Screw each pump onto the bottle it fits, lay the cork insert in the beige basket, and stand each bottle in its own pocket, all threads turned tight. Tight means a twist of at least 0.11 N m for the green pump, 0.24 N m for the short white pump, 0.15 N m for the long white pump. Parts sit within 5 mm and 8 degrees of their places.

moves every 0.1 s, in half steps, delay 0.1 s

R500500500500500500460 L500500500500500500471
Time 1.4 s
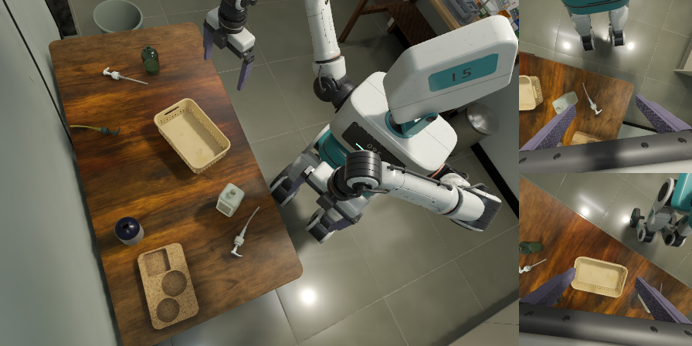C565 R512687408500600500573500432128e566637458 L574688307500600500573500432128e647637298

R499506509500492500460 L504498494498504501500
R496514525500480500460 L512494487494512502500
R489530546500460500460 L523488477488524502500
R481548564498436501460 L534486464482538502500
R469558549494428506460e482578557 L539488456477548502500
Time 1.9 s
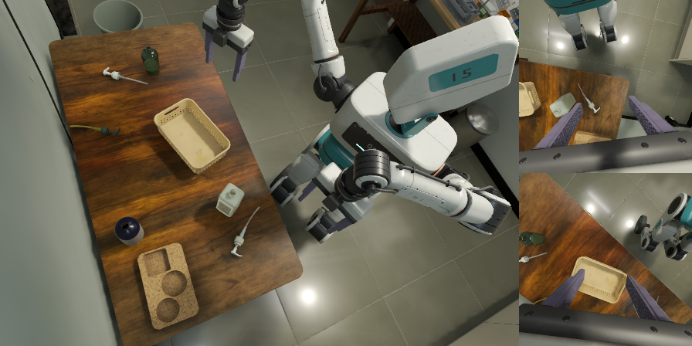C565 R510692416500600499587500450080e565642463 L578687303498600494564496423099e651636297

R453560512485432516500e481578547 L538492452476554498500
R437548467475444526500e476576534 L540496452475556496500
R424532430467458531500e471572521 L538500452475556494500
R418514413464470536500 L538506452473554491500
R412498408464476543500 L536510451473554489500e546500479
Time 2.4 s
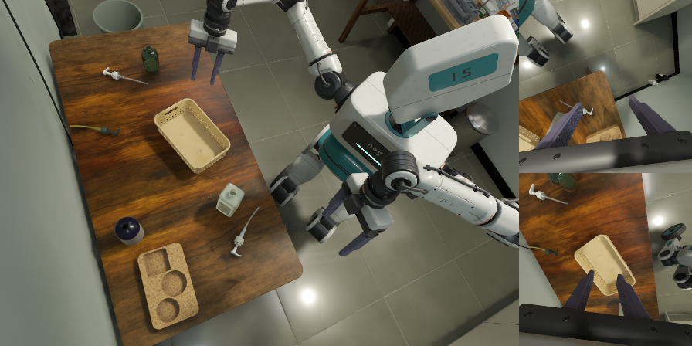C565 R492705407482594471598520502048e556667475 L590686289491595471512472405099e667633288

R408488410469478545500 L534516452472552487500e546502481
R409480412475478549500 L532520452471552485500e541508479
R409474414481476554500 L529524451472550482500e538512476
R412472415488476555500 L529526451472548480500e536514476
R419476417499474556500 L525530453471546479500e530514478
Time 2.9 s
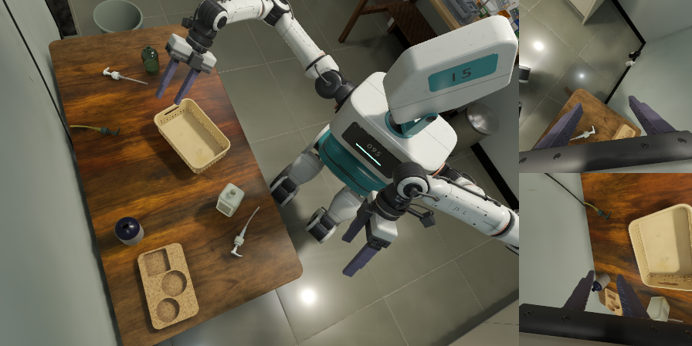C565 R468700384454570446576563516048e547681471 L598691275485586452461450423099e679636282

R429482421508474552500e431606433 L520534455471544479500e527514480
R440492422520472550500e431610410 L518536455470544477500
R452502413534466552500e443582400 L517540453469544473500
R469514407546458551500 L516542450468542471500
R488530407557452547500 L510546450468540471500
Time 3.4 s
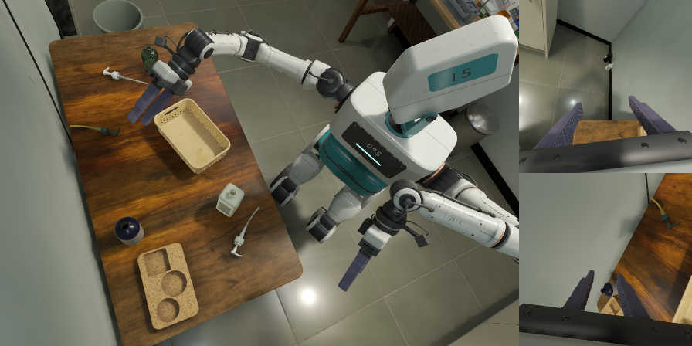C565 R454699360442559443529580553048e530704447 L603702262480574435423447463099e685640276

R506542411565448538500 L506550451468538469500
R524550419568446529500 L503552450467538467500
R542552428566448517500 L499552451466536465500e482512492
R559552434561454505500 L496554453466534463500e469514492
R573550444560460495500e491468410 L491556452466532463500e467534478
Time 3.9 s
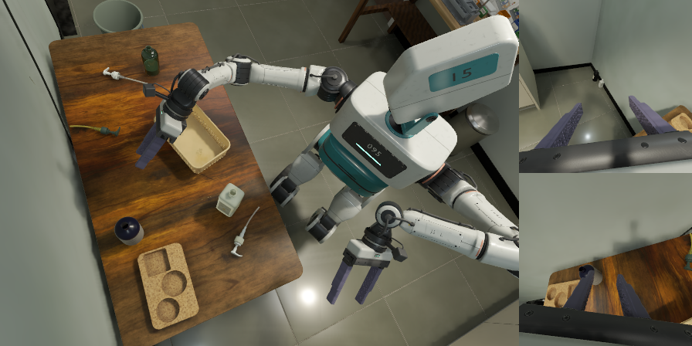C565 R462712338453578458477535591048e523702421 L604716248476558422404472508099e681645273

R586542456559464487500 L488556453468528465500e467554467
R585526470550472486500 L488548462475522471500e474558469
R564514483536480489500 L489534474484516478500e487548475
R538506495523488492500 L495518485489510487500e498534482
R516502498 L498506494
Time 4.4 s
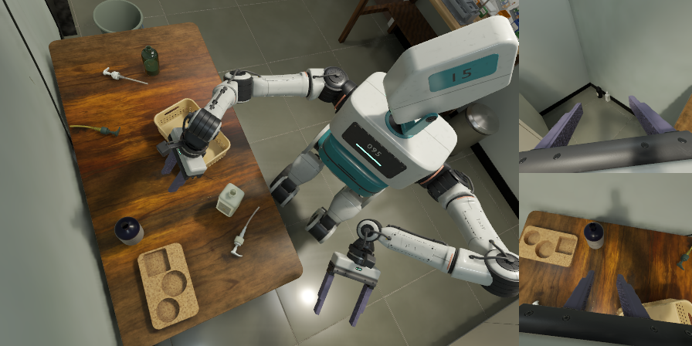C565 R481719331469594484456500590048e524694402 L601727239474547416405500530099e676658266

hold
hold
R500500500500500500500
B500500499
B499500493
B498500485
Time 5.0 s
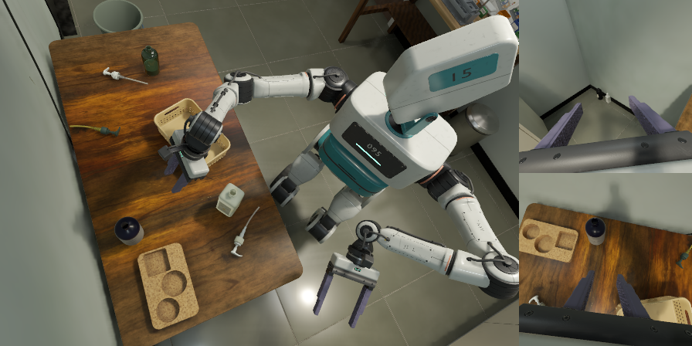C565 R481719331469594485456500590048e524694403 L600728240473547416405500530099e675658265

B497500477
L498500501 B496500469
R499500503 B495500461
B495500454
L499500503 B494500448
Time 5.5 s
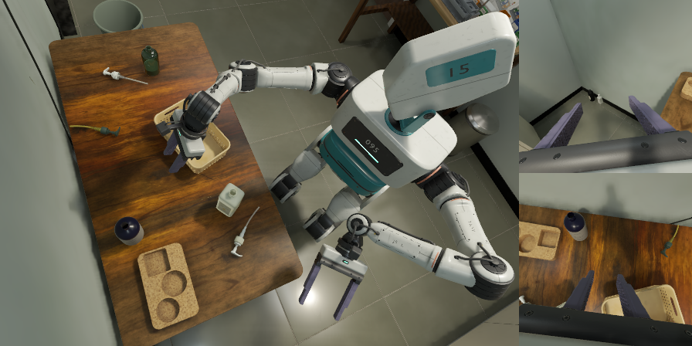C565 R477719353468594489467500594048e529694421 L585728248464547419409500541099e661658265

R500500500 B493501442
B492501436
B491501431
R499500503 L498500501 B491500427
B491500424
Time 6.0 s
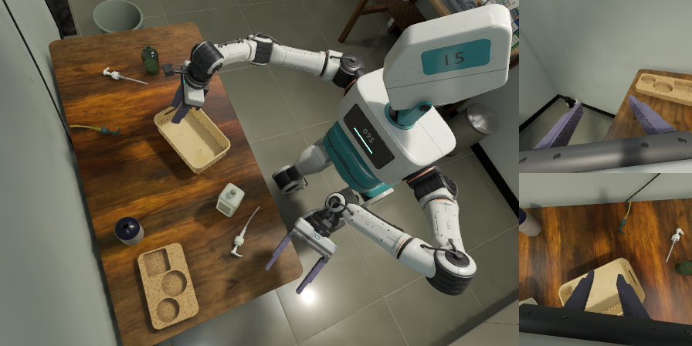C565 R478719393466594496487500599048e541694446 L561728268448547429419500559099e640658268

B491501421
B490501419
R502500499500502500500 B490501419
B490501419
R500500500 B490501419
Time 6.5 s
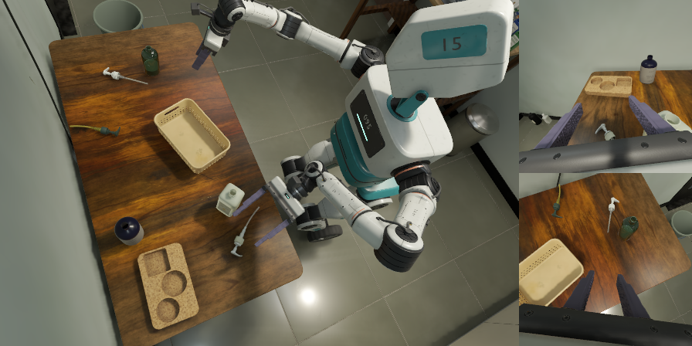C565 R495719455466594507522500598048e576695486 L532728308427547450443500582099e604658284

B490500421
B491500423
B491501426
B492501431
R499498498 B492501436
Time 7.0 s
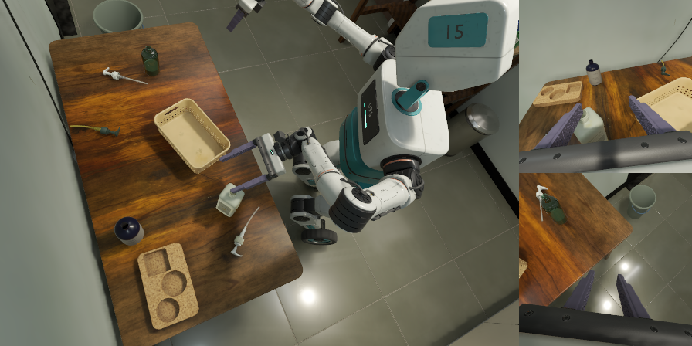C565 R527719501470594517549500587048e613695507 L519728350416547473470500595099e582658306

B493500441
B493500446
B494500453
R499500498 L501500497 B495500460
B496500468
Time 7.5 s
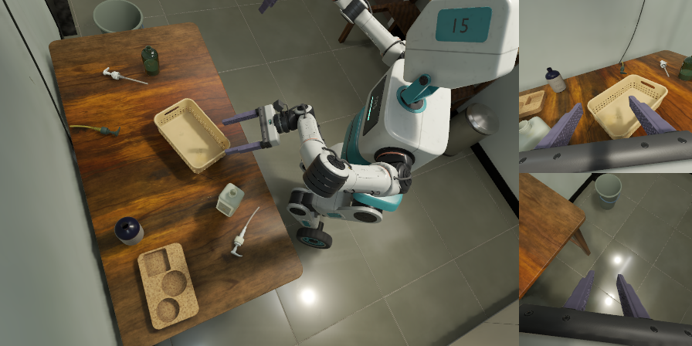C565 R556719527474594522566500575048e640694515 L518728381412547491490500600099e570658323

B497500476
R499500498 B498500484
R497500497500498500500 L499500498 B499500492
B503500500
L499500498 B511500510
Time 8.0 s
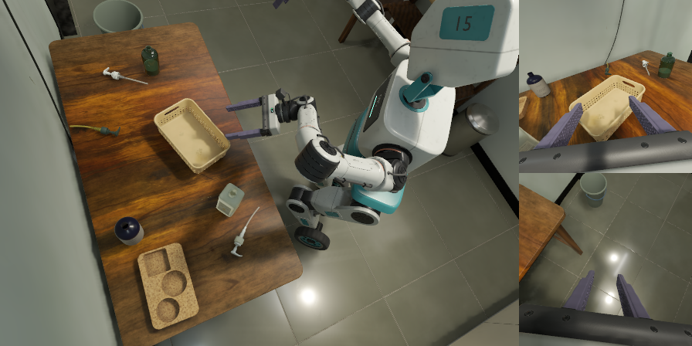C565 R567719533475594524570500571048e647694516 L519728391412547498497500600099e568658328

B522501521
B532501531
R496502499 L497502499 B541501540
L499502498 B549502547
B556503554
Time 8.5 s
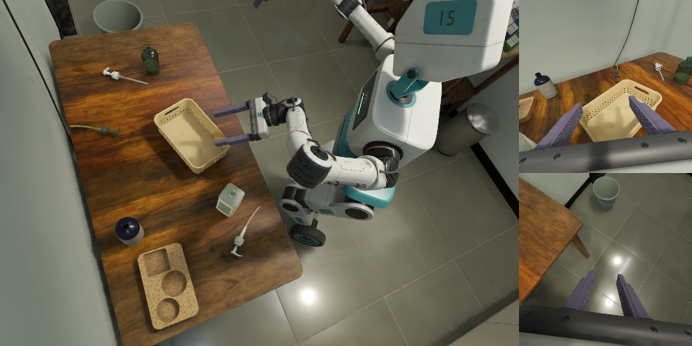C565 R536719527473594521562501578048e613694518 L505727379412547488487500599099e559658321

R497502499 L497502497 B561503559
B565504562
R499500498 B566504563
B565504564
B563504562
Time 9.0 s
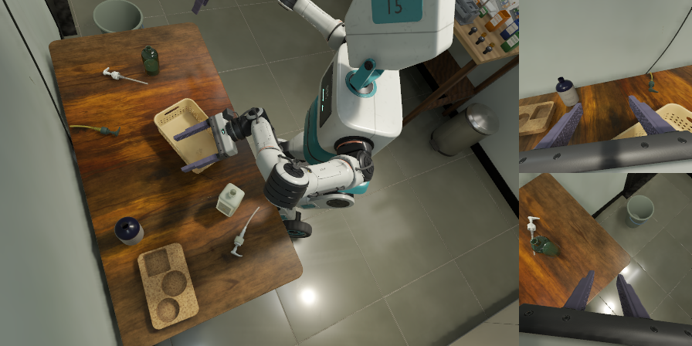C565 R474719501469594514542500591048e550694510 L478728351417547468464500593099e544658306

L502500499500498500500 B560503558
B555503553
B548502546
L501498502 B539502538
R503498503 B530501530
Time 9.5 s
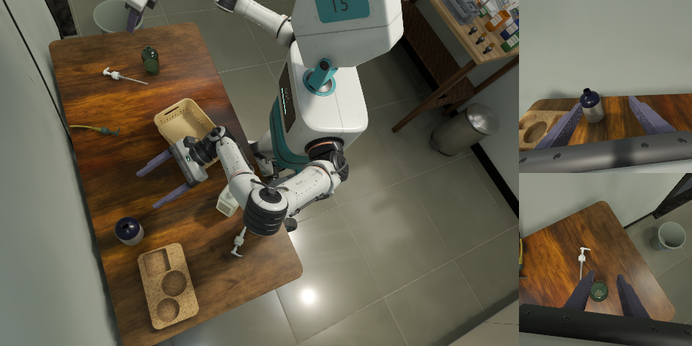C565 R427719468467594508523500597048e502694494 L461728321426547452445500584099e535658293

B520500520
B509500509
R501498504 L501498502
L501498502500502500500
hold
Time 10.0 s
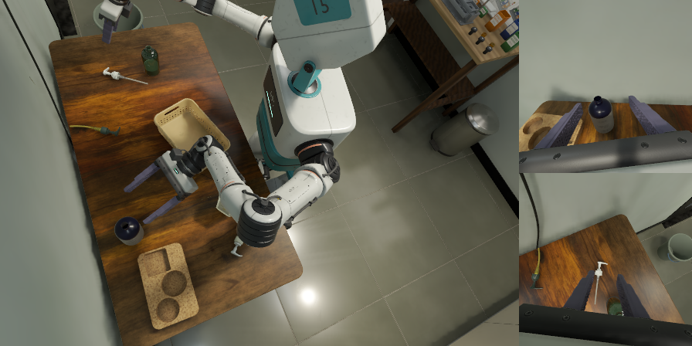C565 R417719459466594506518500598048e494694490 L458727314428547448441500581099e534658290

hold
hold
hold
R499516504499500492500 L501508502
R499538509496500484500 L502518506e489522498
R495570515495502474500 L502534510e481540494
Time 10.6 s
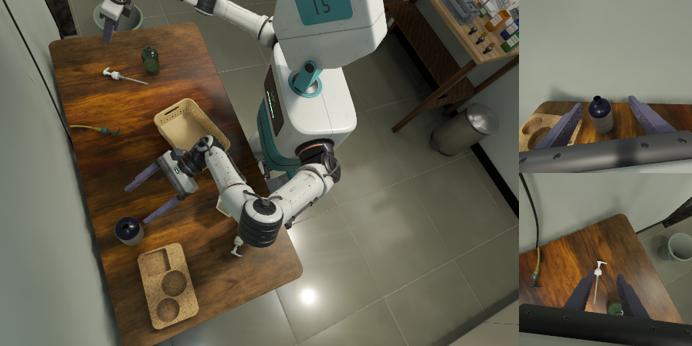C565 R417722460470595505518500598048e493695489 L458729314428547449442500581099e532660289

R493594517495502468500 L502544512
R493606515495500468500 L502548512500502500500
R493602515495500474500 L503546514
R495578510496502482500 L503536509
R496550508498502490500 L502524506
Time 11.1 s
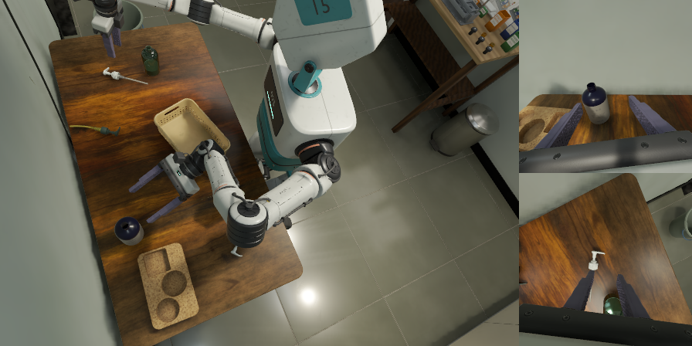C565 R415747464497600500520500598048e489697476 L459740318428547449442500582099e526669292

R499522504
L501504502
hold
hold
R495500487500498500500 L503500486
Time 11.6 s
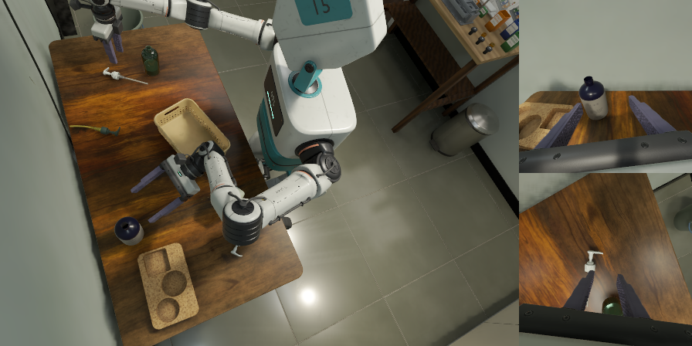C565 R415751464500600500520500598048e488698475 L459743318428547449442500582099e526670292

R492502471500496500500 L504500471e521512469
R489508457502496499500 L498508454e532532448
R488520453502496499500 L488518443e538548442
R490542465500496500500 L469532443e529558456
R494560483 L453540453e513552476
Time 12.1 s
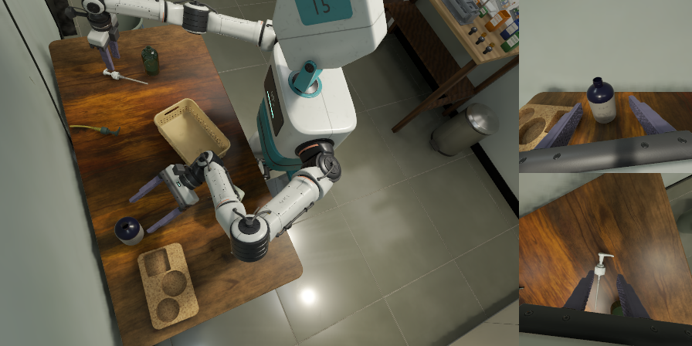C565 R413754456500600500517500599048e486696466 L458744309428547449442500582099e532676283

R499564496 L451540464
R499554498 L458532473
R498536501 L472522480
R500520500 L486512490
R500508500 L495506498
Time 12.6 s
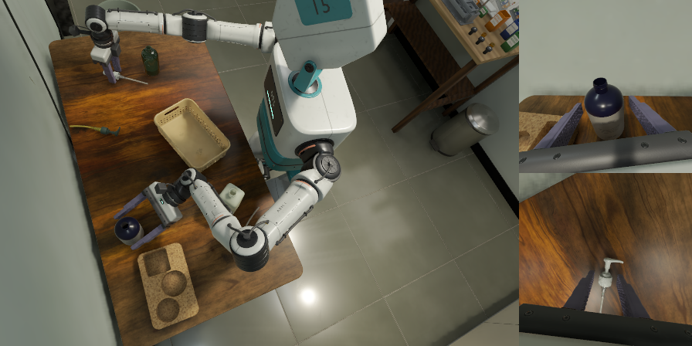C565 R412768454500600500516500599048e487702463 L447754299428547449442500582099e533685280

hold
hold
R500498500500500500460 L500500500500500500460
R500498500500500500460 L500498500500500500460
R500500500500500500460 L500498500500500500460
R500500500500500500460 L500500500
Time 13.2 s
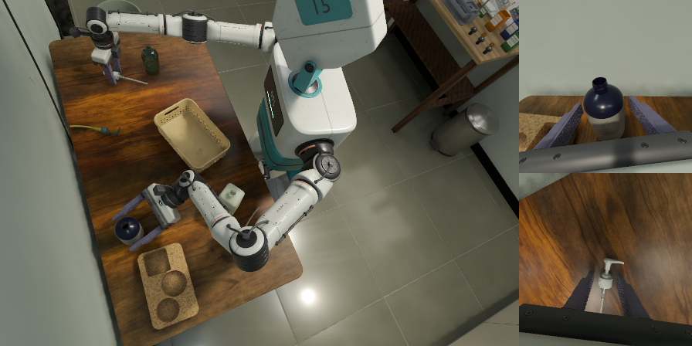C565 R412769454500600500516500599036e487702463 L446754299428547449442500582094e533685280

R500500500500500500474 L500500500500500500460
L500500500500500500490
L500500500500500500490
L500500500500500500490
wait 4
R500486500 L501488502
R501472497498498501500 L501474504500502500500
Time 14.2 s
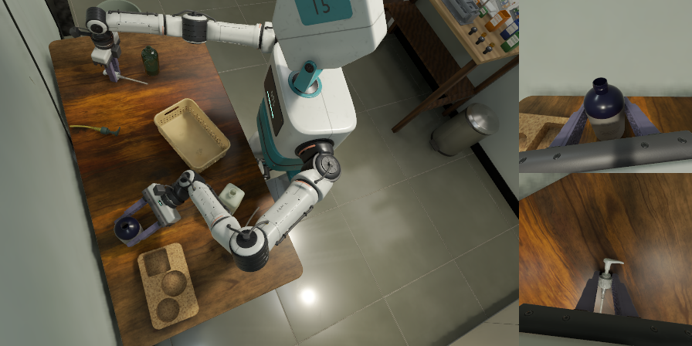C565 R412768454500600500516500599026e487702463 L447754299428547449443500582070e533685280

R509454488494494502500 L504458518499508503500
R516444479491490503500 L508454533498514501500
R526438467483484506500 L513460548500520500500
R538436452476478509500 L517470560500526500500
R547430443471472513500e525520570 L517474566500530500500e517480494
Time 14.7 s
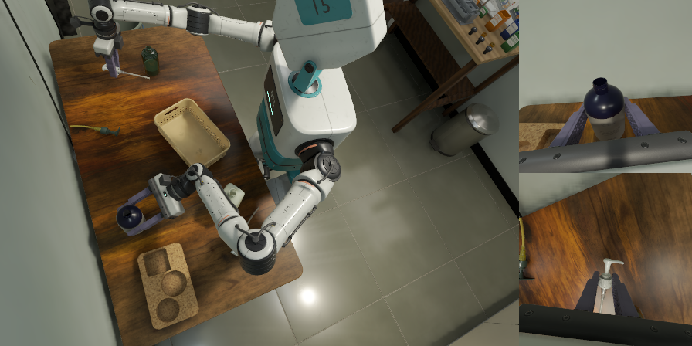C565 R418753447495599488504512599027e490705478 L449743309421547461456500590070e537679277

R553422434467470516500e527516563 L517476566500528500500e515480495
R557418428466470519500 L517478566500528500500e511486496
R558416426467468520500 L518480568500528500500e511488494
R558414426468468524500 L521482569500528500500e508488497
R558414424470470528500 L521482569500528500500
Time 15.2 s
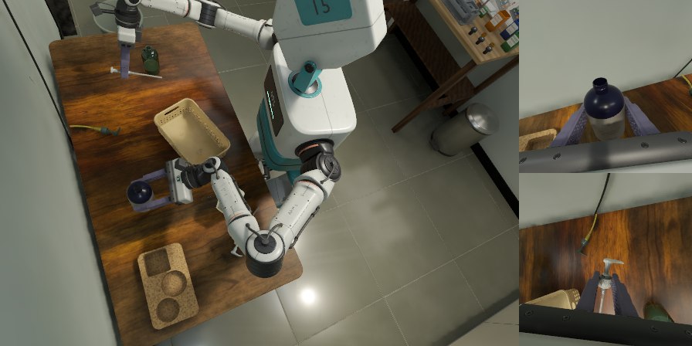C565 R433730428483589458471536588026e497710492 L454737328413547483481500598070e540675276

R558416424468470530500 L521484569500530500500
R560416423469470532500 L521484569500530500500
R560416423469470537500 L523484568500528500500
R561416423469470539500 L523486568500528500500
R561416423468472541500 L523486570500530500500
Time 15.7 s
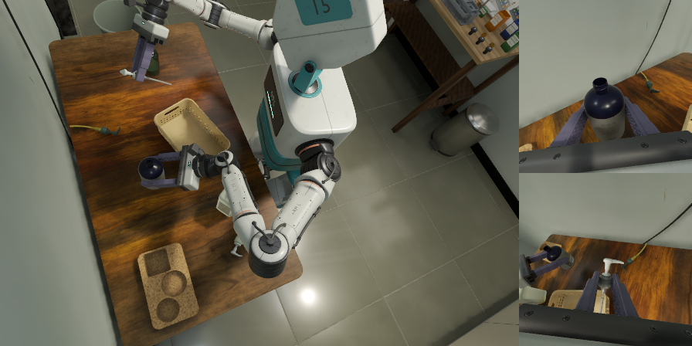C565 R449707407472566430436542564026e502715497 L461733347412547508509501600070e541673276

R563416422468472546500 L523488570500530500500
R566418423466472548500 L523490570500530500500e496486508
R567420425467474550500 L523492570500530500500
R562426431467478550500 L525494570500530500500
R556436437468482548500 L527492569502530499500
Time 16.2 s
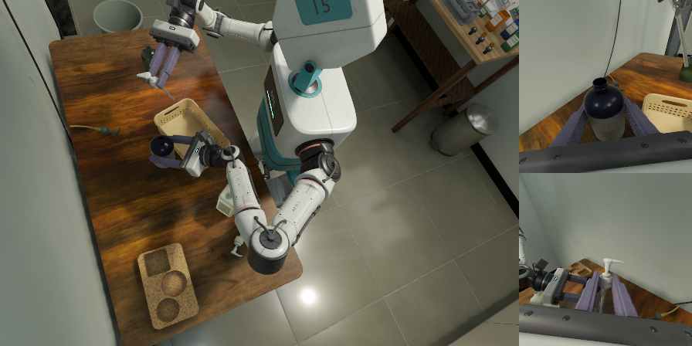C565 R465687389470531410410523538026e503723494 L466731364417547529534501594070e540670277

R546450450471486538500 L527494569500530500500
R536462464477490530500e511500519 L523496564500528500500
R525474476482494521500e512470547 L518498549500522500500
R518482485488496513500e510470539 L513498531500514500500
R509492490494496506500e503480520 L505498515
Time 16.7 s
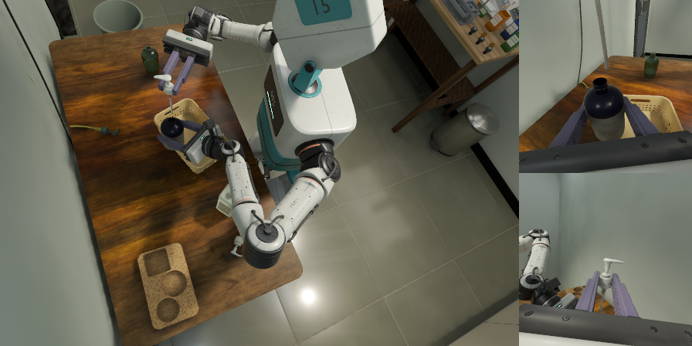C565 R476676378474502404404501526026e506727495 L472730380426547549555501583070e538669280

L501500504502502499500
R500502500500500500500
R500500500
hold
hold
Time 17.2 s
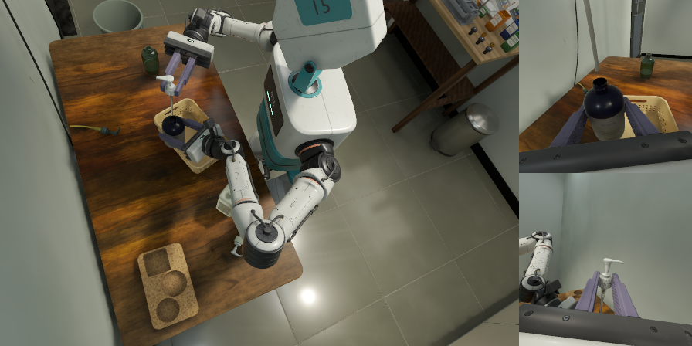C565 R477675377475500403403500525026e506724498 L473730382427547550557500582070e537669280

R500504500
R500510500e506496511
R500518500e511488524
R500526500e516480533
R499538498e518472538
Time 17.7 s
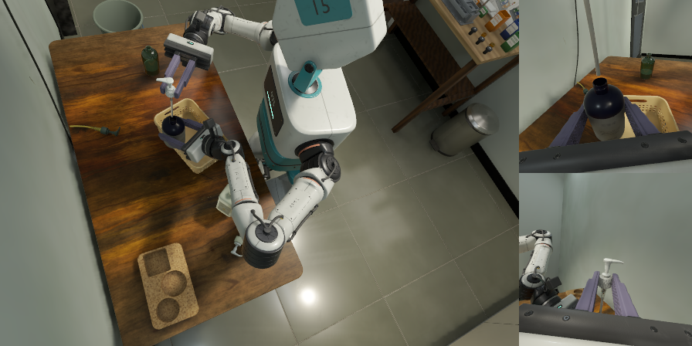C565 R476679377475500403403500525026e508722502 L473730382427547550557500582070e537669280

R499546498e521468541
R500556500e522466539
R500562500e520470533
R499564498e515480524
R499560498e512488515
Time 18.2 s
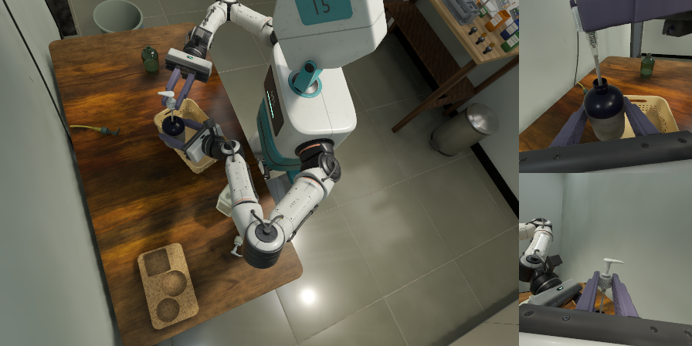C565 R476694376475500403403500525026e514715511 L473730381427547550557500582070e537669280

R500546500e508492510
R500530500502500499500e504496505
R500514500e503502501
hold
hold
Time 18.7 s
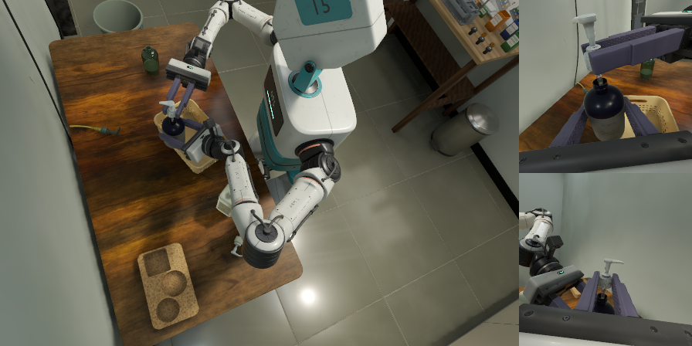C565 R476702376475501403403500525026e515714513 L473730382427547550557500582070e537669280

hold
R501502497e498496501
R501504497e498496501
R499514498
R499524498e503504501
R501526497498500501500e503504501
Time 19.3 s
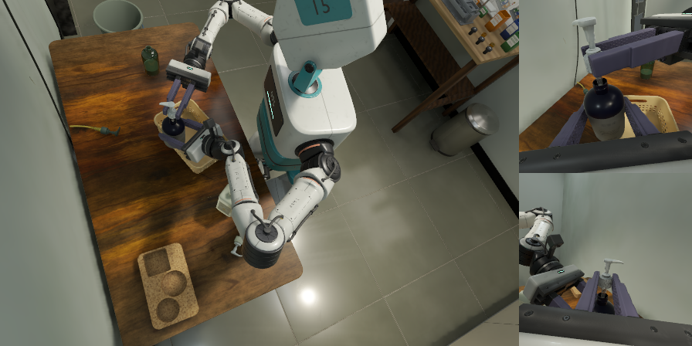C565 R476704376475501403403500525026e515714512 L473730382427547550557500582070e537669280

R500526500e503502503
R500520500e503502501
R500512500e501498502
hold
hold
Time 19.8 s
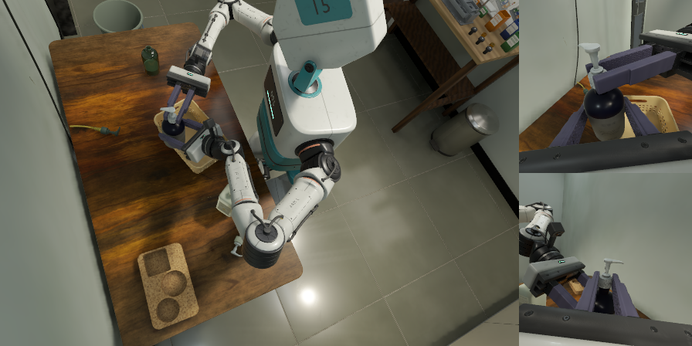C565 R476709376475500403403500525026e516714513 L473730381427547550557500582070e537669280

hold
hold
R500508500
R500514500500500500540
R500512500500500500540
R500504500500500500540
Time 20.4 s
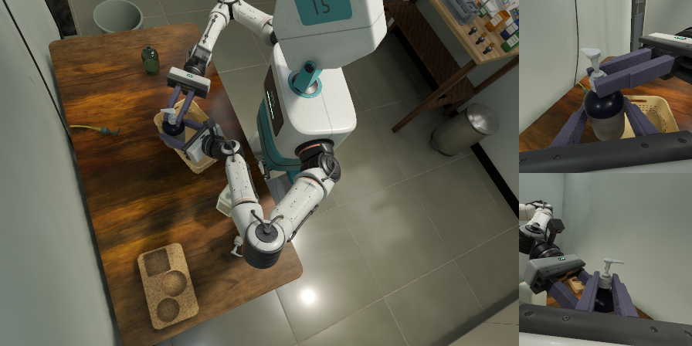C565 R476711376475500403403500525026e516715513 L473730381427547550557500582070e537669280

R500500500500500500540
R500500500500500500540
R500500500500500500539
hold
hold
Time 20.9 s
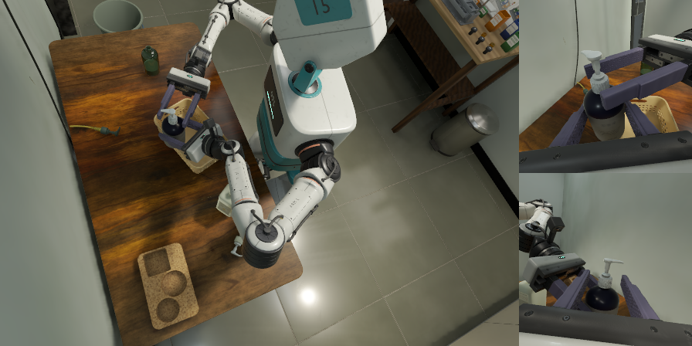C565 R476711376475500403403500525066e516715513 L473730382427547550557500582070e537669280

hold
hold
hold
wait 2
R497498499500500494500
R494496500499500485500
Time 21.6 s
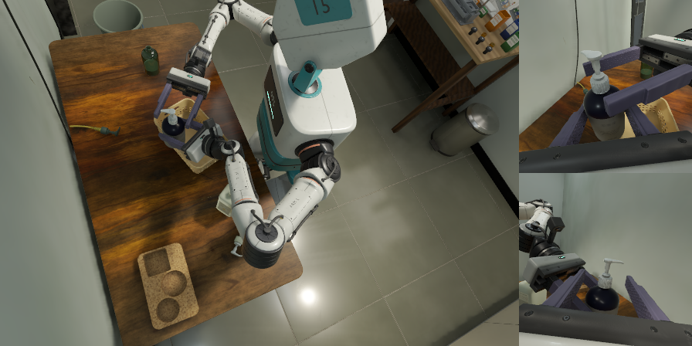C565 R476711376475500403403500525086e516714513 L473730382427547550557500582070e537669280

R489496500501500474500e484452502
R485494501502500463500e477422502
R485494501507500459500e478408499
R487496500513502459500e482408496 Le500502500
R492498501524504460500e486426490 Le500502500
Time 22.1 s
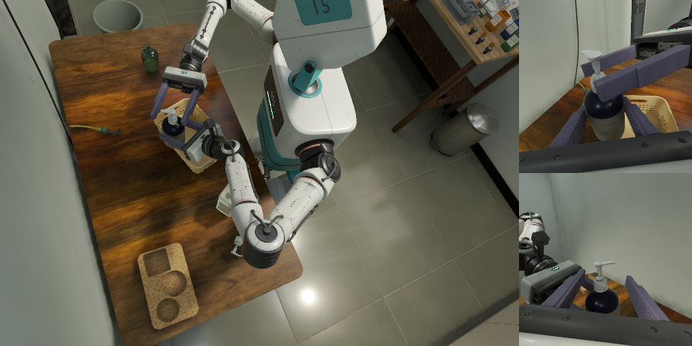C565 R473710376476511403408528526086e511695513 L473730382427547550557500582070e537669280

R494502500533506456500e483442483
R500504500539506456500
R503504501547510460500
R505504502553512464500
R508506504554514466500
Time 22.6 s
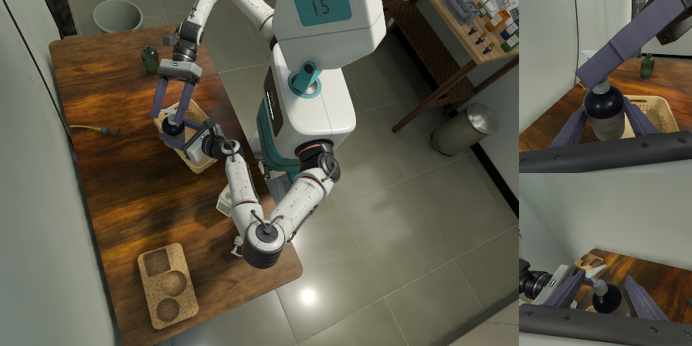C565 R472710376481552417426549547086e504678503 L473730382427547550557500582070e538669280

R508508504557516469500e467416414
R508510505558518473500e472414398
R508510505560518476500e478422387
R509510507560518478500e486432378
R511506507559520481500e494444370
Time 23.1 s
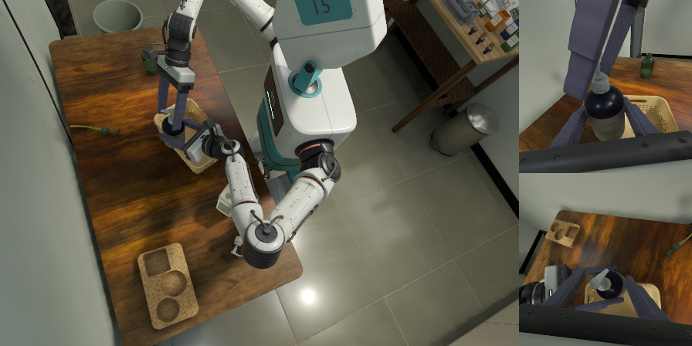C565 R474713377491591459448531580086e497657475 L473730382427547550557500582070e537669280

R510506505556520484500e502460370
R510504503545516488500e506476394
R507502502531512493500
R503502503516508496500
hold
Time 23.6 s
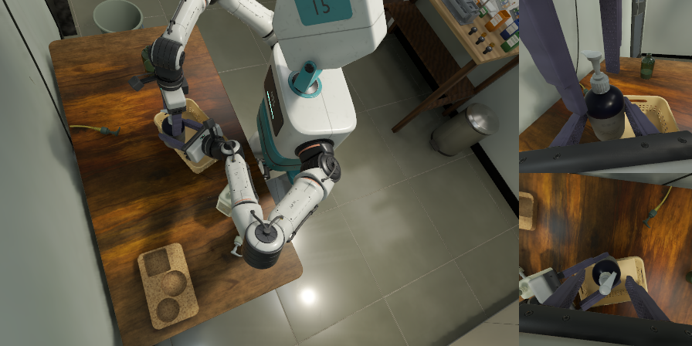C565 R477714378500600500464500593086e498651450 L473730381427547550557500582070e537669280

hold
hold
R500502500500500500460
R499502503500500500460
R499502503500500500460
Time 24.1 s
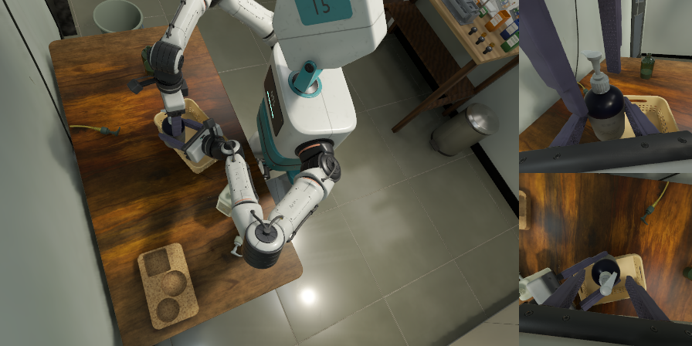C565 R477714379500600500465500594086e498651451 L473730381427547550557500582070e537669280

hold
R500500500500498500460
R500500500500500500460
R500500500500500500460
R500500500500500500460
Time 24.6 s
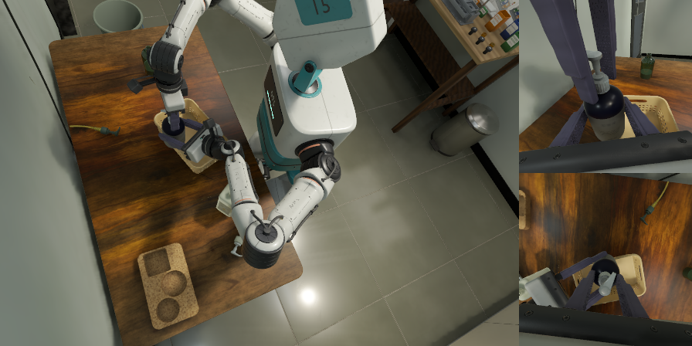C565 R477714379500600500464500593046e497652451 L473730382427547550557500582070e537669280

R500498500500500500460
R500498500500500500466
R500500500
R500500500500506500500
R500500500500544500500e508488499
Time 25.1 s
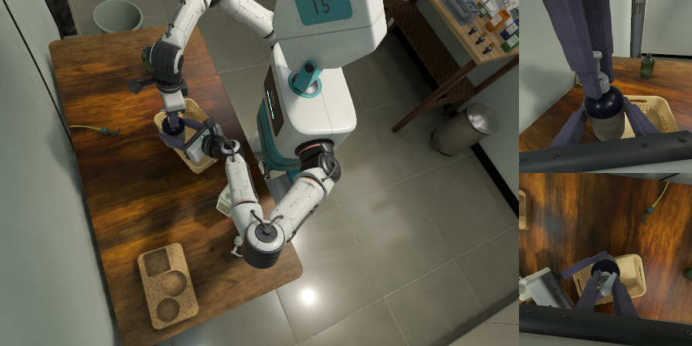C565 R477714379500600500466500594026e497652451 L473730382427547550557500582070e537669280

R500500500500584500500
R500498500501600502500e516476496
R500500500501602502500
R502500499500602500500e519476493
R500500500500602500500
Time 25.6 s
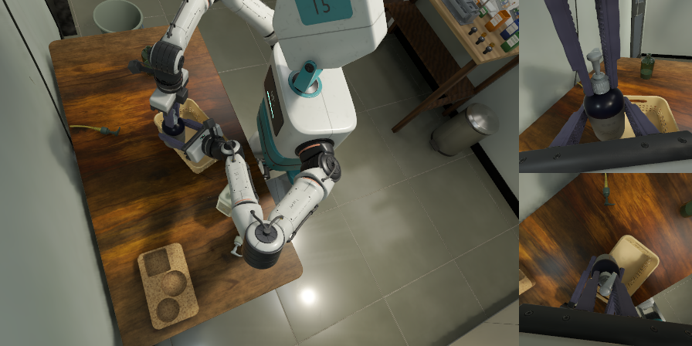C565 R477714379500600500552500586026e501646450 L473730381427547550557500582070e537669280

R500498500500602500500e522474490
R500500500500602500500
R500500500500604500500e522476490
R500500500500604500500e512488493
R500500500500602500500
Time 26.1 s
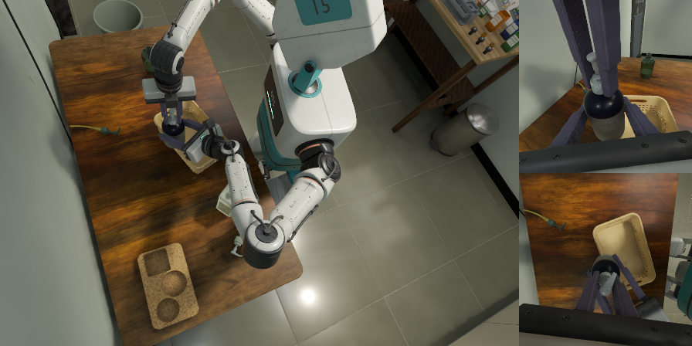C565 R477714379500600500600500505026e506640448 L473730381427547550557500582070e537669280

R500500500500602500500e500500500
R500498500500602500500e492506503
R499500498500602500500
R499500498500604500500e500500500
R500500500498604501500e497504503 L500500500499500503500
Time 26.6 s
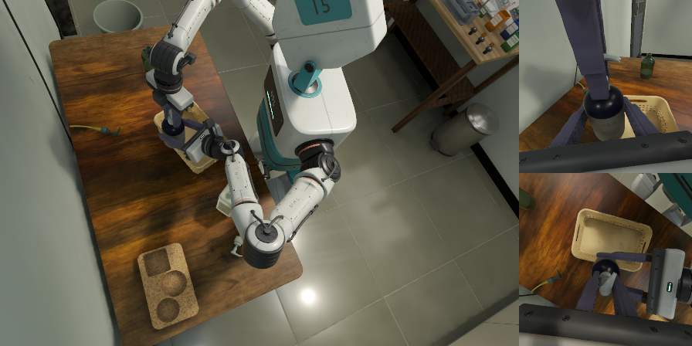C565 R477714379500600501560501420026e506640447 L473730381427547550557500582070e537669280

R498500501498602501500 L501500502
R498500501500602500500e498500501
R499498498500604500500
R497500499498604501500e500500500
R498500501498604501500e497504503
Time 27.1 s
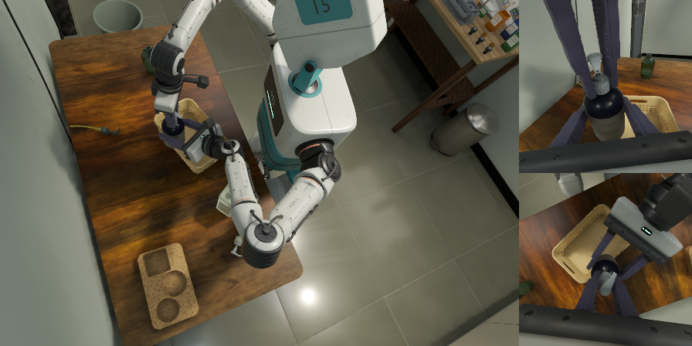C565 R477715379500600500467500406026e507640447 L473730382427547550557500582070e537669280

R498500501498602501500e497504503
R498500501500602500500e498502501
R500500500500604500500
R500500500500604500500
R500498500500596500540
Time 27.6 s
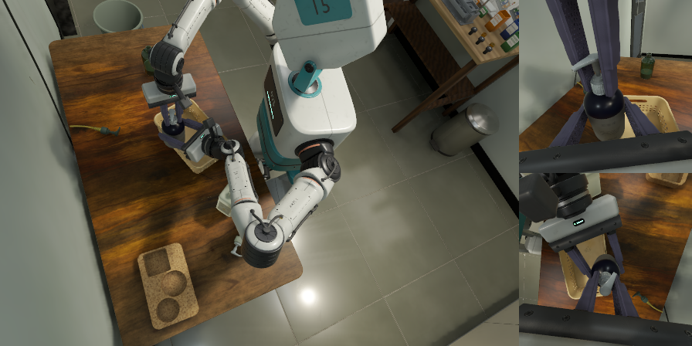C565 R477715379500600500406500466026e507640447 L473730382427547550557500582070e537669280

R500498500500558500540
R498498501500520500540
R500500500500504500540
R500502500500500500533
hold
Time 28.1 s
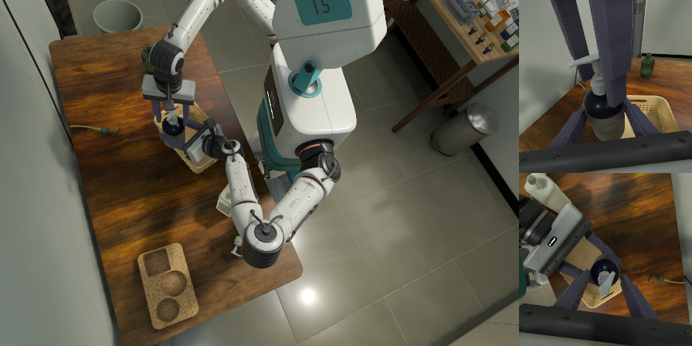C565 R477715379500600500400500502066e509637446 L473730382427547550557501582070e537669280

R500500500
hold
hold
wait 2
R500500500500458500500e495504504
R500500500500418500500
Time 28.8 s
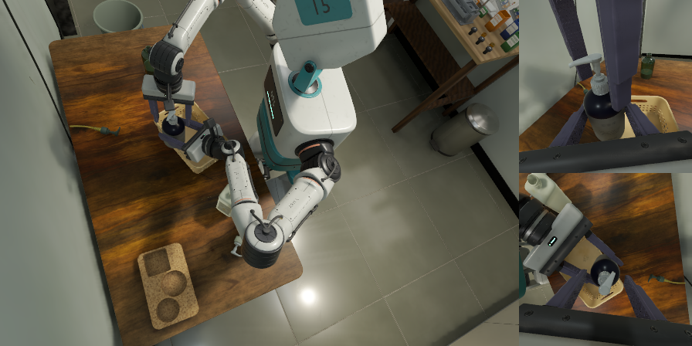C565 R477715379500600500401500489080e509638446 L473730382427547550557501582070e537669280

R500500500500404500500
R500500500500402500500e481520511
R500500500500402500500
R502500499500404500500
R500500500500404500500e483520506
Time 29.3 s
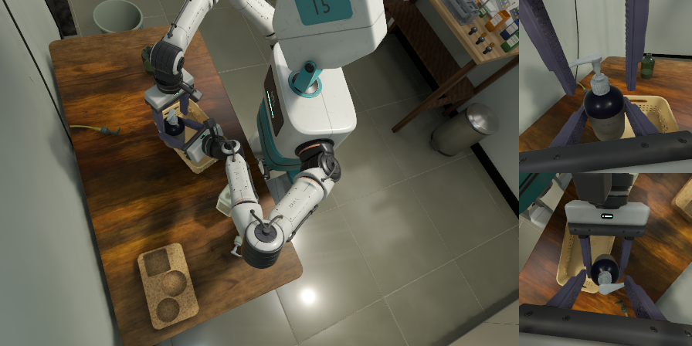C565 R477715379500600500449500414080e503644449 L473730382427547550557501582070e537669280

R498500501500402500500
R500500500500402500500
R500500500500404500500e486520503
R501500502501404502500
R502500499501404502465
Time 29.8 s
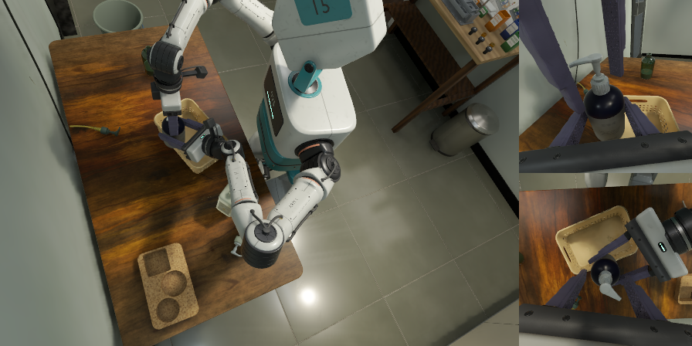C565 R477714379500600500538500408080e499650451 L473730382427547550557501582070e537669280

R500502500502402499500e487520500
R500500500502402499500
R500500500500404500500
R500500500500410500500e492516501
R500500500500444500500
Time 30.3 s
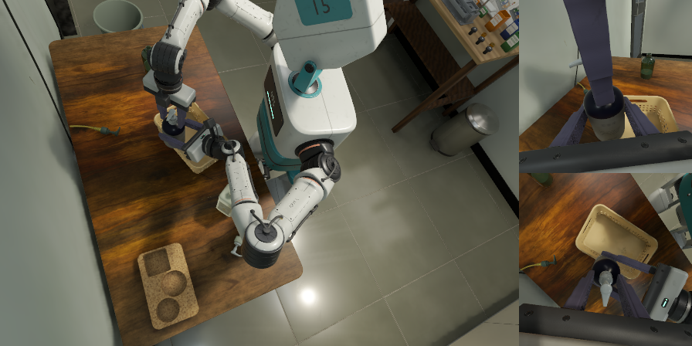C565 R477715379500600500596500473045e495655451 L473730382427547550557501582070e537669280

hold
R500500500500498500500
R500500500500500500460
R500500500500500500460
R500500500500500500460
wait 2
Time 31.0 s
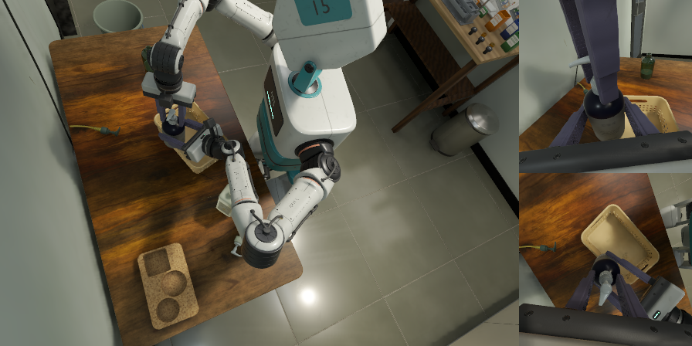C565 R477714379500600500598500482040e495656451 L473730382427547550557501582070e537669280

R500500500500500500471
R500500500501508502500
R500500500501540502500
R500502500500576500500
R498502501500592500500e510480498
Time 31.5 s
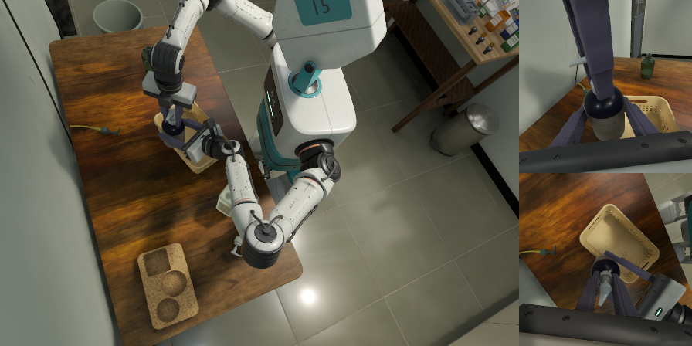C565 R477715379500600500592500462026e496655451 L473730382427546550557501582070e537670280

R498500501500594500500
R500500500500594500500e514476497
R500500500500594500500
R502500499500594500500
R502502499500594500500e516478492
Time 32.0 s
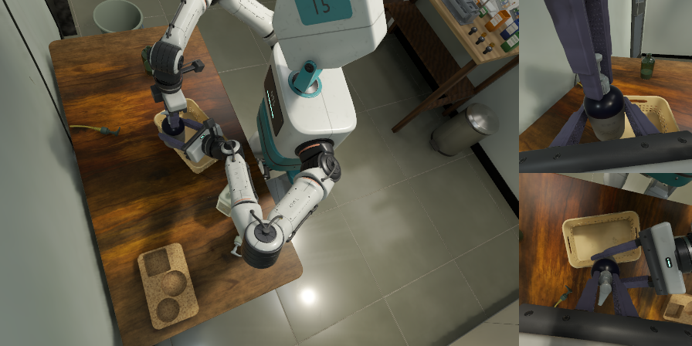C565 R477715379500600500528500404026e499649451 L473730382427547550557500582070e537669280

R500502500502594499500
R500500500500594500500
R500500500500596500500e518478491
R500500500500596500500
R501500497500594500500
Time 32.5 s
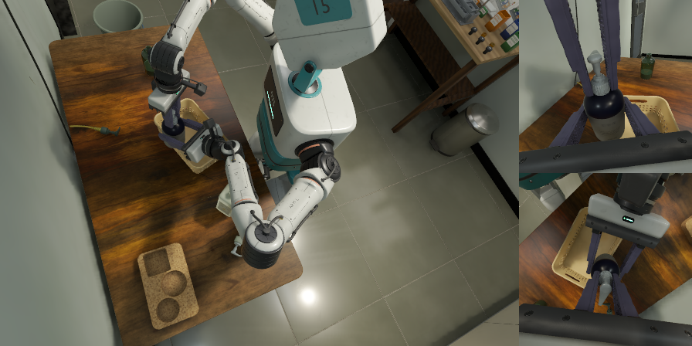C565 R477715379500600500441500419026e504643449 L473730382427547550557500582070e537669280

R502500499500590500500e519478489
R500502500500578500500
R499500498500564500500
R499500498499558498500e513488489
R499500498499558498500
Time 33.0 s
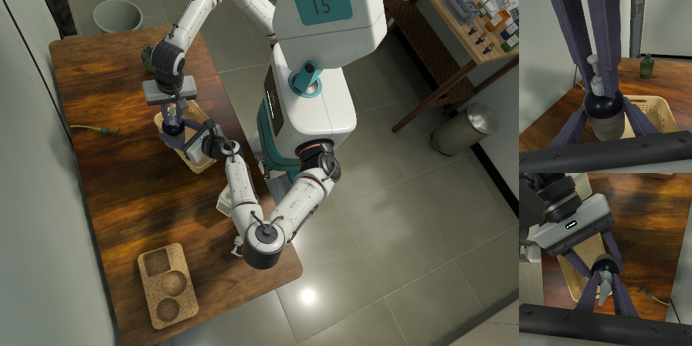C565 R477715379499600500402500478026e508638446 L473730382428547551558500582070e538669280

R499500498500558500500 L500498500
R498502501501554502500
R500500500500534500500
R500500500
L502498499500498500500
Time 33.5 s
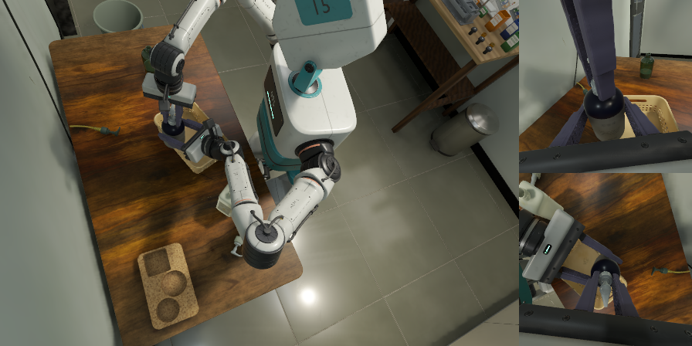C565 R477715379500600500402500518026e511636445 L473730382428547550557500582070e537669280

hold
hold
R498502501500502500519
hold
hold
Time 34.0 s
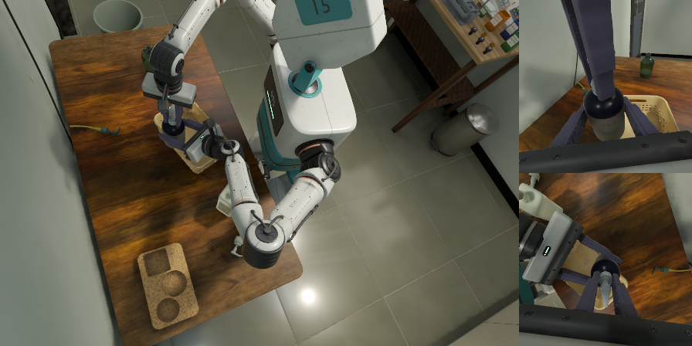C565 R477715379500600500402500519026e510637445 L473730382428547550557500582070e537669280

hold
hold
hold
hold
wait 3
R503500501
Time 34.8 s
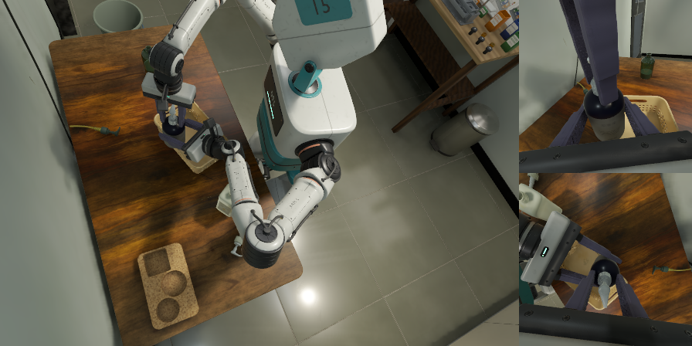C565 R477715379500600500402500519045e510637445 L473730382427547550557500582070e537669280

hold
hold
hold
R500498500498472501500e498502505
R500498500498444501500 L500500500
R502498499500434500500
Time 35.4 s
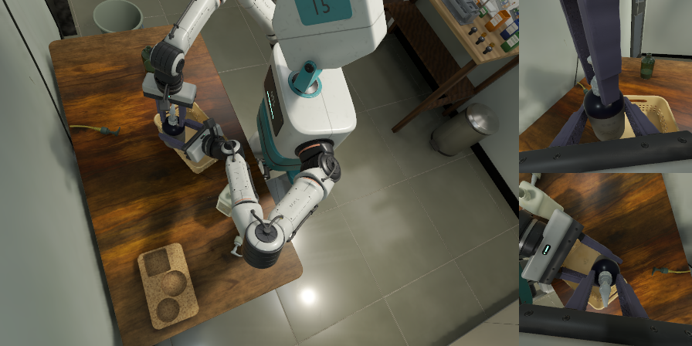C565 R477715379500600500400500505045e510637446 L473730381427547550557500582070e537669280

R500500500500438500460
R499500498500462500460
R500500500500488500460
R502500499500498500463
hold
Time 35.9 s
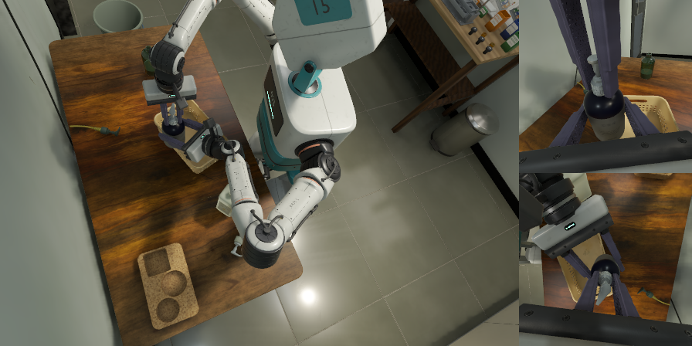C565 R477715379500600499405500469026e507640448 L473730381427547550557500582070e537669280

R500500500
R500500500500504500500e505494496
R500500500500520500500e509490495
R499500498500538500500
R500500500500548500500
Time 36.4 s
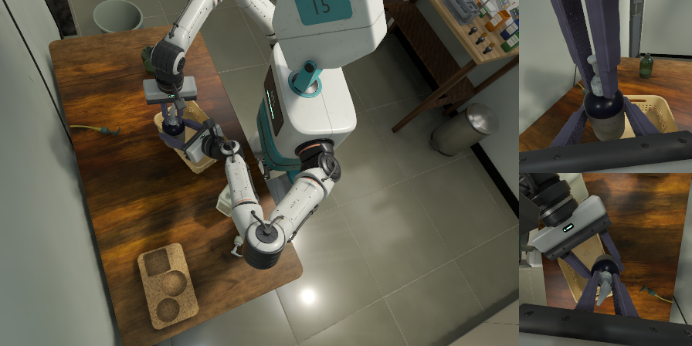C565 R477715379500600500402500481027e508638447 L473730382428547551558500581070e538669280

R500500500500550500500
R500500500500550500500 L499498498500494500500
R500500500500546500500e516488490
R500500500500530500500
hold
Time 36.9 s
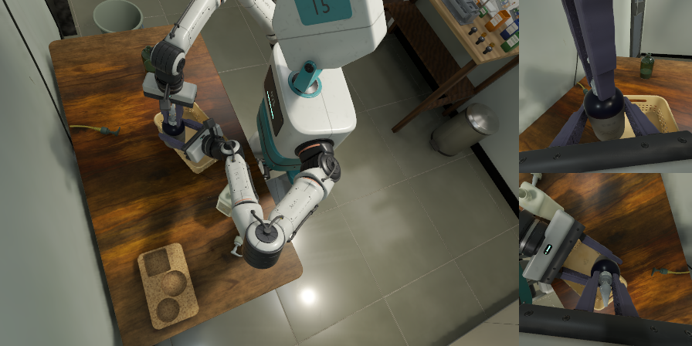C565 R477715379500600500402500519027e511636445 L473730382428547550557500582070e537669280

hold
R500502500500500500519
hold
hold
hold
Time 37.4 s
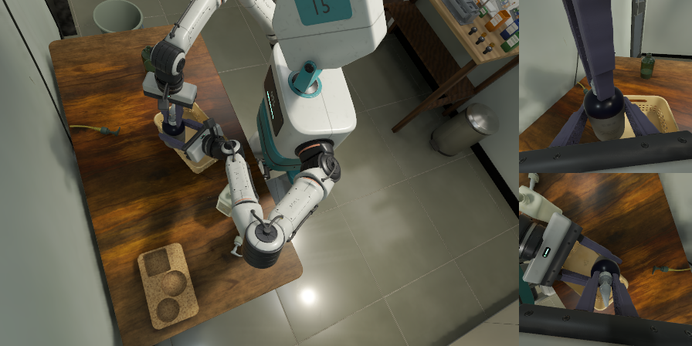C565 R477715379500600499402500520026e511636445 L473730382427547550557500582070e537669280

hold
hold
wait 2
R500498500500472500500
R500498500500444500500
R498500501500436500500e484514508
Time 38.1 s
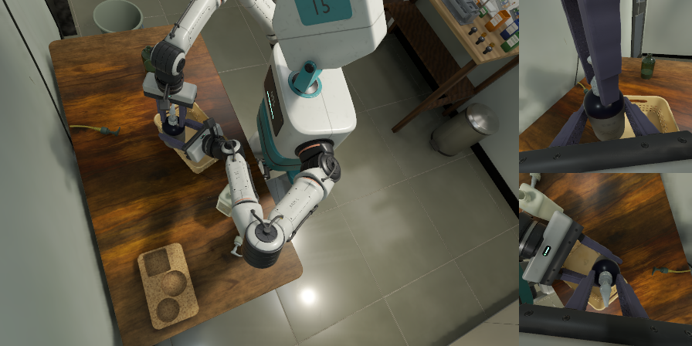C565 R477715379500600499400500506045e509637446 L473730381427547550556500583070e537669280

R498500501500440500460 L500500500500502500500
R500500500500462500460 L500500500
R500500500500486500460
R500500500500498500469
hold
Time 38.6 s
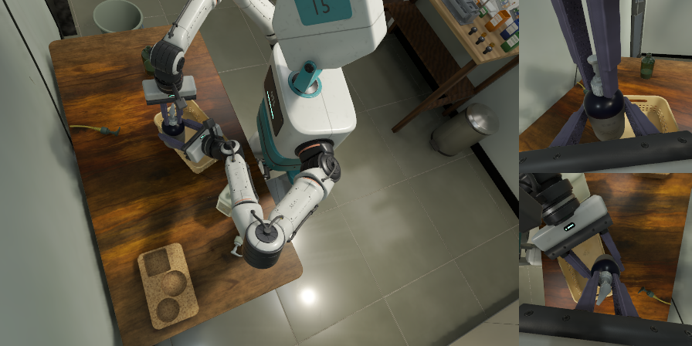C565 R477715379500600499404500471026e507639448 L473730381427547550557500582070e537669280

hold
R500500500500504500500
R500500500500520500500
R500500500500538500500
R499500498500548500500e513486489
R500500500500550500500
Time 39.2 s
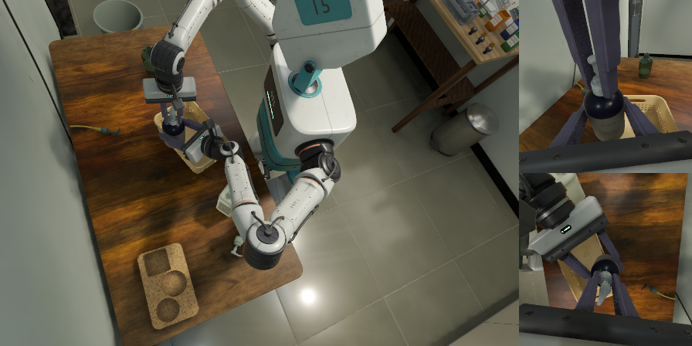C565 R477715379500600499401500487027e509638447 L473730382429547552559500581070e538669279

R500500500500550500500
R500500500500546500500
R498500501500528500500 L499498498499496503500
hold
hold
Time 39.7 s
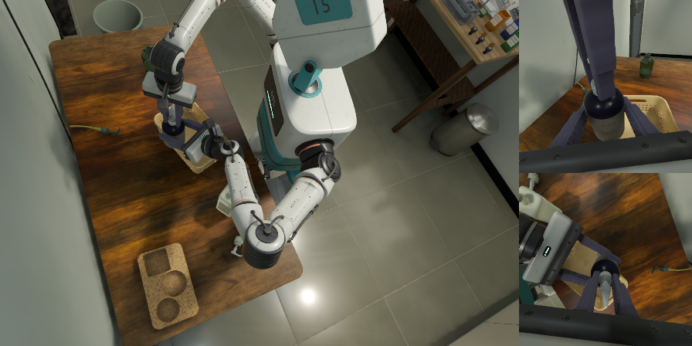C565 R477715379500600499402500521026e511636446 L473730381428547550557500582070e537669280

hold
R500500500502502499519
hold
hold
L500500500
hold
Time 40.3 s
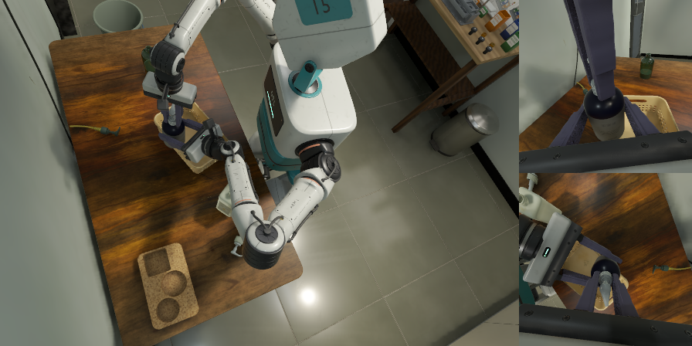C565 R477715379499600500402500522038e511636445 L473730381427547550557500582070e537669280

R500500500499502498500
R500500500
hold
hold
R500486500
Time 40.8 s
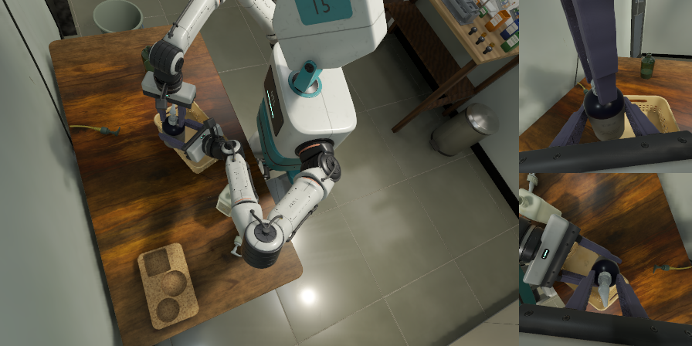C565 R477715379500600499403501523045e510636445 L473730382427547550557501582070e537669280

R500468500
R502442499e519486495
R503424501500498500500e523482492
R501426508504490501500 L499498498
R495442517507478502540 L497496497500498500500
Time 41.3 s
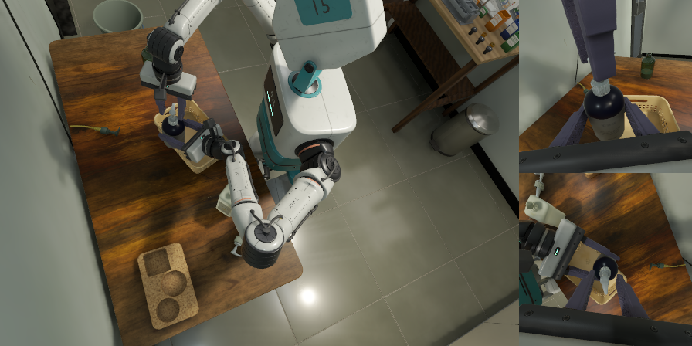C565 R477701379500600499402500521045e514633444 L473730381427547550557501582070e537669280

R487480534513454502540 L487494488500492500500
R480514552522430501540 L478492480500484500500
R476538564527416499540e481516511 L469492473502478499500
R474548569530410494519e481516513 L465494468502476499500e490488514
R474550571532408488500e477520513 L464498466500476500500e488488515
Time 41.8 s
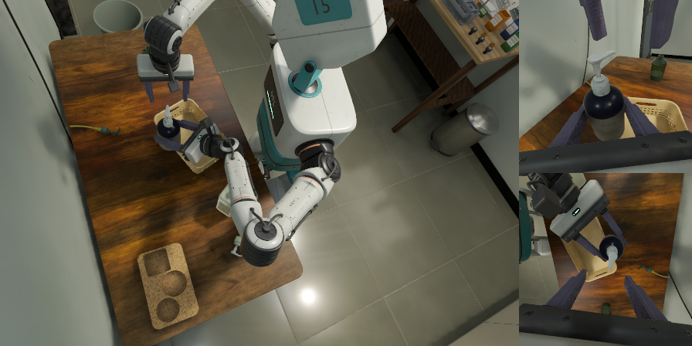C565 R472701391495599516407502464089e511636447 L467728376421547540545500589070e536667282

R474550571535408485500e473522514 L462502465498476501500e484498514
R474548569536410481500e475524513 L464510466500476500500e482506515
R474546569536412476500e476526511 L466514465500476500500
R474546569539414471500e476528509 L467516467500478500500
R476546568539416467500e476528509 L467518467500478500500
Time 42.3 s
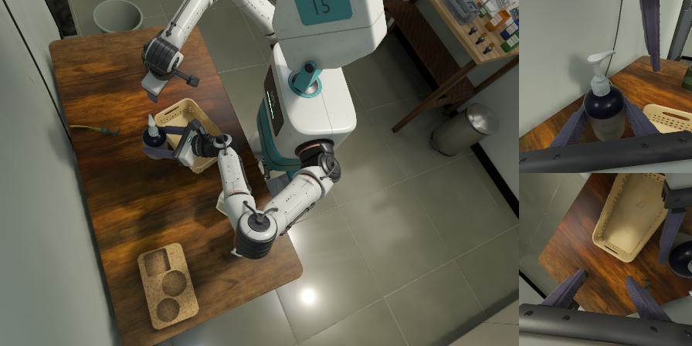C565 R465715411488591541469535412089e504643451 L457730367414547522524500597070e531668286

R476546568540420462500e477528506 L470522468500478500500
R474546569541422460500e477530506 L471524472500480500500
R475546566543424455500e478532504 L471528472500482500500
R475546566544428450500e479532501 L473530472500482500500
R475544566545430448500e480532499 L475530473500482500500
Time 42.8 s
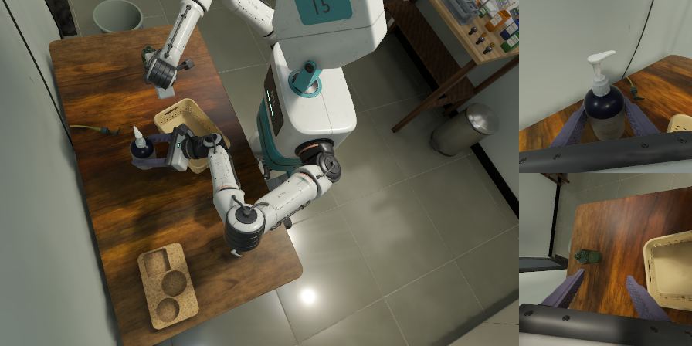C565 R458728430482576562550562439089e497652453 L449737359412547505505500600070e526673290

R476544568546434445500e480534499 L476530475500482500500
R475544566547438441500e482536496 L477532477500482500500
R474544565548442438500e483536493 L479534478500484500500
R476540562546448439500e485534493 L482536479500484500500
R479536554541456443500 L482534481500486500500
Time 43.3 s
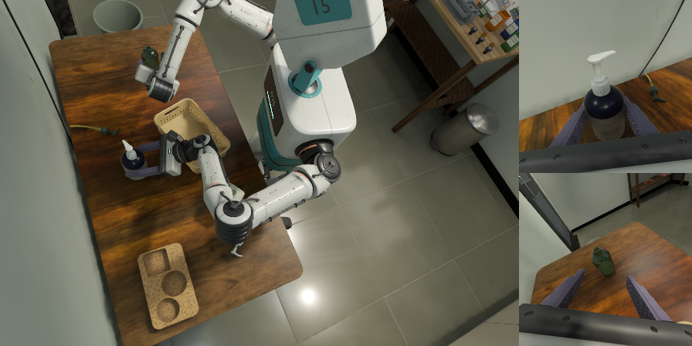C565 R452739446477558578593536501089e493660452 L443746353412547492490500600070e521678295

R486524537528470460500 L489532487500490500500
R492514520515484477500 L495530491
R497504510507492491500 L499522498
L500514500500500500523
R500500500500500500500 L500506500
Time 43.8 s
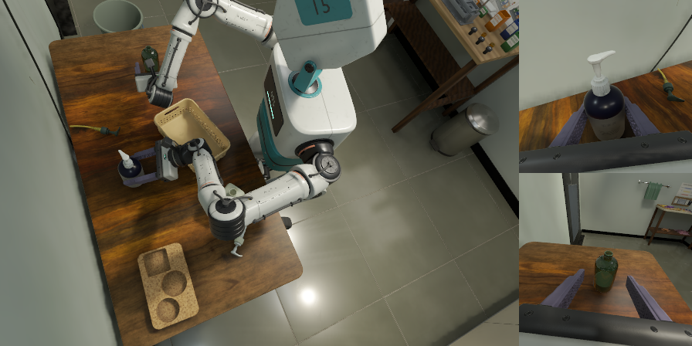C565 R448744456474546585595500530089e491665451 L440754349413547485483500598070e518685298

hold
hold
hold
hold
hold
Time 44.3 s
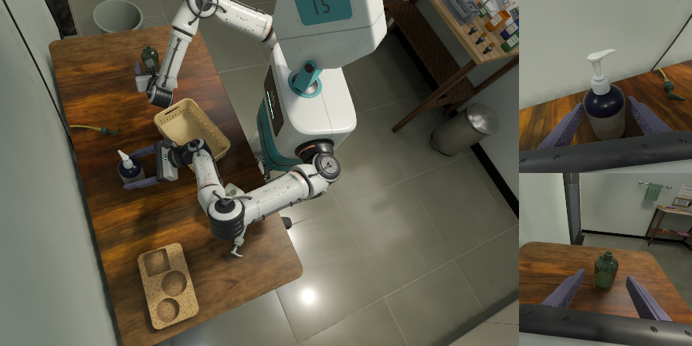C565 R448745456474547585596500529089e491665451 L440755349413547485482500598093e518685298

hold
R502500499500498500500 L510490503
R503500501500494500500 L523478505
R503502503501490502500 L541460507
R506502504501486502500 L552446509
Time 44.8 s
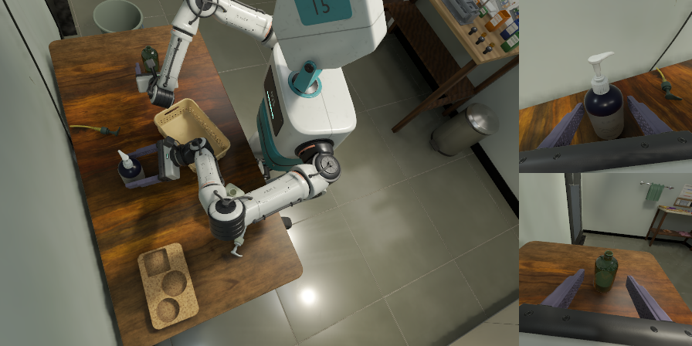C565 R449745456471546584595500532089e491664452 L444751350413547485483500598093e519682296

R508502504503484501500 L555436512501500497500
R508502504503484501500 L554430519501500496460
R508502504503482501500 L533426533503504490460
R508502505503482503500 L507428549505510483460
R508502504503482503500 L477450566503514478461
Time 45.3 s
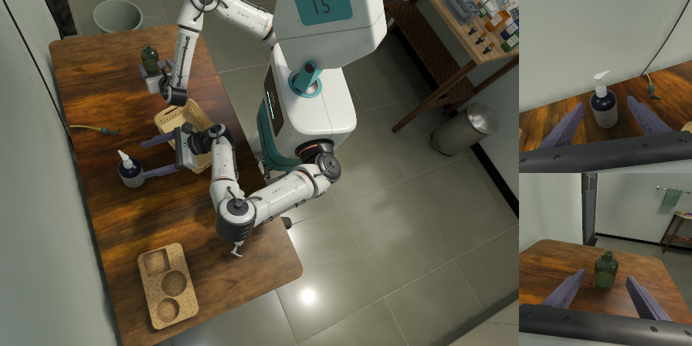C565 R451745457457544579588501547089e492661454 L456733356415552488485499599074e523670295

R508504504503482501500e506488500 L452478579502518476500e485470541
R508504504504482501500 L434512583502520476500
R508502504505480502500 L428538577503522478500
R508502504505480502500 L427562569503522478500
R508502504503482503500 L427572562502520482500
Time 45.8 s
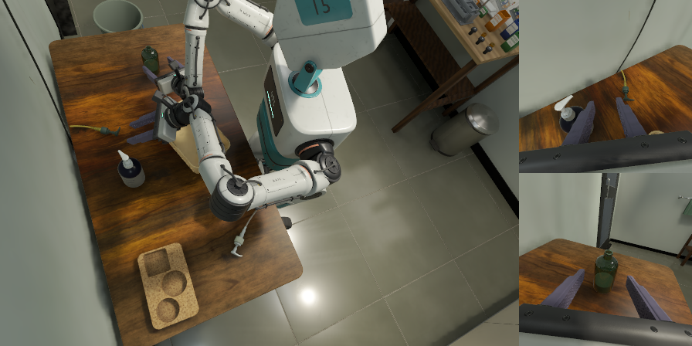C565 R453746458442540571578501563089e493659455 L441734377429570503502499600046e516671309

R508502504503484503500e497506510 L431578557500518487500
R508502504505486502500e493512517 L440576551497514492500
R507502502503490501500 L457560539497510497500
R504500501503494501500e497508510 L472540523497506499500
L486520507
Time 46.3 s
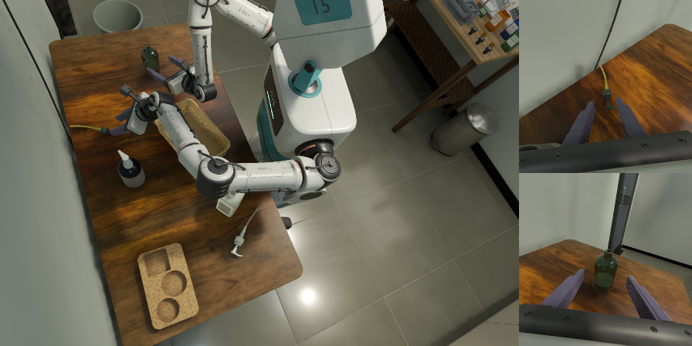C565 R455746458432536564569500573089e493660458 L425752390437577510515500599046e509683324

R500502500500498500500 L496508501501502502500
L500502500
hold
hold
hold
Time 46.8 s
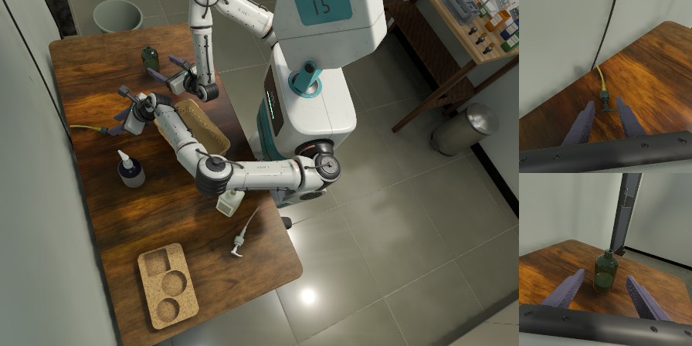C565 R455747458431536563568500574089e493661458 L424753391437577511516500599046e509683324

R491506510e495512517 L491510499
R478514521e492526537 L481522500
R462526537e491542557 L470538505498500501500
R451532547500502500500e493550568 L462548505
R451534547e497548563 L463546505
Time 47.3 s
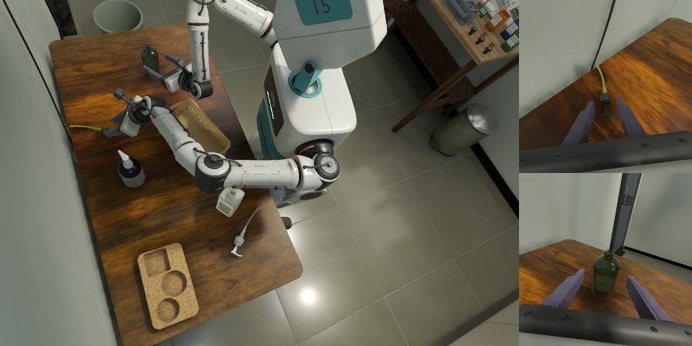C565 R447751466432536564569500573089e491669470 L418761392437577510516500599046e508689329

R459528538e501538549 L470538505
R473518525e502524529 L478524504
R486510514500498500500e502514516 L488512502
R495504504e501508508 L496504499
hold
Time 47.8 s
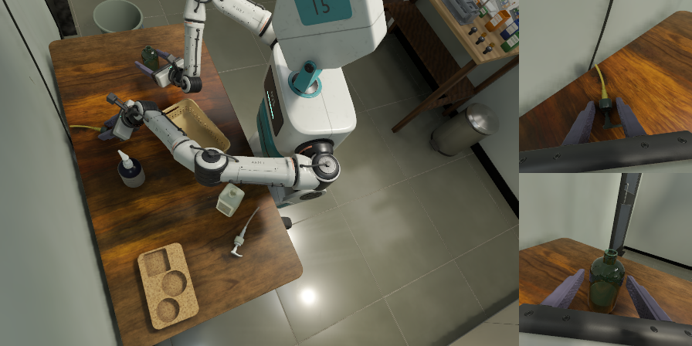C565 R441756472432536564568500573089e491675478 L413767392437577510516500599046e507695335

R500500500
R500500500500500500460 L500500500500500500460
R500500500500500500460 L500500500500500500460
R500500500500500500460 L500500500500500500460
L500500500500500500460
R500500500500500500460 L500500500500500500476
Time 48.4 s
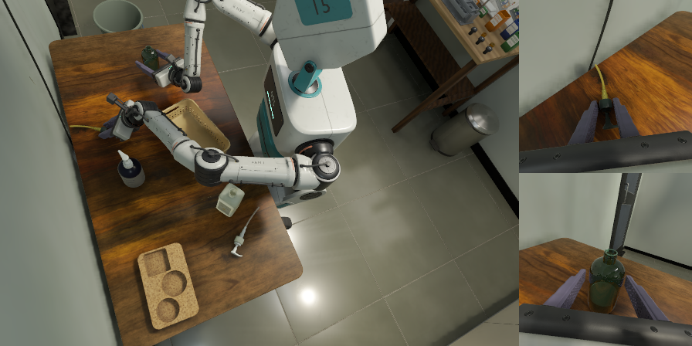C565 R441756472432536564568500573073e491675478 L413767392436577510516500599024e507695335

R500500500500500500490
R500500500500500500490
R500500500500500500490
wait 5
L502486499502498499500
L506466498506496498500
L519440495519488493500
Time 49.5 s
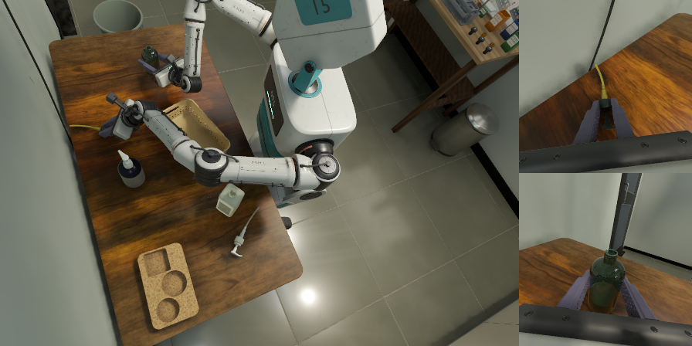C565 R441756472432536564568500573060e491675478 L414764392437577511515498599025e507693333

L537422491536476487500
L555410487551466482500e514454416
R499496498e502506510 L567404486563458475500e525458404
R500480494500498500500e507506525 L574402486567454467500
R501464485500492500500e512498528 L575402484565454462500
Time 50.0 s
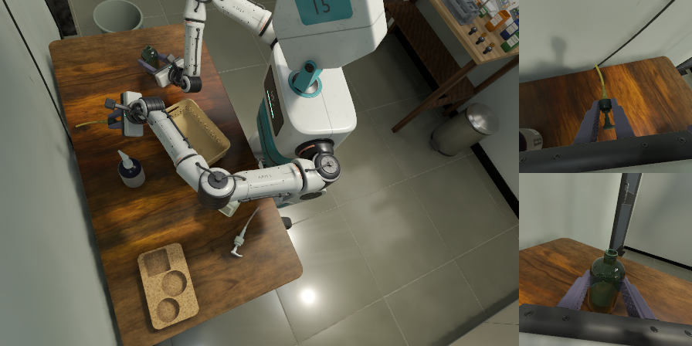C565 R441755471432536563568500573060e492676480 L429739389445578529478453585025e512682310

R505450456501480502500e511484519 L577402483562454461500
R508444423501468502500e508474505 L577402483561454457500
R515444399500460500500e506464487 L577402485559456451500
R520454384500454500500e503462473 L576400486556456448500
R529458379501452502500 L577400483552456445500
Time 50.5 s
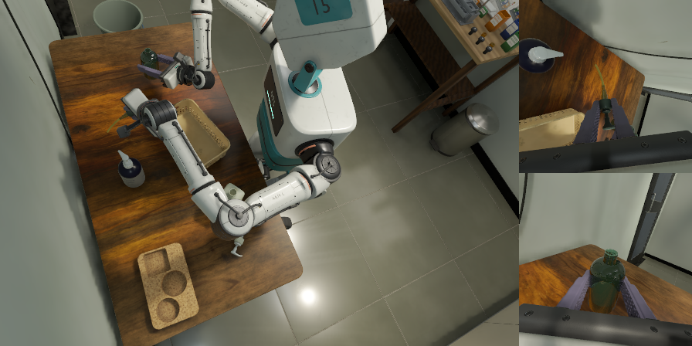C565 R444741450415536539542500591060e494668480 L449712384459575552427439531025e523677292

R535462379500452500500 L577400483551458441500
R540464379500452500500 L577398483548460438500e535480466
R541468379500452500500 L575402484545462437500e536474470
R548474379500452500500 L565414485537468444500
R550478378500452500500 L551432488528476454500
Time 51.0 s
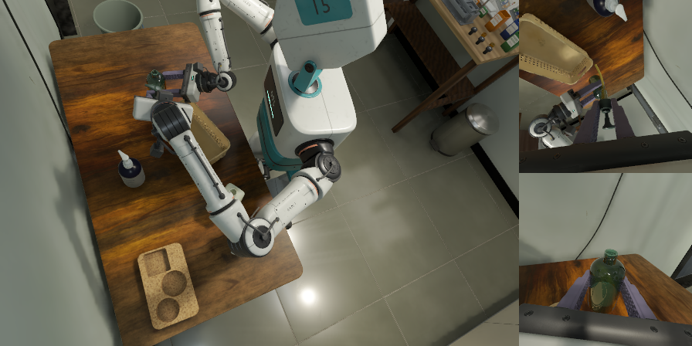C565 R455732416407536498498500600060e494660471 L469686380475567570403485480025e533672283

R551484377500450500500 L530460494517486470500
R553490377500450500500e502482465 L512482498508494487500
R552500379500448500500e502488465
R549508387500450500500
R537510414499460498500
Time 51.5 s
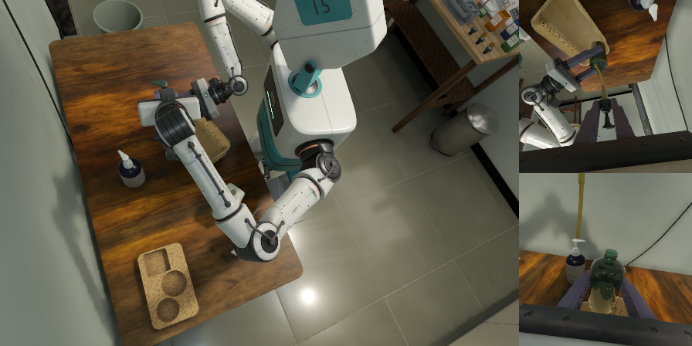C565 R469730383418536456453499588060e494657461 L473680379479564574404500473025e534671282

R525510444499474498500
R512506474500486500500
hold
R498500501
hold
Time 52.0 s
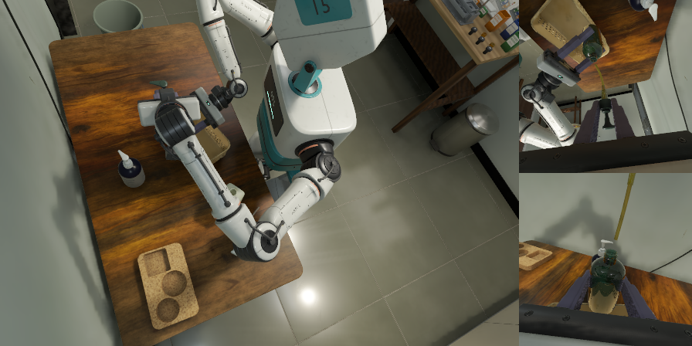C565 R473731376424536446442499581060e494658460 L473681379479564574404500473025e534671282

hold
hold
L502504499
L504510499
L506520498502500499500
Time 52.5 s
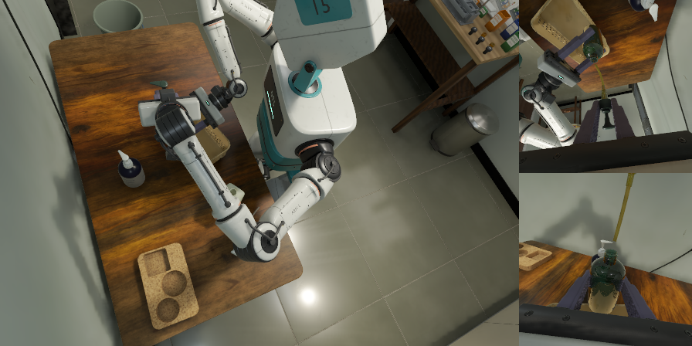C565 R473731376424536446442499581060e494658460 L473682379479564574404500473025e535672281

L506532500
L509548501
L511558502
L514566503e515524482
L513566502
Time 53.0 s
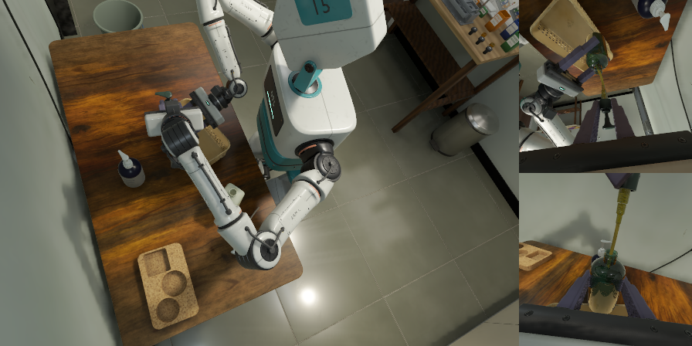C565 R473731376424536446442499581060e494658460 L476695379479564574404500473025e537679277

L509550501
L503532501
L501516502
hold
hold
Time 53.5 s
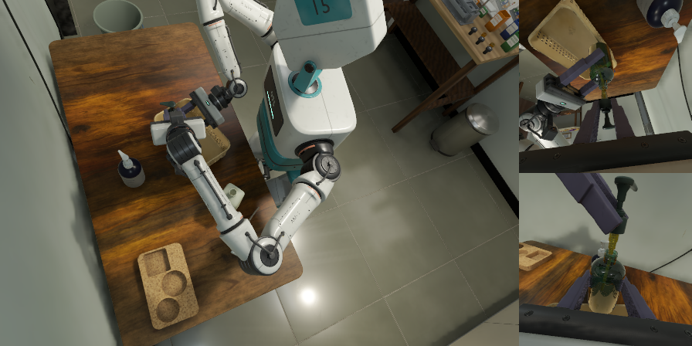C565 R473731376424536446442499581060e494658460 L477703379480564574404501473025e539682275

L500500500501500502500
L500502500
L500510500
L500518500
L500526500
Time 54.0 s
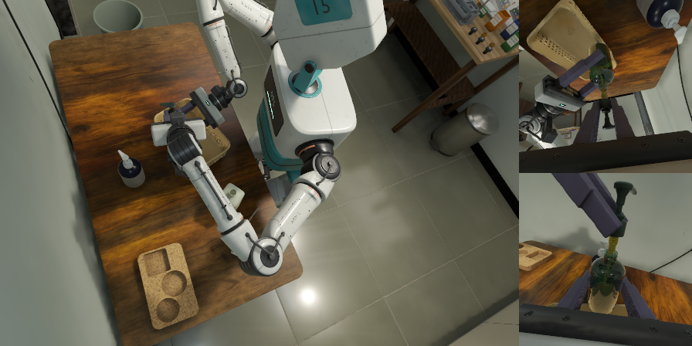C565 R473731376424536446442499581060e494658460 L477705379479563574404500473025e539683275

L500530500
L500526500
L501520502
L503514501
L500510500
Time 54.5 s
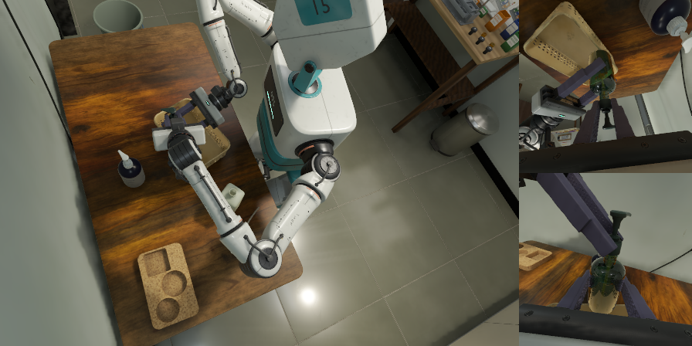C565 R473731376424536446442499581060e494658460 L477712380479563574404500473025e539686274

hold
hold
hold
L500506500
L500512500500500500540
L500510500500500500540
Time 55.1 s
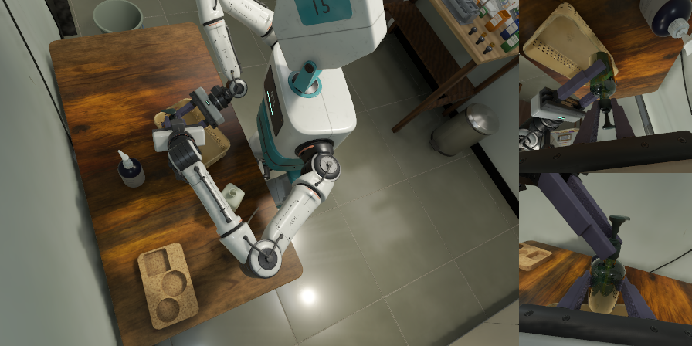C565 R473731376424536446442499581060e494658460 L477713380479564574404500473025e539687274

L500504500500500500540
L502502499500500500540
L502500499500500500538
L500500500
hold
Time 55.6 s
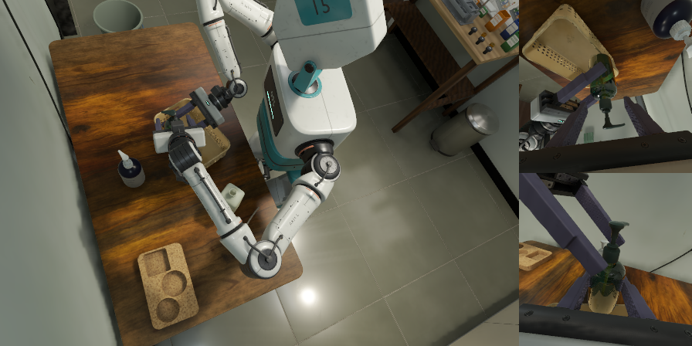C565 R473731376424536446442499581060e494658460 L477714379479563574404500473088e540688274

hold
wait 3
L497500499497494492500
L494500500491486482500e489470510
L488500502486470467500
L485498501480456452500
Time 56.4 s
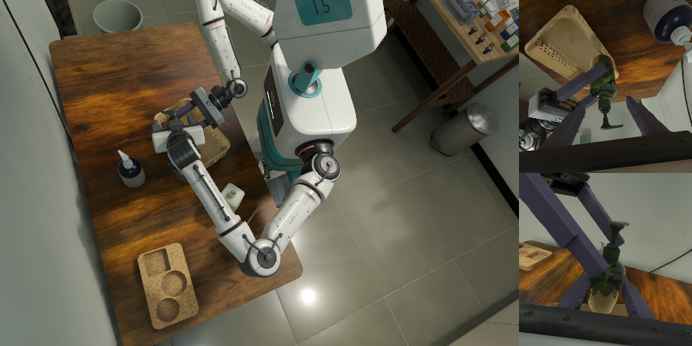C565 R473731376424536446442499581060e494658460 L476714379480568570407508465088e536682277

L485500499476444445500
L487500498471436444500
L493500498471432449500e467422574
L499502498469428456500
L504504499467426463500
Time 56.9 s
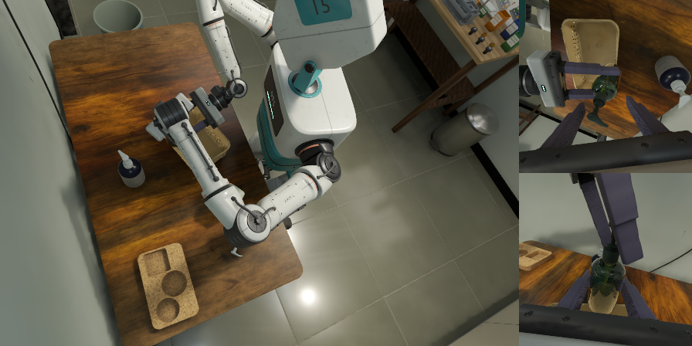C565 R473732376424536446442499582060e494658460 L473714379488591541453531418088e526662295

L508504499467424467500
L514504497466424472500e489444582
L518504498467428480500
L515504499474444488500
L510504498485464493500
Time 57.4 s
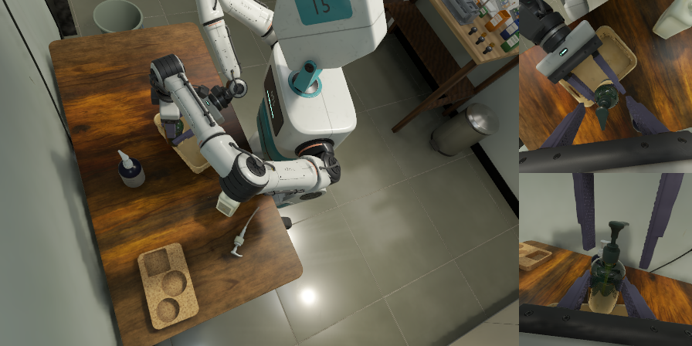C565 R473731376424536446442499581060e494658460 L477715379497600505524506403088e523650316

L504500501492482496500
L502500499
hold
hold
L501500502502500499460
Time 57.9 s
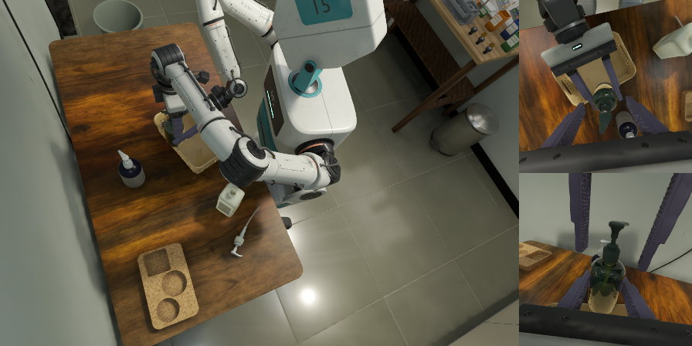C565 R473731376424536446442499581060e494658460 L477716379500600500535500406088e523649319

L501500504502500499460
L501502502502500499460
L500502500500500500460
L500500500500500500460
L500500500500500500460
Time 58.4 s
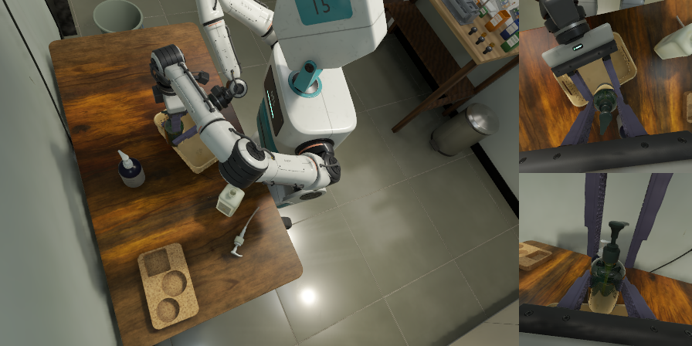C565 R473731376424536446442499581060e494658460 L478716379500600500535500406048e523649319

L500500500500500500460
L500500500500500500473
hold
L500500500500508500500
L500500500500544500500
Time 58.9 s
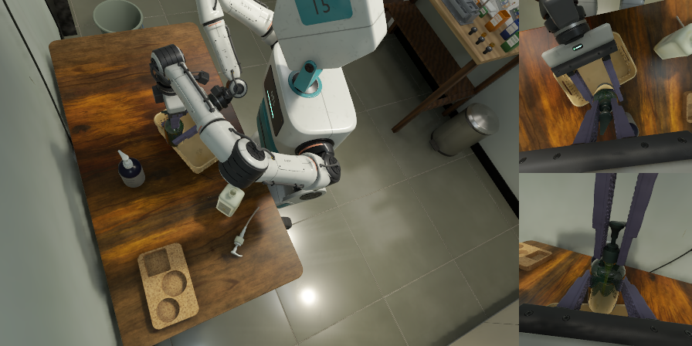C565 R473731376424536446442499581060e494658460 L478716379500600501535500406025e523650318

L500500500501582502500e494514494
L500500500501598502500
L501500502500602500500
L500500500500602500500e490520495
L500500500500602500500
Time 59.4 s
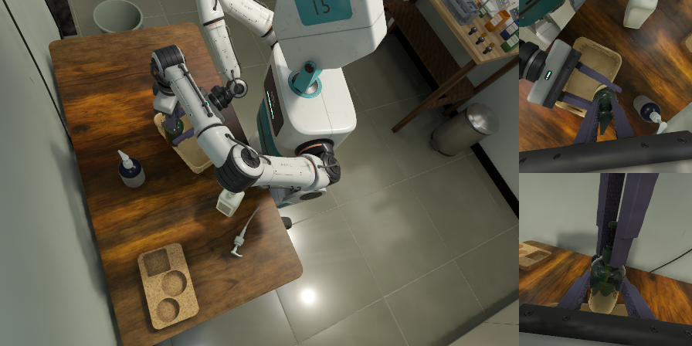C565 R473731376424536446442499582060e494658460 L478716379500600501457501410025e520655317

L500500500501602502500
L501500502501602502500e490516497
L501500502500602500500
L501500502500602500500
L501502502500602500500e493516498
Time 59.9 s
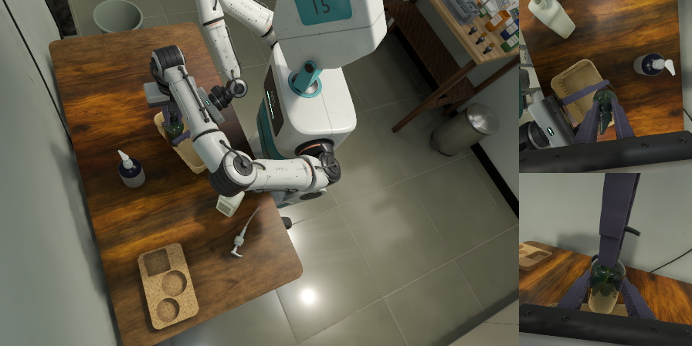C565 R473731376424536446442500582060e494658460 L478716379500600500401500485025e517661316

L500500500501602502500
L501500502501602502500
L500500500500602500500e494516500
L501500502500602500500
L501500502500602500500
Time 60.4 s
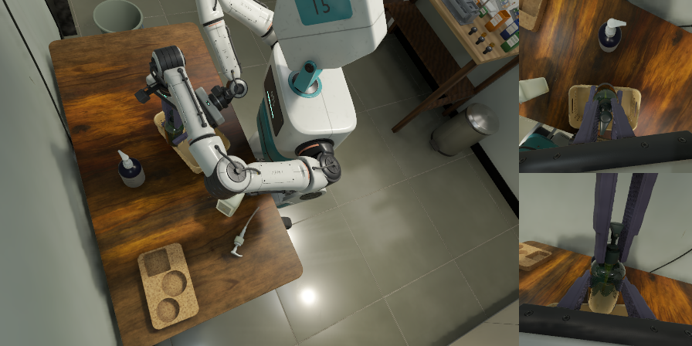C565 R473731376424536446442499581060e494658460 L477716379500600501431500573025e515665315

L501500502500602500500e496512499
L500500500500602500500
L500500500501602502500
L500502500500602500500e497512499
L500500500500602500500
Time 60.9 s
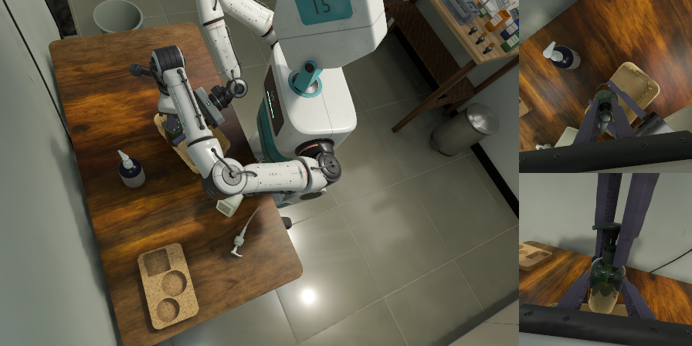C565 R473731376424536446442499581060e494658460 L477716379500600501521499598025e514669316

L501500502500596500540
L501500502500560500540
L500500500500520500540
L502500499500502500540
L502500499500500500540
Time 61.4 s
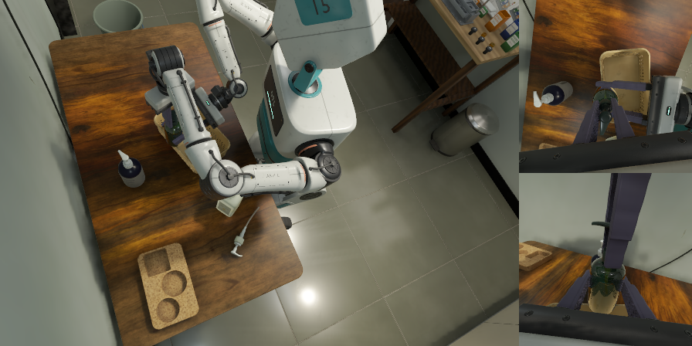C565 R473731376424536446442499581060e494658460 L477716379500600501570500572025e513671316

L500500500500500500540
L500500500500500500540
L500500500500500500525
hold
hold
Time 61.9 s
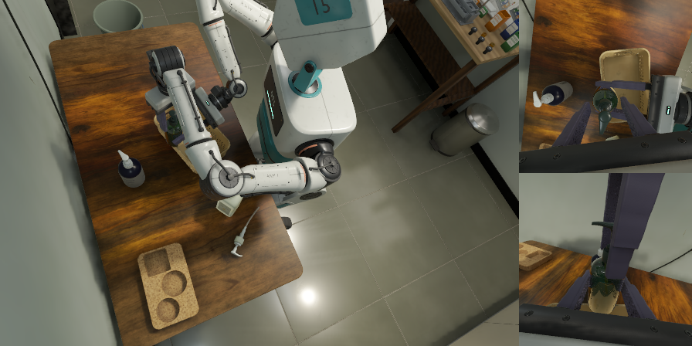C565 R473731376424536446442499581060e494658460 L478716379500600501570500571071e513671316

hold
hold
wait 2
L500500500500454500500e504488499
L500500500500410500500e511470496
L500498500500394500500e514462497
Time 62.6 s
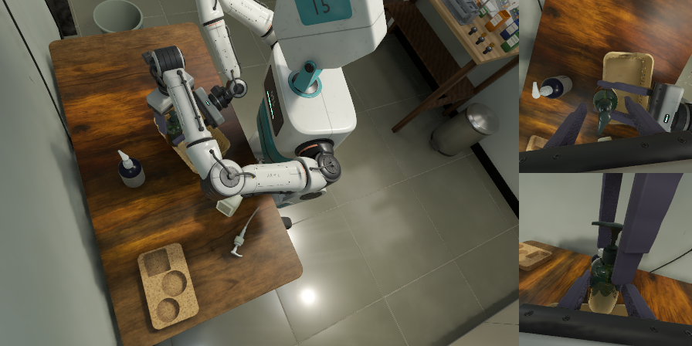C565 R473731376424536446442499581060e494658460 L478717379500600501543500590082e514668316

L500500500500394500500
L500500500502394499500e508480499
L500500500502392499500
L499498498500392500500
L500500500500394500500e507480502
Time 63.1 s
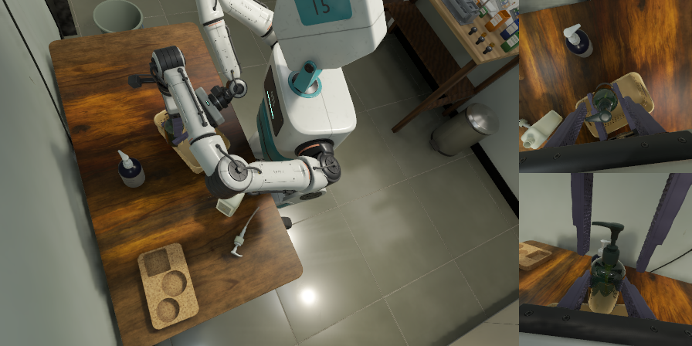C565 R473731376424536446442499581060e494658460 L477716379499600501445499584082e517662315

L500500500499394498500
L500500500501394497500e510480503
L500500500502394499500
L500498500500394500500
L502500499500394500500e510476505
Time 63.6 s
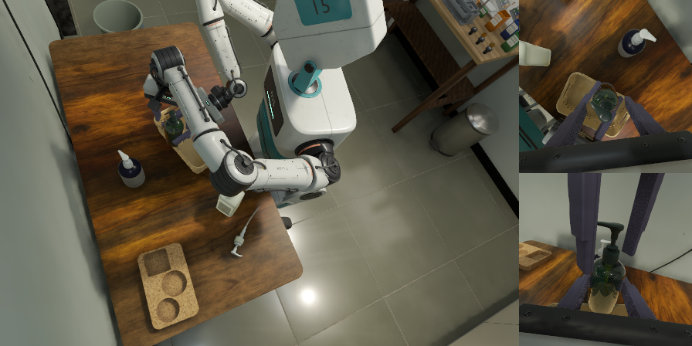C565 R473731376424536446442499581060e494658460 L477716379500600501400500508082e519658316

L500500500500394500500
L500500500499392498500
L501500502501392497500
L500500500502394499500
L500500500500394500500e513478506
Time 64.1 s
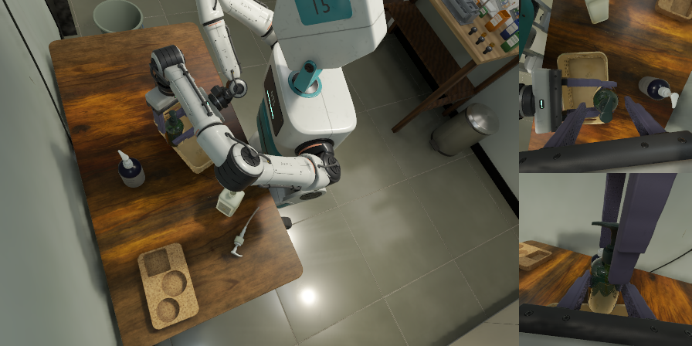C565 R473731376424536446442499581060e494658460 L478716379500600501449501414082e521652317

L500500500500394500500
L500500500500394500500e514476510
L500500500502394499500
L500498500502394499500e516476514
L502500499501394497500
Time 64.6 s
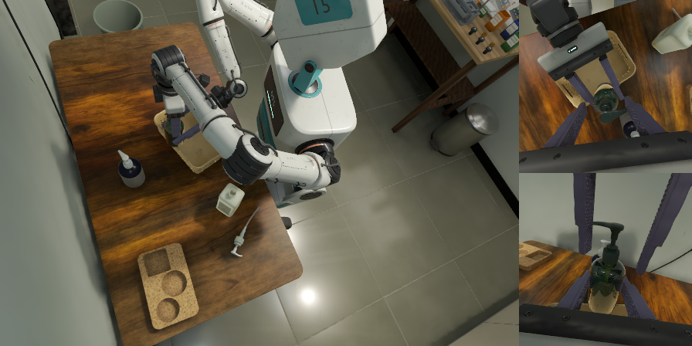C565 R473731376424536446442499581060e494658460 L477716379500600501546501411082e525645320

L500500500500394500462e517474517
L500500500500394500500
L500498500502394499500
L500500500502394499500e507488508
L500500500500400500500
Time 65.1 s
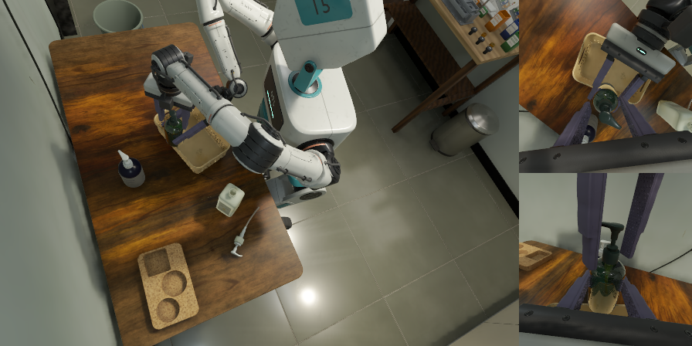C565 R473731376424536446442499581060e494658460 L477716379500600501600500493044e529640324

L500500500500438500500
hold
L500500500500498500500
L500500500500500500475
hold
hold
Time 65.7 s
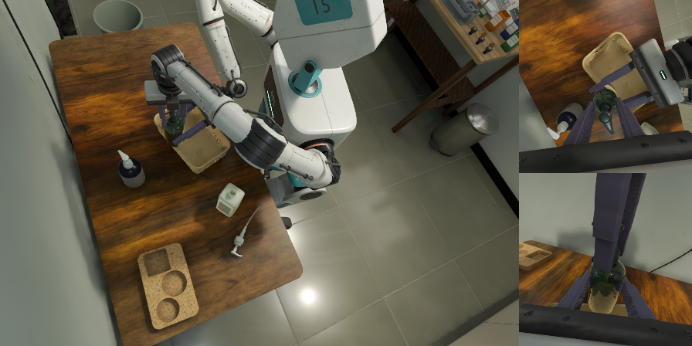C565 R473731376424536446442499581060e494658460 L478716379500600501598500521044e530639325

hold
hold
hold
L500500500500508500493
L500500500500546500500
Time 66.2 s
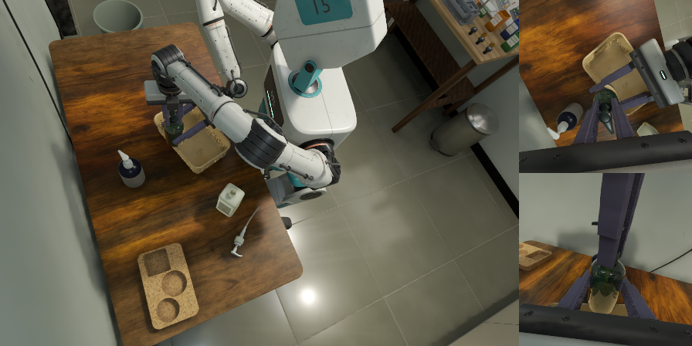C565 R473731376424536446442499581060e494658460 L477716379500600501598500518025e530639325

L500500500500588500500e486520484
L500500500500606500500
L500500500500608500500e483526483
L500502500500610500500
L500500500500610500500e484524486
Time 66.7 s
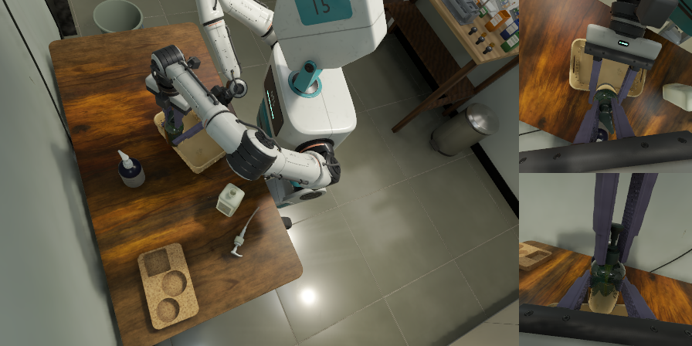C565 R473731376424536446442499582060e494658460 L478717379500600501572501431025e525646320

L500500500498608501500
L500500500499608503500
L500502500500610500500e488524490
R502500499 L500502500500610500500
L500500500501610502500
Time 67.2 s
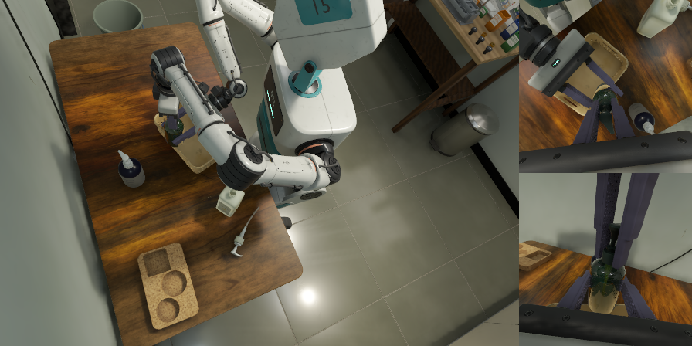C565 R473731376424536446442499582060e494658460 L478717379500600501477501403025e521652317

L500500500501610502500e490520495
L498500501499610503500
L499500503499610503500
L499502503500608500500e490520497
L500502500500604500500
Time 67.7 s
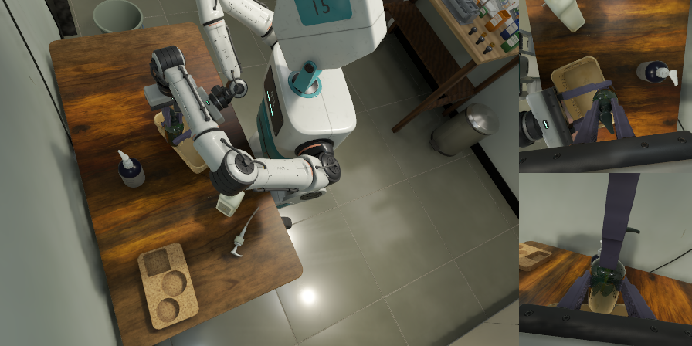C565 R473731376424536446442500582060e494658460 L478717379500600501404501471025e518659316

L500500500501582502500
L501500502501558502500
L501500502501548502500
L501500502500546500500e498502501
L501500502500544500500
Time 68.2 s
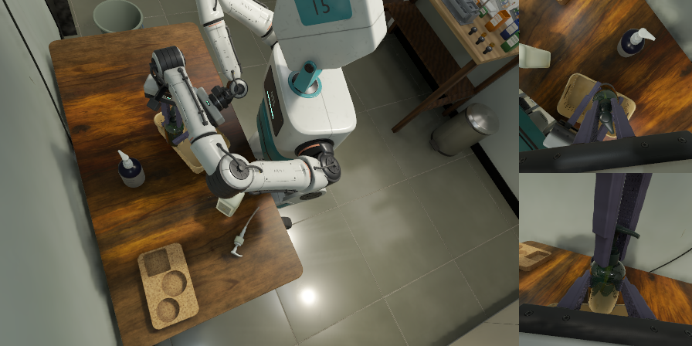C565 R473731376423536447443499582060e494658460 L478717379500600501404500529025e517662316

L500500500500542500500
L500502500500530500500
hold
hold
hold
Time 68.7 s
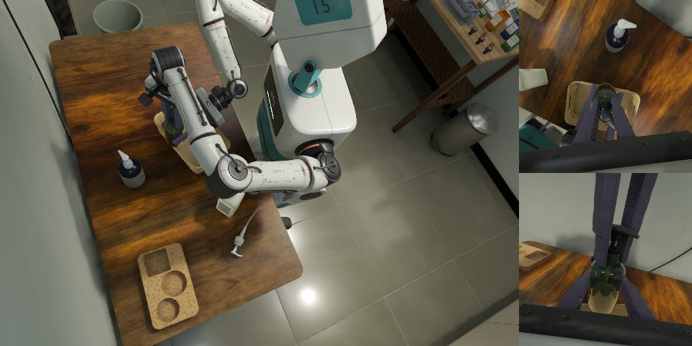C565 R473731376423536447443499582060e494658459 L478717379500600501412500547026e516663316

hold
L500500500500502500518
hold
hold
hold
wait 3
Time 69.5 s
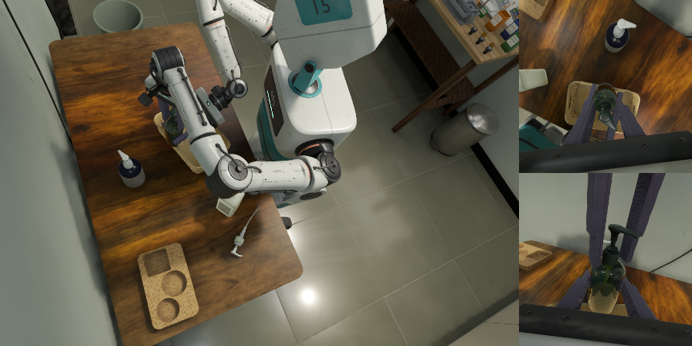C565 R473731376424536446442499581060e494658460 L478717379500600501412500548044e516663316

hold
L500484500
L500466500
L500442500
L501422497500498500500e514462516
R496498501 L507420489502494499500e520460508
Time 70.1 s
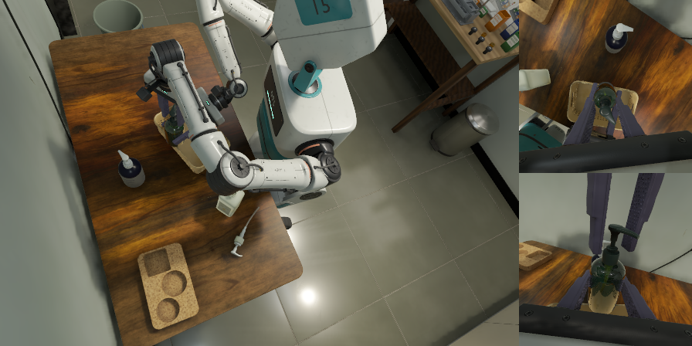C565 R473731376424536446442499581060e494658460 L478707379500600501412500548044e518657318

R489496504500498500500 L515434477505484496507e524464489
R471488508500496500500 L528468454508460493500e529482449
R452480515500492500500e514496576 L543502431510434488500e536502411
R439476520500490500500e515522612 L552526415512416481500e545518390
R428474526500488500500e519544623 L555540412513406476500e557526386
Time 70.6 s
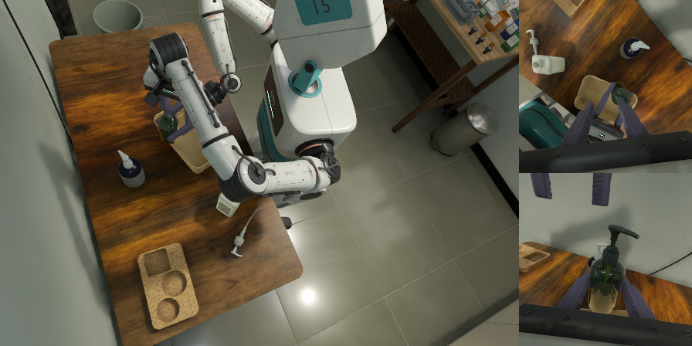C565 R465728378426536443439499579060e497659476 L485698367505599509401504511051e527654301

R425476527500486500500e523548611 L557550409509402473500e564534390
R427480526498486501500e526542589 L557554409506404470500e572538400
R427484528498486501500e527528565 L557560409505408466500e576542411
R428490530500484500500 L555562410502410465500e580548420
R430494530500484500500 L554564413502414463500e580548433
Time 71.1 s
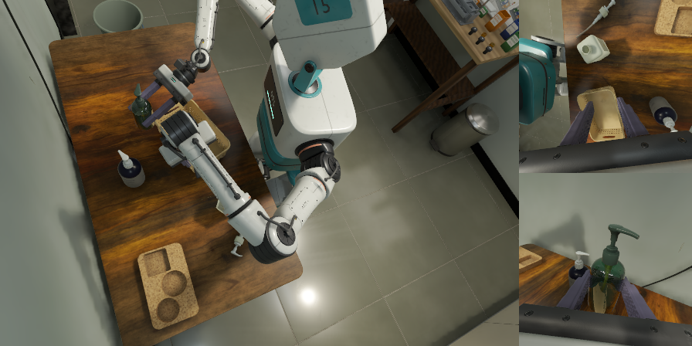C565 R445723385435536433429500570060e503667498 L500712342515595526433529431051e548665274

R434502530500482500500 L554566413498416460500e582548443
R441516530500480500500 L552566413498418458500e577548455
R449526529500480500500 L552566415495420457500
R465542526500478500500 L552566415494422453500
R480556522498476501500 L550568416493424451500
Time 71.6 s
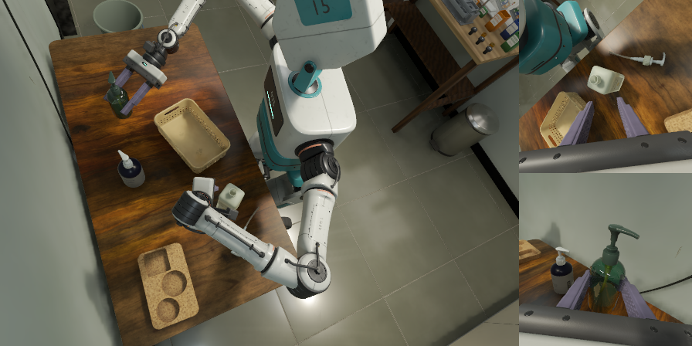C565 R428727393448536422417500555060e504677503 L515730318524588541516538409051e570679262

R500570517498478501500 L550570416490424448500
R516576514500480500500 L551568418487426445500
R527576505500482500500 L548564421487430447500
R532574501500484500500 L542558428487438452500
R527562499500490500500 L530540449489456464500
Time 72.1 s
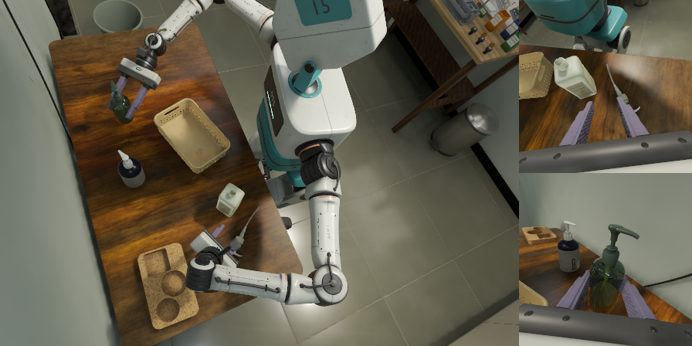C565 R431747397465536414407500538060e504697505 L528749296532578554583505444051e582689259

R516546498500494500500 L519522470491474480500
R508528499 L508510487495490491500
R504516499500498500523
R500506500500500500500
R500502500
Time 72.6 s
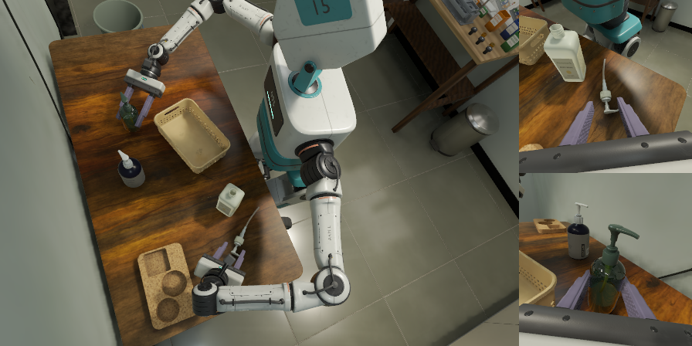C565 R434756397469536412406500533060e504703505 L532753290534576556591490459051e583690259

hold
hold
hold
hold
hold
R504490511
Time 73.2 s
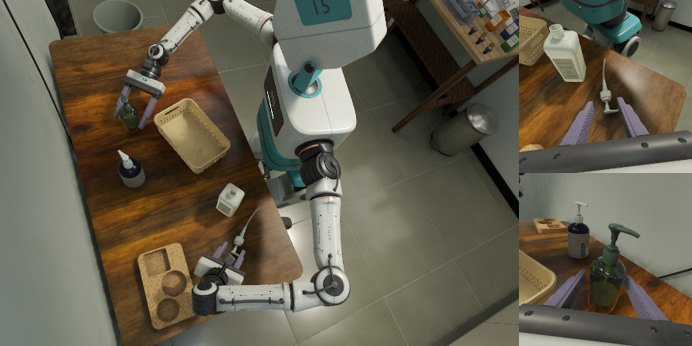C565 R434756397468536412406500534083e504703505 L532753290534576556591490459051e583690259

R509478524
R516464543
R521452558
R533444562502494499500
R548444555503486497511
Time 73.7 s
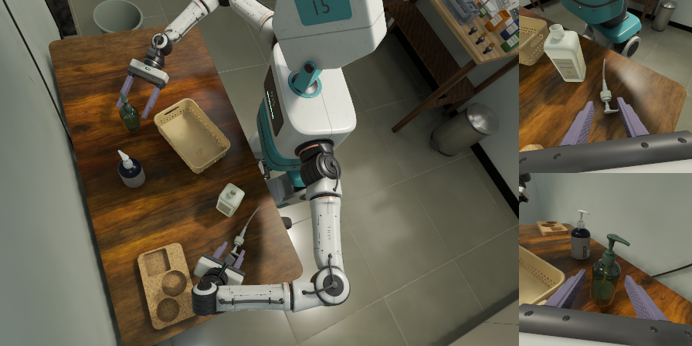C565 R438747407469536412406500534083e513695515 L532753290534576556591490459051e583690259

R571448532509470497500
R595452504514456497500e513454508
R607462472515450499500
R610470445513448500500
R605476426511450500500
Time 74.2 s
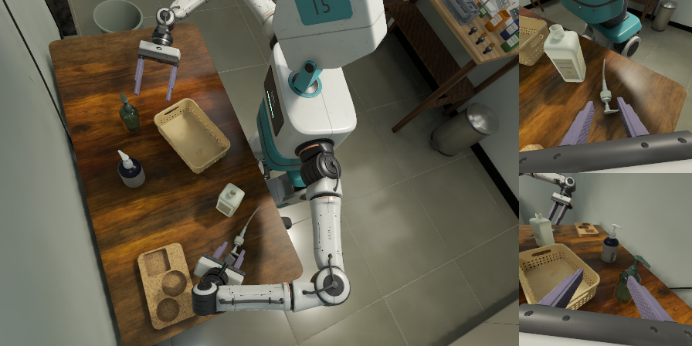C565 R458735411495544410400499505094e517686518 L532753290533576556591490459051e583689259

R597480414509454501500
R588486409506456500500e438472433
R584492404504458499500e435474421
R579496401502462499500
R575498401502464499500
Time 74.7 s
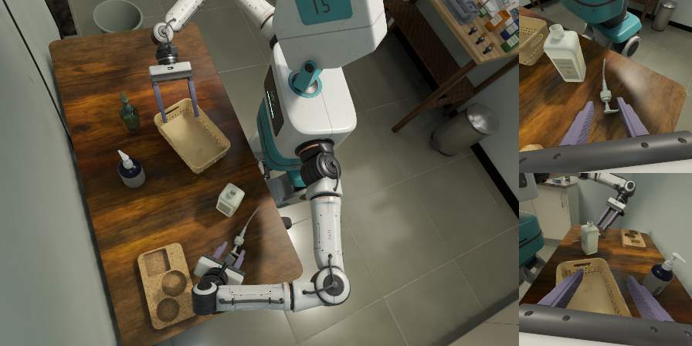C565 R487731385535551421409500459094e500679498 L532753290534576555591490459051e583690259

R570502400501464497500
R567506397499464496500e448508380
R565510396497464497500e458516371
R561516399497462497500e470528362
R556522401497464497500e483538357
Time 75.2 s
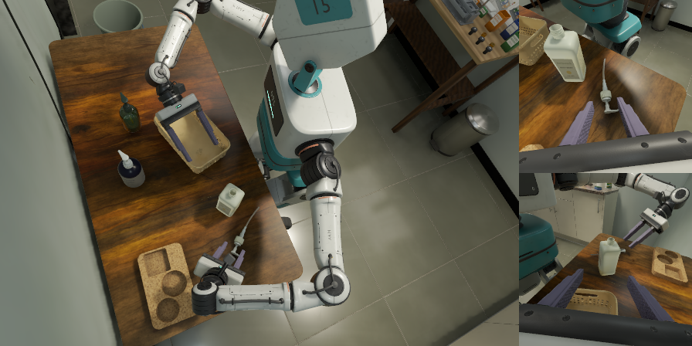C565 R504732360559550437426502433094e488680471 L532753290534576555591490459051e583689259

R549524406495468498500e498544369
R538522429494478500500e506532398
R524518453496488499500 Le501496502
R509510478
R502502493498500501500
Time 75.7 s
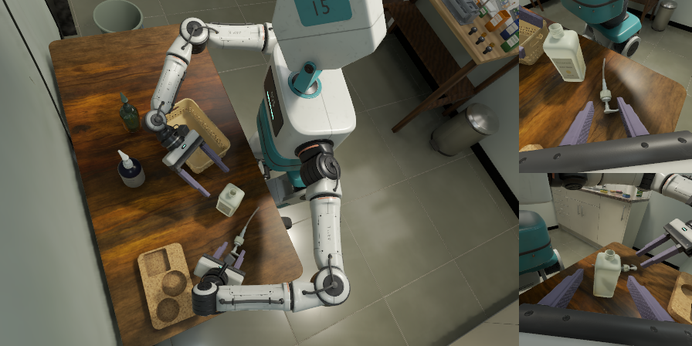C565 R516738338575547453447501415094e488690439 L532753290533576556591490459051e583689259

hold
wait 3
R498500501
hold
hold
hold
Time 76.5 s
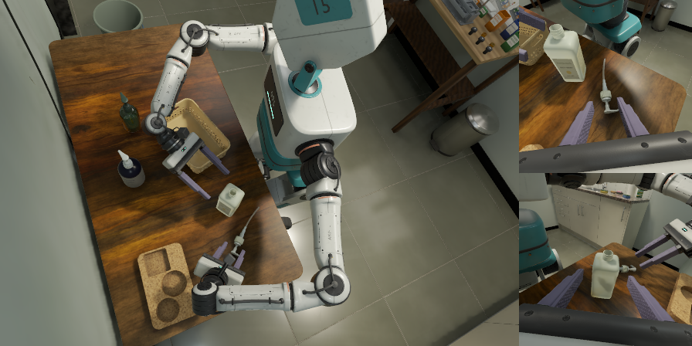C565 R516738337575547453447500415094e487690439 L532753290534576556591490459051e583689259

R511508494 L505510507
R524518485 L510520516
R542532474 L518534526
R552542466 L520544533497498499500
R554542466501500502500 L520544531
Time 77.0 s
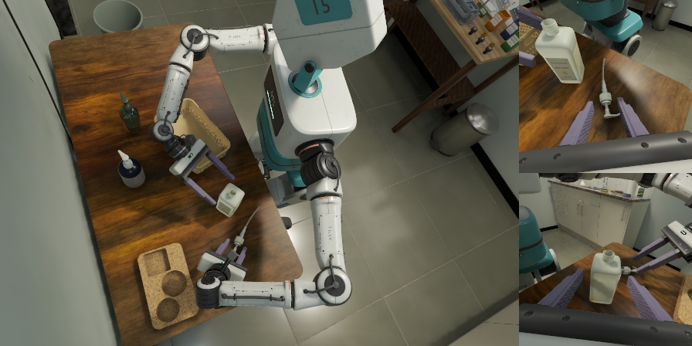C565 R524744332575547453447500415094e488693435 L535760295534576555591489459051e585691259

R546536473 L516536526500500500500
R530524483 L511524517
R516512490 L505514509
R507506495 L503506503
hold
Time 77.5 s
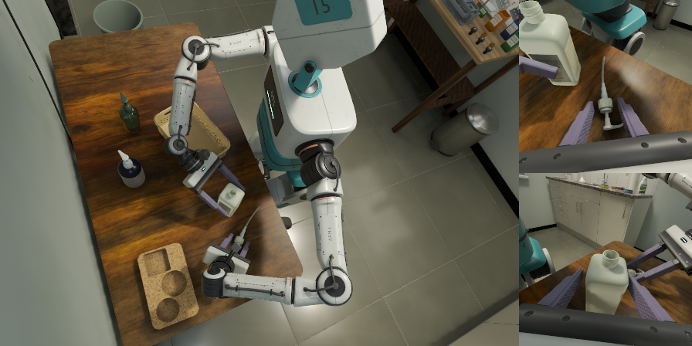C565 R531750328575547453447500415094e490696431 L538766300534576555591489459051e587692259

hold
R498498501500500500460 L498500501500500500460
R498498501500500500460 L498500501500500500460
R499500498500502500460 L500500500500500500460
R500500500500500500460
R500500500500500500460
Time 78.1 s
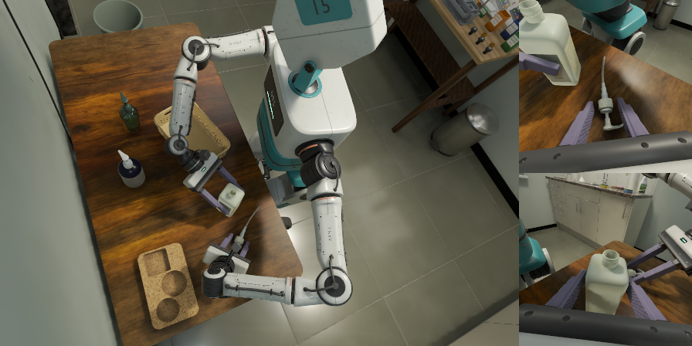C565 R531750328574547453446500416066e490696431 L538766300534576555591489459047e587692259

R500500500500500500490 L500500500500500500464
R500500500500500500490
R500500500500500500490
hold
hold
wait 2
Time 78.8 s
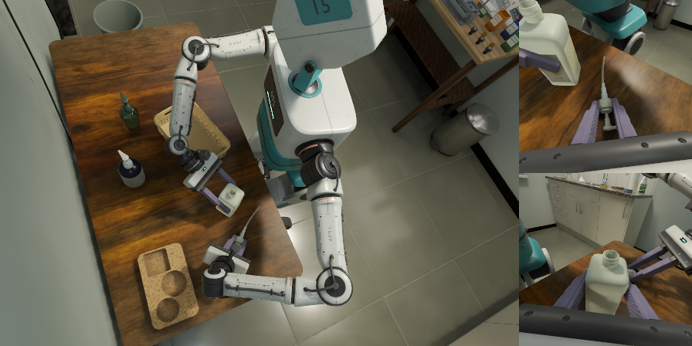C565 R531750328574547453446500416066e490696431 L538766300534576555591489459029e587692259

R500486500 L498484501
R496472501500502500500 L496466501501502502500
R489456506500506500500 L489438506504506505500
R483448512500512500500 L479414512505512509500
R474450518499516498500 L468400518509518512500
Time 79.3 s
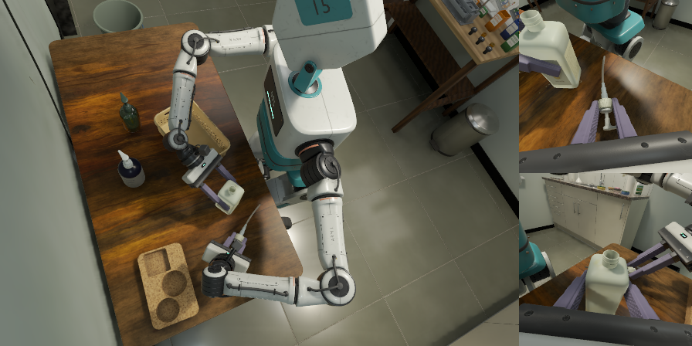C565 R529742329572548449442500418066e488691436 L535753301533577555589494455029e587691259

R468456522499520498500 L465394526510524516500
R463462526500522500500e493460562 L462392531511526519500
R463464526500524500500e496460561 L461392533510526522500
R461466529500524500500e499468562 L462394537508526527500
R460470531500522500500e503468561 L462396541503526533500
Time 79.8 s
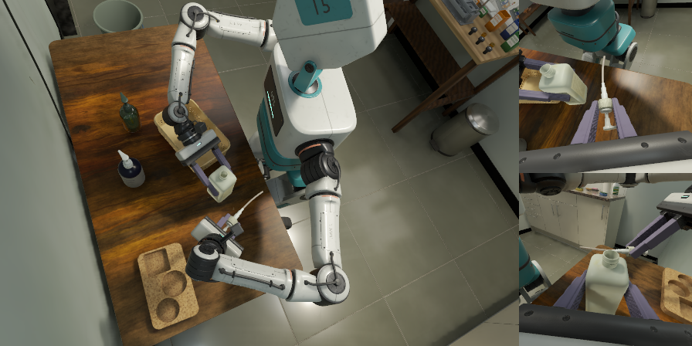C565 R519731336559547435426500433066e487681453 L525724309530579553575515436029e578683260

R460472531500522500500 L463398545503526537500
R460474531499524498500 L464400549501528538500
R459476534499524498500 L464402553502528540500
R456480537500522500500 L464404560500528540500
R456482537500522500500 L465406563498530543500e470446523
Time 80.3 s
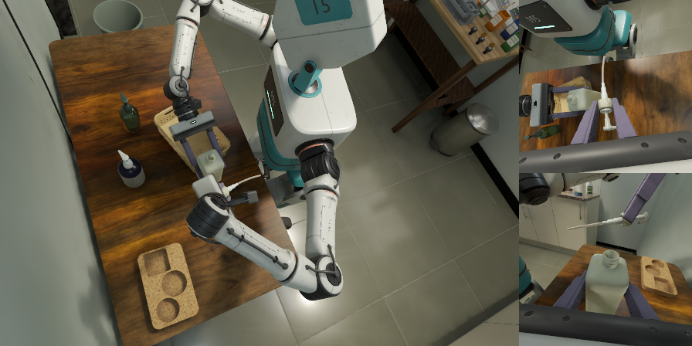C565 R508724345543547423413500451066e489674469 L515696323513587547545537419029e568671264

R456484537500524500500 L466408565498532543500e472444527
R456488537502524499500 L466412572497530546500e471444532
R456490537502524499500 L464416577494530547500
R455494540500524500500 L461422582492530550500
R455496542501524502500 L457428588491530552500
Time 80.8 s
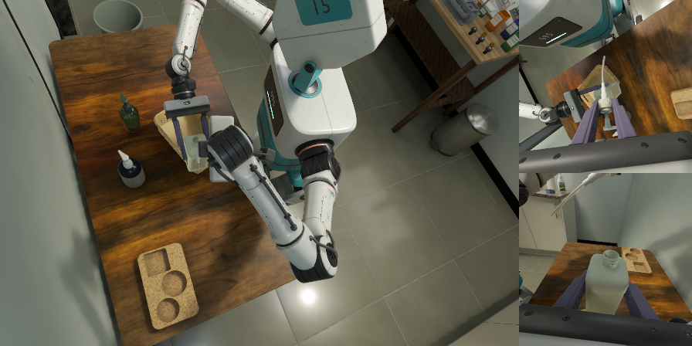C565 R495721356524547415404500473066e495669484 L505673343487590542501543409029e560655274

R455500542500524500500 L454436591487530558500e479450542
R455504542500524500500 L449446595481526560500e484450544
R455508542500524500500 L442466598477520561500e483454547
R455510542500524500500 L435484596477512559500e483458548
R459512540500522500500 L431508586483496553500e486462550
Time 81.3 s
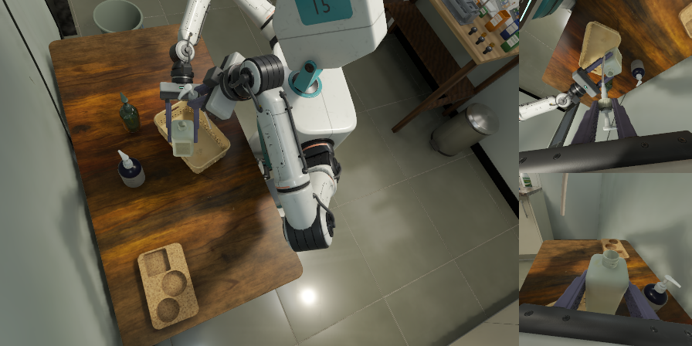C565 R483723367504547412400500495066e501667495 L490661369448579532464513408029e554641287

R463512539502520499500 L433526573489484546500e487464552
R470510530502516499500 L446530549495482534500e488472543
R483508517501510502500 L465524527500484519500e492482531
R492506507 L483516511503490508500
R497502503500502500500
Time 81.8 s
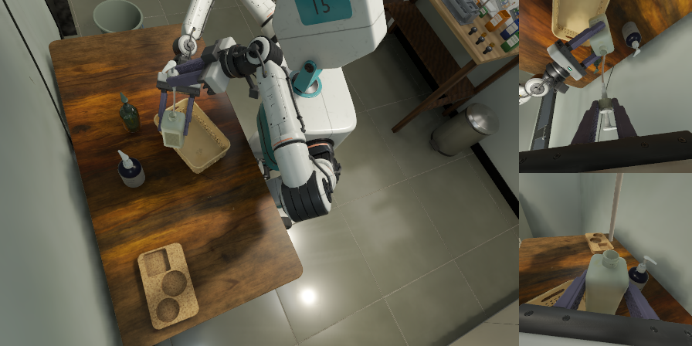C565 R477725374493547412400500508066e505666499 L478666382426564520474500403029e551635298

hold
hold
hold
L499500498
L499502498
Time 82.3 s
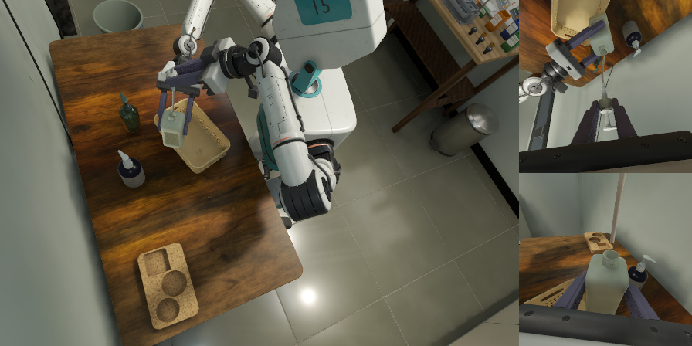C565 R476725374493547412400500508066e505666499 L478666382426564520475500403029e551635298

L498506501
L498514501
L496524501
L495534498
L496546495
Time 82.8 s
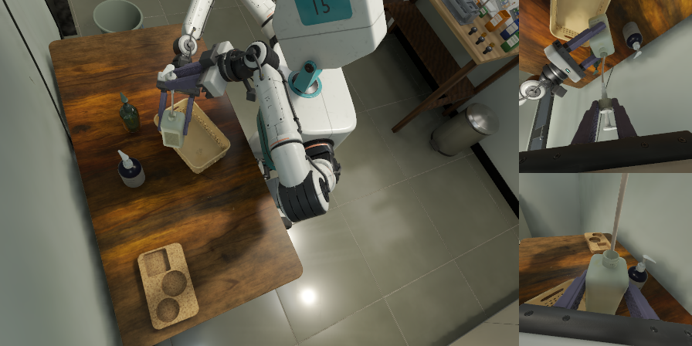C565 R476725374493547412400500508066e505666499 L477672382426564520475500403029e549636297

L497558492
L498566490e494512489
L498568490497500499500
L499568492
L498558494
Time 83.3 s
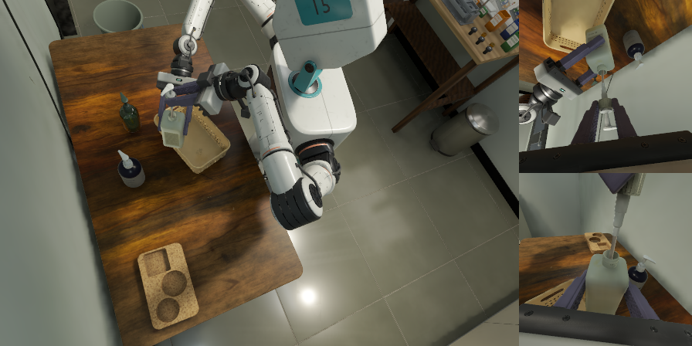C565 R476725374493547412400500508066e505666499 L476689379426564519475499403029e546640294

L499540496
L501522497
hold
hold
hold
L499500503
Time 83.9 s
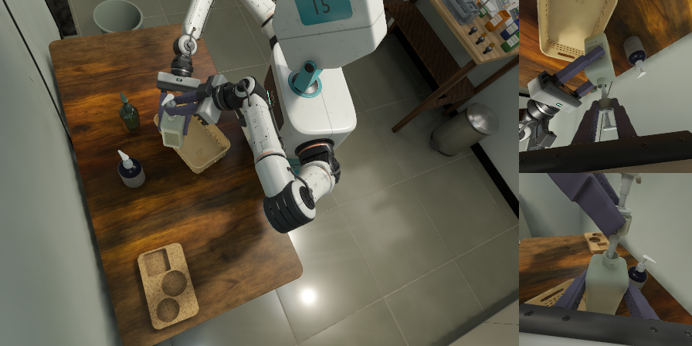C565 R476725374493547412400500508066e505666499 L476695379426565519475499403029e545642294

L499504503502500499500
L499512503
L501520502
L501528502e495502504
L501534502
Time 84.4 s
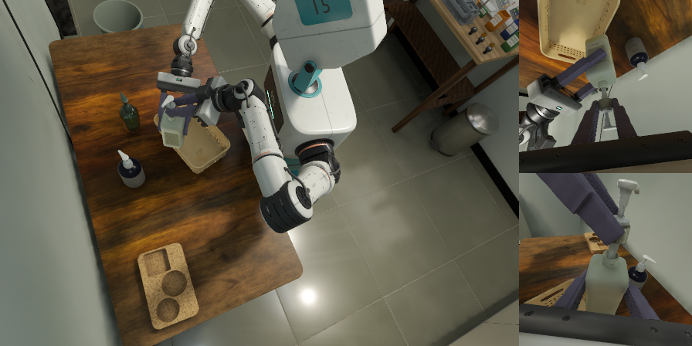C565 R476725374493547412400500508066e505666499 L476699379426565519475500403029e543643294

L502530499
L500524500
L500516500
L500510500
L500504500
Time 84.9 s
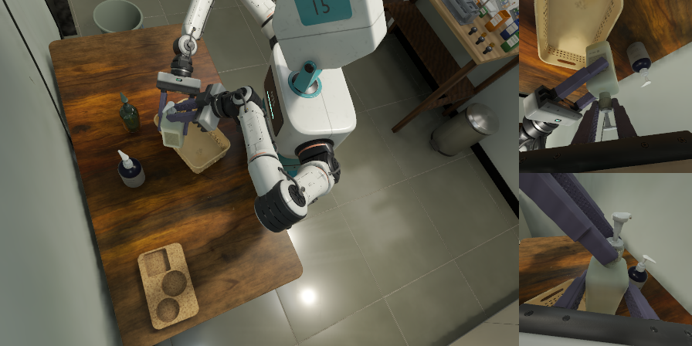C565 R476725374493547412400500508066e505666499 L476705379426565519475500403029e541644295

hold
hold
L500508500
L500516500500500500540
L500512500501500502540
L500502500501500502540
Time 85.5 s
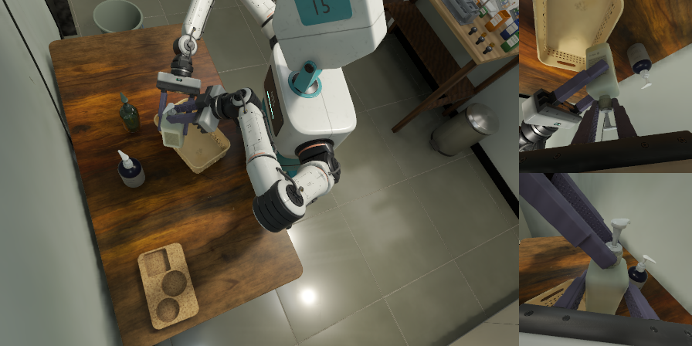C565 R476725374493547412400500508066e505666499 L476707379426564519475500403029e540645295

L500500500500500500540
L500500500500500500534
hold
hold
hold
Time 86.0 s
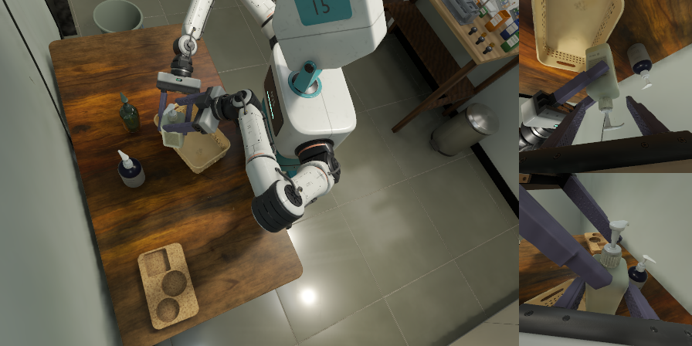C565 R476725374493547412400500508066e505666499 L476707379426564520475500403088e540645295

hold
hold
L500500500501500497500
L499500498504496494500
L499500498508488487500
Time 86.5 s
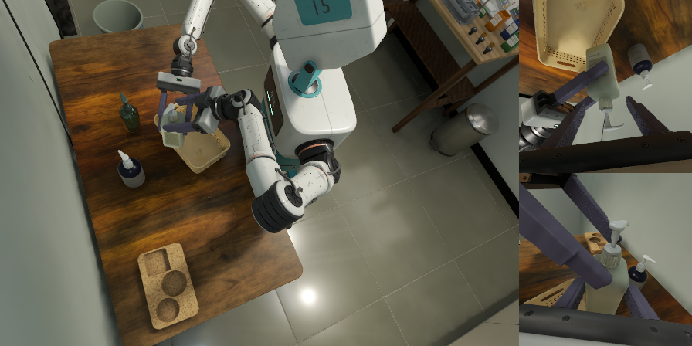C565 R476725374493547412400500508066e505666499 L476707379427565520476502403088e540645294

L497500497518474474500
L494500496528460460500e490496514
L494500496532448452500
L497498497531442451500
L499502498527436450500
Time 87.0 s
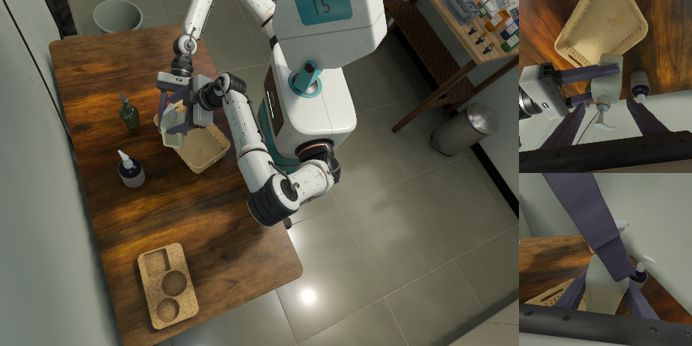C565 R476725374493547412400500508066e505666499 L475707378449585513521527406088e536645299

L499504498521434452500
L503504501515432454500e472496553
L503506503512430455500
L504506505507428459500
L506506504501432461500
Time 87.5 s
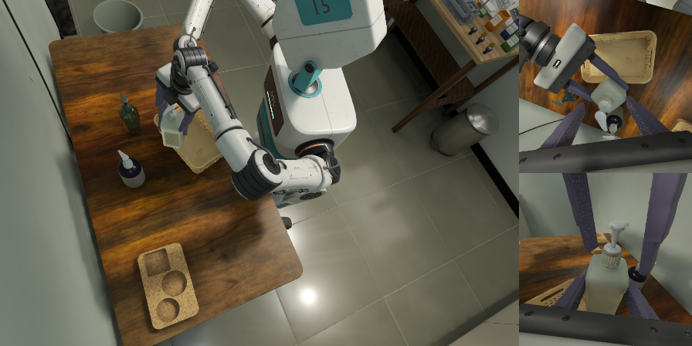C565 R476725374493547412400500508066e505666499 L476709379485599503583515447088e527645314

L506504504499448473500e481502547
L503504503498466484500
L502500499499484492500
L500500500499496498500
L500500500
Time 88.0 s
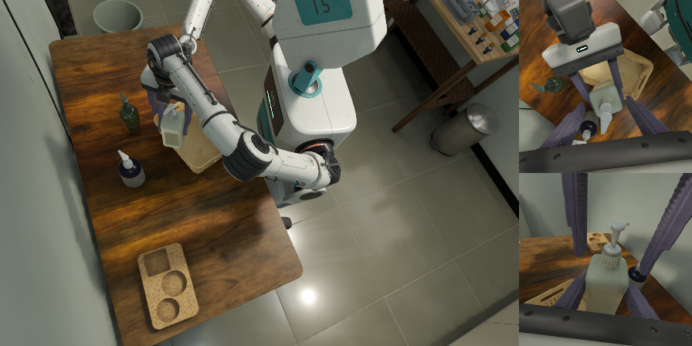C565 R476725374493547412400500508066e505666499 L477709379500600500596500473088e524646321

hold
L500500500500500500460
L500500500
L500498500500500500460
hold
L500500500500500500460
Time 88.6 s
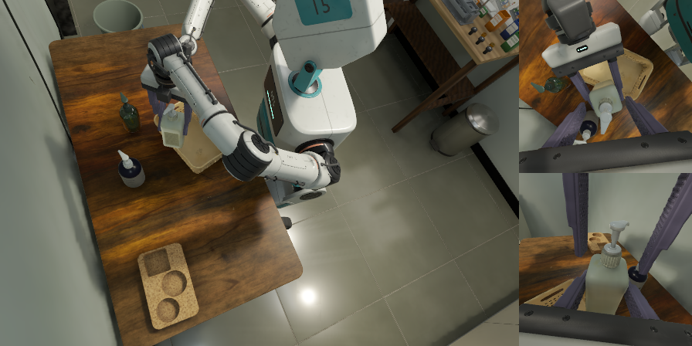C565 R476725374493547412400500508066e505666499 L477709379500600500596500473074e524646321

L500500500500500500460
L500500500500500500460
L500500500500500500464
hold
hold
L500500500501508502500
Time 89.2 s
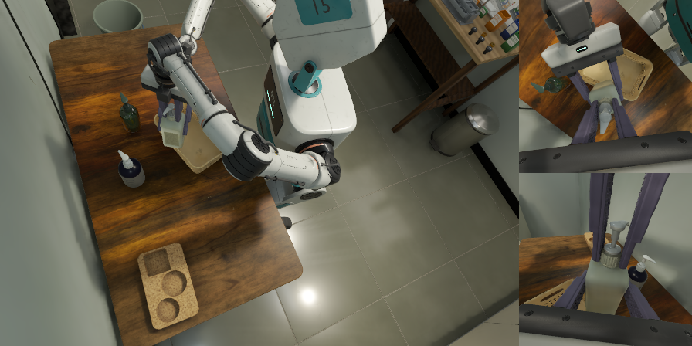C565 R476725374493547412400500508066e505666499 L477709379500600500596500473029e524646321

L500500500501544502500
L500500500500584500500e492514495
L498500501500602500500
L498500501498604501500
L500500500500604500500e489520493
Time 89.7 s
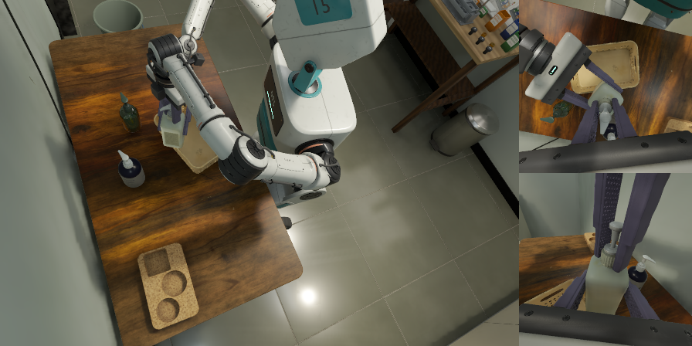C565 R476725374492547412400500508066e505666499 L477709379500600500562500421029e522649320

L499502498500604500500
L499500498501604502500
L498500501500604500500e490518497
L498500501500604500500
L500500500501604502500
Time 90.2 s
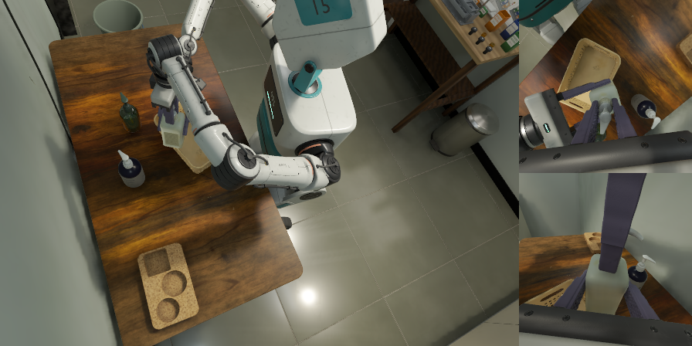C565 R476725374493547412400500508066e505666499 L477709379501600500459500409029e519656319

L500500500501604502500e492514496
L500500500500604500500
L498500501498604501500
L498502501501606502500e494514500
L500500500501606502500
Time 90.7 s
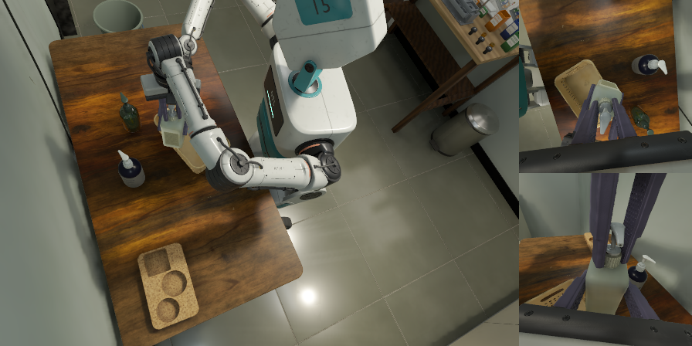C565 R476725374493547412400500509066e505666499 L477710379500600500401500485029e516661318

R502498499 L500500500501604502500e497508497
L498500501500604500500e502494499
L498500501500604500500
L500500500501604502500e499504498
L500502500501604502500e505494496
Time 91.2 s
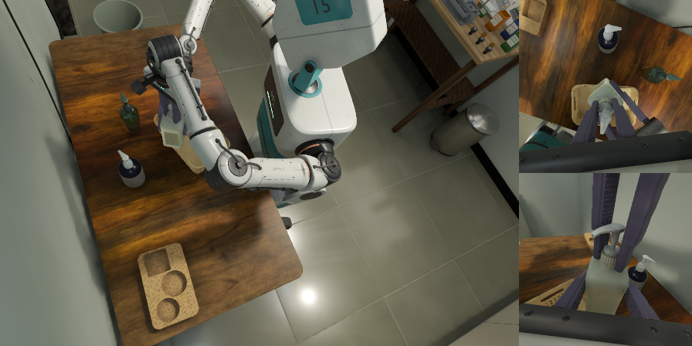C565 R476725374493547412400500508066e505666499 L477710379500600500433500574029e516662318

L500500500501604502500
L498500501500604500500e496506501
L498502501500606500500e502494499
L500500500501606502500
L500500500501604502500e497506499
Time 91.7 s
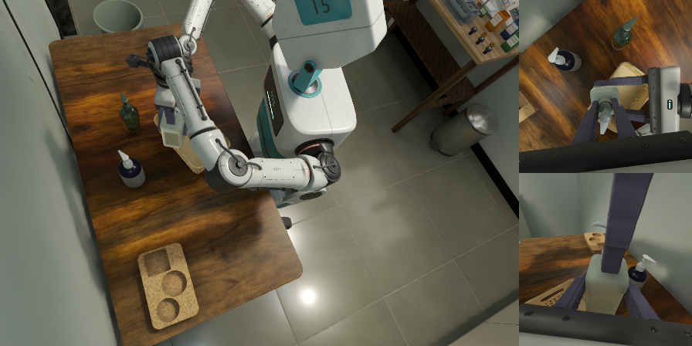C565 R476725374493547412400500508066e505665499 L477710379500600500526500596029e516662318

L498502501500596500540
L498500501500560500540
L500500500500522500540
L500500500501504502540
L500500500501500502540
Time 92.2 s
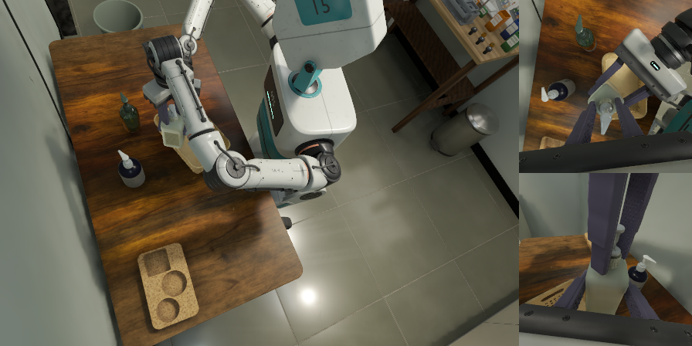C565 R477725374493547412400500508066e505666499 L477710379500600500567500574063e515664318

L500500500500498500520
hold
hold
hold
hold
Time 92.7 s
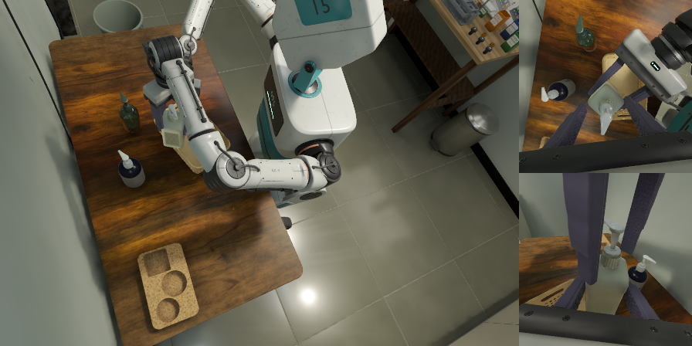C565 R476725374493547412400500508066e505666499 L477710379500600500567500575083e515664318

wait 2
L500500500500456500500e504492499
L500500500500412500500
L500500500500398500500e508482499
L500500500500396500500
L500498500500396500500e510482498
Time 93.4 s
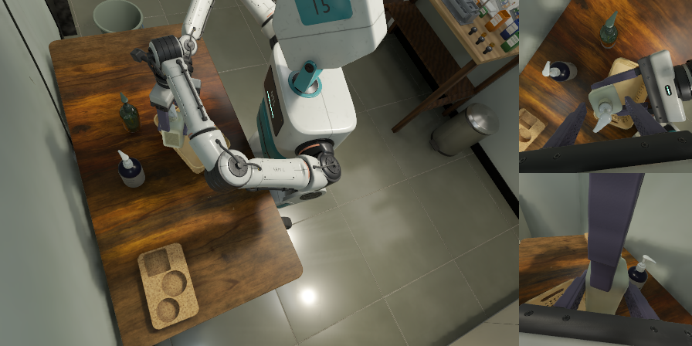C565 R476725374493547412400500508066e505666499 L477710379500600500511500599083e517660318

L500500500501396502500
L499500498501396502500e509480501
L500500500502396499500
L500498500500396500500
L500500500500396500500e510480505
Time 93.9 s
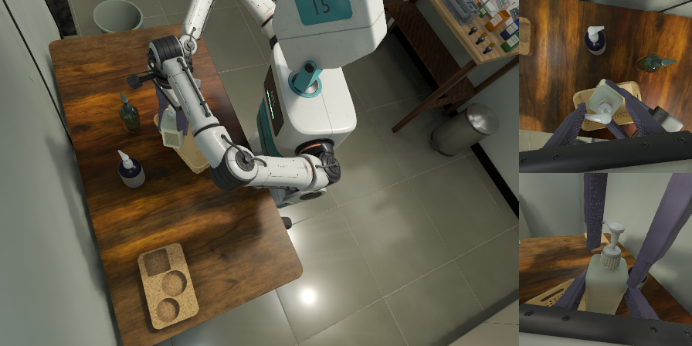C565 R476725374493547412400500508066e505666499 L477710379500600500423500563083e519656318

L500500500500396500500
L500500500500396500466e512478504
L500500500500396500500
L501500502500396500500e513478506
L500500500502396499500
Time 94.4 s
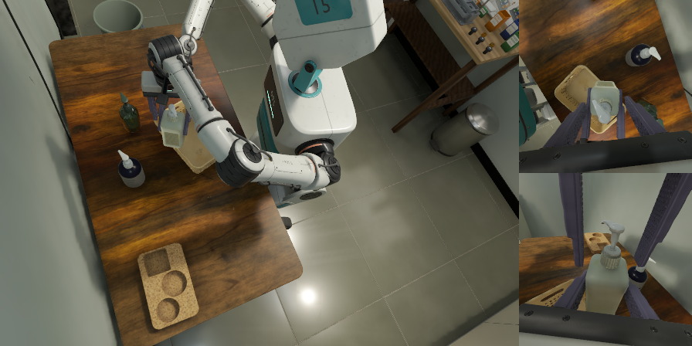C565 R476725374493547412400500508066e505666499 L477710379500600500405500470081e522650320

L500498500503404501500e515480505
L502500499500440500500
hold
L500500500500498500500
L500500500500500500473
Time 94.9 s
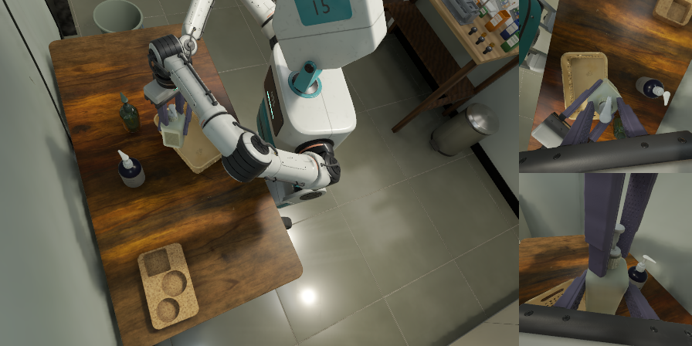C565 R476725374493547412400500508066e505666499 L477710379500600500436500423049e524647321

L500500500
hold
hold
hold
hold
L500500500500508500492
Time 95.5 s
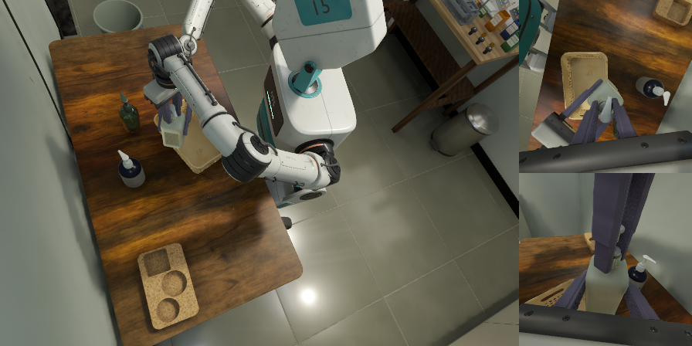C565 R476725374493547412400500508066e505666499 L477710379500600500436500423029e524647321

L500500500500546500500
L500500500500586500500e488516491
L499500498500602500500
L500500500500606500500e489520493
L499502498500608500500
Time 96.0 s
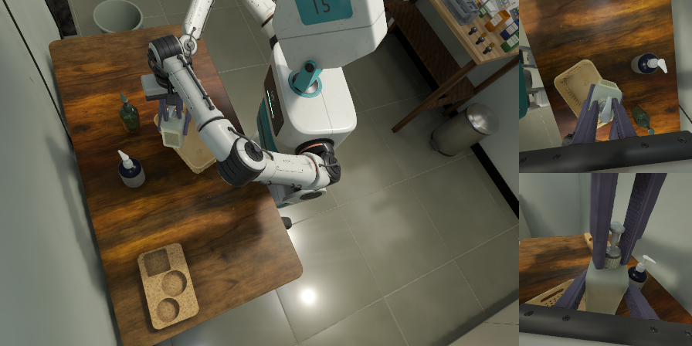C565 R476725374493547412400500508066e505665499 L477710379500600500401500487029e521651319

L500500500498608501500e490520495
L499500498498606501500
L500500500500606500500e490518497
L497502499500606500500
L497500499499608503500e493516498
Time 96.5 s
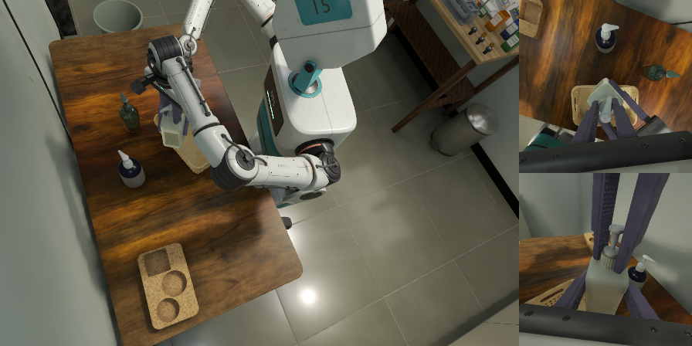C565 R476725374492547412400500509066e505666499 L477710379500600500437500577029e518657318

L498500501499608503500
L500500500500604500500e493514498
L498500501500584500500
L498500501501566502500
L500500500501558502500
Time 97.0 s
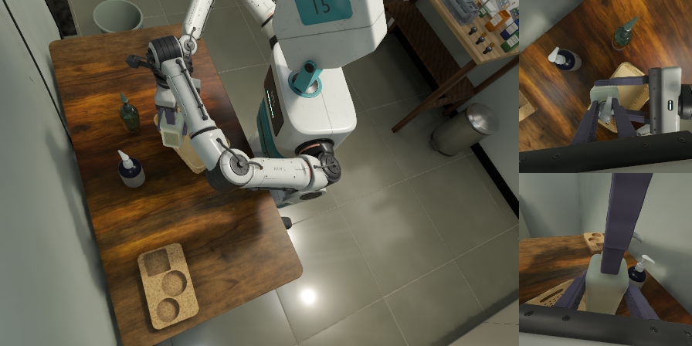C565 R476725374492547412400500509066e505665499 L477710379500600500517500599029e516661318

L500500500500556500500
L500500500500556500500e498504501
L500500500500554500500
L500500500498536501500
hold
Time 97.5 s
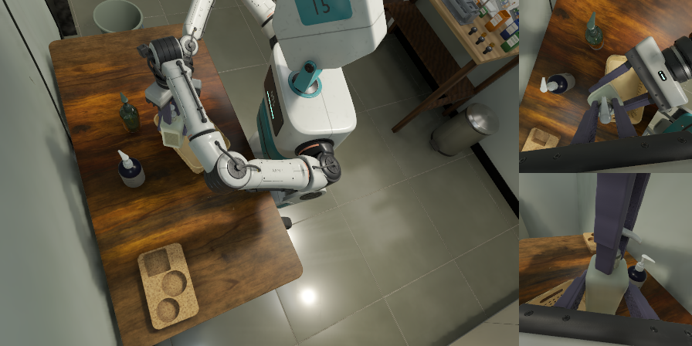C565 R476725374491547412400500510066e505665499 L477710379499600500557500582030e515663318

hold
L502500499
L502500499500502500519
hold
hold
hold
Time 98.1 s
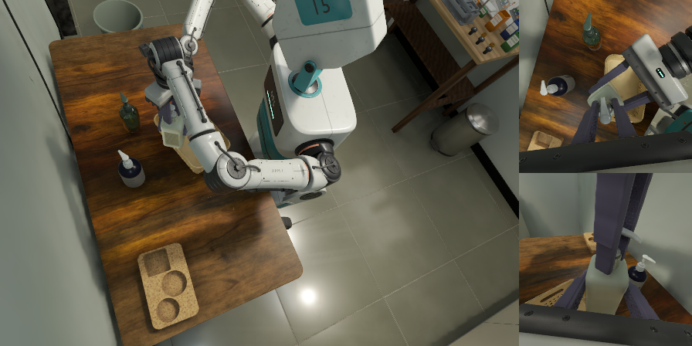C565 R476725374492547412400500509066e505665499 L477710379499600500558500582029e515663318

hold
hold
hold
hold
L500486500
L500468500
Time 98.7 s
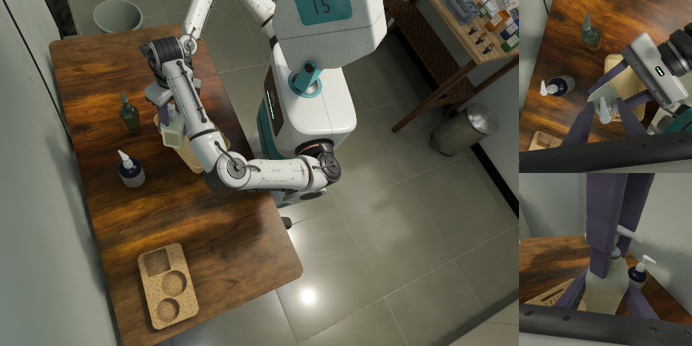C565 R476725374493547412400500508066e505666499 L477710379500600500558500581049e516663318

L500444500
L500426500
L500424494e518454521
L500436481501498502540e529450502
L499468451506492504540e527474456
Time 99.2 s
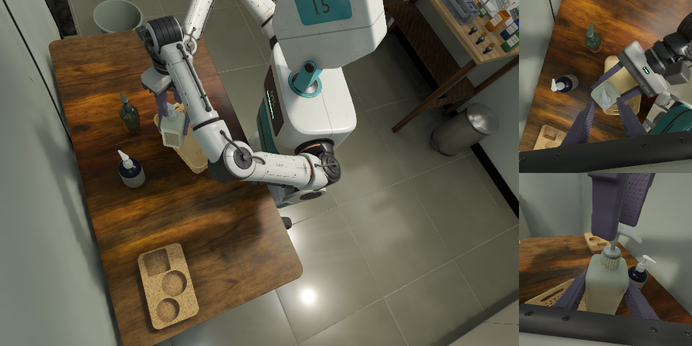C565 R476725374493547412400500508066e505666499 L477693378499600500558500581049e520653322

L498502424509486507540e524506413
L497526403511478507539e528526390
L497538397513470506500e538536386
L496542395512466504500e545540395
L497544393510468503500e549542406
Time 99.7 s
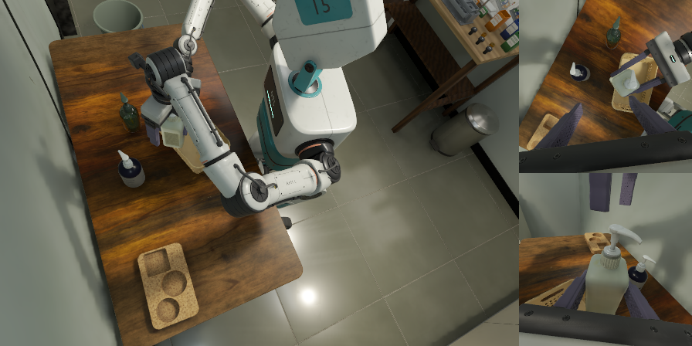C565 R476725374493547412400500508066e505666499 L476697355492599509541495591100e529659294

L497544393507468502500e551540418
L497544393506468500500e551538430
L498546394506470498500e547536443
L500548394503474497500e547538449
L500550394501474496500e541534460
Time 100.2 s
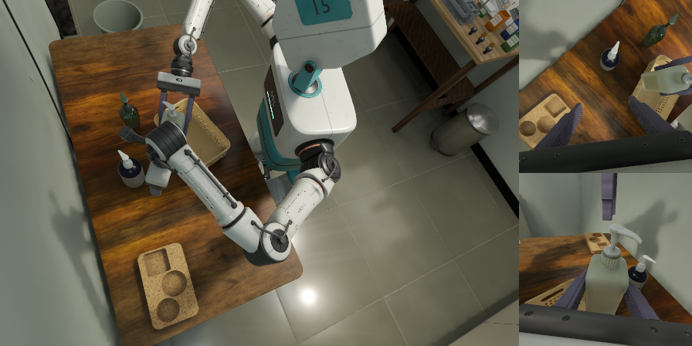C565 R476725374493547412400500508066e505666499 L475709325488598513513488599100e543670276

L500552394498476494500e535530468
L503554395497478492500e529526475
L505558396495478491500e525522480
L505560396492478490500
L504562399490480491500
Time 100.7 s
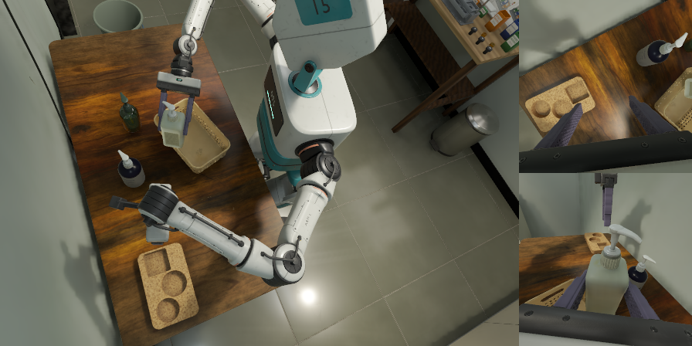C565 R476725374493547412400500508066e505666499 L476724296492599509490490599100e551677269

L506564400490482491500
L507566402490482491500
L508568406491480493500
L507564414494482496500e511516494
L504550435496486499500
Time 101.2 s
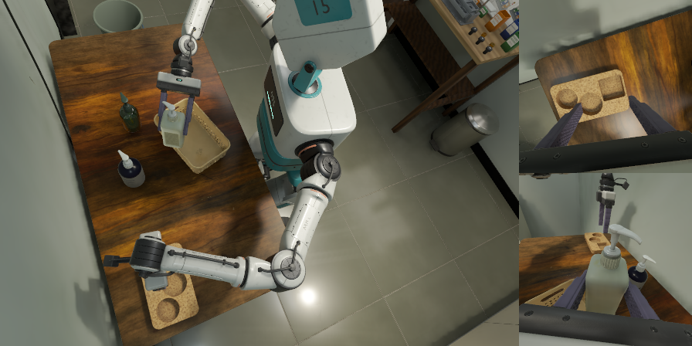C565 R476725374493547412400500508066e505666499 L478743269500600501471499596100e553684267

L502530459498490501500
L501514480498494501500
hold
L500500500
hold
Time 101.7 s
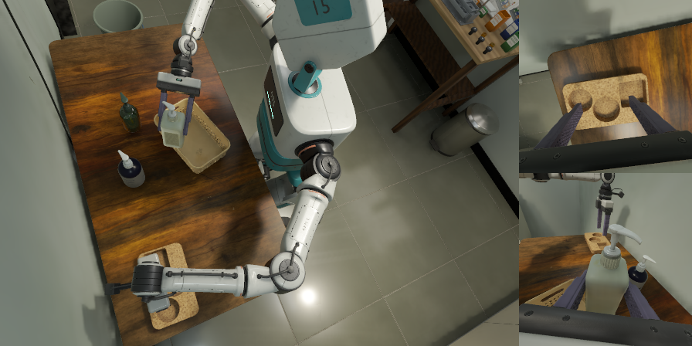C565 R476725374493547412400500508066e505666499 L479749262500600500465500594100e553685266

L500502500
L501512502
L503528501
L502550499
L502566499
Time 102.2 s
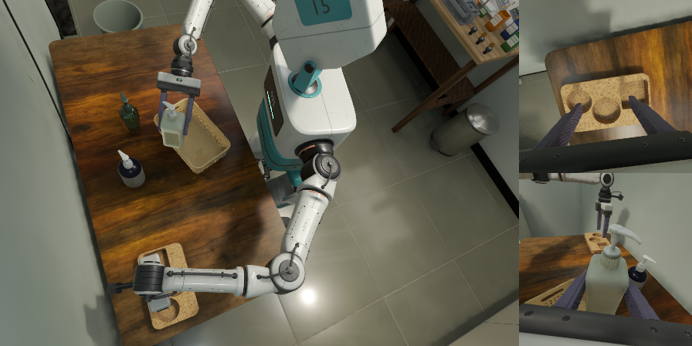C565 R476725374493547412400500508066e505666499 L479755262500600499465501594100e554687266

L501564502
L501554502
L500536500501500502500
L500520500
hold
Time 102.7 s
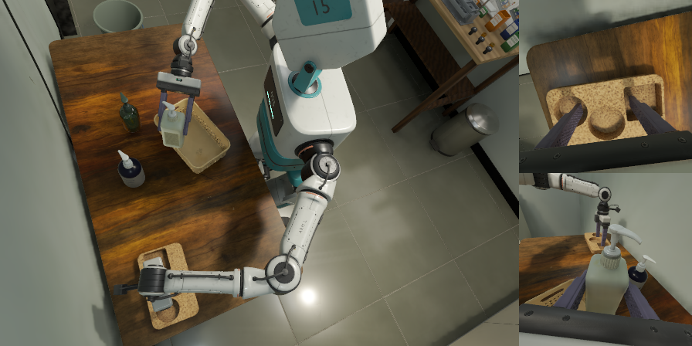C565 R476725374493547412400500508066e505666499 L479767262500600500465500594100e554692266

hold
L500500500500500500460
L500500500500500500460
L500500500500500500460
L500500500500500500460
L500500500500500500460
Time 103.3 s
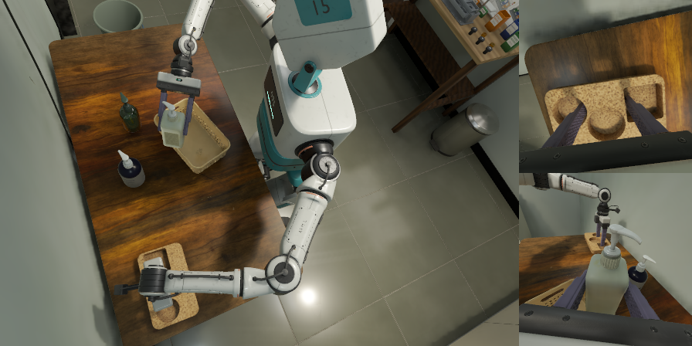C565 R476725374493547412400500508066e505666499 L479768262500600500465500594080e554692266

L500500500500500500490
L500500500500500500490
L500500500500500500490
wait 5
R496500512 L500486500
R489500527 L500470506e500486500
R481498547 L503456531e504480499
R474498565 L504450558500498500500e502478499
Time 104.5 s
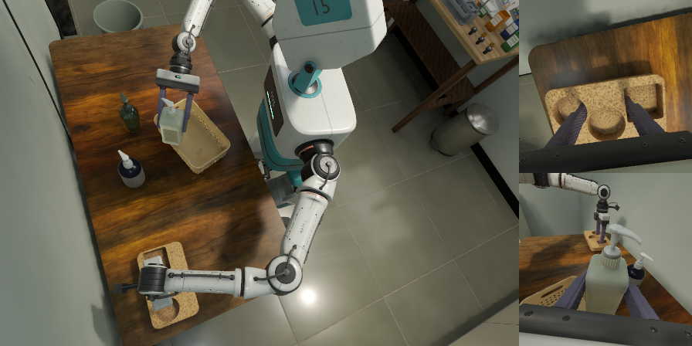C565 R474725380493547412400500508066e508668504 L479762265499600500465500594080e555690265

R471500574 L506452583500494500500e498480501
R470500577 L508460604502492499500e495482504
R468500575 L508466612501492497500
R468500575 L509468614501492497500
R468500577 L508468616502490499500
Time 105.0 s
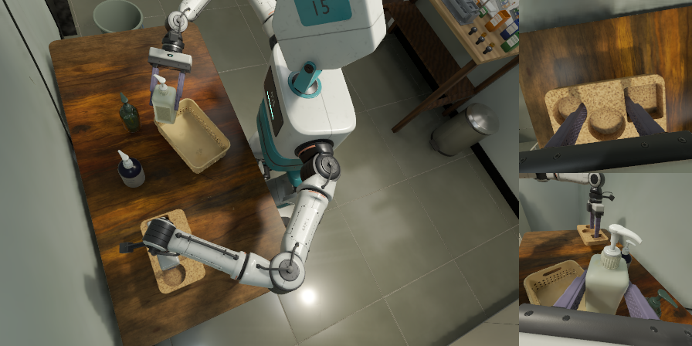C565 R466725401493547412400500508066e518676516 L481751292500600499459501591080e552685267

R470500577 L508472616502490499500
R470500575e523528522 L508474616502490499500
R468500575e522526520 L508476616502490499500
R468500577 L508478616502490499500
R468500575 L508482616500490500500e444478546
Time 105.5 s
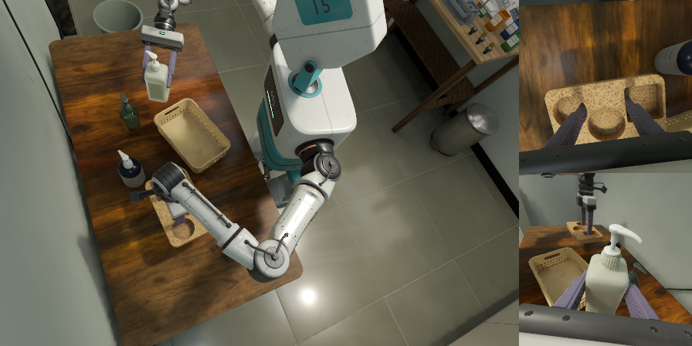C565 R458725420493547412400500508066e523682521 L483745321500600500451500587080e543681272

R468500575 L508484616500488500500e444474552
R470498575 L508488616502488499500
R470500575 L508490616502490499500
R468500575 L509494618502490499500
R468500575 L509496618502490499500e447484578
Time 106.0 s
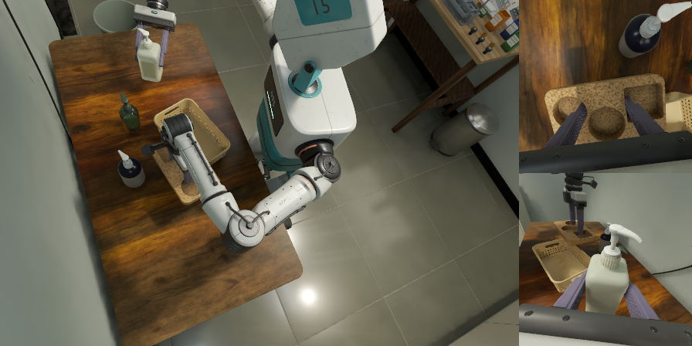C565 R448725443493547412400500508066e525685523 L485741356500600499441501581080e524676292

R470500575 L508500616500490500500e453482583
R470498575 L507504614501490502500
R472500570 L508506605503490501500
R478500551 L506506581503492501500
R486500531 L504504552
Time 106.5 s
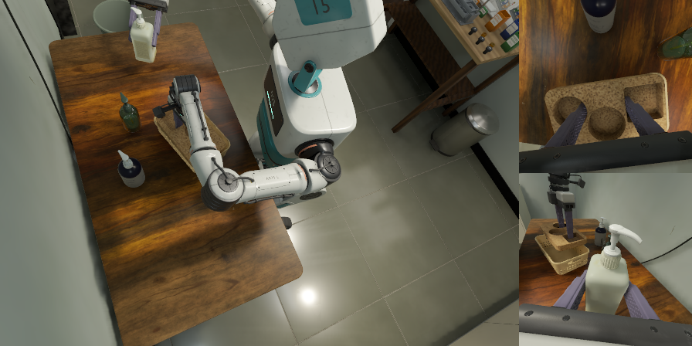C565 R441725462493547412400500508066e520685520 L488743385500600499433501575080e513674314

R493500515 L502502525502498499500
hold
L500498500
hold
hold
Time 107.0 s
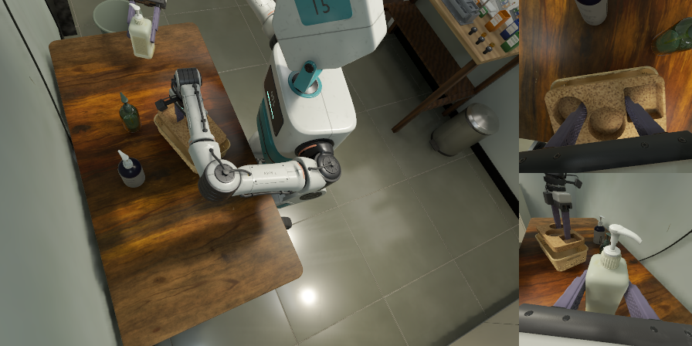C565 R440725464493547412400500508066e519685519 L488743388500600500433500574080e512674317

hold
L500510500
R500498500 L500524500499500503500
L500544500e496514501
L502560499e494522502
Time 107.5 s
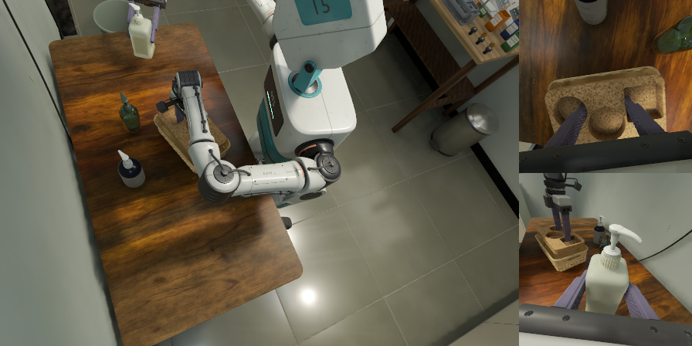C565 R440725464493547412400500508066e519685519 L488747388499600500433500574080e512675317

L502564499e493528505
L500558500
L500548500
L500538500
L500528500
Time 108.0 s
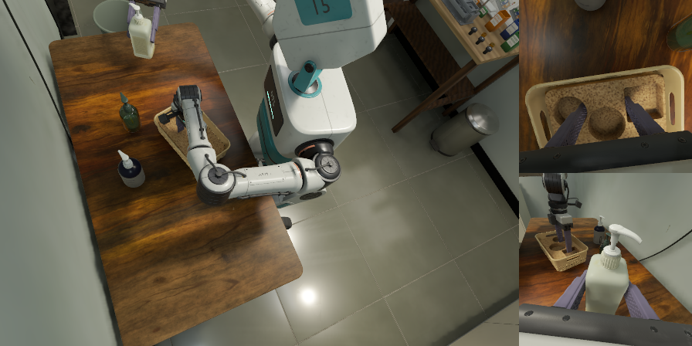C565 R440725464493547412400500508066e519685519 L488763388499600499433500574080e510683318

L500522500
L500514500
L500508500
hold
hold
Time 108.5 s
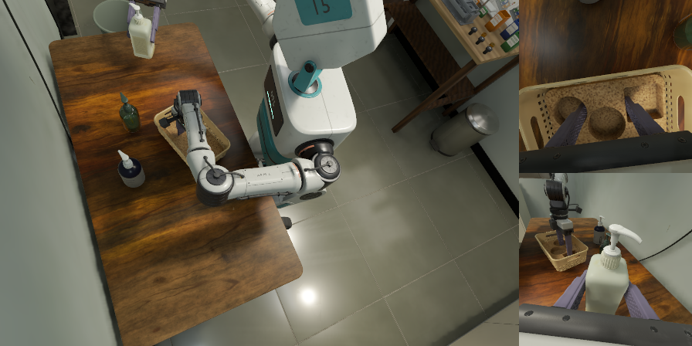C565 R440725464493547412400500508066e519685519 L488767388499600499433500574080e510685318

hold
L500502500500500500516
hold
hold
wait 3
R508500487500496500500e495492498 L500486500
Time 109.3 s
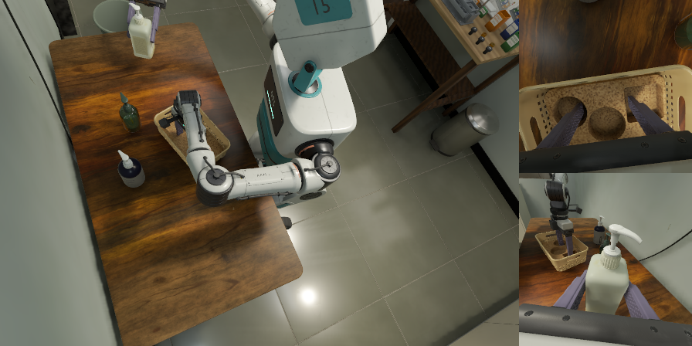C565 R440725464493547412400500508066e519685519 L488767388500600500433500574096e510686318

R517500470500490500500 L500470500
R529498449500482500500 L499448498
R538500435500476500500 L496428495498494501460e508458493
R545500424500474500500 L486418486498480501460e509450497
R548498421500472500500 L476414475496466501460
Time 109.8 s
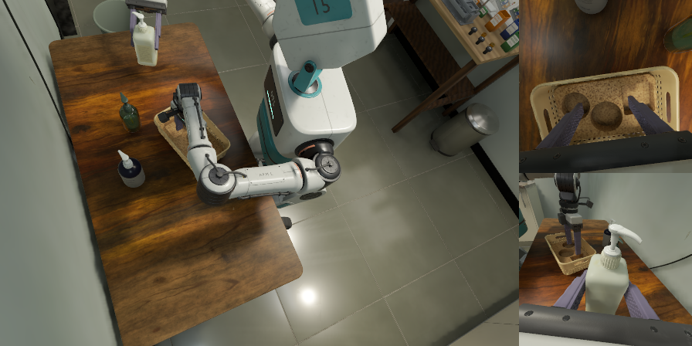C565 R447725452506547412400500493066e517683517 L487754387499600499430500571096e511677317

R548498421500472500500 L465414462490450502500
R546500422500472500500 L453416453484438504460
R545500424500472500500e471490472 L447420447483432506473
R546500422500472500500e467488467 L443424442486428509500
R546498422498472501500e466490463 L438432439489426510500
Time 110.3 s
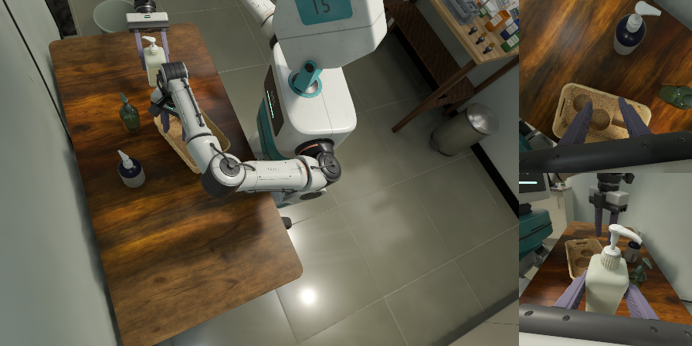C565 R460725430529548417406500467066e509681510 L475731375499599488403502525056e514664319

R547498424498472501500e464492460 L433442439493424511500e508472516
R546500426500472500500e463492456 L428456437500420513500e505482509
R545500424500472500500e463494450 L424468436509418512500e501496502
R543500425500474500500e464494447 L423486439516426509500
R541498432500476500500 L427500445520438508500
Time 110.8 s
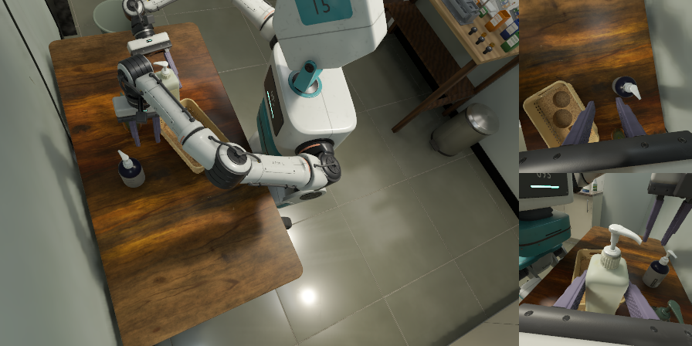C565 R473726409550548428418500443066e499679497 L456718358500599489413495451046e515662321

R530498449500480500500 L445508460517458505500
R520500467499488498500 L463510475511480502500
R510500486499494498500 L481508490
L495502498501500502500
hold
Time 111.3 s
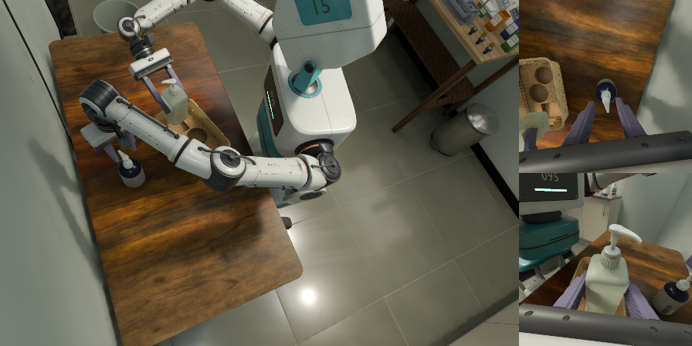C565 R479725399560547435426500432066e495679490 L445719350500600500429500429046e513666321

hold
R500510500 L498508501
R500524500501502502500 L498518501
R500544500 L498532501500498500500
R500556500 L500542500
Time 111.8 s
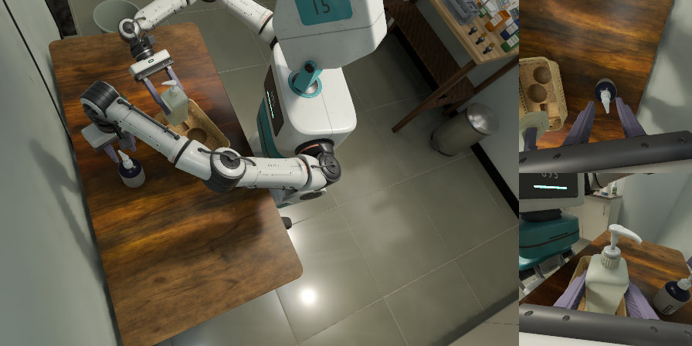C565 R479729399559548435426500433066e495682490 L445722350499600500429500429046e513668320

R499560498e493524492 L499548498
R500556500e492520490 L499548498
R500546500e496518495 L500542500
R498536501e496516495 L500538500
R500528500e496516495 L500532500
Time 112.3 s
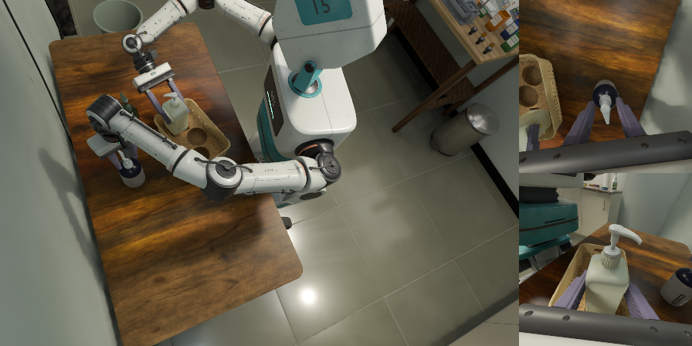C565 R479744398559548435426500433066e493688488 L445734350500600500430500429046e512673317

R500522500e499510498 L500524500
R500514500e499504498 L500514500
R500508500 L500508500
L500504500
hold
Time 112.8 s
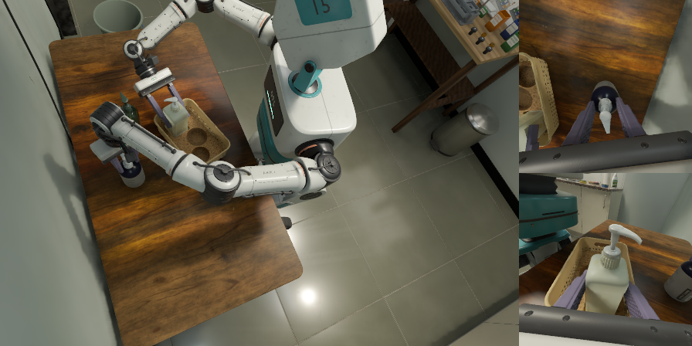C565 R479748398559548435426500433066e493689488 L445739350499600500430500429046e512675316

hold
R500502500500500500510 L500500500500500500460
L500500500500498500460
L500500500500500500460
hold
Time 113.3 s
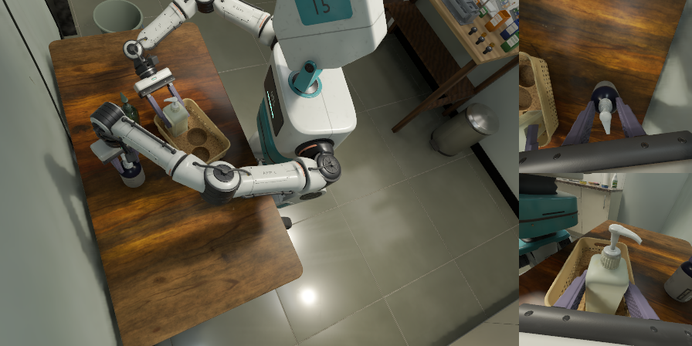C565 R479748398559547435426500433073e493690488 L445739350499600500430499428042e512675316

L500500500500500500469
hold
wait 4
R492490507 L501486502
R483476519 L506468504500502500500
R473458531 L520448514500510500500e510466498
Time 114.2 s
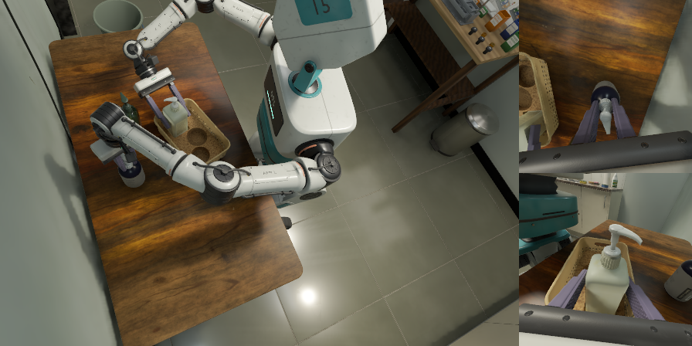C565 R478747399559548435426500433076e493689488 L445738350500600500430500429027e512674316

R464446541 L539436526500518500500e514456493
R459438547503500503500 L557434539499528498500e519458487
R455436546506500506468 L571440551499538498500e520462484
R451440535519500517500 L578448557500544500500e519466487
R447448519533502526500 L579454561502546499500e516470492
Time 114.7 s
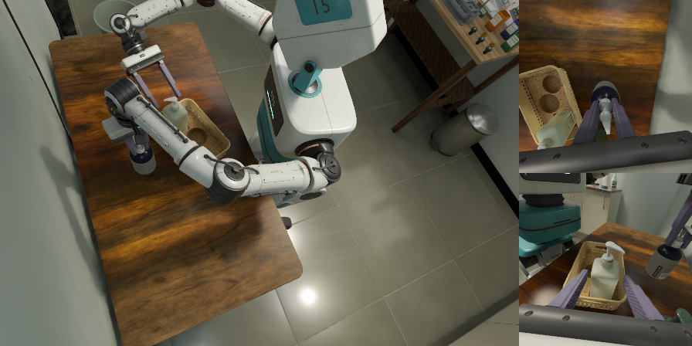C565 R467732411557553436425500433075e494680488 L459721360499600499414499449027e517662312

R441454500544502535500 L581458564501548497500
R434462483551502541500 L581466566499550498500
R430472470552502545500 L581478571499554498500
R427480463552504545500 L580486573501556497500e500486523
R430494464550504546500 L574498575502558499500
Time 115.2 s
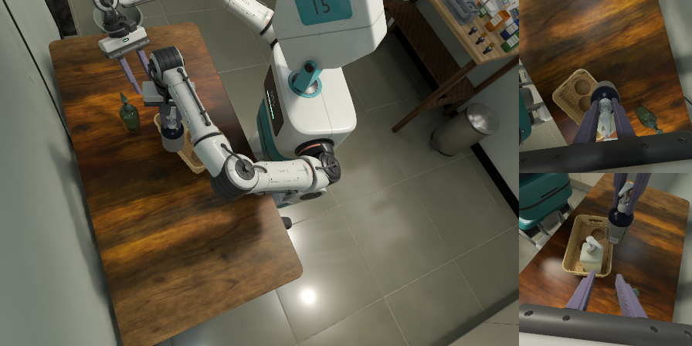C565 R449721408529590467424501435044e493661466 L481713379499600499400499495027e519657316

R435506468547504543500 L566508572502558499500
R449510478536502534500 L550514556502546499500
R467512486523500522500 L530512536499530498500
R483508493510500511500 L515506518499514498500
R495504498504500505500 L504502505502504499500
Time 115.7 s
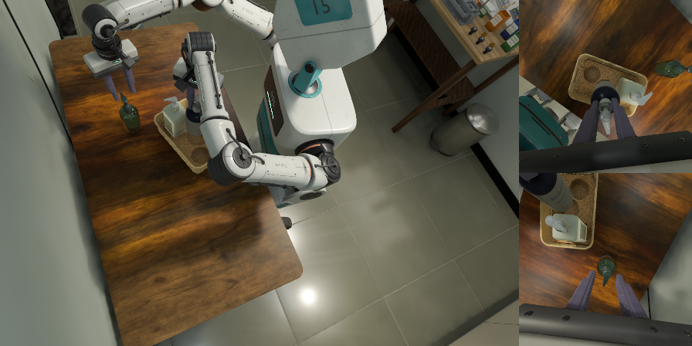C565 R436722402501600499422500437044e495657449 L495715393500600500407500536027e517658323

L500500500
L499498498500500500500
L500500500
hold
R500504500500502500500 L500504500
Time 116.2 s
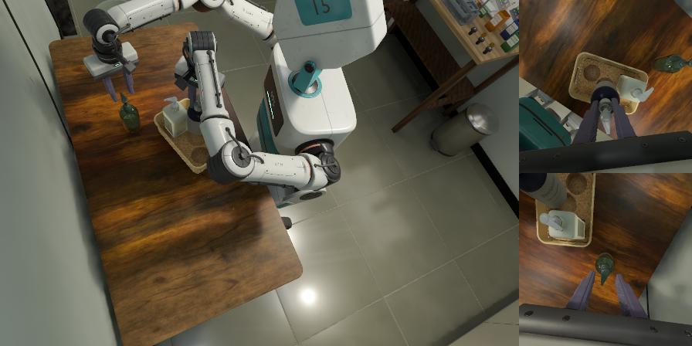C565 R436722402500600500422500437044e495656449 L495715394500600500407499537027e517658322

R500512500500506500500 L500514500
R500524500500510500500 L500530500e497506497
R500536500499514498500e491516510 L498550501
R500544500499514498500e486528514 L498560501499500503500
R501548502500510500500e486526514 L500560500
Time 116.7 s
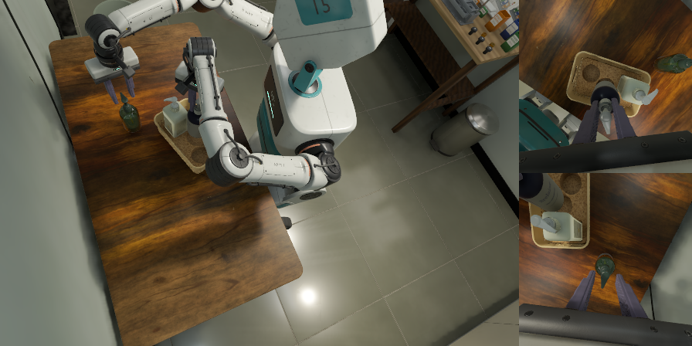C565 R436728402500600500417500444044e493660451 L495723394499600500407499536027e515662321

R503546501500506500500 L500550500
R501540497 L500540500
R500536500 L500532500
R500528500 L500526500
R500518500 L500520500
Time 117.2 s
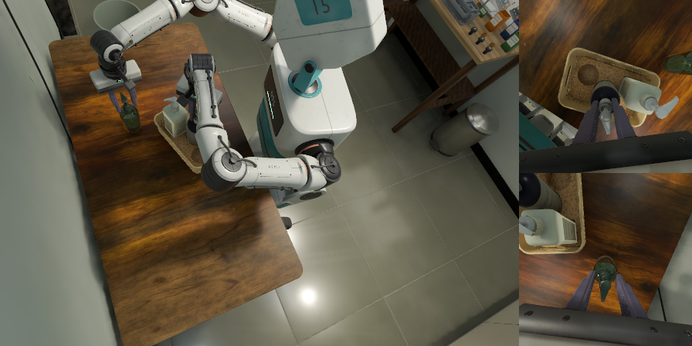C565 R436739402500600500415500447044e491664452 L495736394498600500407499537027e513667321

R500512500 L500512500
R500508500 L500504500
hold
hold
hold
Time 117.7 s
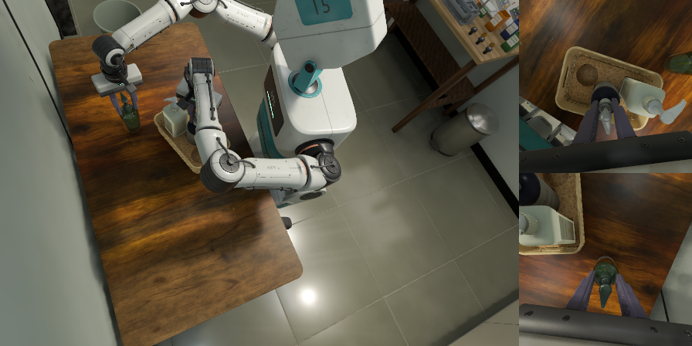C565 R436742402500600500415500447044e491665453 L495738394499600500407499537027e513668321

R500498500500500500460 L500504500500500500516
R500500500500500500460
R500500500500500500460
hold
R500500500500500500464
hold
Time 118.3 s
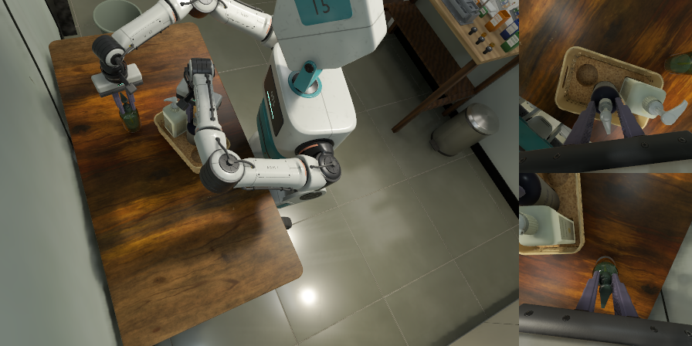C565 R436742402500600500415500447025e491665453 L495738394499600500407499537043e513668321

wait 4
R502484499 L500484500
R503468497500496500500 L500466500
R513444483500486500500 L502442499
R525428468500476500500 L501426497e515462501
R541420455501466502500 L505422490e518460496
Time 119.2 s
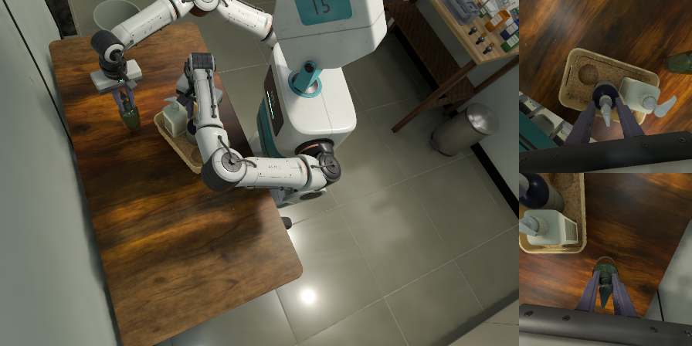C565 R437735400501600500418500443025e492663452 L495731394498600500407499537043e514665321

R556424448500458500500 L511428477e519468482
R566430447500452500500 L525452451e524480453
R575436448499452498500 L540476422e530492423
R582442451501452497500 L550490403e540500405
R588452456502450499500 L552496396e549508400
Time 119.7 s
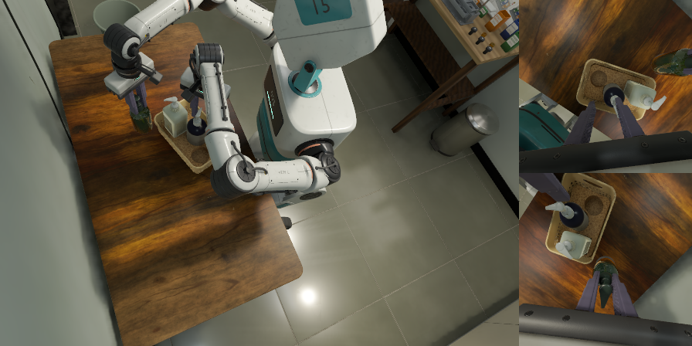C565 R455714385500600500450500413025e499650447 L502715380498600500407498537043e523658305

R594464460500448500500 L553500394e557516399
R600474464499448498500 L555502393e565522402
R602492472499448498500 L555502393e574526405
R603512480499448498500 L555502393e583530411
R598530488501454497500 L554500396e588534419
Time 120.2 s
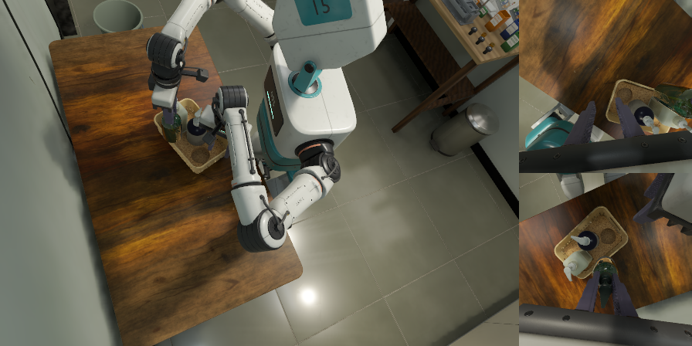C565 R482707376499600500498500400025e503643448 L516715351498600501407498536043e542664278

R586544497501466497500 L550500401e588538432
R562542501499480498500 L539502424e570532453
R537530504499492498500 L525502453e547520472
R518516502 L511500477
hold
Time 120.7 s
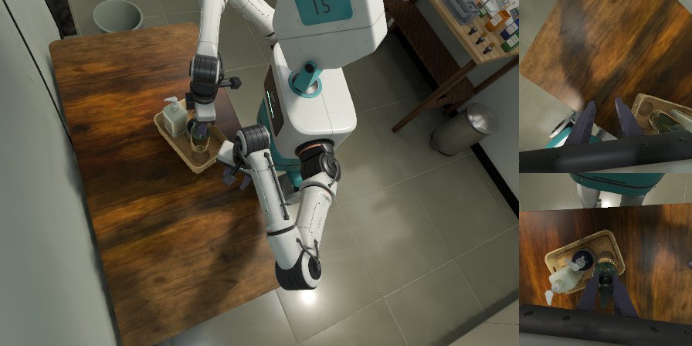C565 R500717375500600500521500402025e503643450 L527715331498600500407498536043e559671267

L499500498499500498500
hold
R500502500
R500510500
R498522501
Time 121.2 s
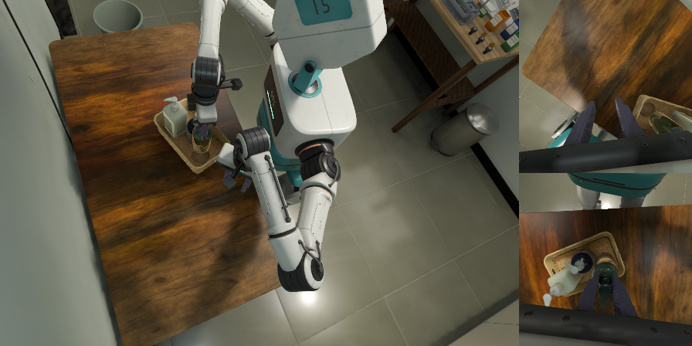C565 R500717375500600500521500402025e503644450 L527715331499600500407499537043e559671267

R498542501499500498500e491510499
R498556501
R501560502
R500554500
R500544500
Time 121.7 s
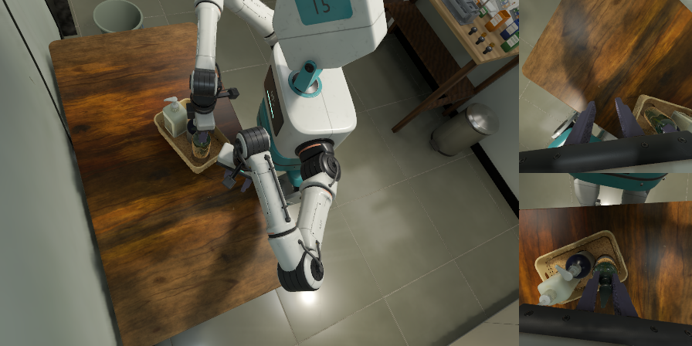C565 R500731375501600500521500402025e499649449 L527715331499600500407499537043e559671267

R500536500
R500528500
R500520500
R500514500
R500508500
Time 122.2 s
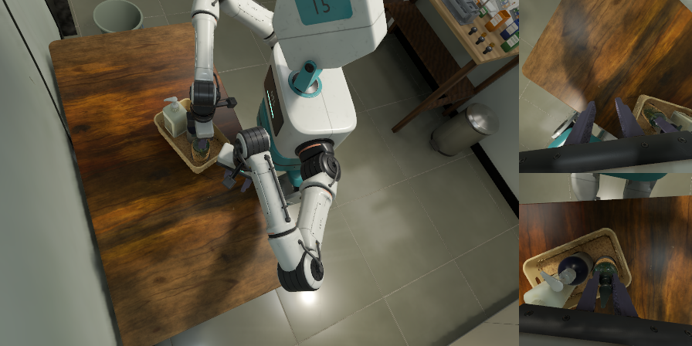C565 R500739375501600500521500402025e498652448 L527715331499600500407499537043e559671267

hold
R500500500
hold
hold
R500500500500500500516
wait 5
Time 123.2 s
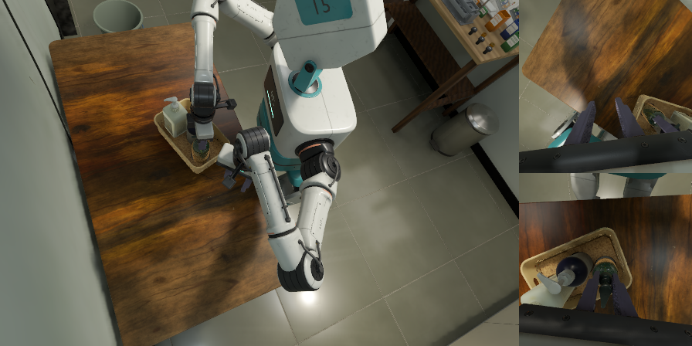C565 R500740375501600500521500402025e497652447 L527715331499600500407499537043e559671267

hold
hold
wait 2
R500486500e509488501
R500466500
R500440500
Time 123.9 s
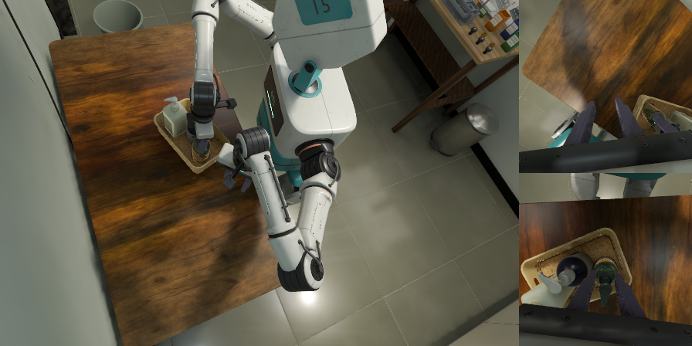C565 R500738375501600500520500402041e499650448 L527715331499600500407499537043e559671267

R503422501
R511412502
R523412505e527464509
R545416507e534458511
R564426511
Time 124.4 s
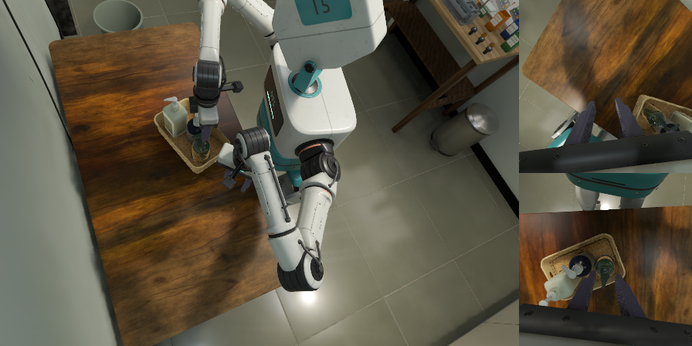C565 R502718376501600500521500402041e503643451 L527715331499600500407499537043e559671267

R559446511
R541466507
R520486503
hold
hold
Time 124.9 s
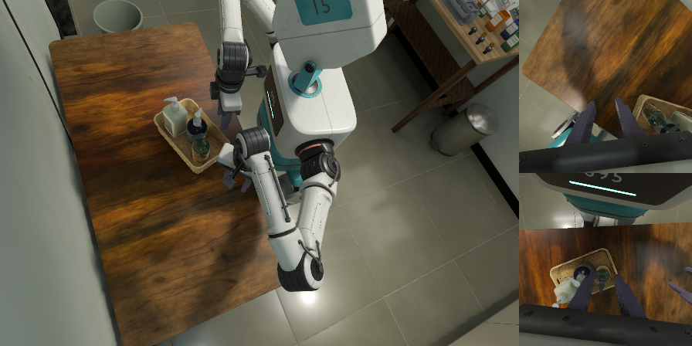C565 R514705378501600500521500402041e510636453 L527715331499600500407499537043e559671267

R500500500
hold
hold
hold
hold
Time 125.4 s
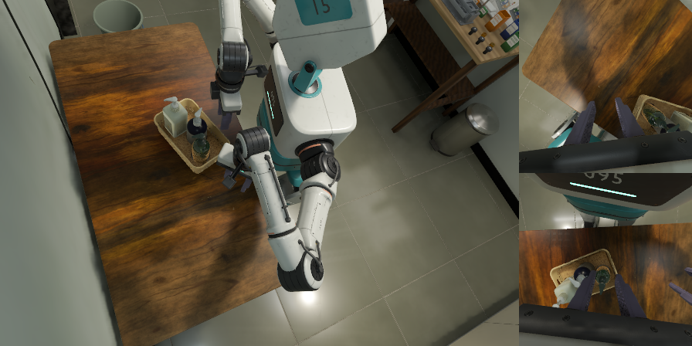C565 R514705378501600500521500402041e509637453 L527715331499600500407499537043e559671267

hold
hold
hold
hold
hold
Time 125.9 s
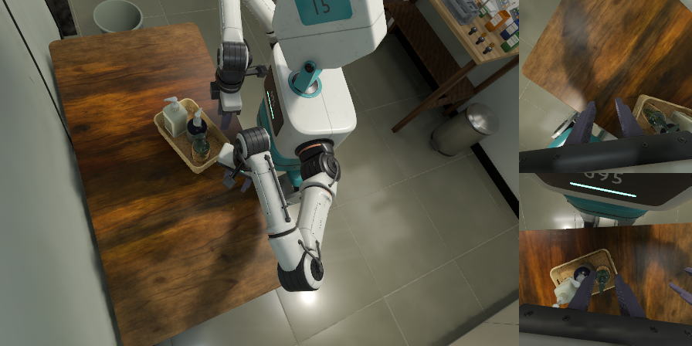C565 R514705378501600500521500402041e509637453 L527715331499600500407499537043e559671267

done
